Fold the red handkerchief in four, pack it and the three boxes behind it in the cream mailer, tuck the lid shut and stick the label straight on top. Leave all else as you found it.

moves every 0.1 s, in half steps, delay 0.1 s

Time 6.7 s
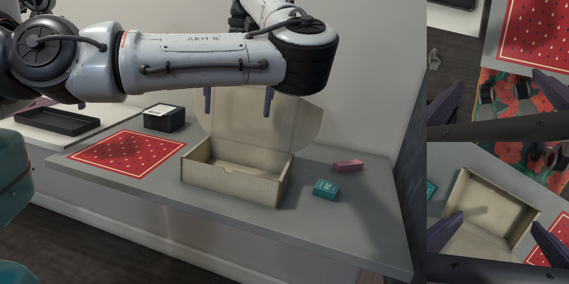C523 R518557426500600500400500503128e531513356 L397567451500600500600500497128e325504431

hold
R500494500 L500494500
R500480500e500482500 L500480500e500482500
R500464500e500464500 L500464500e500464500
R500456500e500456500 L500456500e500456500
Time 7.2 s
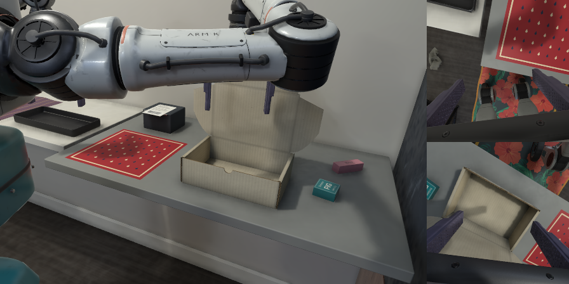C523 R518553426500600500400500503128e531509356 L397563451500600500600500497128e325500431

R500460500e500458500 L500458500e500458500
R500468500e501464498 L500468500e500464500
L500486500
hold
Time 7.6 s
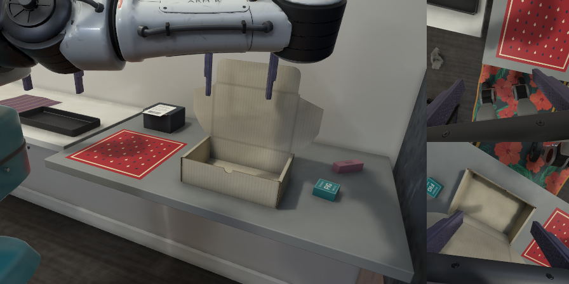C523 R518546426500600500400500503128e531502356 L397556451500600500600500497128e325493431

hold
hold
hold
R500498500 L500498500
B499500495
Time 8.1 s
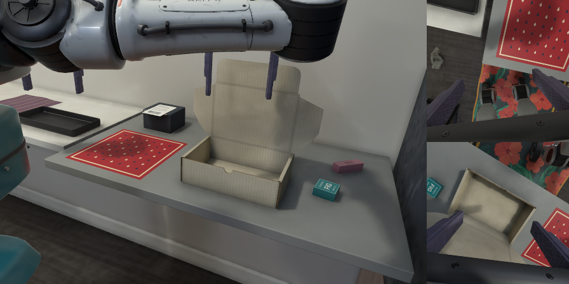C523 R518546426500600500400500503128e531502356 L397556451500600500600500497128e325493431

B497500486
B494500475
B491500465
R501500496 B489500456
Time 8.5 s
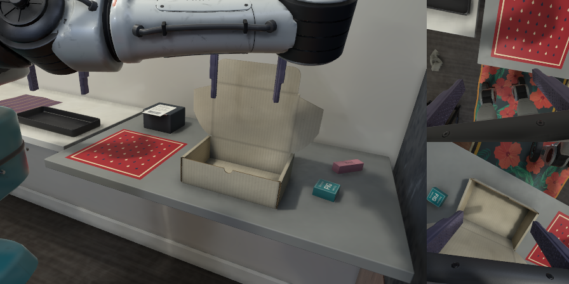C523 R523546415500600500401500510128e532502344 L405556448500600500599500490128e331493433

L503500500 B487501447
R501500498 B485501439
B483501433
B482501428
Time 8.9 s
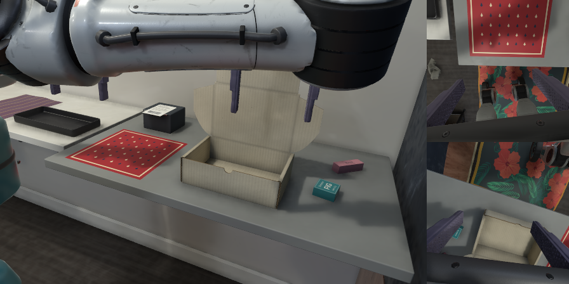C523 R534546384500600500404500528128e529502312 L424556438500600500596500472128e348493436

B481501425
B481502422
B481502421
R498500499 B481501422
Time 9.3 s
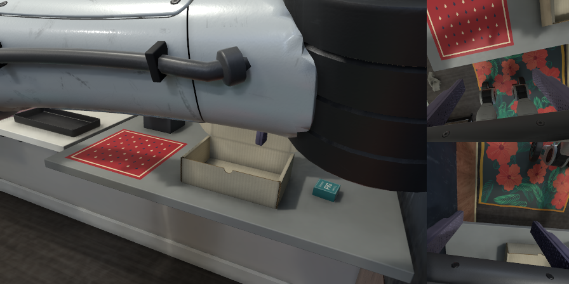C523 R539546341500600500413500550128e517503273 L444556420500600500587500450128e371493436

B482501425
B482501429
B483501433
B485501440
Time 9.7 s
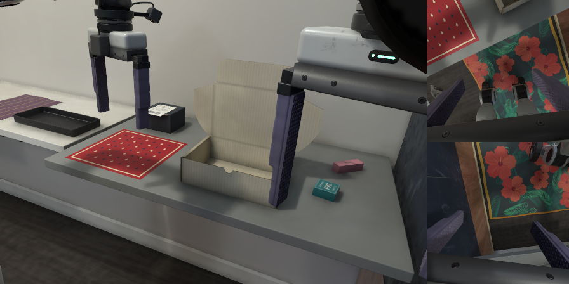C523 R534546301500600500426500567128e498503239 L459556399500600500574500432128e391493431

B488501447
R500500503 B490501456
B491500465
R500500503 L499500502 B494500476
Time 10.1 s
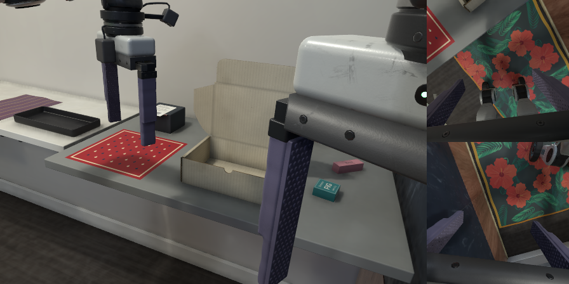C523 R527546277500600500436500577128e483503221 L466556384500600500564500423128e403493425

R502500501 B497500486
R502500504 B501500498
L500500503 B509500512
B521500527
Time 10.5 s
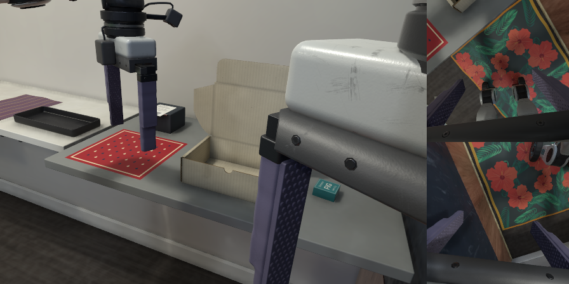C523 R527546276500600500437500578128e483502220 L467556384500600501563500422128e405493426

L502502504 B534501541
R505502507 L502504507 B544502553
B551503562
B556504568
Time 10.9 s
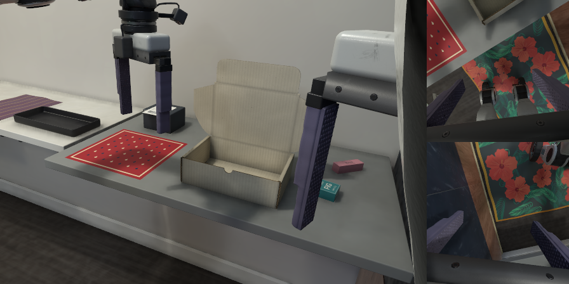C523 R544546312500600500426500567128e509502249 L468556409500600501574500433128e400493441

B558504571
R500500503 B556504569
B551503564
B544502555
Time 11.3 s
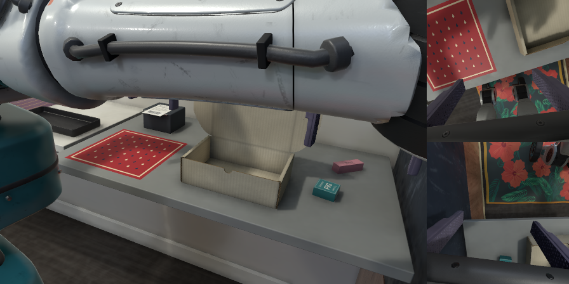C523 R559546364500600500414500550128e537501295 L464556443500600500586500449128e391493459

R498498496 B535502543
B524501529
B511500515
R500498494 L502498494
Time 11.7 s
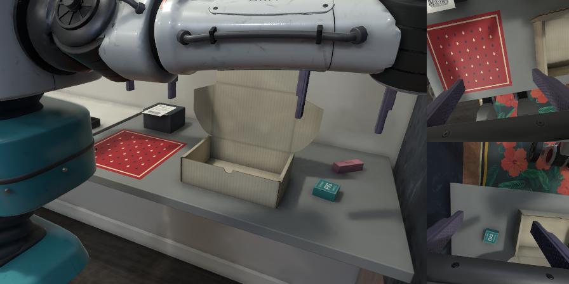C523 R562546388500600499409500542128e547501318 L460556458500600500591500458128e385493467

hold
hold
hold
R500500500 L499500502
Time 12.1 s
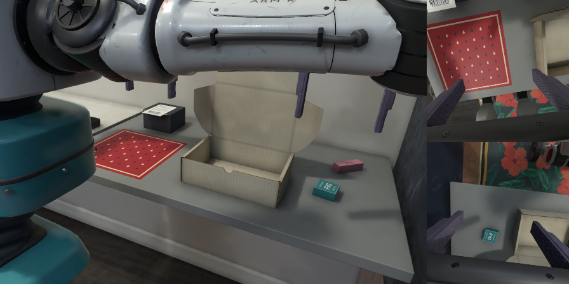C523 R562546387500600500409500542128e547502317 L460556457500600500591500458128e386493467

hold
hold
hold
R460510516508490506488 L494526526500500500477
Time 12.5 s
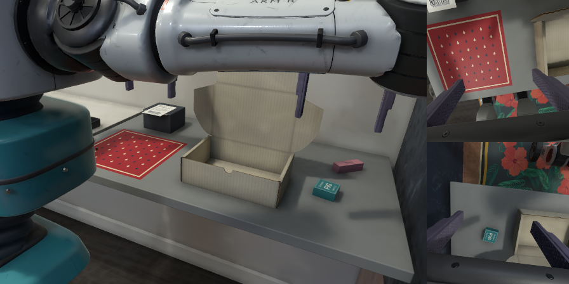C523 R562546387500600500409500542128e547502317 L460556457500600500591500458128e386493467

R419522531512482513476 L489552553500498500460
R405526538516478516500 L484564565500498500460
R405524538516478516463 L484562565500498500460
R405522535517478517500 L486560564500498500460
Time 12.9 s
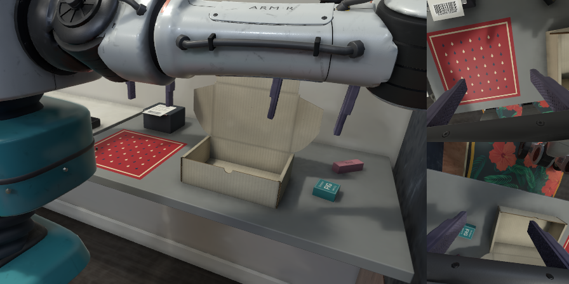C523 R543551394489599510405487527095e546505315 L457568469500600500591500459098e382500469

R405522535517478517485 L487560562500498500460
R405524535516478518500 L486564567501498498460
R405524535516478518488 L485566568501498498460
R404522537517478517500 L486564564500498500460
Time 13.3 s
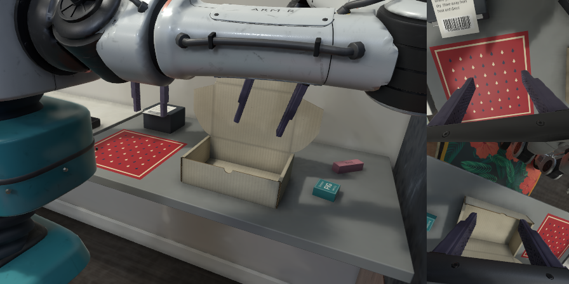C523 R522556402475595518404473508068e546505316 L454582484500600500592500460088e380508469

R405522535517478517487 L488560558
R405522535517478517500 L489560556503500500460
R405522535517478517488 L489558553503500500465
R405522535517480517500 L493538530
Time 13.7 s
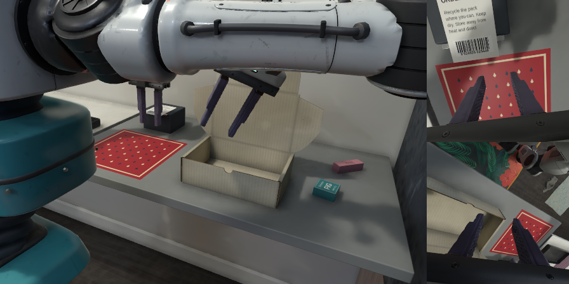C523 R501561409460589523408462489043e548502321 L451595496500600499592500461048e383515468

R405522535517480517488e511494546 L498512509
R406522534517478517500e511492556
R413520532516478516500e511492559
R446512520511488509500e505494538
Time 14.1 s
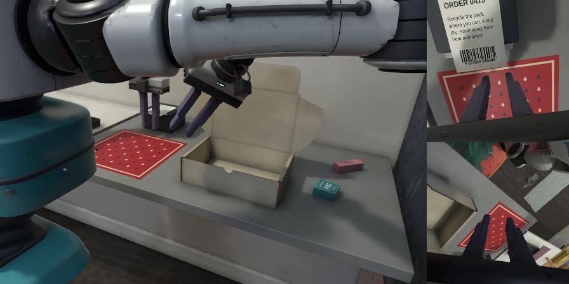C523 R481566416446580525417454470031e550500332 L451597497500600500592500461030e383516468

R481504507505496504500
L500500500
hold
hold
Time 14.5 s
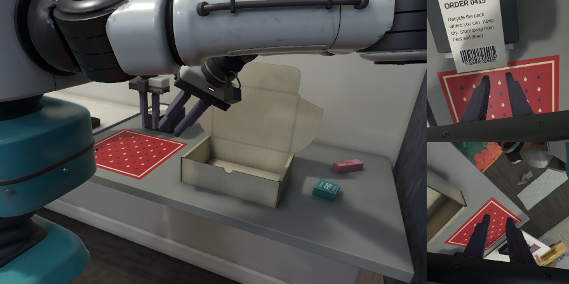C523 R478566417444579526418453467031e550499334 L451597497500600500592500461030e383516468

hold
hold
R503502505505498497500
R509502518511496493500
R514500530517492489500
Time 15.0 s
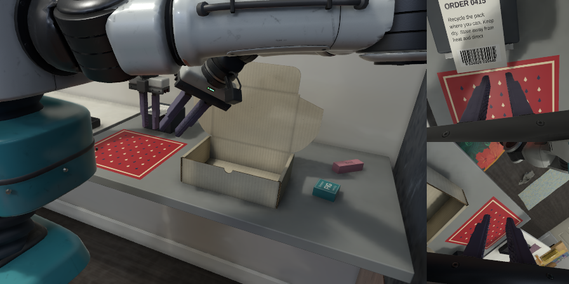C523 R479566418446579528418456464031e550499334 L451597497500600500592500461030e383516468

R519498542527488483500
R524494552534484479500
R528488563539480472500
R528482573547474466500e501486517
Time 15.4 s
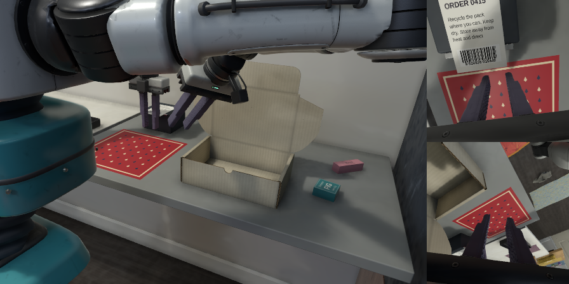C523 R484565430454579541418480447031e551499337 L451597497500600500592500461030e383516468

R528472581553470461500e500486518
R526460587559464458500e500488518
R518448591563460453500e500488521
R508436590566456446500e499486526
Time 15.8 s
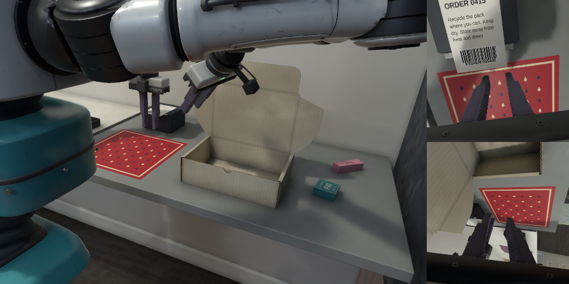C523 R489557448463569563437531429031e550496342 L451597497500600500592500461030e383516468

R496424586570452441500e498488527
R481416575574448437500e497490529
R466410565575444432500e497486529
R448408553578440429500e496484530
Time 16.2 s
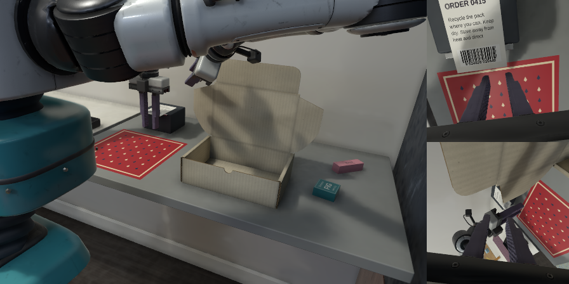C523 R485539465461546580493585448031e550492349 L451597497500600500592500461030e383516468

R432412534580438426500
R419420516580436423500
R409432497580436423500
R403450479580434423500
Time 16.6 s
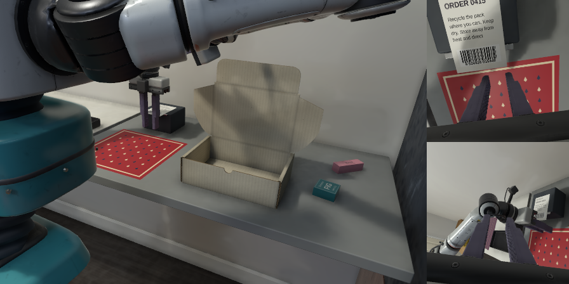C523 R467522469441524577555582516031e548488356 L451597497500600500592500461030e383516468

R406474463579432425500
R412494449577432427500
R420514440575432430500
R433532436571432431500
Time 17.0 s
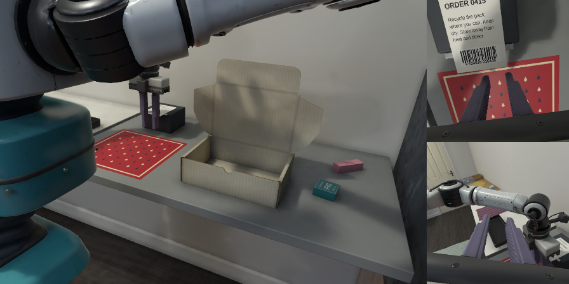C523 R448520459419524554558518579031e545486363 L451597497500600500592500461030e383516468

R450546435567432433500
R468556439561432436500
R484564445557434441500
R499568452551438446500
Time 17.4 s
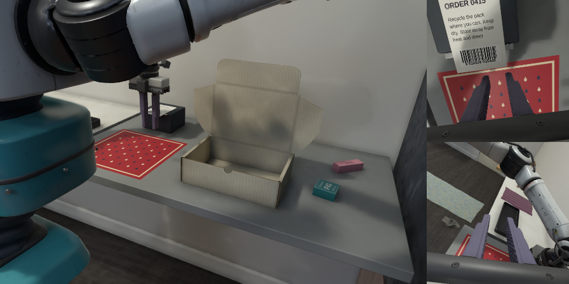C523 R440531445415545527506457590031e542482369 L451597497500600500592500461030e383516468

R512566458545442449500
R521562468539446454500e489490519
R528556476532452459500e490494518
R530548483528458463500e491496516
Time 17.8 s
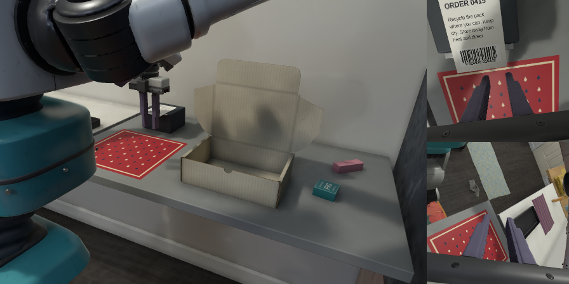C523 R445545438427567511455439565031e540481374 L451597497500600500592500461030e383516468

R530538489523464470500
R528532492516470474500
R522524495512478479500
R517516499509484486500
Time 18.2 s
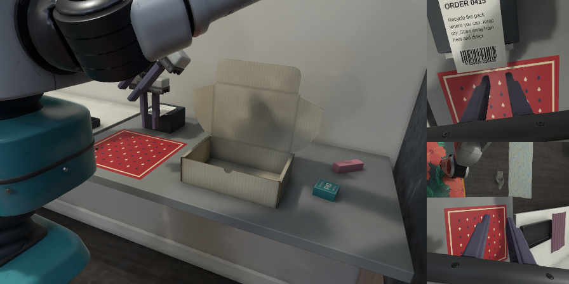C523 R450552436439579506430443543031e538479376 L451597497500600500592500461030e383516468

R510508498505490491500
hold
R500500500500500500500
hold
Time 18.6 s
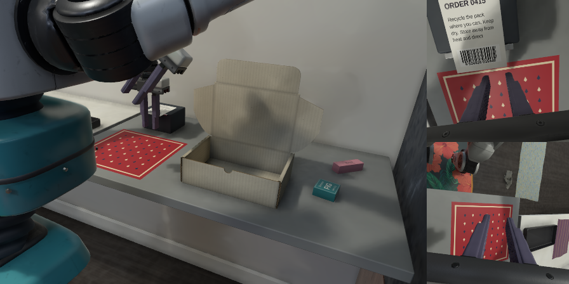C523 R452553436442581505426445539031e538479377 L451597497500600500592500461030e383516468

hold
R481534507499500486500
R462566515498500472500
R453578518498500465500
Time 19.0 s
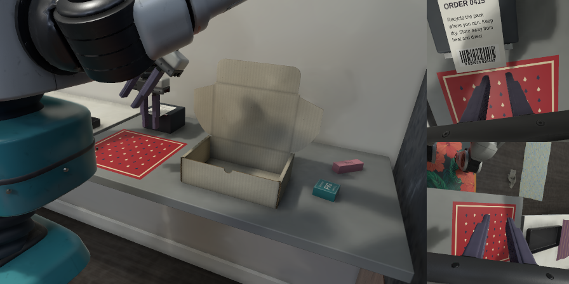C523 R448560437450587504421453539031e531476385 L451597497500600500592500461030e383516468

R456578518498500465500e391460589
R456578518498500465500e375470586
R458578519498500465500e366484578
R456580518497500466500e363502570
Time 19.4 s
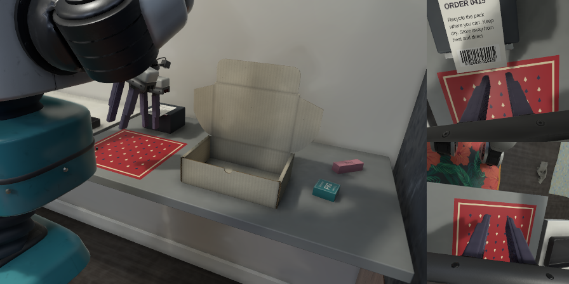C523 R438578441475597502411476539031e505470403 L451597497500600500592500461030e383516468

R457580516497500466500e368522561
R462580518499498470500e394552555
R466572516499498476500e426572545
R479544509500500484500e461550525
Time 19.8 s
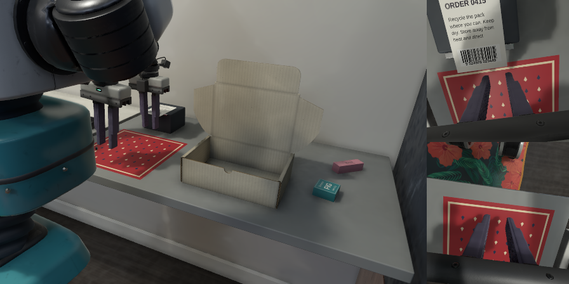C523 R430595445498600500408498539031e482480416 L451597497500600500592500461030e383516468

R493514502
R500500500
hold
R502504501 L500506500
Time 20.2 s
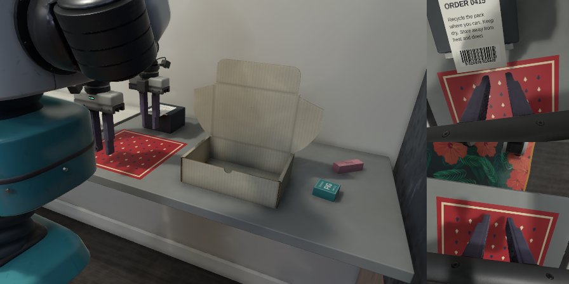C523 R429597445500600500408500539031e480483416 L451597497500600500592500461030e383516468

R501530498e509530508 L498530499
R501556498499498502500e517560514 L500554497
R501552498e515560513 L500550497500498500500
R500532500e510536506 L501530498
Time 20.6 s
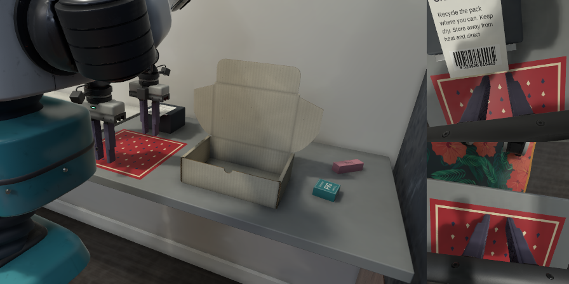C523 R429606445500600499408500538031e482492419 L451606497500600500592500461030e384520467

R497514500e503516503 L500512500501500498500
L500504500
hold
R498506499500500500490 L499504502500500500490
hold
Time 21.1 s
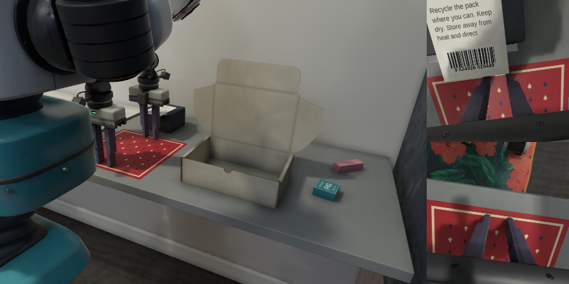C523 R429607445500600500408500539031e483494419 L451607497500600501592500461030e384521467

Re510510501
hold
R501506498
hold
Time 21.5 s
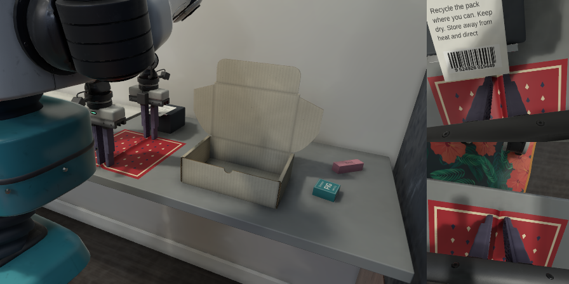C523 R429607445500600500408500539021e483495419 L451607497500600501592500461020e384521467

R501506498500500500490e508506499 L500504500498500499490
R501506498500500500490e510514501 L500504500498500499490
R501506498499500502495e510514501 L500504500500500500495
R501506498499500502495e504510501 L500504500500500500495
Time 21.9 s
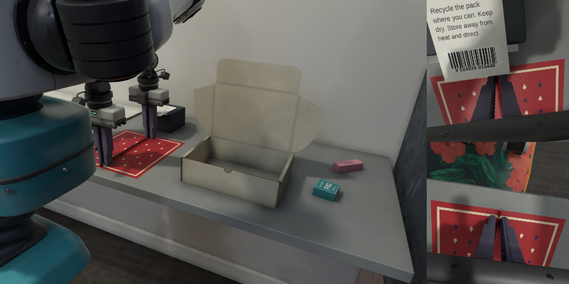C523 R429607445500600500408500539003e485496419 L451607497501600500592499461002e384521467

R501506498500500500495
hold
hold
hold
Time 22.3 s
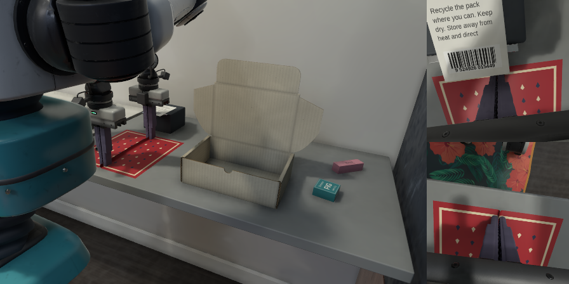C523 R429607445499600500408499539002e485496419 L451607497501600500592500461002e384521467

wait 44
R497482497e511504499 L494480500
R491456498e519494495 L490454499
R486434498 L486432501
R483426499 L481426497
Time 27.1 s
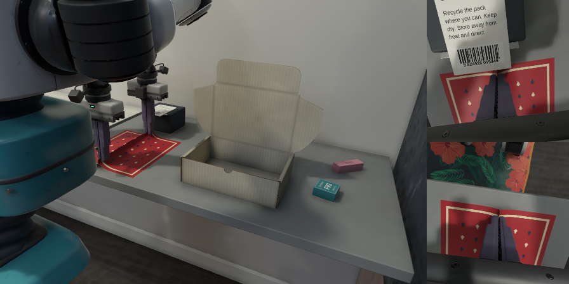C523 R427598445499600501408499539002e488494418 L449598497501600500592500461002e380516469

R479424500 L477424499
R477424499 L477424499499500502500
R477422499 L477422499
R480428499 L480428499
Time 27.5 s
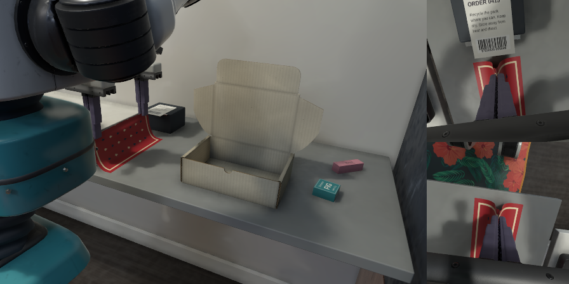C523 R422581445499600500408499539002e487486417 L444581497501600500592500461002e373508471

R494458495 L495458496
R515494489 L515494489
R533526486 L531526485
R541546482 L541546482
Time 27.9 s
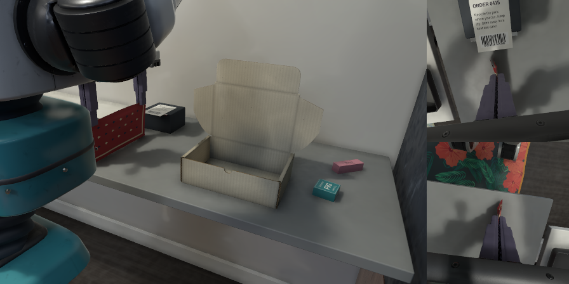C523 R425578443499600500408499539002e490483415 L446578495500600500592500461002e375506470

R545556480 L545556480
R546556479e529512496 L548556480
R546552479 L547550482
R545546480 L547546482
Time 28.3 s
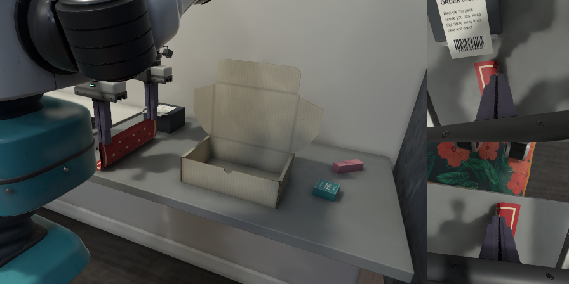C523 R435590439499600500408499539002e497487414 L456590490500600500592500461002e385512468

R545542480 L545544480
R548542480 L548540480
R548542480 L548540480
R544538482500500500522 L544538482501500498522
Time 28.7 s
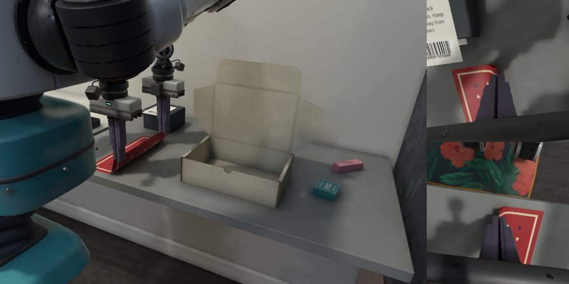C523 R445599434499600500408499539002e504490412 L467599486500600500592500461002e396518463

R526522488 L526524488
R508506496
hold
R500500500
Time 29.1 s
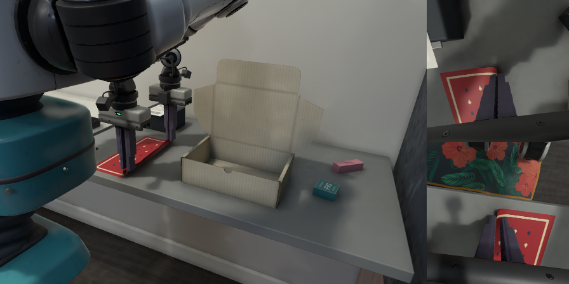C523 R448602433499600500408499539024e506491412 L470602485500600500592500461021e400519461

L502500501
hold
hold
hold
R503472500499510502506 L501466498496488499506
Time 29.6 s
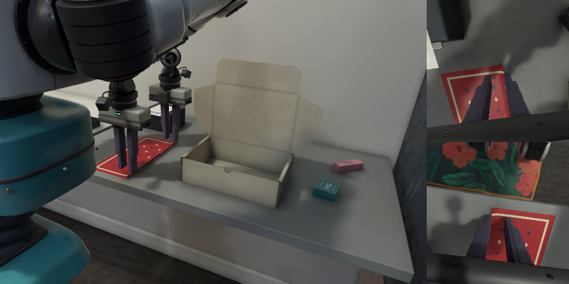C523 R448602433499600500408499539024e506491412 L470602485501600500592500461024e400519461

R506446500497520503500 L500438494491476498500
R506450502499524504500 L484444494490470497500
R506470508498524506500e516482484 L465472494488468495500
R508484515496530507500 L456488497488468495500
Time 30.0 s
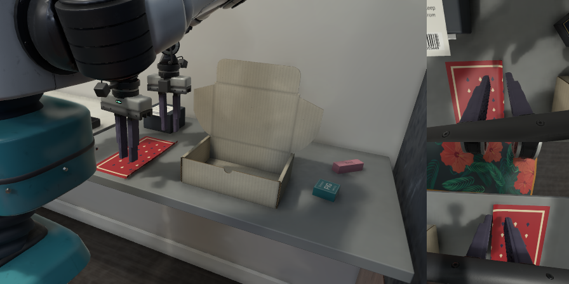C523 R449593433497600500414497551027e511486408 L468592484503600495598496478030e393515465

R512490520496536507500 L454492495488468495500
R511492517498534506500 L457494495488470495500
R510496516498530506500 L456496497488470495500e437496515
R509496518498528506500 L453496497488470498500
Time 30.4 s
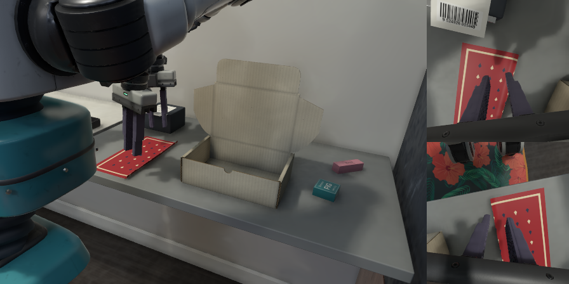C523 R452591437491600499430495571030e514486406 L458590483509599488600491503030e378515469

R510496519498530506500 L453494497488470498500
R510496519498530506500 L454496495488470495500
R509498518498530506500 L456496497488468495500
R507498519498532506500 L460496498490470497500
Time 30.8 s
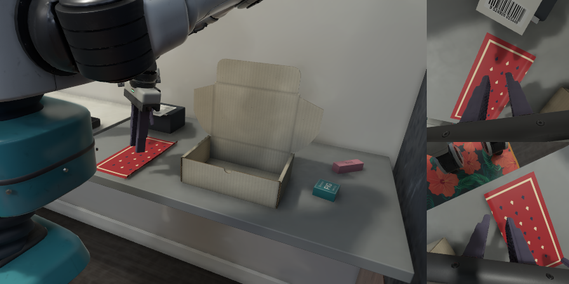C523 R454590441486599499448494585030e517487404 L448589482516597483596489527030e364515471

R509500521498532506500 L464496496490472497500
R507502519498530506500 L470500493490474497500
R507502519498530506500e505500497 L475502489490472497500
R505502519498530506500e500500500 L480506486488470495500
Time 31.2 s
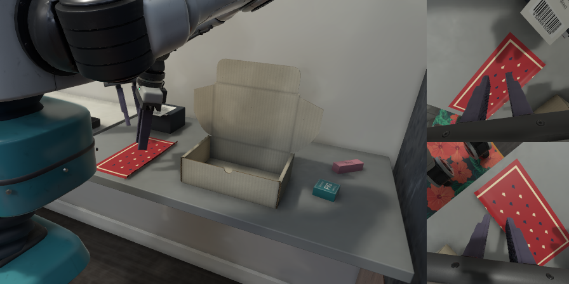C523 R455590445482598501470494595030e519488403 L440589481523595480587489547030e353516470

R503504521498528506500 L486508483488470495500
R502508520498528506500 L490512478488468495500
R505508519498528506500 L495514475488466495500
R502508520499526504500 L498516475487466497500
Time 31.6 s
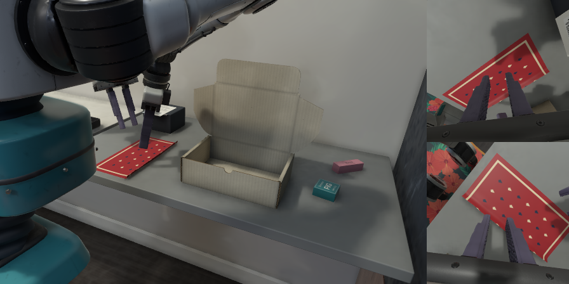C523 R456591450478597503492495600030e520490403 L438591477531592479573491568030e345519468

R500510521499526504500 L501516474487468497500
R499512523498528506500 L501516474488470495500
R499514523498528506500 L499516476490470497500
R498514522498528506500 L501514477490470497500
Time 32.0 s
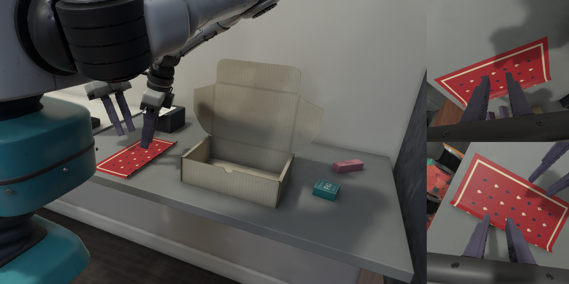C523 R456594454475597506513497599030e519492404 L438594471539590479554496584030e339521466

R499514523498530506500 L501514477491470495500
R499514523498530506500 L502510486493482496500
R499514520499526504500
R500508513500516503500 L502500501500500500500
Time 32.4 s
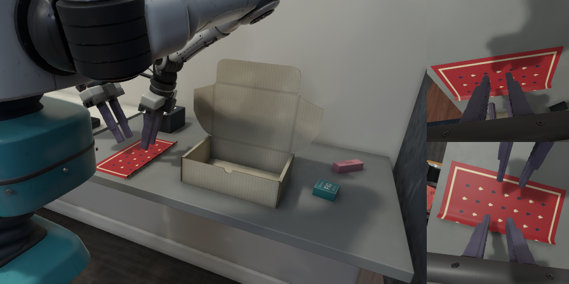C523 R456597459473596510534500594030e518494405 L438597467545587481539500592030e336523464

R500502506
hold
hold
R504522498e496508505 L499522502
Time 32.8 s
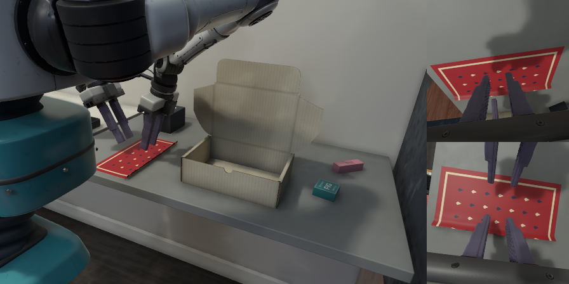C523 R456597460472595511539500592030e518494405 L438597468545587481539500592030e336523464

R505544497e492518509 L499544504
R505544497498500499500e492522509 L500546503
R503530500 L500532500
R500514500 L498514499
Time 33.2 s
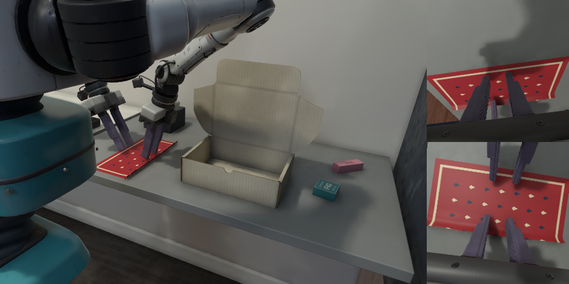C523 R457606460473596511539500592030e517498407 L438605468545587481539500592030e337526464

hold
hold
R501504498500500500494 L500502500500500500494
hold
hold
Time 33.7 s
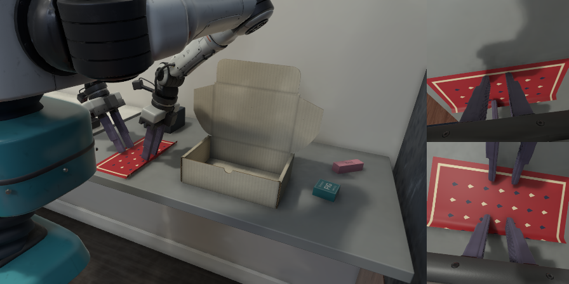C523 R457606460473596511539500592030e516498407 L438605468545587481539500592028e337527464

L500502500500500500494
R501504498500500500494
L499502502500500500494
R501504498500500500494
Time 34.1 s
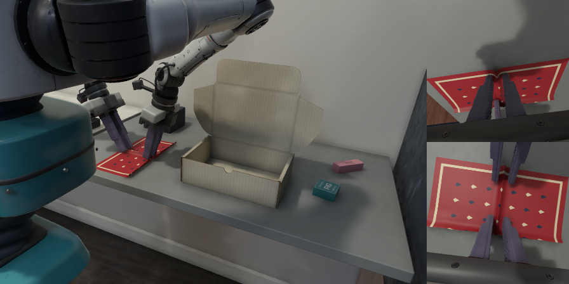C523 R457606460473596512539500592018e517498407 L438605468545587481539500592012e337527464

L502502501500500500496
R500504500498500499496
L500502500500500503497
R498504499500500500497
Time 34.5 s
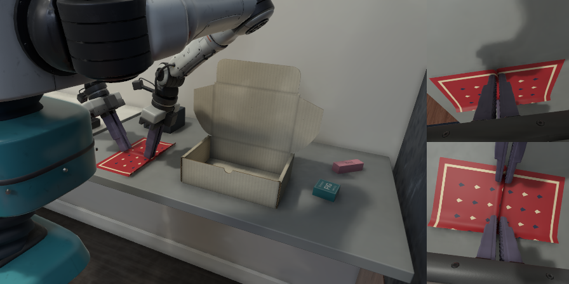C523 R456606460473596511539500592007e516498407 L438605468545587481539500592002e337526464

L500502500500500500500
R501504498
L500502500500500500497
R501504498499500502497
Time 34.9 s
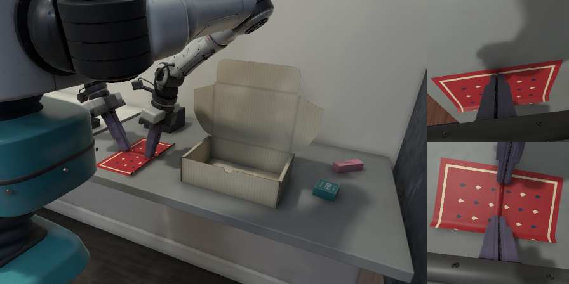C523 R456606460473596512539499592002e516498407 L438605468545587481539500592002e337527464

hold
L500502500500500500504
R501500498498500499504 L500498500
R501478498 L500476500
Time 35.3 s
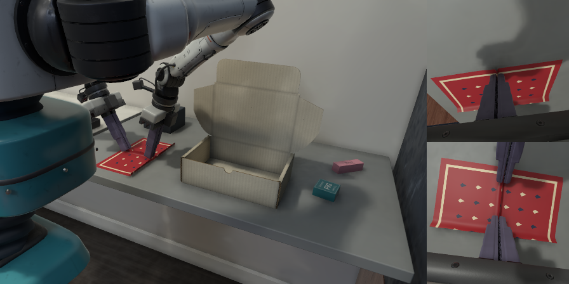C523 R457606460473595511539500592002e517498407 L438605468545587482539500592002e337526464

R500452500 L502448501
R500428500 L500428500
R498416499 L500418500e493462505
R500414500 L500414500e493458505
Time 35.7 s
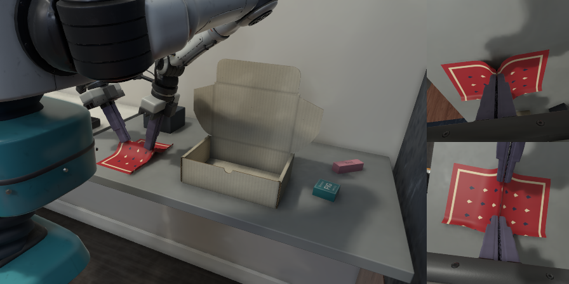C523 R457594460473596511539500592002e519490404 L438594468545587482539499592002e335520464

R500414500 L500414497
R500414494500500500500 L500414494500500500500
R499416489503500500500 L501416490501500498500
R501420480505500497500e508446465 L501420480504500498500
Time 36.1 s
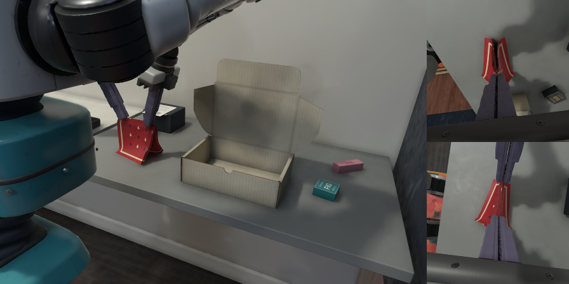C523 R457575459473596512539499592002e521480398 L438575467545587482538499592002e333513464

R502422473508500496500e508442460 L503422471508500496500
R501422467508500496500e510446454 L503422466508500496500
R501428467507498498500e509454455 L501428467508500496500
R501456480504498498500e505474473 L501456480
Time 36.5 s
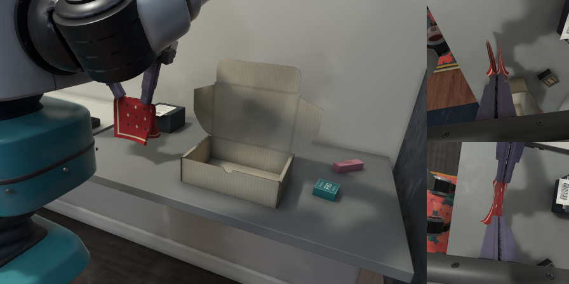C523 R457558453476595518539492592002e523468388 L438557461547587488538492592002e331506464

L500486494
hold
hold
R500500500
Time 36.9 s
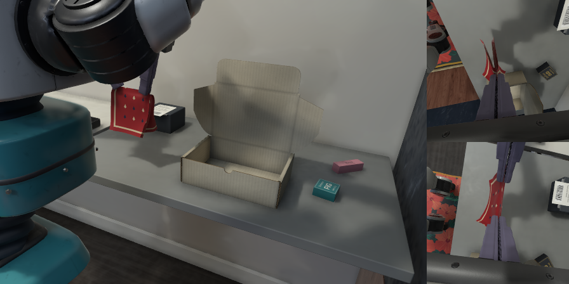C523 R457554452476595519538491592002e523467387 L438554460548587488538491592002e331505464

hold
R500500500 L500500500
hold
hold
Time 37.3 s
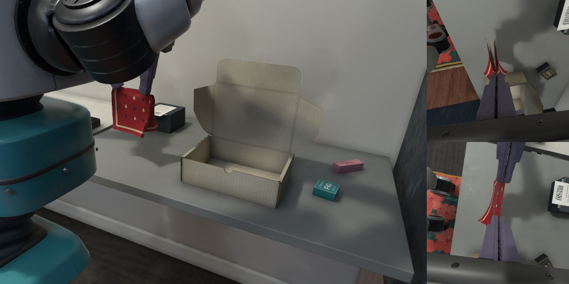C523 R457554452476595519538491592002e523467387 L438554459548587489538491592002e331505464

hold
hold
hold
hold
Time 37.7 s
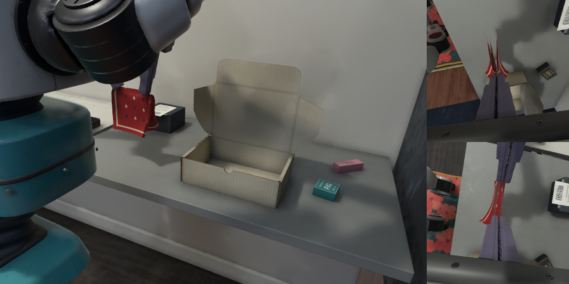C523 R457554452476595519538491592002e523467387 L438553459548587489538491592002e331505464

hold
hold
hold
hold
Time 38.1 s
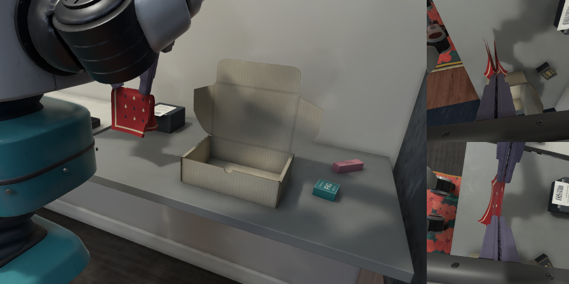C523 R457554452476595519538491592002e523467387 L438553459548587489538491592002e331505464

hold
hold
hold
hold
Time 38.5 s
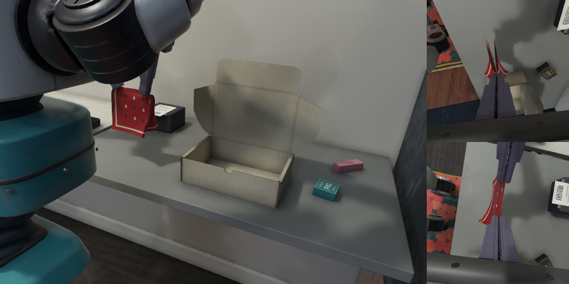C523 R457554452476595519538491592002e523467387 L438553459548587489538491592002e331505464

hold
R522504464497500500500 L522504464499500502500
R545510428494500500500 L544510429496500502500
R556512414495500503500 L556512414495500503500
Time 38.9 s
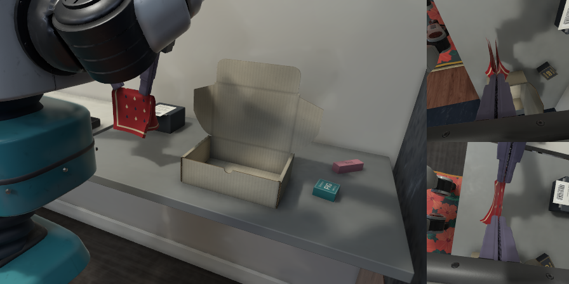C523 R460555447476595518538492592002e528468381 L441554454547587488538492592002e337505466

R554512414492500504500 L555512416493500502500e571492521
R553512419490500502500 L551512417493500502500e574490518
R554512420493500502500 L553512419493500502500e579492514
R560514425494500500500 L562514426e588496511
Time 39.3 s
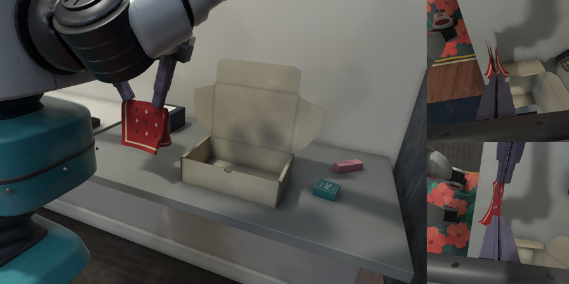C523 R472557428474595514538497592002e540473363 L453557436545588484538498592002e354503470

R568516434494500500500 L568516437497500500500
R576520447e538566414 L576518447
R583522454e535582409 L583520454
R589522457e521574410 L586520460
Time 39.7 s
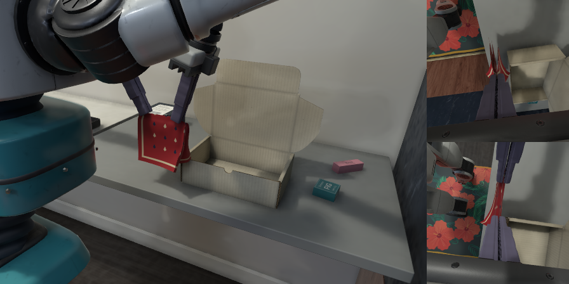C523 R488561415473595512538500592002e548486343 L469561423545588482538500592002e375503470

R587522458 L586522460
R586522460 L587522461
R586524466 L586522466501500498500
R581526484505500497500 L578524485505500497500
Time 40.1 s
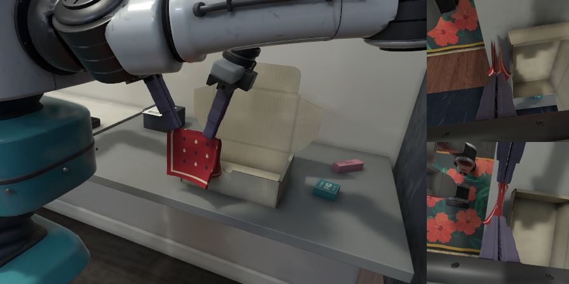C523 R507566406473595512538500592002e549499326 L488566414545588482538500592002e396506464

R570528509509500495500 L569526511511500493500
R555528541515500492500 L553528542515500492500
R543530564519500490500 L541530566521500491500
R535534574522500490500 L535534576522500490500
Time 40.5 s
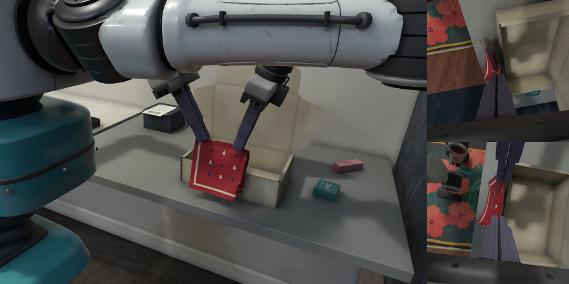C523 R521572411476595520538491592002e549502325 L502572418548587489538490592002e403508460

R532538574522500490500 L532538577521500491500
R529540571521502491500e507506535 L529540574519500493500
R527542567519502493500 L526544566518500491500
R524548559516500493500 L522548558516500493500
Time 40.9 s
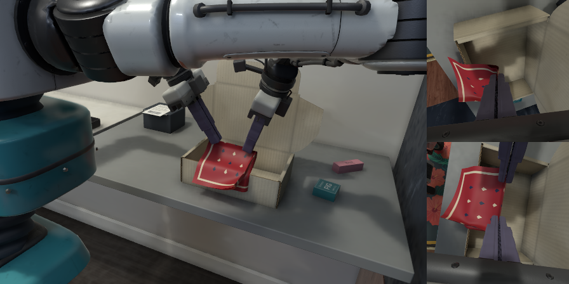C523 R528581426482593533537475590002e550502332 L509580434553585502538474589002e404512460

R522550552516500493500 L520550551516498493500
R520552545516502493500 L518552544514498493500
R516552540515502494500 L515552538512500495500
R513548534512500495500 L513548534511500496500
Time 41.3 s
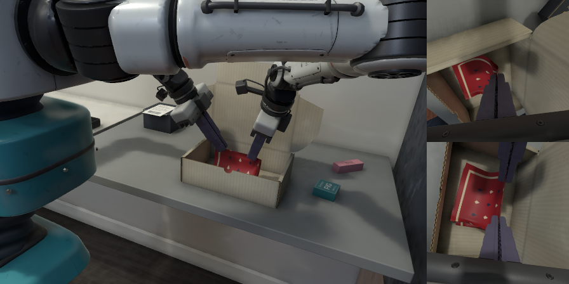C523 R532592437487589543535463586002e551504340 L513591445557581511536463586002e405519458

R511540530509500495520 L511542530508500496520
R507524519e500516513 L507526519505500497500e508510494
hold
hold
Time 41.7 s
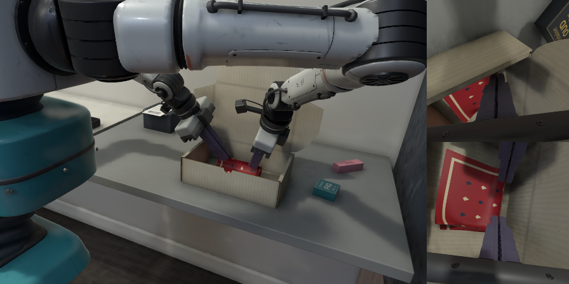C523 R534599442489587548534458584002e551507343 L515599450559579515535458583002e406521457

hold
hold
hold
hold
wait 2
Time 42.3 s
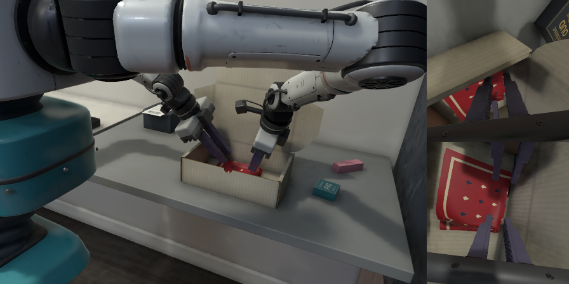C523 R534599442489587548534458584022e551507343 L515599450559579516535457583022e406521457

R496472489500500500507 L496472489500500500507
R491444479499500502508 L490442478499500502508
R488432471497500503500 L488432471496500502500
R487436468493500505500 L487438468492500504500
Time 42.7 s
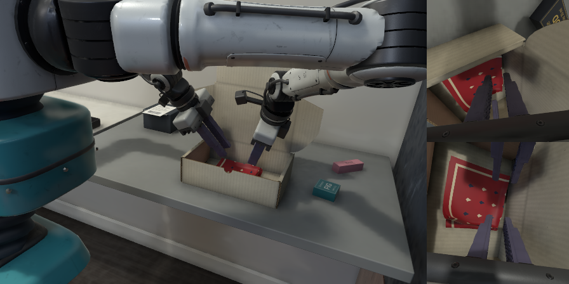C523 R532589438488587548535459584030e551505336 L514589446559580515535459584030e405516459

R486438467489500504500 L486440467491500505500
R485442469489500504500 L486442467491500505500
R490464478 L490464478493500502500
R496490492496500502500
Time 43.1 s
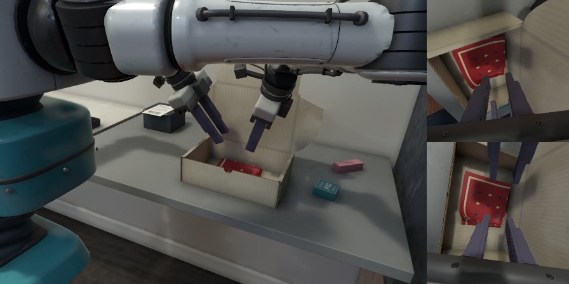C523 R530578432486590542536465586030e550504330 L511577440557582510536465586030e404509460

hold
hold
R539500488496502499506 L487496500504512508500
R577500476490504497512 L470494501507526514503
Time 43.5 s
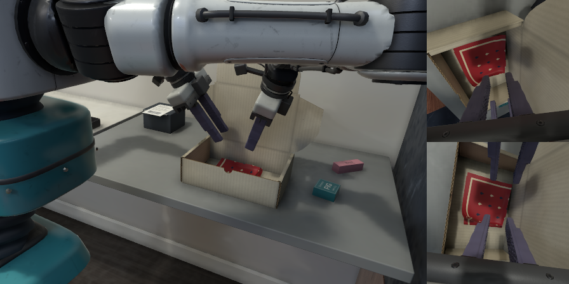C523 R533578431486591540536467587030e550504330 L510577439555583508540465585030e403509460

R591500472487506497500 L464492506510530516500
R591500472487508497514e499492502 L462494505510530516500
R595500470487508497500 L462494505509530518500
R601500470484508497506 L463494503509530518504
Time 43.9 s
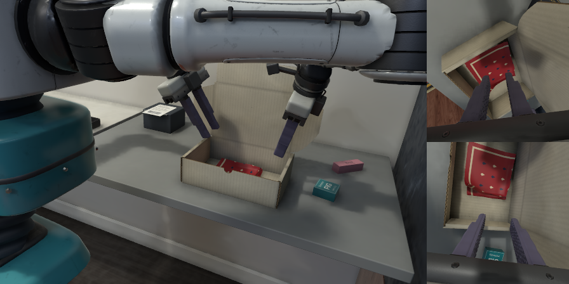C523 R553578425490594532540475588047e550503330 L502576441546589503562466571033e400504462

R604504470483508496500 L465494504510530516500
R600506471481508495506 L464494506510530516500
R585512477481508495500 L461494506509530518500
R567516486484508494510 L461494506509530518500
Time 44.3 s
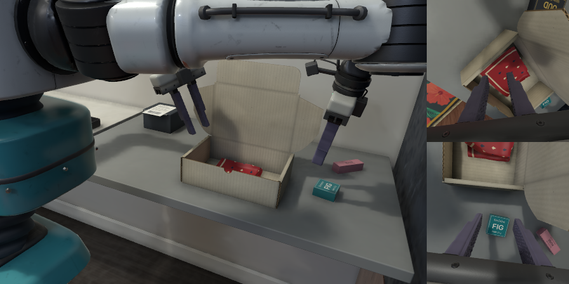C523 R574579419493598519545486588059e551502337 L493574442535594500580470552034e399501463

R546522495484508494500e501492548 L464492506510530516500
R527526505484508494512e499490551 L464492506510530516503
R509538518480510493500 L462492508509530518500
R495550522478512492500 L465494507510528516500
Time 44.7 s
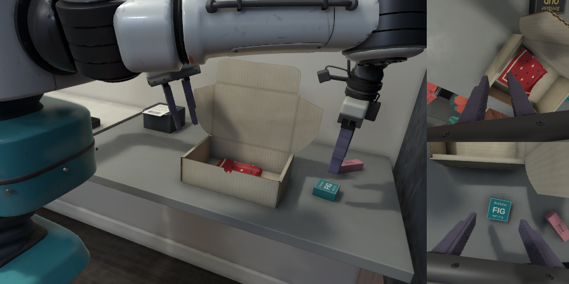C523 R581586420498600506550496586081e551501350 L485573443523597500593478530037e398498463

R494536516485508496500 L478496505505518509500
L492500501502506504500
R500500500
hold
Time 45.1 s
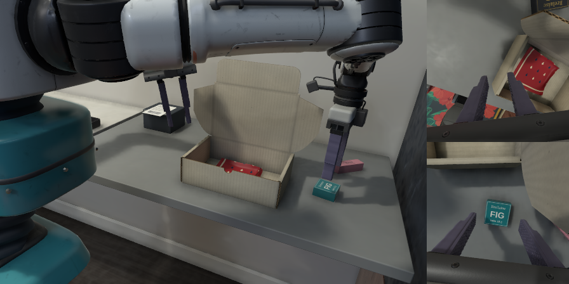C523 R580590422500600500553500584081e550502356 L482572443518598501596482522037e398497463

hold
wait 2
R500522500 L485496503502512507500
R498544499 L469492506507526514503
R498552499 L462492508510530516500
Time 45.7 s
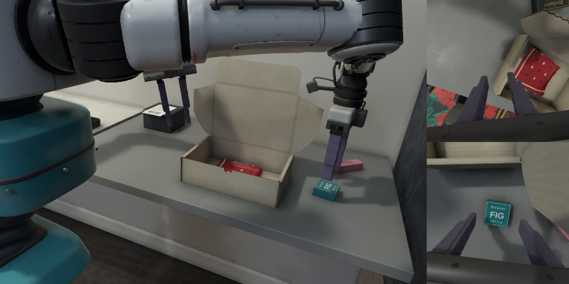C523 R580593422500600500553500585081e550504357 L480572444515599502598485516037e398496462

R499548502 L462492508510530516500
R499544502 L462492508509530518500
R500538500 L465492507510528516500
R501524498 L478494505507518511500
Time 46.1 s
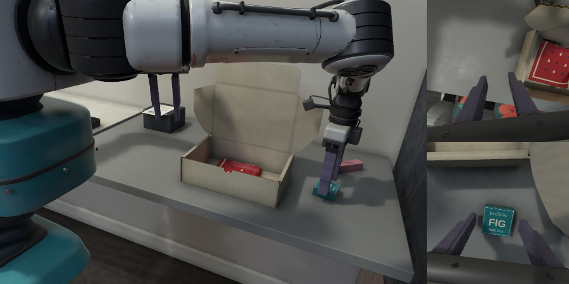C523 R580604422500600500553500585081e549508360 L472570446504600507600497492040e398493462

hold
hold
R500498500501500498470
hold
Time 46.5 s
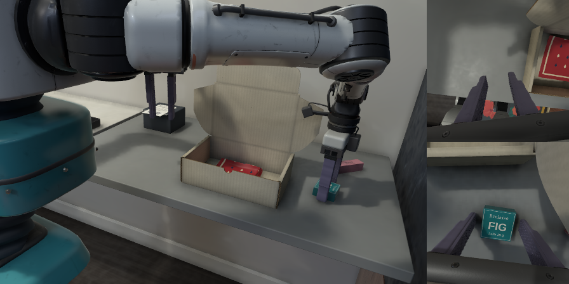C523 R580606422500600500553500585081e550508359 L470569446501600509599500487040e398492462

hold
hold
hold
hold
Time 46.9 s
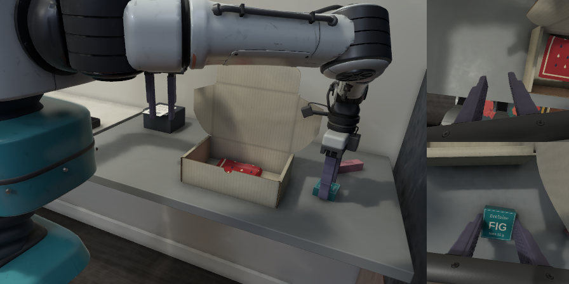C523 R580606422500600500553499585054e550508359 L470569446501600509599500487040e398492462

R500500500500500500497
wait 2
R500460500
R499418502
R491404498
R482416493e502460476
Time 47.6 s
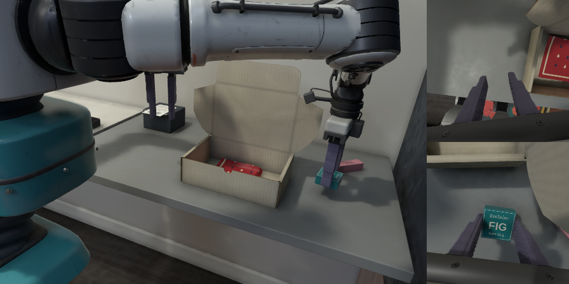C523 R579592422501600501553499585054e550503355 L470569446501600509599500487040e398492462

R465438486e503470469
R444456479e503484459
R422476471499498502500e501490449
R406490468499496502500 Le498494499
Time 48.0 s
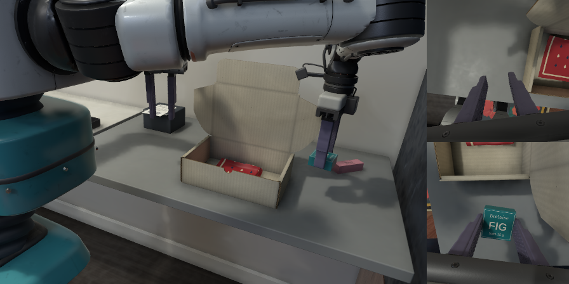C523 R568581417501600501553499585054e551498345 L470569446501600508599500487040e398493462

R397498473499494502500
R398498485499494502500 L500500500
R404498503499492502500
R411498522499488502500
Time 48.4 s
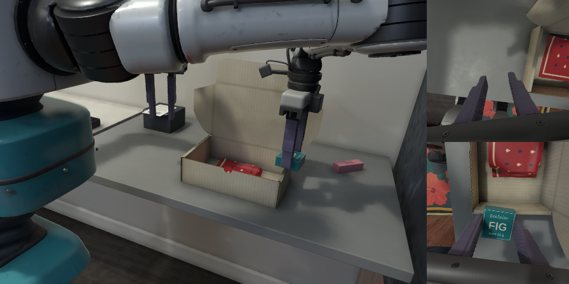C523 R546581414501600500549499587054e551498340 L470569446501600509599500487040e398492461

R416498541499486502500
R422504552499486502500
R441524545502488501500
R463548529502492501500
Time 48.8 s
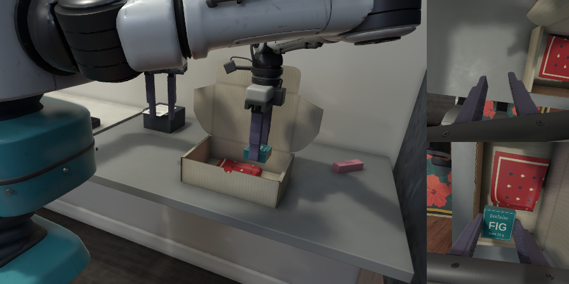C523 R530583423501600500540500592054e550496353 L470569446501600509599500487040e398492461

R485566511e497514531
R499572502e499518520
R511564496
R516552493
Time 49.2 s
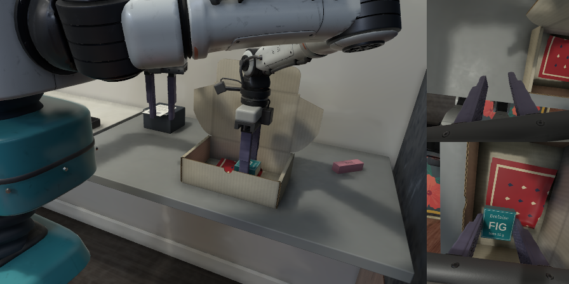C523 R528597424500600500538500592054e549500359 L470569446501600509599500487040e398491461

R521540491
R519532490500500500511
R512518495
R504506498
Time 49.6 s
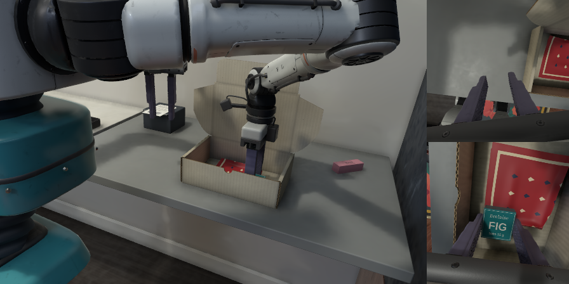C523 R532604423500600500538500592054e550503358 L470569446501600509599500487040e398491462

hold
hold
hold
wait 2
R499460502
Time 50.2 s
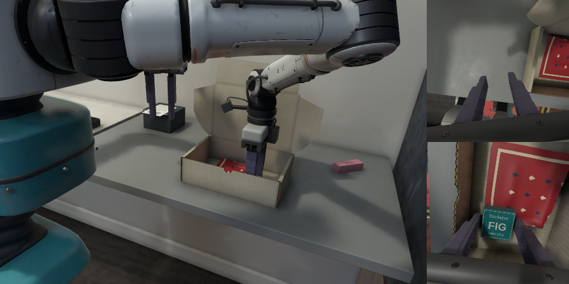C523 R532604423500600500538500592065e550503358 L470569446501600509599500487040e398491462

R499422502
R500412500
R503422497500498500500e500472479 L506504500501502498503
R511438493498494496500e499474483 L536522494504512498500
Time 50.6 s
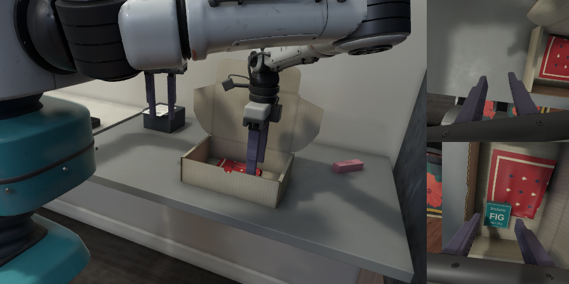C523 R532587423501600501538499593065e550497353 L471570446501600509599500487040e398492461

R520452488498488490497e499480486 L566542487510522498500
R531466482497482485500 L581552484513526497500
R541474479498478480500 L580552486514526496504
R542482478500476479500 L566554487509522495500
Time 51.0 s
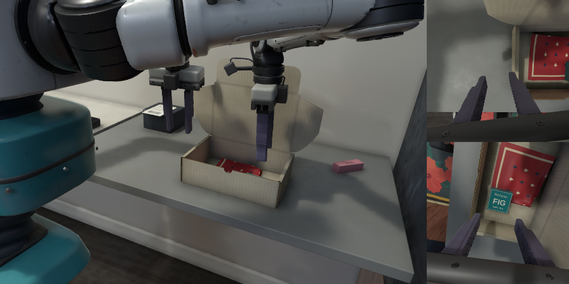C523 R539578419511599500526497597062e550494348 L486580443505599516595500469044e412498454

R541486479500474479500 L549558491507516495500
R541488479498476477500 L527564496505510497500
R538490482498478480500 L508564499
R523494488499486489500 L502540501
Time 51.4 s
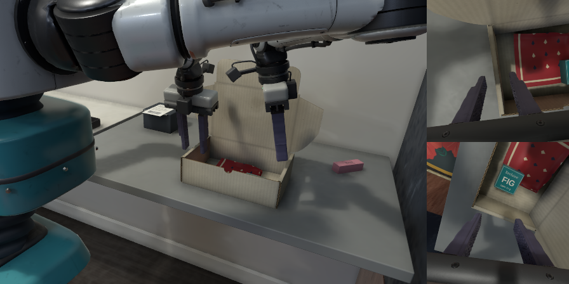C523 R548576415526596504507494600062e550495342 L493593442508598519592500461044e418506449

R508498496500496494497 L500514500
R502500501500500497497
R500500500500500500497 L500500500500500500464
R498500499499500502497
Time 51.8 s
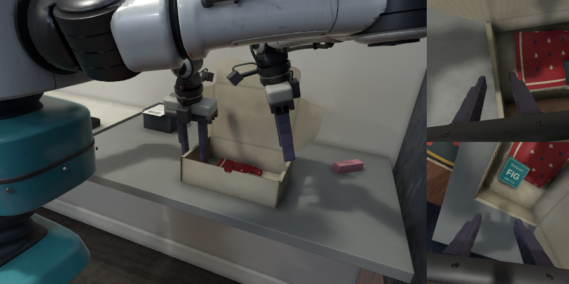C523 R549575415529596504504494600059e550495341 L493595442508598519592500461044e418507449

hold
R500500500500500500500
hold
hold
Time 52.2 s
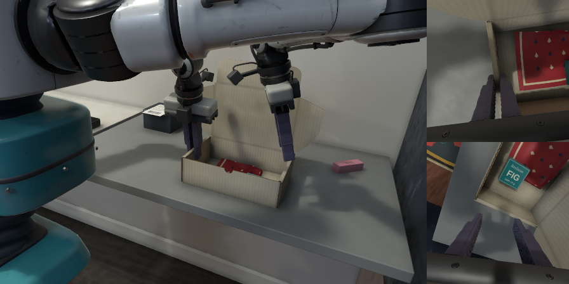C523 R549575414528596504504495600059e550495341 L493595442508598519592500461009e418507449

hold
hold
R516494493499490492500 L480498512
R534490484500480482497 L457500524
R541486479500476479500 L438500537500502500500
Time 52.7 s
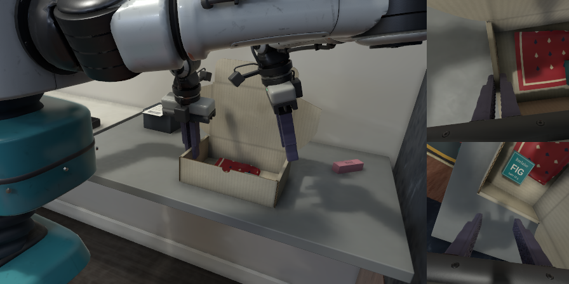C523 R552574413534594506496495600059e550496338 L489595444508598519592500461009e414506453

R541486479500476479500 L430500540500504500500
R540486481500476479500 L424500543500506500500
R538486482500476479500e495528454 L424500543
R540486481498476477500 L426500542499504502500
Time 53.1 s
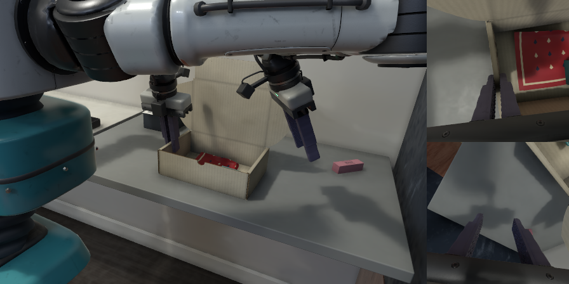C523 R561571409546587514477496597056e550501328 L473595453510598519591499458009e399503463

R543490486498478480500 L426500542500504503500
R550504521499486489500 L424500543502504501500
R559520557 L424500543500504500500
R563528577 L424500543499504502500
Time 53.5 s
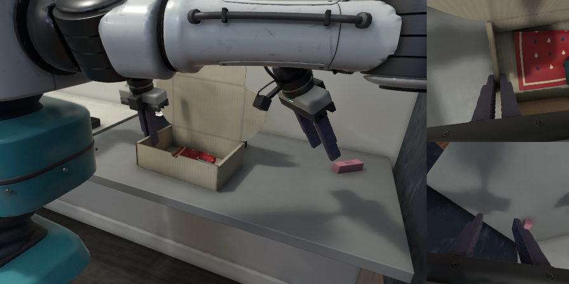C523 R572572413553583519466500594056e550502328 L456595463510598519589499455009e382500469

R564530580 L426500542499504502500
R565528578501500498500 L427500540500504500500e423490508
R565528578 L427500540500504500500e424488504
R564528580 L434500538500504503500
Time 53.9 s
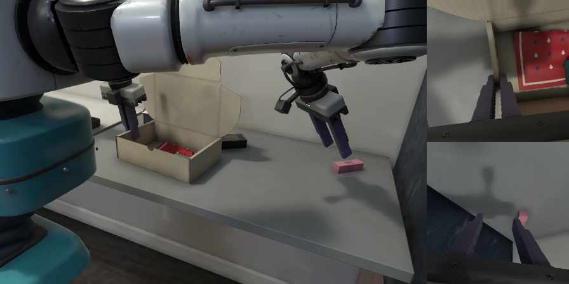C523 R586578430553583518467501594056e551500346 L440595472511598518587499451009e364498471

R559526573 L446500530500502503525
R537516546 L469502515
L489500507
L497500500500500500500
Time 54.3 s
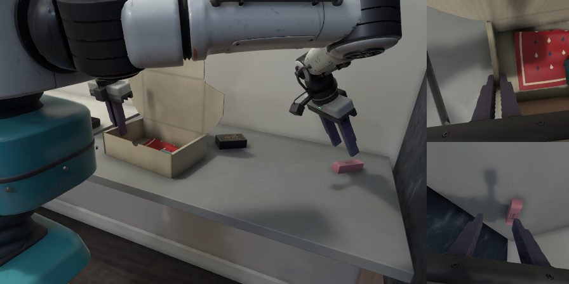C523 R594582440553583518467501594056e550501358 L432595476510598518587500450009e357498470

L500500500
hold
hold
hold
R528512532 L499458502500498500500
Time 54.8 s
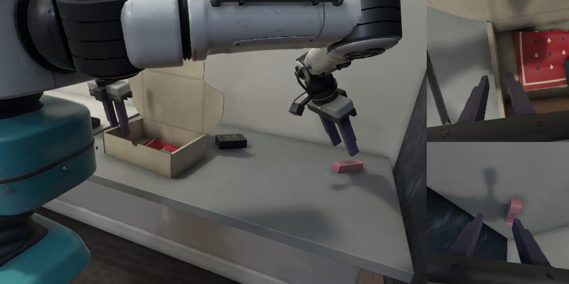C523 R594582440553583519467500594056e550501357 L432595476510598518587500450034e357498470

R554524563 L496418505500496500500
R559528576 L490416515500486500500
R556526570 L482436524499476502500
R537516546 L485460521499480502500
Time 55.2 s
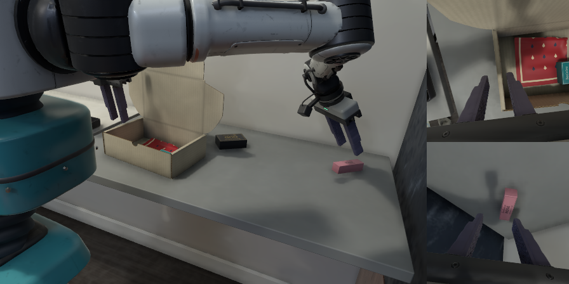C523 R605587453553583518467500594056e544508376 L430580478509598519590500457034e352491468

R514506517
R503500503
L500500497500500500500
R502502501 L499500502
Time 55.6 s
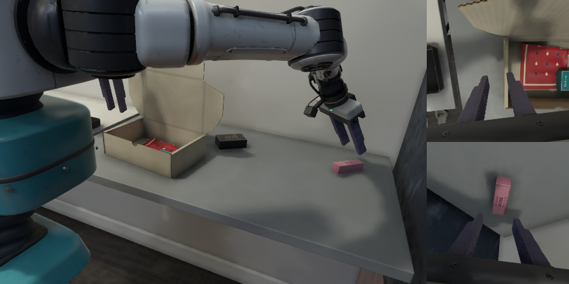C523 R608588457553583518467500594056e542509379 L429577480508598519593500463034e352490468

R502518501 L490484515500488500500
R499540502500498500500 L478462529500472500500e484478491
R498550499 L473448538498464499500e481474489
R500550500 L472446539498462499503
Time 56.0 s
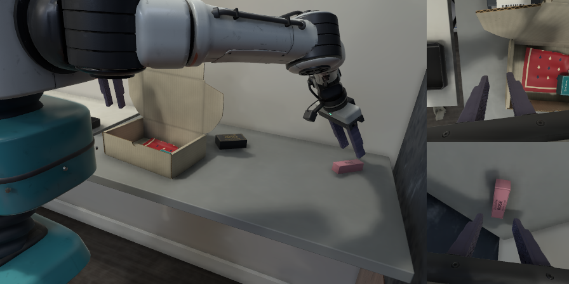C523 R608594457553583519466500594056e541513381 L426571484506598520597499476034e349486467

R499546502 L473450538500462500500
R499542502 L475454536500464500500
R500526500 L485468524500476500500
R500510500 L495488509500490500500
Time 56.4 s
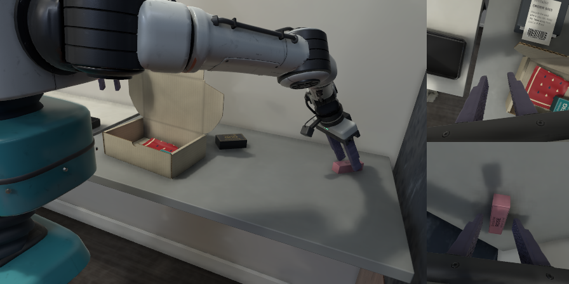C523 R608604457553583519466500594056e539519383 L420561492501598520600498503037e346483465

hold
R500500500500500500468
hold
hold
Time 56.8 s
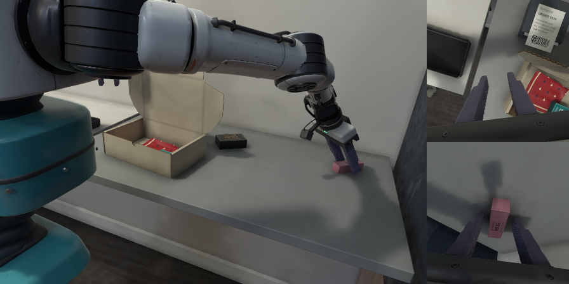C523 R608604457553583519466500594055e539519383 L420560492501598520600498505037e347483465

hold
hold
hold
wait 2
R500458500 L494482513499484502500
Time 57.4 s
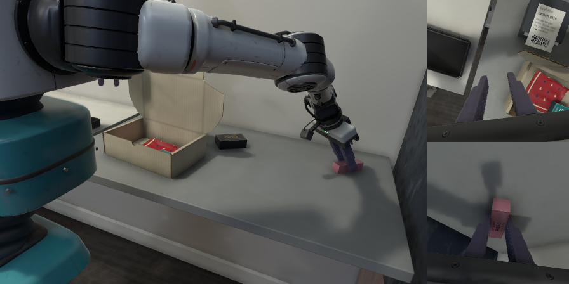C523 R608604457553583519466500594027e539519383 L420560492500598520600499505037e347483465

R498418499e521440475 L488466527499468502500
R493404496 L488460529500462500500
R481416492 L491466529500462500500
R463436488500498500500 L498472527500462500500e520482498
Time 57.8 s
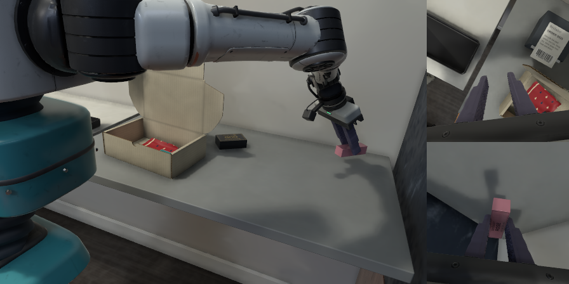C523 R606586456553583519466500594027e543506377 L418553498495598518595499531037e349481465

R443458481500496500500 L502474523498464499500e524484499
R421476476500494500500 L506478521500464500500e528488500
R405490473499494502500 L509482521500462500500e533492501
R399496470499494502500 L513486519500462500500
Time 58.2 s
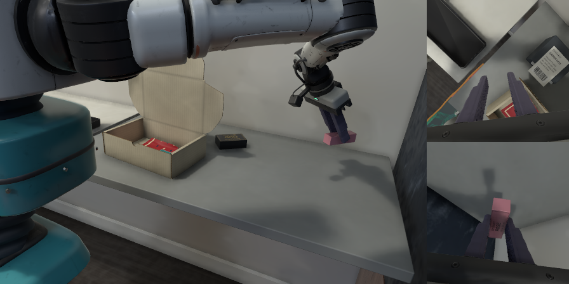C523 R590579451552582522462500592027e547499366 L419548503491598515583499556037e356478465

R398498469499494502500 L514488517500462500503
R396500468499494502500 L516488516500464500500
R396500468499494502500 L518488515498464499500
R397498471499492502500 L518490515498462499500
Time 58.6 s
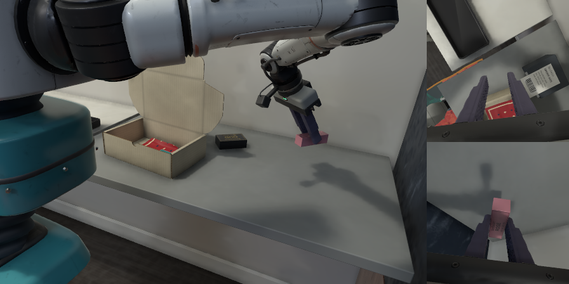C523 R567578444551582524458500591027e549497359 L423545507487599511563500577037e364477465

R397498471499492502500 L517490514500466500500
R396500468499494502500 L511494509500480500500
R397498471500494500500
R396498475500492500500
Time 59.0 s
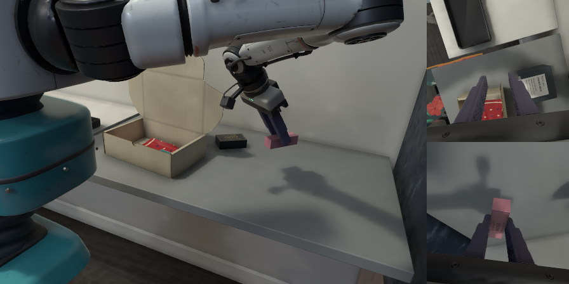C523 R545578437550582527453500588027e549496359 L425544509485599508550500587040e370478465

R398500482499492502500e489486538
R401500490499490502500
R402498499497488500500
R403500510499486502500
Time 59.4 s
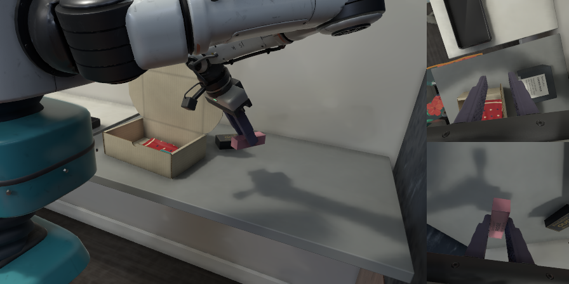C523 R523577434548582531446500584027e545494370 L425544509485599508550500587040e370478465

R404502518500486500500
R403502528500484500500
R405502538500482500500
R409502549499480502500
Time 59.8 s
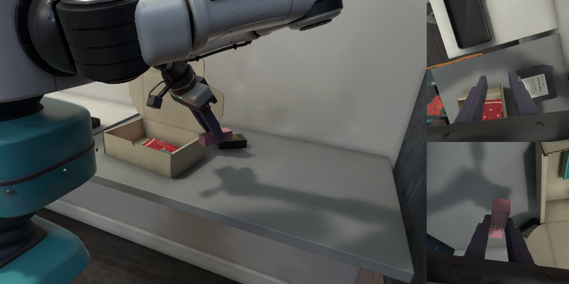C523 R502577440544582536436500577027e536494387 L425544509485599508550500587040e370478465

R411502556500478503500
R410502560502476501500
R409502565502476501500e440500559
R409504568500476500500
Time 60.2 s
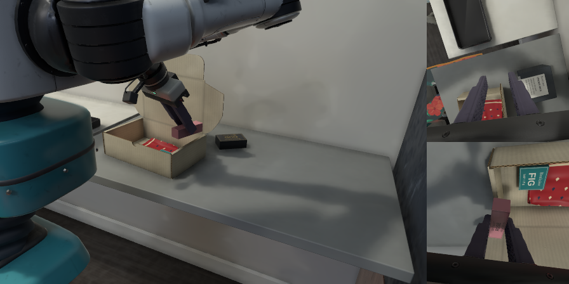C523 R482578453537583542424500565027e523495401 L425544509485599508550500587040e370478465

R412504564500476500500
R417508561502476501500
R426514558502480501500
R449542538502486501500
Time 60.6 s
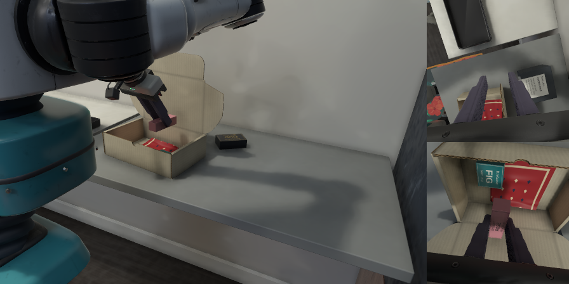C523 R464580466530583548415501552027e510497411 L425544509485599508550500587040e369478465

R475568518502492501500
R493580505
R500578500
R500566500
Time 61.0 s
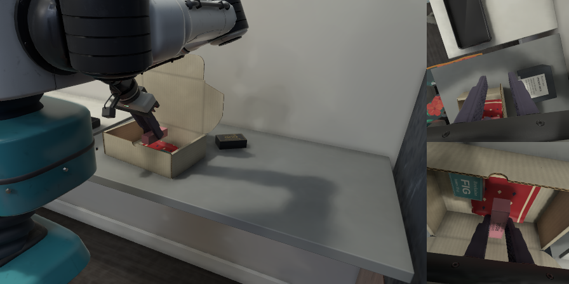C523 R461596469528583549413500549027e506507414 L425544509485599508550500587040e369478465

R501550498500500500511
R501528498
hold
hold
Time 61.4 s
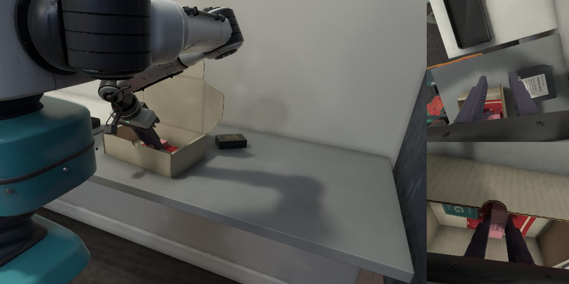C523 R461603469528583549413500549039e505512414 L425544509485599508550500587040e369478465

hold
hold
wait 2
R498456496500504503500
R496412492500510503500
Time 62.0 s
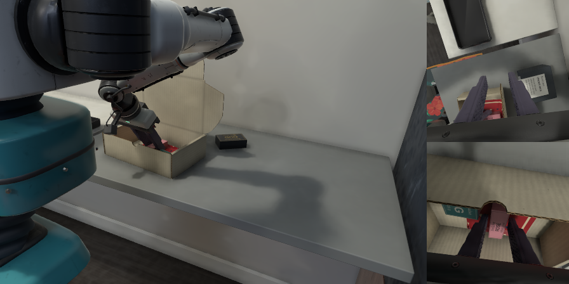C523 R460599468527583549413499550038e505510414 L425544509485599508550500587040e369478465

R499400489502512504500
R504414485500514506504
R525438479501520508500
R546462473501526511507
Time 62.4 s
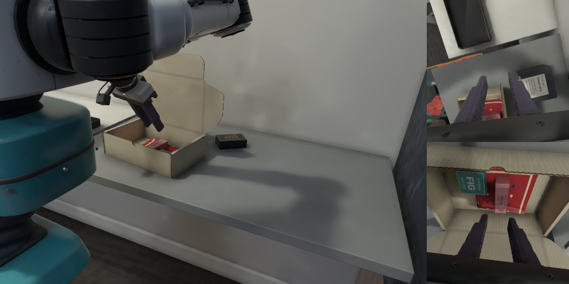C523 R462581465529584546420495560038e510499411 L425544509486599508550500587040e369478465

R561482468501530514500
R568494466501532514511
R569498464501534514500
R569498464501534514504
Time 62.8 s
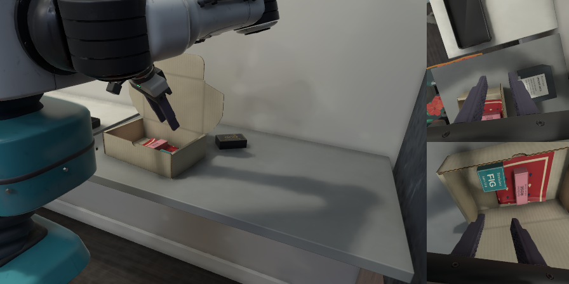C523 R477578458530587540437486577049e523499402 L425544509486599508550500587040e369478465

R569498464501534514500
R569498464501534514504
R569498464501532514500
R569498464501532514504
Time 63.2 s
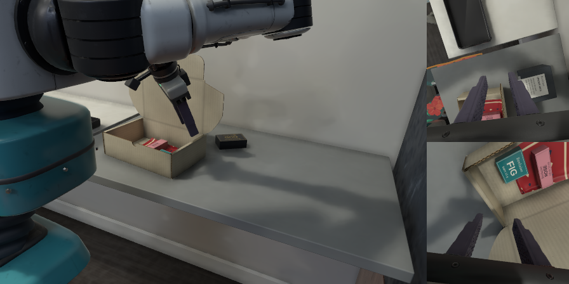C523 R492578450529589534460479589057e535500390 L425544509486599508550500587040e369478465

R569498464503534513500
R568498466501534511504
R566498472500532513500
R563500477501532514504
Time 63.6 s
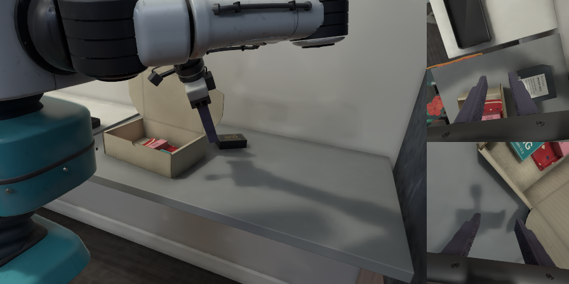C523 R507577443528592528486475596065e544501376 L425544509486599508550500587040e369478465

R558500486501532514500e519500453
R555500497501532514506e514496462
R552502510501532514500
R550504516503534513507
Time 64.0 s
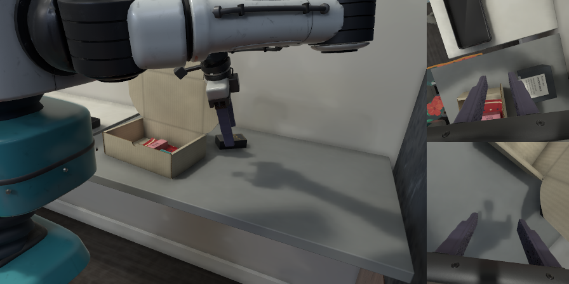C523 R519577442523595522513474596075e547501367 L425544509486599508550500587040e369478465

R545504527503534513500
R542504538501532514506
R538506548501532514500
R535508555504534514507
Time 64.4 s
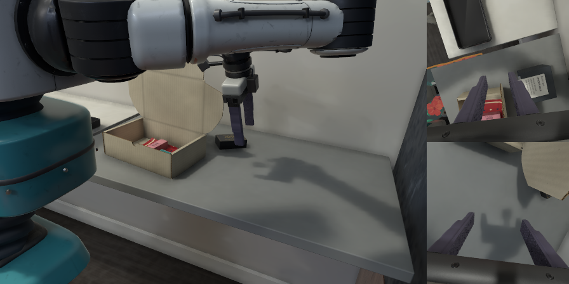C523 R529578450518597518539477589088e546503370 L425544509485599508550500587040e369478465

R532508561504534514500
R531506563503532513506
R531506565503532513500
R530508567504534514507
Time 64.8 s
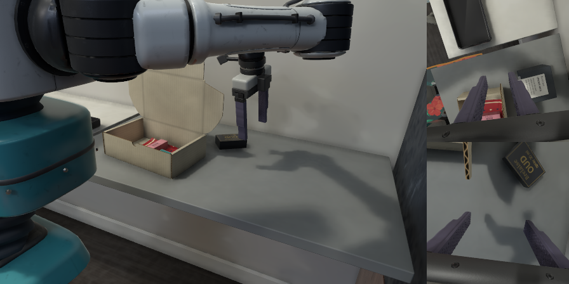C523 R535580463511598515563481576101e542506380 L425544509485599509550500587040e369478465

R521510565504536514500
R508514562504536514505
R492514559504534514500
R479516553503532513504
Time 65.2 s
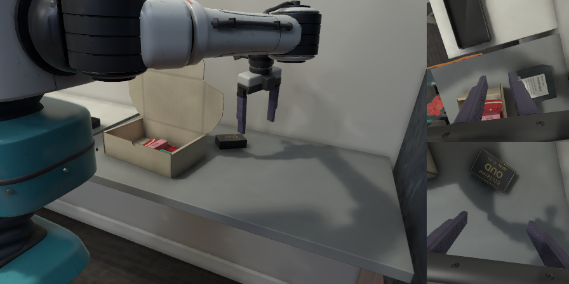C523 R537583477504599515582489556113e534509392 L425544509485599509550500587040e369478465

R462520549504530511500
R446524546504530511504
R436524545503530513500
R433524543503530513500
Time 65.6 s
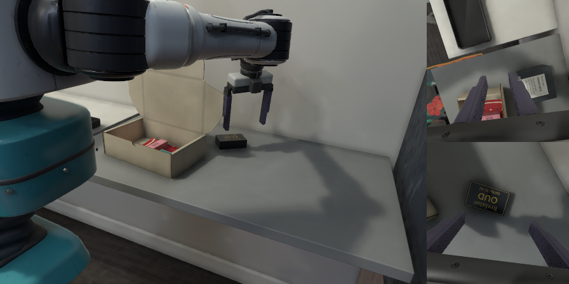C523 R526588487498599516594497535121e524513402 L425544509485599508550500587040e370478465

R457516526502518507500
R487506510502506501500
R502500501
hold
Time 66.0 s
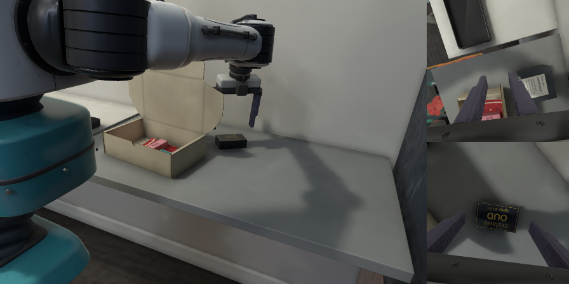C523 R521590491496598517596499526121e520515405 L425544508485599508550500587040e370478465

R500502500
R499522502
R497542503500500503500
R498550506
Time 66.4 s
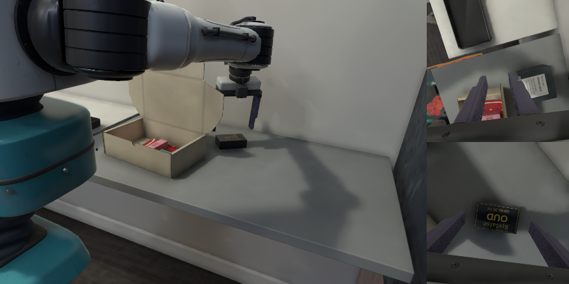C523 R520594491495598517596500527121e519517405 L425544509485599508550500587040e369478465

R500546503
R499544502
R500540500
R500524500
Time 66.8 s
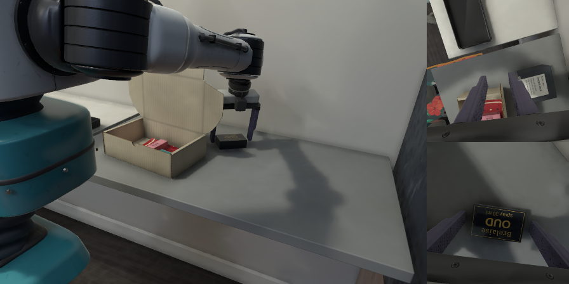C523 R520604491495598517596501527121e515522407 L425544509485599508550500587040e369478465

hold
hold
R500498500500500500470
hold
hold
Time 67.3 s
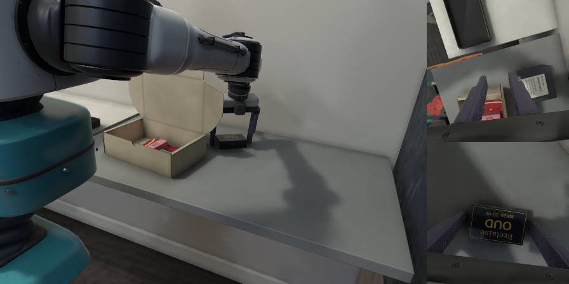C523 R520605491495598517596501527121e515523407 L425544509485599508550500587040e369478465

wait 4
R500500500500500500496
hold
hold
R503462500
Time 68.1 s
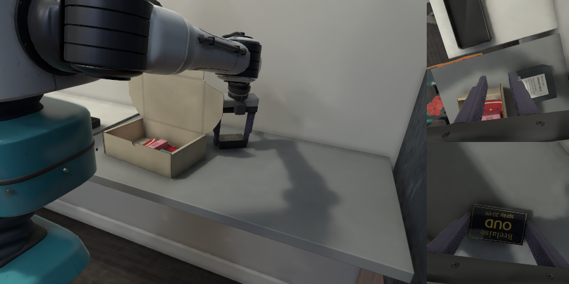C523 R520605491495598517596501527095e515523407 L425544509485599508550500587040e369478465

R505426497
R520418485
R537434474
R562452458
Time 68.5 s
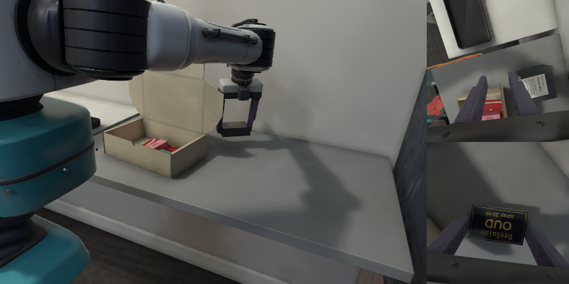C523 R525590488495598517596500527095e523515402 L425544509486599508550500587040e369478465

R575464445
R570472439
R551474436500498500500e553478440
R521480431498496499500
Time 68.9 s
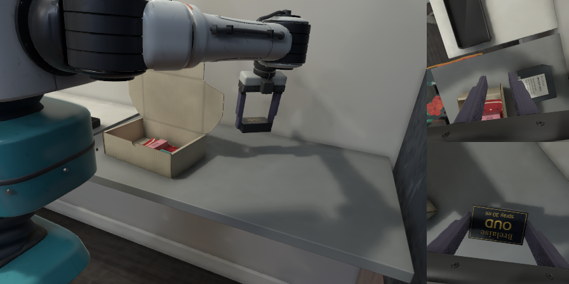C523 R539583476495598518596500527095e536511389 L425544509486599508550500587040e369478465

R492484425500494500500
R462488421499492502500
R442490417499492502500
R432492417497492500500
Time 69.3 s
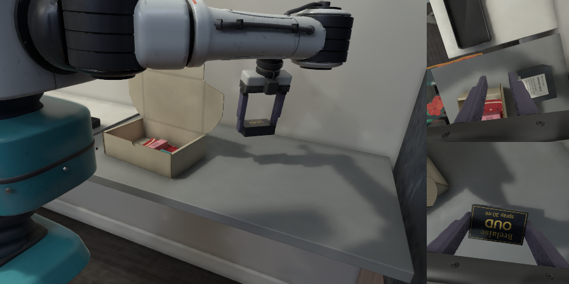C523 R532580459495598518595499532095e545508372 L425544509485599508550500587040e369478465

R428492418499490502500
R424494426499488502500
R423494436499488502500
R421494454497486500500
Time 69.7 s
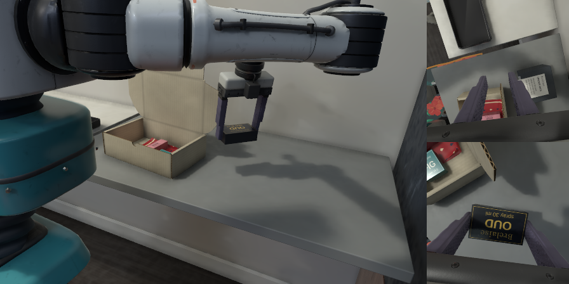C523 R517579442493598517592499540095e549508361 L425544509485599508550500587040e369478465

R417494475499484502500e497492516
R412496499499482502500e488492539
R411498516499478502500e483498561
R408498535499476502500e470502579
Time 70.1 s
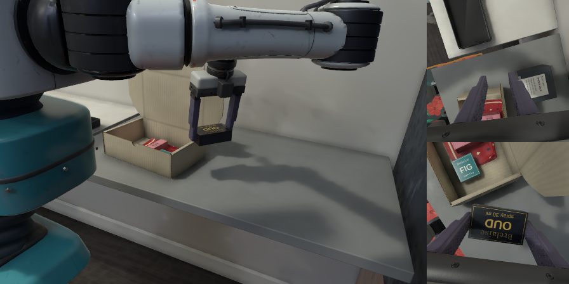C523 R498578440491598515585500552095e547507369 L425544509485599508550500587040e369478465

R406498549500474500500e461500590
R405500554500474500500e454498589
R406500556502474501500
R406500556502474501500
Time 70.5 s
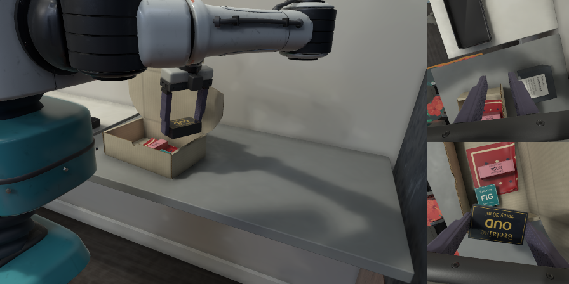C523 R477578451488599512574501568095e537506389 L425544509485599508550500587040e369478465

R406498556502474501500
R406498556503474500500
R407500555503474500500
R412506552502476501500
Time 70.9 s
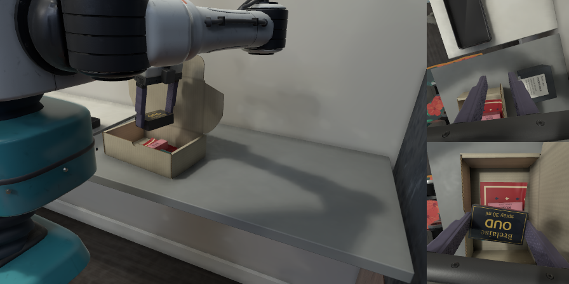C523 R456578464486599510559500581095e520508405 L425544509485599508550500587040e369478465

R423516545502480501500
R451544530503486500500
R480572515
R496584505502498501500
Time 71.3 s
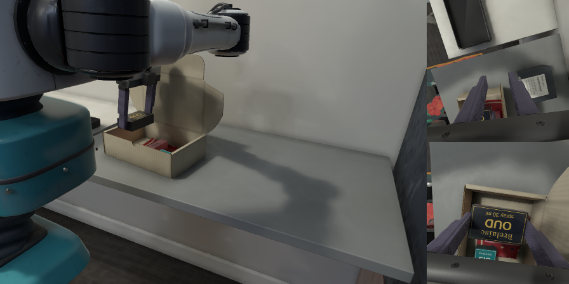C523 R445587470485598509549500587095e508513412 L425544509485599508550500587040e369478465

R502582501
R500568500
R500552500500500500510
R502528501
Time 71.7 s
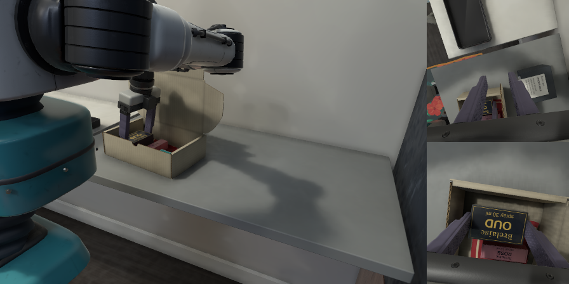C523 R444602471484598509549500587095e506521412 L425544509485599508550500587040e369478465

R501508498
hold
hold
hold
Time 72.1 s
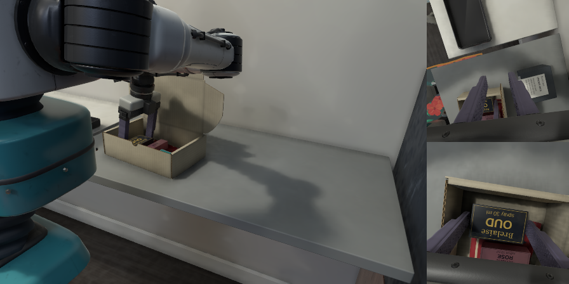C523 R445603470485598509549500587105e507522412 L425544509485599508550500587040e369478465

hold
hold
hold
R500454500 L524500487
R500410500 L549500473
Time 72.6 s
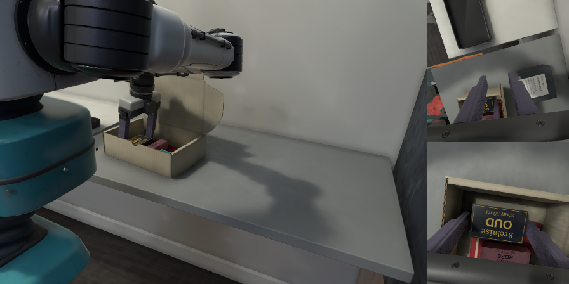C523 R445603470485598508549500587105e507520412 L425544508486599508550500587040e371478465

R505394497 L558498465
R511402491 L551500470
R526414475498500499500 L531500482
R543428458498500499496 L511500493
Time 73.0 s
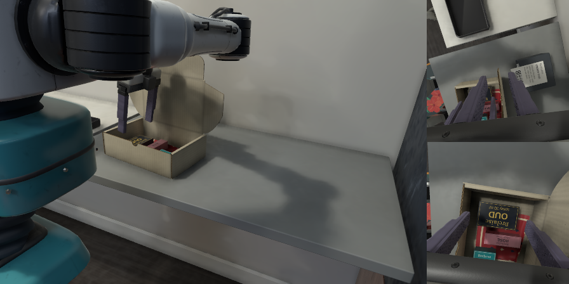C523 R446580469485598509549500587105e512509410 L437544502485599508550500587040e379478464

R555436444497500497500e560460459
R559440440497500497495e561460452
R561440439497500497500
R564442436
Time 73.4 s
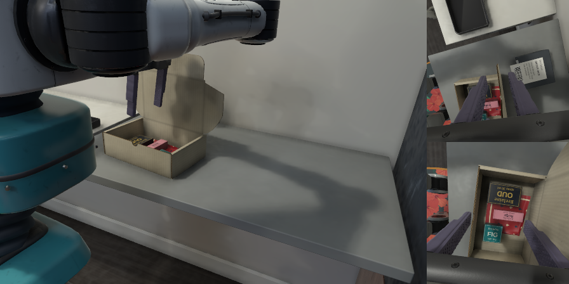C523 R458566457486599509549499587100e526501400 L437544501485599508550500587040e379478464

R564440439497500497500
R566442438497500497495
R566440440495500496500
R568442444494500495500
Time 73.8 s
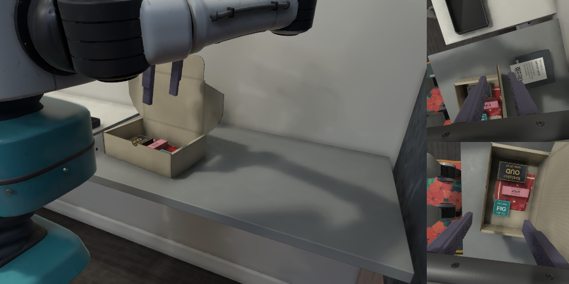C523 R473553444488599508549499587095e537495386 L437544502486599508550500587040e379478464

R567448457495500493500
R564458473495500493491
R559468492494500492500
R555478509492500491485
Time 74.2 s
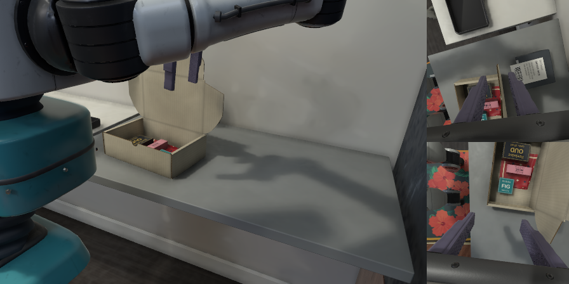C523 R487542436492600505549499587086e541492378 L437544501486599508550500587040e379478464

R549488528492500488500e487480515
R544498544492500485485e477482533
R543506564491500482500
R542514580491500482485e453486562
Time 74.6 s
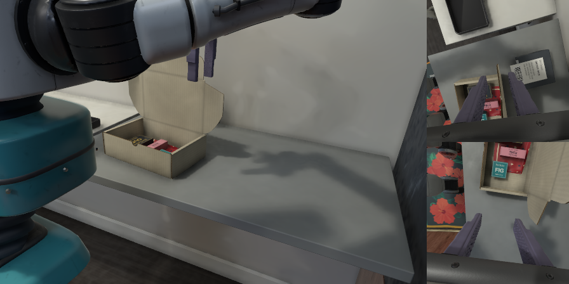C523 R497540443501600499549500587056e536488385 L437544501486599509550500587040e379478464

R545518590491500482500e441486570
R542516587491500482500
R526512553495500488500
R510504519
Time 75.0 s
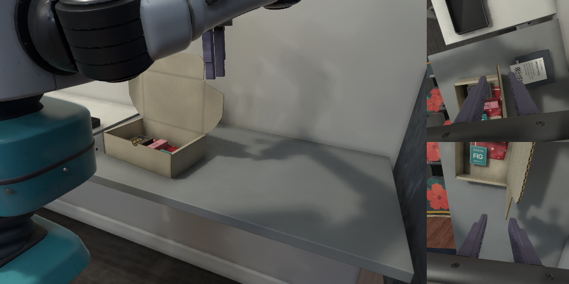C523 R506544461513599491550502587041e524487398 L437544502485599508550500587040e379478464

R503500503
hold
R499506502501500498495 L500506500500500500496
R497528503501500498500 L500528503
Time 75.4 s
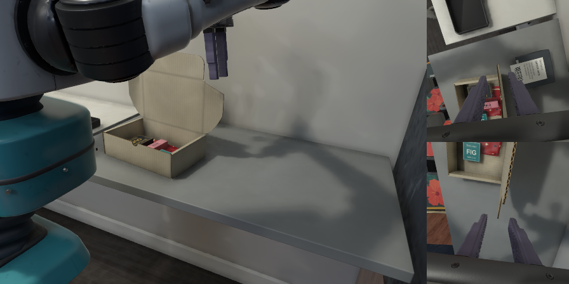C523 R507544462515599491550500587041e524487398 L437544501486599508550500587040e379478464

R496552505501500498484 L500552503502498501484e503514505
R497562503 L500562503
R499558502 L500556500
R500534500 L498534499
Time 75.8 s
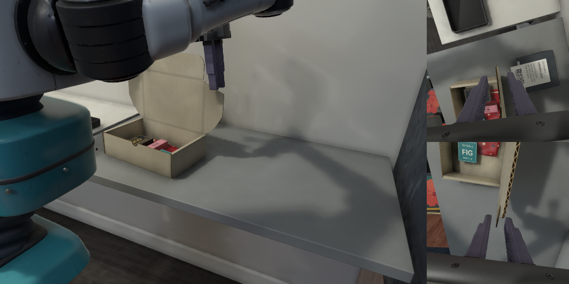C523 R506555463516598492550499587025e525493399 L437555502485598509549500587024e379482465

L500510500
R500500500
R500500500502500501476 L500500500500500500476
hold
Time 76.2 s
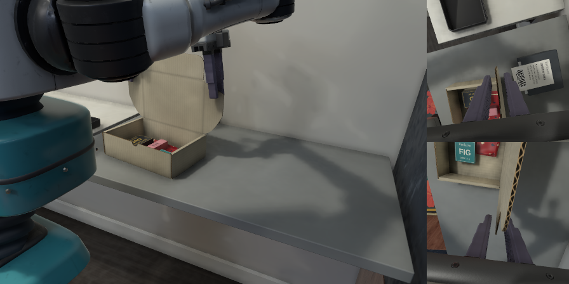C523 R506557462515598492550499587025e526493399 L437557502485598509549500587014e379483466

hold
hold
hold
hold
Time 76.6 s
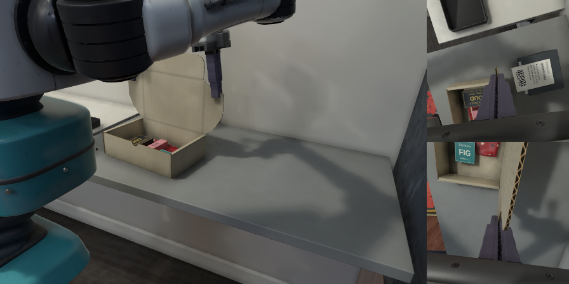C523 R506557462515599492550499587002e526493399 L437557502485598509549500587002e379483466

L500500500500500500500
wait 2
R495500496500514497500 L498500496500486500500
R492500491500530497500 L498500490500470500500
R491500489500536497500 L497500487500464500500
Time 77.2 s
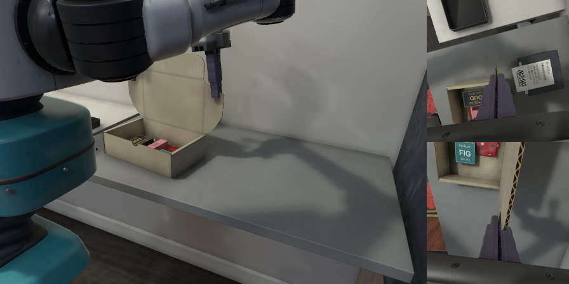C523 R506557462514599491556499583002e526493399 L437557501484598508543500590002e379483466

R491500489498536499500 L499500486500464500500
R489500491498536499500 L499500486500462500500
R489500491498538499500 L499498486500462500500
R488500493498538499500 L502498486500464500500
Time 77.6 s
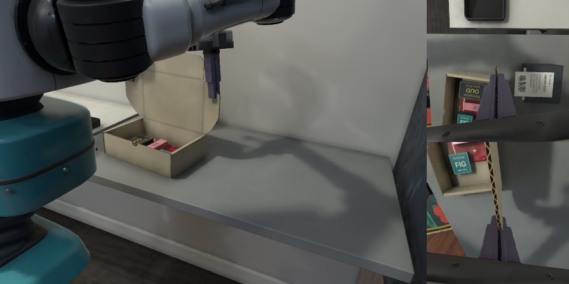C523 R504557460511599488576500565002e526494399 L436557498483598503517500599002e379483465

R488500493498536499500 L502498486500464500500
R488500493498536499500 L502498486498462499500
R487500494498538499500 L504498485498462499500
R487500497498538499500 L504500485500464500500
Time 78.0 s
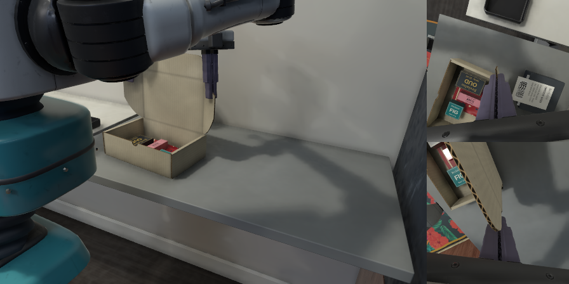C523 R501557458507599485591500542002e526494399 L436557496483598498489500599002e380483465

R487500497498536499500 L504500485500464500500
R485500496498536499500 L504500485498464499500
R484500497498536499500 L506498487498464499500e503492497
R486500498500536500500 L507498488500464500500
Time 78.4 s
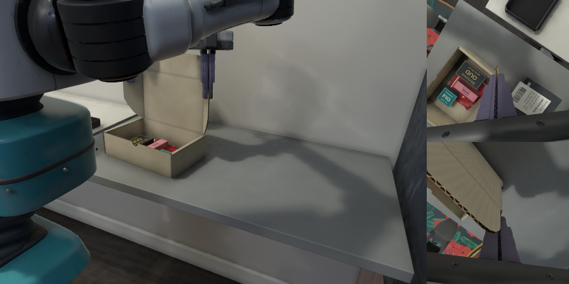C523 R499557457503599483599500515002e526494399 L437557493484598493463500593002e380482465

R487502500500536500500 L507498488500464500500
R486500501501536498500 L507500488500464500500
R486502501501538498500 L507500488500464500500
R486502501501538498500 L507500488501462498500
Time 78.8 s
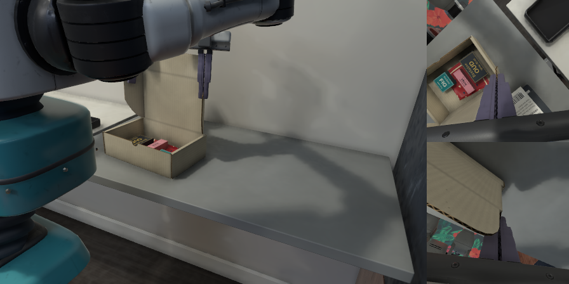C523 R496557457498599483599499488002e526494399 L438557490486598490439500579002e380481465

R484502500504536498500 L507500485503464497500
R484504497508534496500 L506502484505466494500
R482506493511532496500 L503504481509468492500
R483510489516526493500e521488475 L500508479512474489500
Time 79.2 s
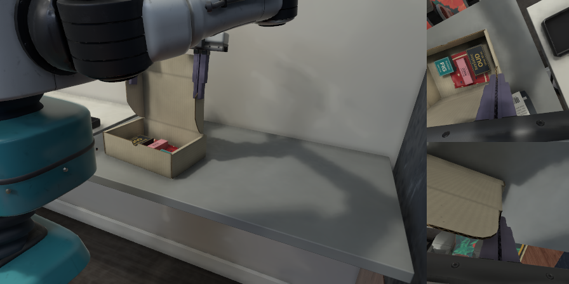C523 R492558457496599489592499462002e528494396 L439558487492599491420499560002e375479465

R483514483519520490500 L495510478517478486500
R482518477524516487500 L491516474521484484500
R482522475528510485500 L488520471525490482500
R483526473530506483500 L485524472528494482500
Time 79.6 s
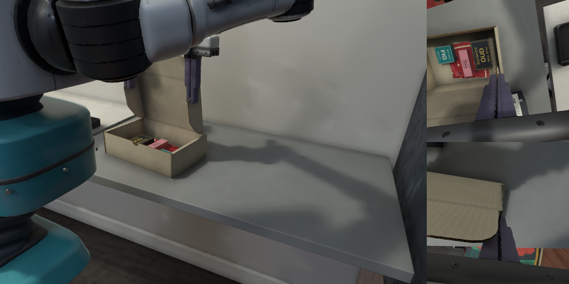C523 R488561453504600506586500449002e534491389 L438561482504600506412500548002e363473463

R486528473530502483500 L482526472528498485500
R488530474528502482500 L483528473528498485500
R488532474528502482500 L482530475527498483500e474502499
R488534477528502482500 L482532477528500485500e478526513
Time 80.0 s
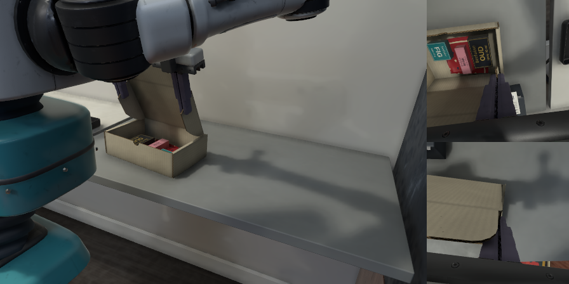C523 R485567447517594529586501448002e536491387 L435567476517594529412501547002e356469461

R491536479528502482500 L484536482528500485500e488544521
R493538481530502480500 L489536483527498483500e497560526
R493534481527502483516 L490532484524498484500e501568527
R496520489518502491500 L493520489515498489500
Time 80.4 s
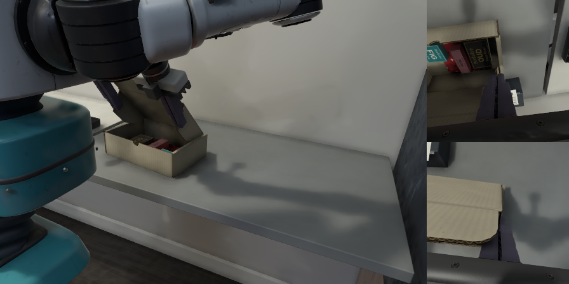C523 R482574442528582550586501449002e532496393 L432574471529582550412502548002e355481466

R500508497
hold
hold
L502500501500500500500
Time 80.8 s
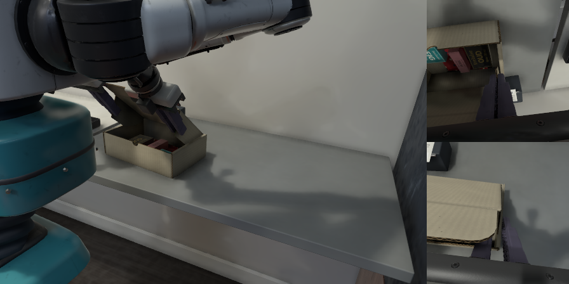C523 R482576441531578554586502448018e531497394 L432575470531579553412503548002e355483467

hold
hold
hold
R490490484486498507500
R483480465474498515500
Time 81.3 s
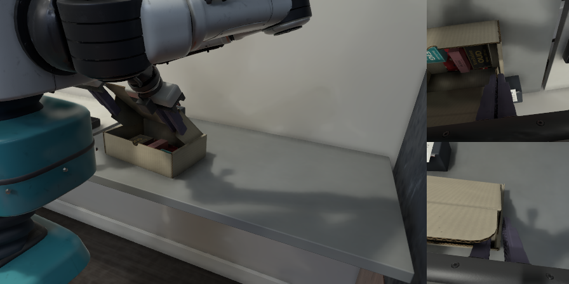C523 R481575440529581551586502449018e532496393 L432575470531579553412502548002e355483467

R505476454477498515500
R533478455484498513500e546478424
R537462468490500515500
R524438487492502519500
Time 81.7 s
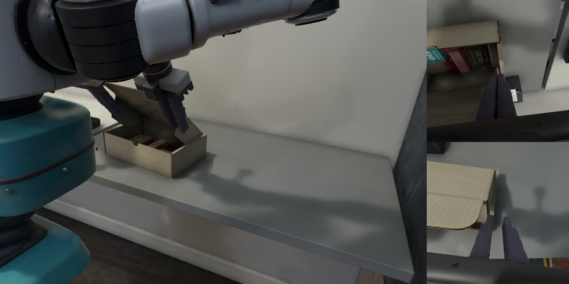C523 R485569431519590540586505449018e541491378 L432575470531579553412502548002e355483467

R505416504491504526500
R484408516490502531512
R458424528491500532500
R438450539490498531529e485484527
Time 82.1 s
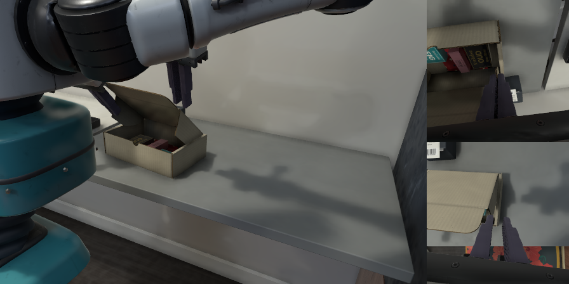C523 R482550434499594534583520447018e544487368 L432575470531579553412502548002e355483467

R419476550490496528500
R408492556492496525537
R404498558494496523500
R408500553494494523503
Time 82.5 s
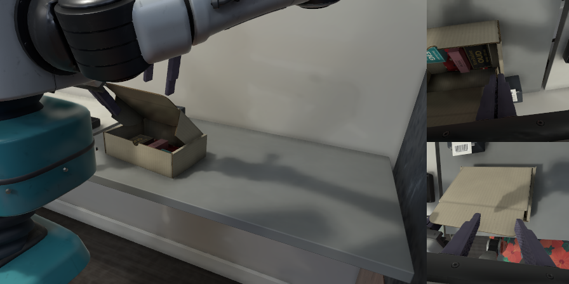C523 R463547446480594527579531448065e537486383 L432575470531579553412502548002e355483467

R436514533496496517500
R467526514
R489520501
R496510499502500501500
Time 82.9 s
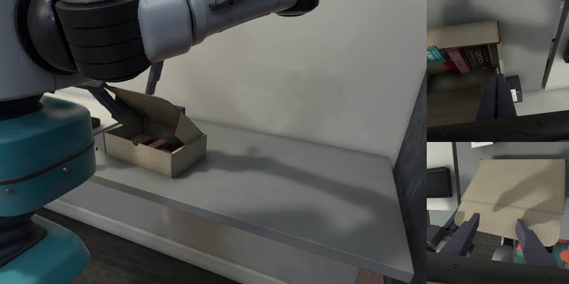C523 R454550450473593524578536449069e533489390 L432576470531579553412502548002e355483467

hold
hold
L500498500499500502516
hold
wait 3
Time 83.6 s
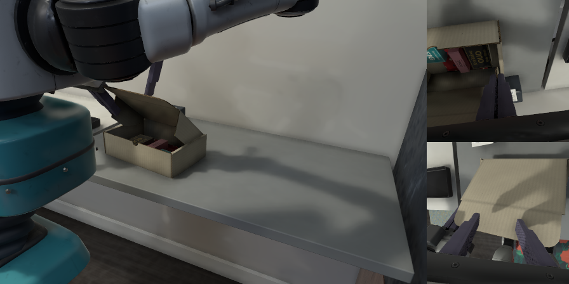C523 R454550450472593524578536449069e533490390 L432575470531579553412502548018e355483467

hold
L498498496497500500500
L485484477486498507500
L468472463476500513505
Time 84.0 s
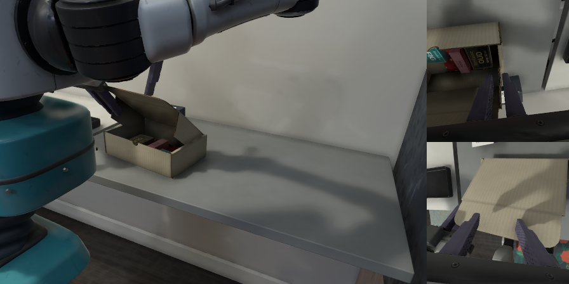C523 R454550450472593524578537449068e533490390 L430574468529581550412503547018e354481466

L451480487477510509500
L443498528482520503513e363534471
L465508560486524498500e380560475
R500504500 L497508576487524497521e433542483
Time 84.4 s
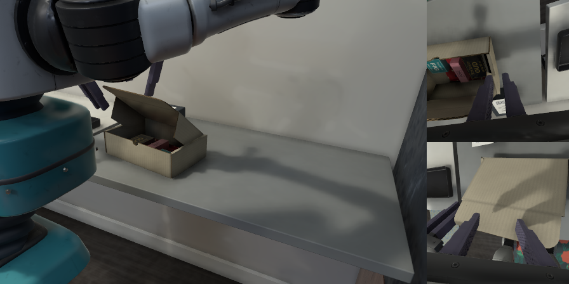C523 R453551450472593524578537449069e533490389 L421572473531588535418507557031e331485460

R498514493 L523504582487524497500e484518497
R494526485e501502498 L536500585488524498508
R490532481 L544500579488524498500
R490532481 L550500565490524497507
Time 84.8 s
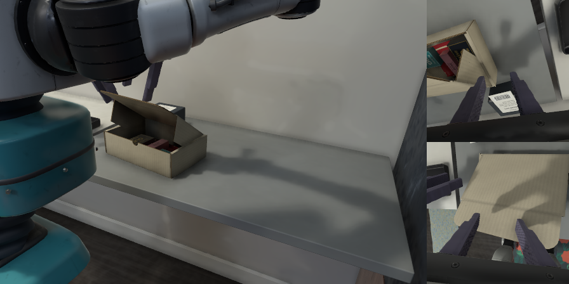C523 R452555447472593525578537449069e534490389 L428573490538591519429515569047e332488462

R491532482 L556502545493520496500
R493532484 L565504526494516498506
R493534484 L577506502496512499500
R493536484 L585506483497510497506
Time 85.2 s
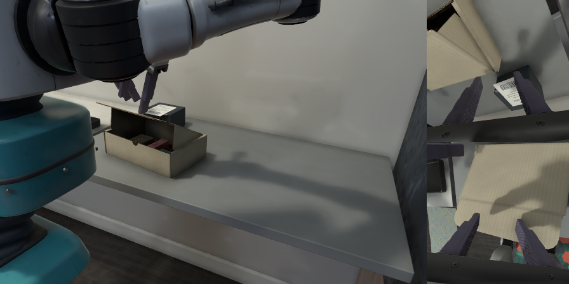C523 R450562444472593525578537449068e534493390 L442574496541591509439520577060e346491467

R493534486 L587506471498508499500
R493534489 L589508465498506499506e580500510
R493536489 L592508462498506499500e584500505
R495536491 L588512464496506499500e580508502
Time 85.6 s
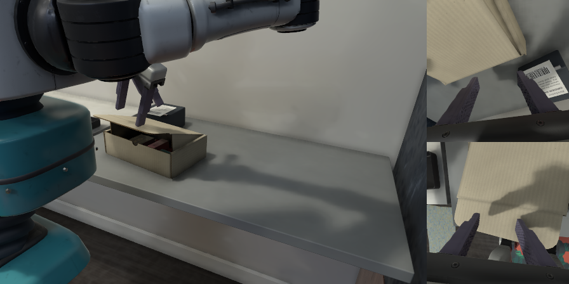C523 R449570441472593525578537449069e534497391 L462575489542591504444522580072e363492470

R495536491 L578518466498506499500
R496534492 L570526467
R498520493 L560532469
R500506497 L547536475498500499503
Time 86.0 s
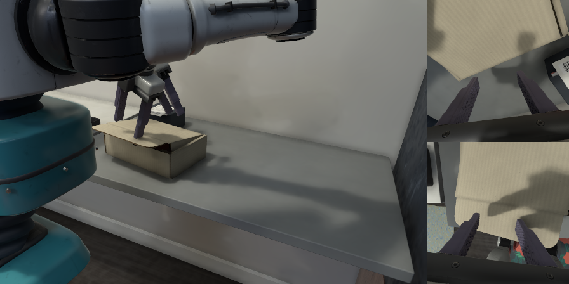C523 R448576439472593525578537449068e534500392 L477581482542591502446523581072e378496469

L527524486
L509508495
hold
hold
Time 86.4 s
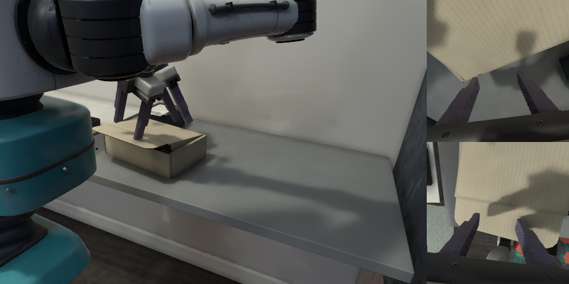C523 R448576439472593524578537449069e534500392 L481584480542591502446524581075e382498468

hold
hold
R492502491497502497500 L496512489500504500500
R484504479495504493500 L497526479500508500500
R478504474495504491500 L497532485
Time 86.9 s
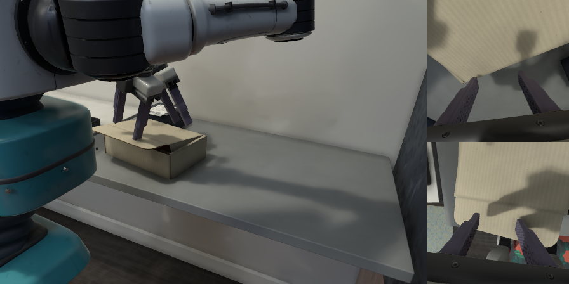C523 R446576437474594523578534447068e532500394 L480586478543590500448524582075e382499469

R479508475494504492500 L498530496
R484524482495502493500e477498525 L498520499
R492544488497500495500e479512522 L498512499502500501500
R498558496497500495500e485526518
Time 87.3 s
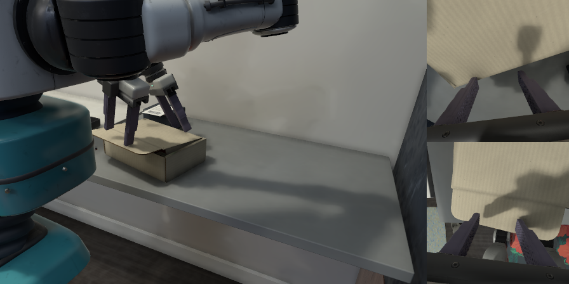C523 R443581433481596520579528445069e527500399 L480589477543590500449524583075e382501469

R500560500e488532514
R502554504498500499500
R502550504
R498554499
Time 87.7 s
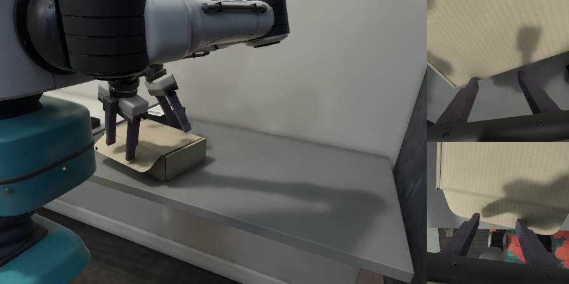C523 R443592434483597520579525444068e524505402 L480589477543590501449524583075e382501469

R500554497
R501542498
hold
R502516504
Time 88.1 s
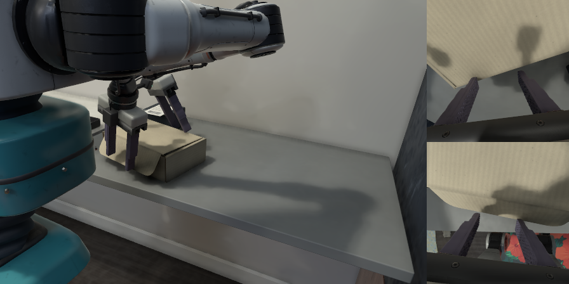C523 R443598433483597518579524444069e523510402 L481589477544590501449524583075e382501469

R504504508
hold
hold
R500506506502508501500
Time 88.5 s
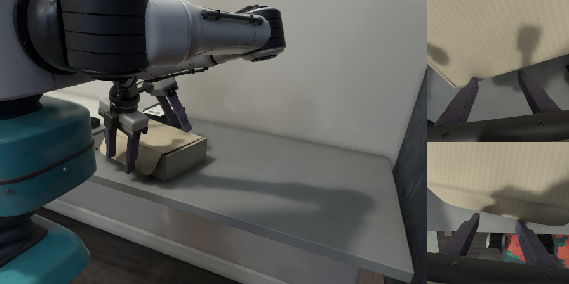C523 R443599433482597519579526444069e524510402 L481589477544590501449524583075e382501469

R496510507502516501500 L497508497
R498492506505512504500 L499498483499502504500
R502468504508504506500e517484486 L503488469498502506500
R505456507509500511500e528474476 L508484475496494507500
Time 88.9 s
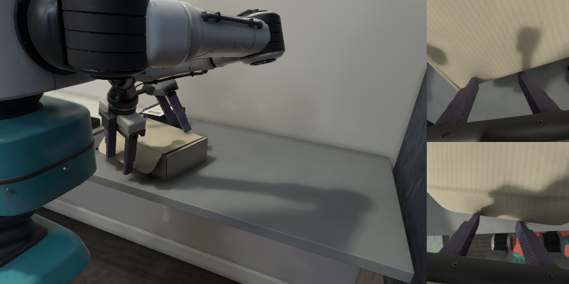C523 R442597433481596522573529438069e525511401 L481588475542591500449524583075e383499468

R507456511509498511500 L506490487496484507500
R511458517511498512500 L501496496496480507500
R515458523511500512500 L501498496496484505500
R518460525511500509500 L501500496495490503500
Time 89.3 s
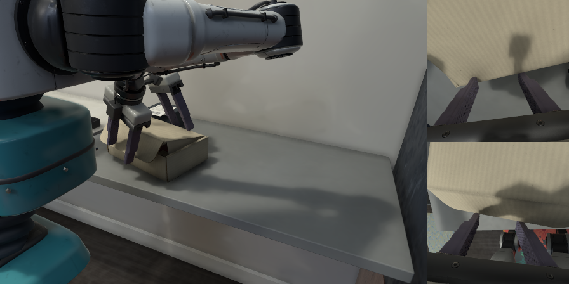C523 R444589435472592527570539440069e532508394 L482587474538592503439523576075e386496467

R519464527508498506500
R520470530505500504500 L498500496499498502500
R521478531503504503500
R517486527497514503500
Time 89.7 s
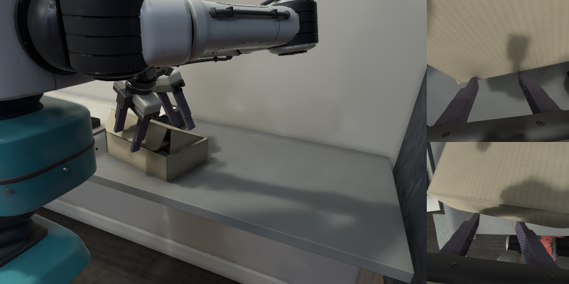C523 R448583440469590530568543440069e535505390 L482587474538593503438523575075e387496467

R513492522492522506500e501492498
R510496516491528508500
R510502513491530508500
R505516507495520503500
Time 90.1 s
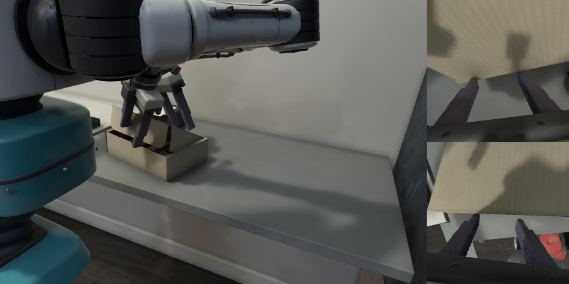C523 R449582443469590529553542427069e535505390 L482587474538593503438523575075e387496467

R501530498497508500500
R500536494
R496534492
R493516484500502497500
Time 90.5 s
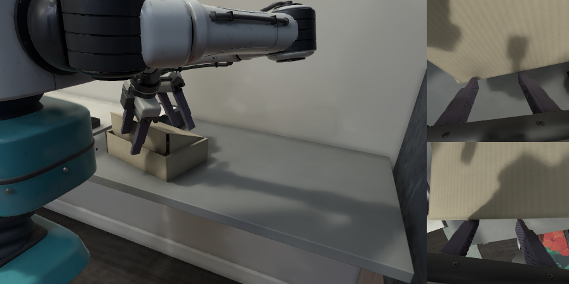C523 R447589441469590529551542425069e535510391 L482587474538593503438523575075e387496467

R488490480500498494500
R490454484499488489500e485456518 Le500500500
R492426491499480483500e479432522
R494414495498476480500e475426521
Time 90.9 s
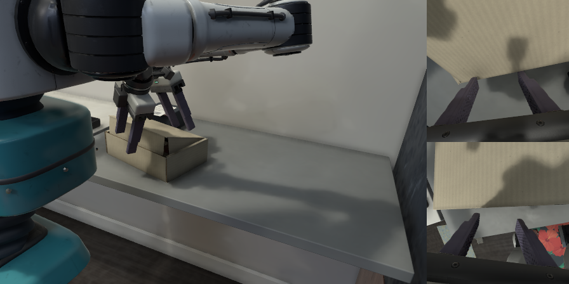C523 R446580438474593527560537429069e532502394 L482587474537593502438523575075e387496467

R494420495497476482500e472434518
R497450497499484489500
hold
hold
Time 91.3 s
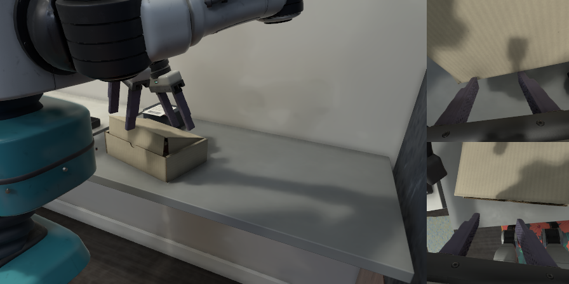C523 R445569437480595524571531437069e528493396 L482587473537593502438523575075e387496467

hold
L495468509
R500500500 L488440521502502501496
L477442530506506502500
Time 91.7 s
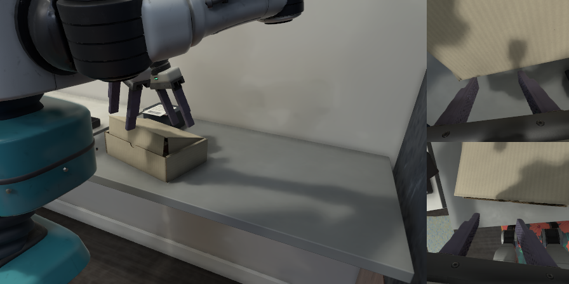C523 R445569437479595523571531437069e529493396 L481580476537593503438523575075e385493467

R506500502498498499477 L463464534512510505493
R535502511494486495500 L454480540516516509500
R566504521489474491462 L447490542518518510496e470478501
R573514522491468489500 L451496537516516509500e472478500
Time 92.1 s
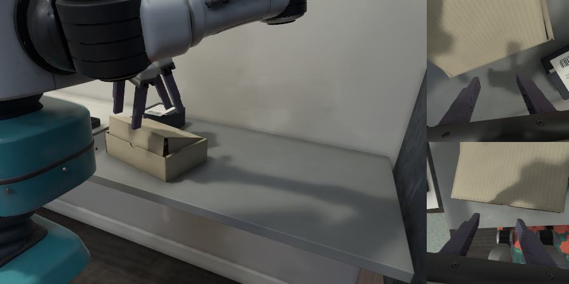C523 R452569440481597517578526443054e531494394 L471575484533594509445511583064e378488468

R561526517493468489500 L457498532516516509496e474484499
R535542508498474493500 L465500526516514509500
R512554502501480496500 L471500522515514507500
R503554497 L472502521515514507500
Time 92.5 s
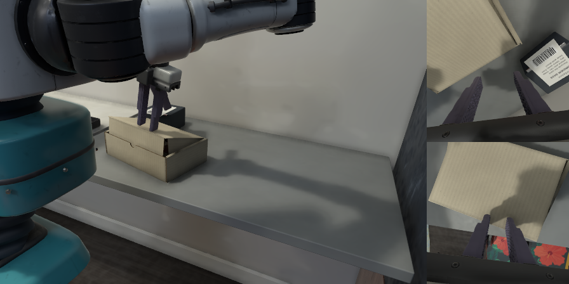C523 R461578442483598511589520459030e533499392 L463574490529594517455498589060e373485467

R498550496 L473502519518516507496
R497546495 L476502519519518508500
R498536496502498501500 L477504518519518511500
R503496500503492500500 L479506516522520511500
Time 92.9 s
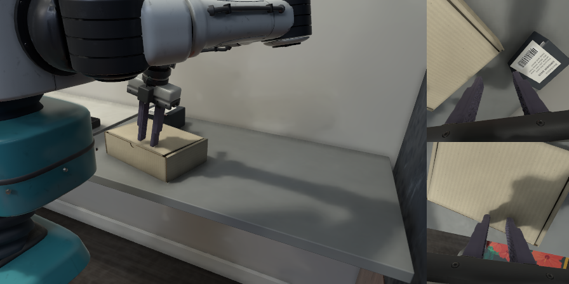C523 R460587441483598512590520461031e533504393 L457575494526593527468482593056e371483467

R513454506501488498500 L480506515522522511495
R534442510500496500500 L480506515524522512500
R555456512500508503500 L482508516527522512500e496504502
R571472515499520504500 L487508512527524512500e493512505
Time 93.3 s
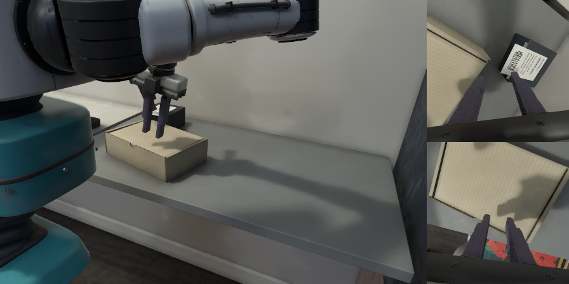C523 R467578443483598512590521463031e537499388 L453576497523589540486463592051e371482466

R578480516498526506500 L488508511524522512496e493512505
R581482516496528507500 L489508509522520511500e497508503
R578484513496526507500 L491506508521520510500e495508503
R549492510497516503500 L491506508521518510500e493512505
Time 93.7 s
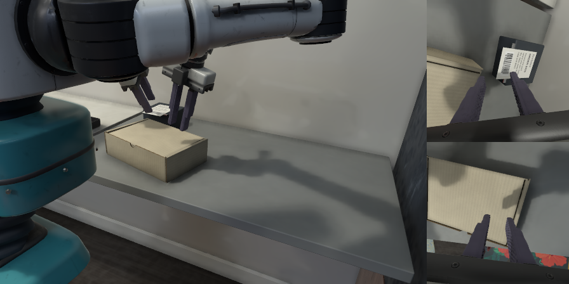C523 R484574446480597514580524445031e543499377 L451578499524583551505447585047e370484467

R516498503 L489506509521518510495e493514505
R500500500 L491506508519518508500e493514505
L491506508521518510500e491514505
L492506506521520510500e493516505
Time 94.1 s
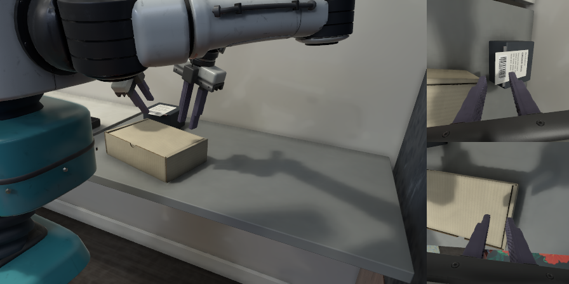C523 R486573447480597514579524443031e543499377 L449579501526576560520435574042e368487468

R500500500500502500500 L492506506518518510500e491518505
L496502505510510506500e492514504
L499502502504502501497
R500500500 L500500500500500500497
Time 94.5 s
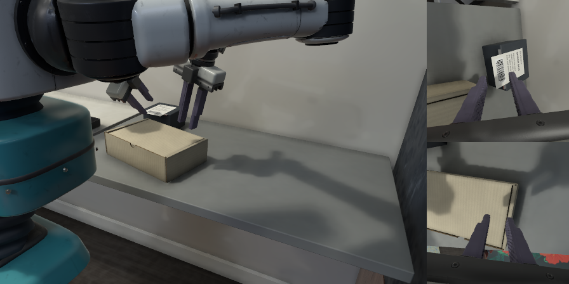C523 R486573447480597514578524442031e543499377 L448580502528572564529430566042e367490469

L500500500500500500497
hold
L500502500500500500497
L500500500500500500497
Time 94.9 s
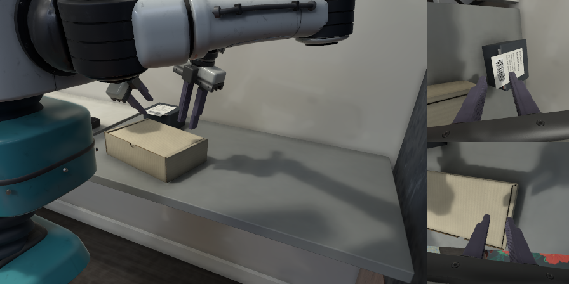C523 R486573447480597514578524442031e543499377 L448580502528572564529430566042e367490469

hold
hold
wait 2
L509522518500500500493
L517542535500500500491
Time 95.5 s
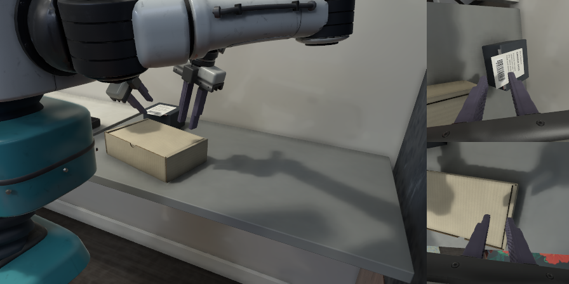C523 R486573447480597514578524442031e543499377 L448580502528572564529430566032e368492469

L521540541
L517520535498500499490
L510492519e507490498
L502476507e500480497
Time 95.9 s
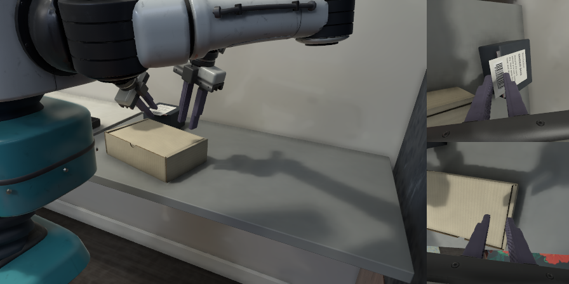C523 R486573447480597514578524442031e543499377 L452587510528572563528431566020e371495470

L500478503
hold
hold
L500500500502500501480
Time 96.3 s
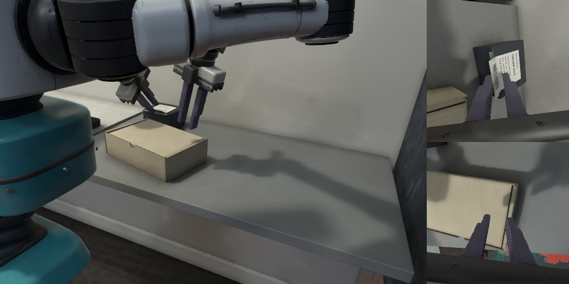C523 R486573447480597514578524442031e543499377 L452583511528572563528431566020e370493470

hold
hold
hold
hold
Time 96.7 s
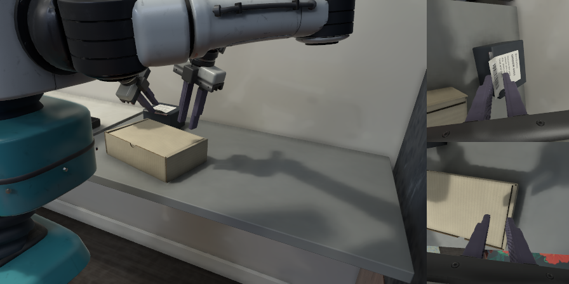C523 R486573447480597514578524442031e543499377 L452583511528572564529430566008e371493470

hold
hold
hold
L496486492
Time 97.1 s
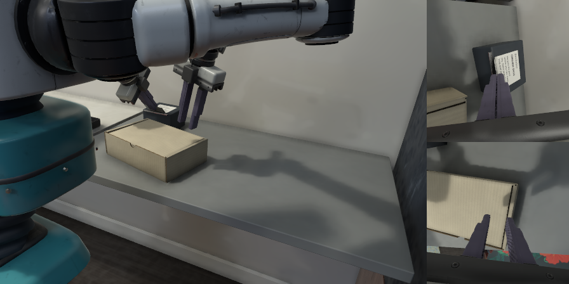C523 R486573447480597514578524442031e543499377 L452583511528572564529430566000e371493470

L494468485
L493454481
L491444482
L490434478e476452488
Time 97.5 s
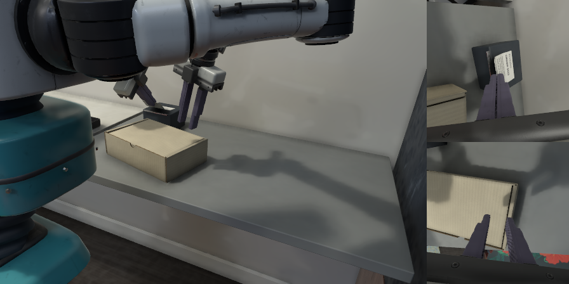C523 R486573447480597514578524442031e543499377 L451576508528572564529430566000e367487468

L492426469498502499500e477448484
L503442447500506500500
L515466426500508500500
L526486410499512502500
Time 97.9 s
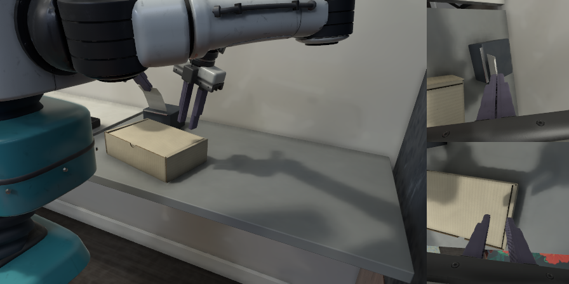C523 R486573447480597514578524442031e543499377 L450563498530572563530430565000e365479466

L533498402499514502500
L535504399500514500500e550490493
L535506399500516500500e556492489
L535506399500516500500e560494488
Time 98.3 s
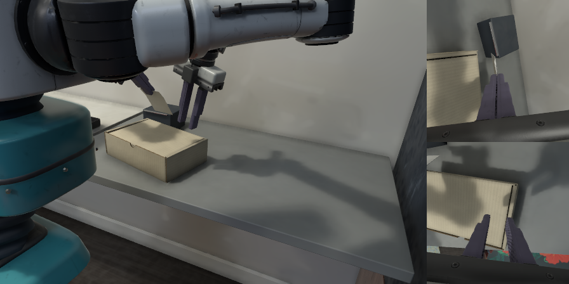C523 R486573447480597514578524442031e543499377 L457562477536572559537430562000e375476464

L532506406500514500500
L518504442
L507500480
hold
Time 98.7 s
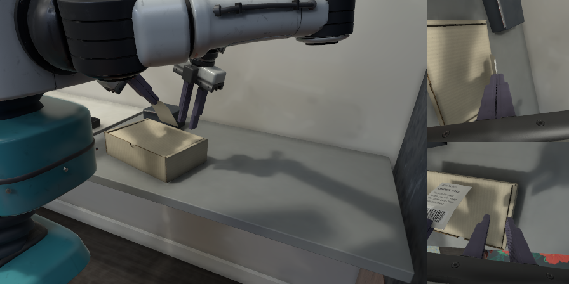C523 R487573447480597514578524442031e543499377 L463563461541572557542430558000e384476462

hold
R489502509498500496500 L497518497500502500500
R479506519495498493500 L492536491
R475508523494498492500 L486540486
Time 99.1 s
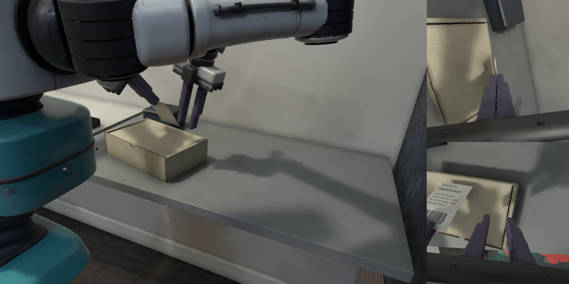C523 R485574448482598513579522442031e541499381 L462565460541572556542430558000e384479463

R475508523495500491500 L485538480
R474506522493500489500 L485538477
R471508525493500489500e458488553 L485540480
R467512527495500491500 L487542484
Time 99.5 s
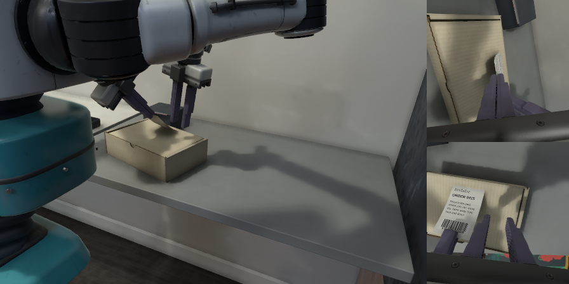C523 R479575453489599507580513442031e533497392 L459574456541572556542430558000e388485464

R466514529495500491500 L490540487e517526501
R457520532494500492500 L491538489e520524498
R452524535494500492500 L494536492
R459528531495500491500 L495522496
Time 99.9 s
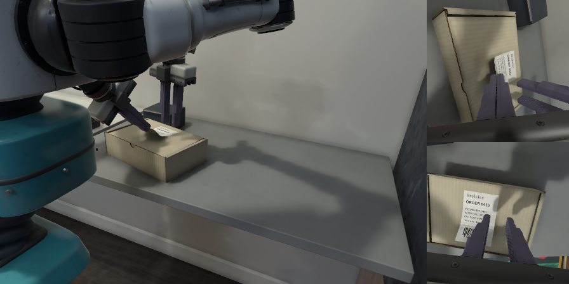C523 R471579460496600502581505442031e520498404 L457582453541572556542430558000e392491464

R468532523496500492500 L497508497
R484538513
R496538505
R500524500
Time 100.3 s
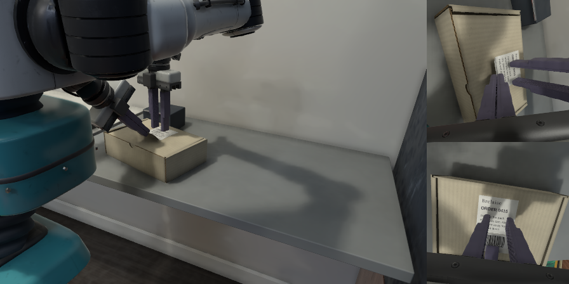C523 R465587464501600500581499441031e513502410 L457584453542571557542429557000e393492464

hold
hold
hold
L498504499497500503514
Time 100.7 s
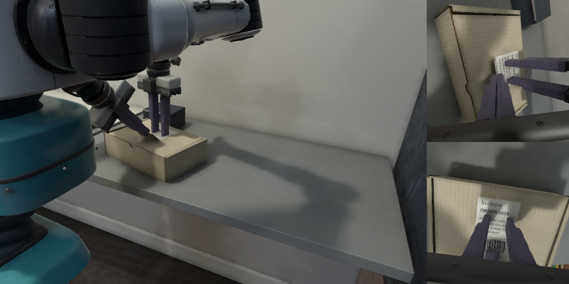C523 R465588464500600500581500441030e513503410 L457584453542571557542429557000e393492464

hold
hold
hold
hold
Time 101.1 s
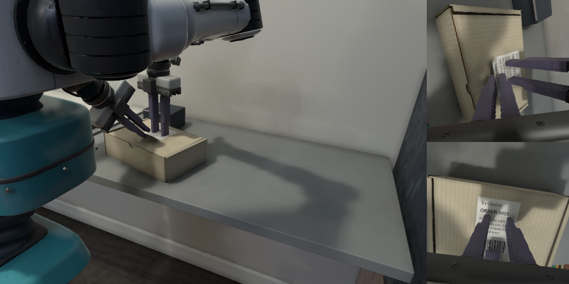C523 R465588464500600500581500441030e513503410 L457584453541572556542430558014e393492464

hold
L495494493497500500500
L489488483495500503500
L475482474491500508500
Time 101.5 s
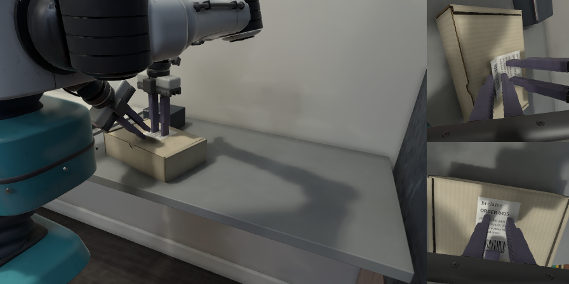C523 R465588464500600500581500441030e513503410 L456584452541573555543431559014e392491464

L465480470487500510500
R496488492 L448480488484500510513
R485464477 L432474519485500511500
R471456463 L421470538485500511524e376448505
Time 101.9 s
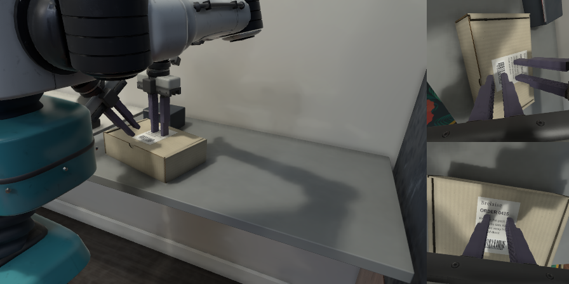C523 R464586463500600500581500441031e514500409 L447579448535581547548441565016e379484466

R458476447 L414468543485500511500e362450494
R464502449 L413466544485498511512e356462481
R480520470 L415466546485498511500
R492530488 L435476534488500508500e388500474
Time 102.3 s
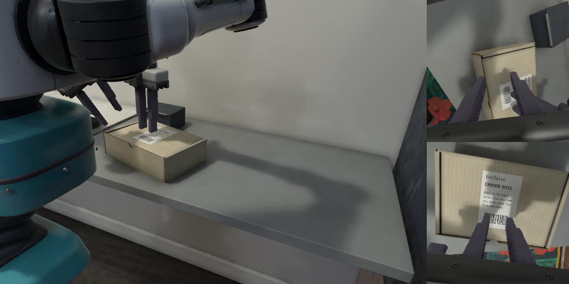C523 R457583453501600501581500441031e515498408 L428572458528588538551452571050e347475462

R495534496 L472490515
R498528499 L493498505
hold
hold
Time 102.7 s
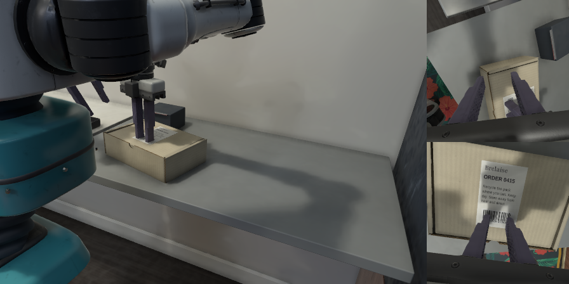C523 R456589452500600500581500441030e514501409 L422569461526590535553456573050e340476460

hold
hold
R505462497500500503500
R511422491502500504521
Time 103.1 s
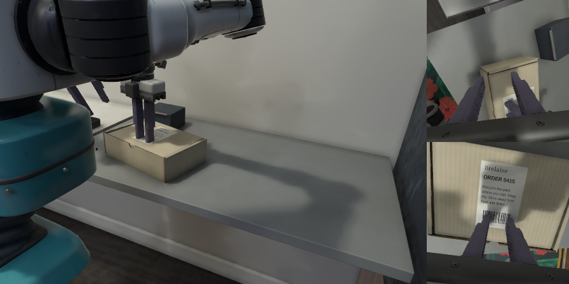C523 R456588452500600500581500441031e515500408 L422569461526590535553456573050e340476461

R529412478508500509500
R548424462511500517540
R559430455513500522500e596478398
R556438455513500519500e582484396
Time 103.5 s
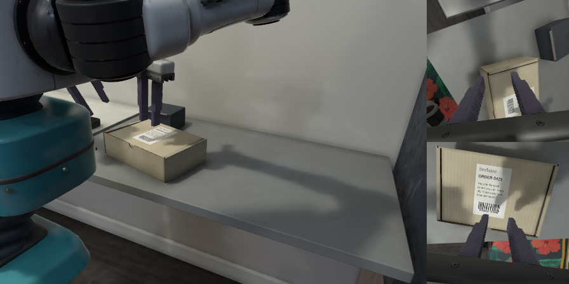C523 R464570446490599507580512442058e532492392 L422569461526590535553456573050e340476461

R533462473508500512500 L500500500
R511488491
hold
hold
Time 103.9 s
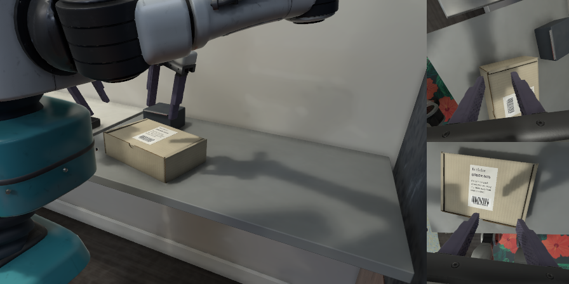C523 R470563441483598513579521443071e538492383 L422569461526590535553456573050e341476461

hold
hold
hold
hold
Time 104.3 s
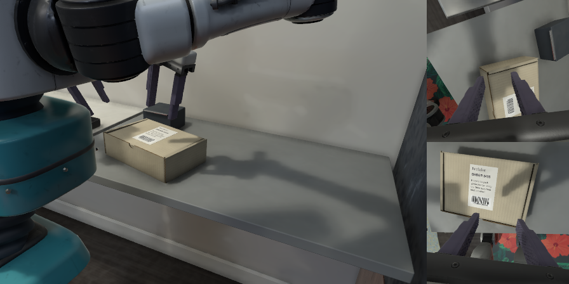C523 R470563441483598512579521443071e538492384 L422569461526590535553456573050e341476461

hold
hold
hold
hold
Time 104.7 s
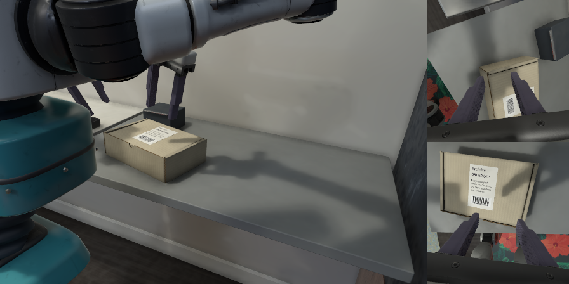C523 R470563441483598512579521443071e538492384 L422569461526590535553456573050e341476461

done
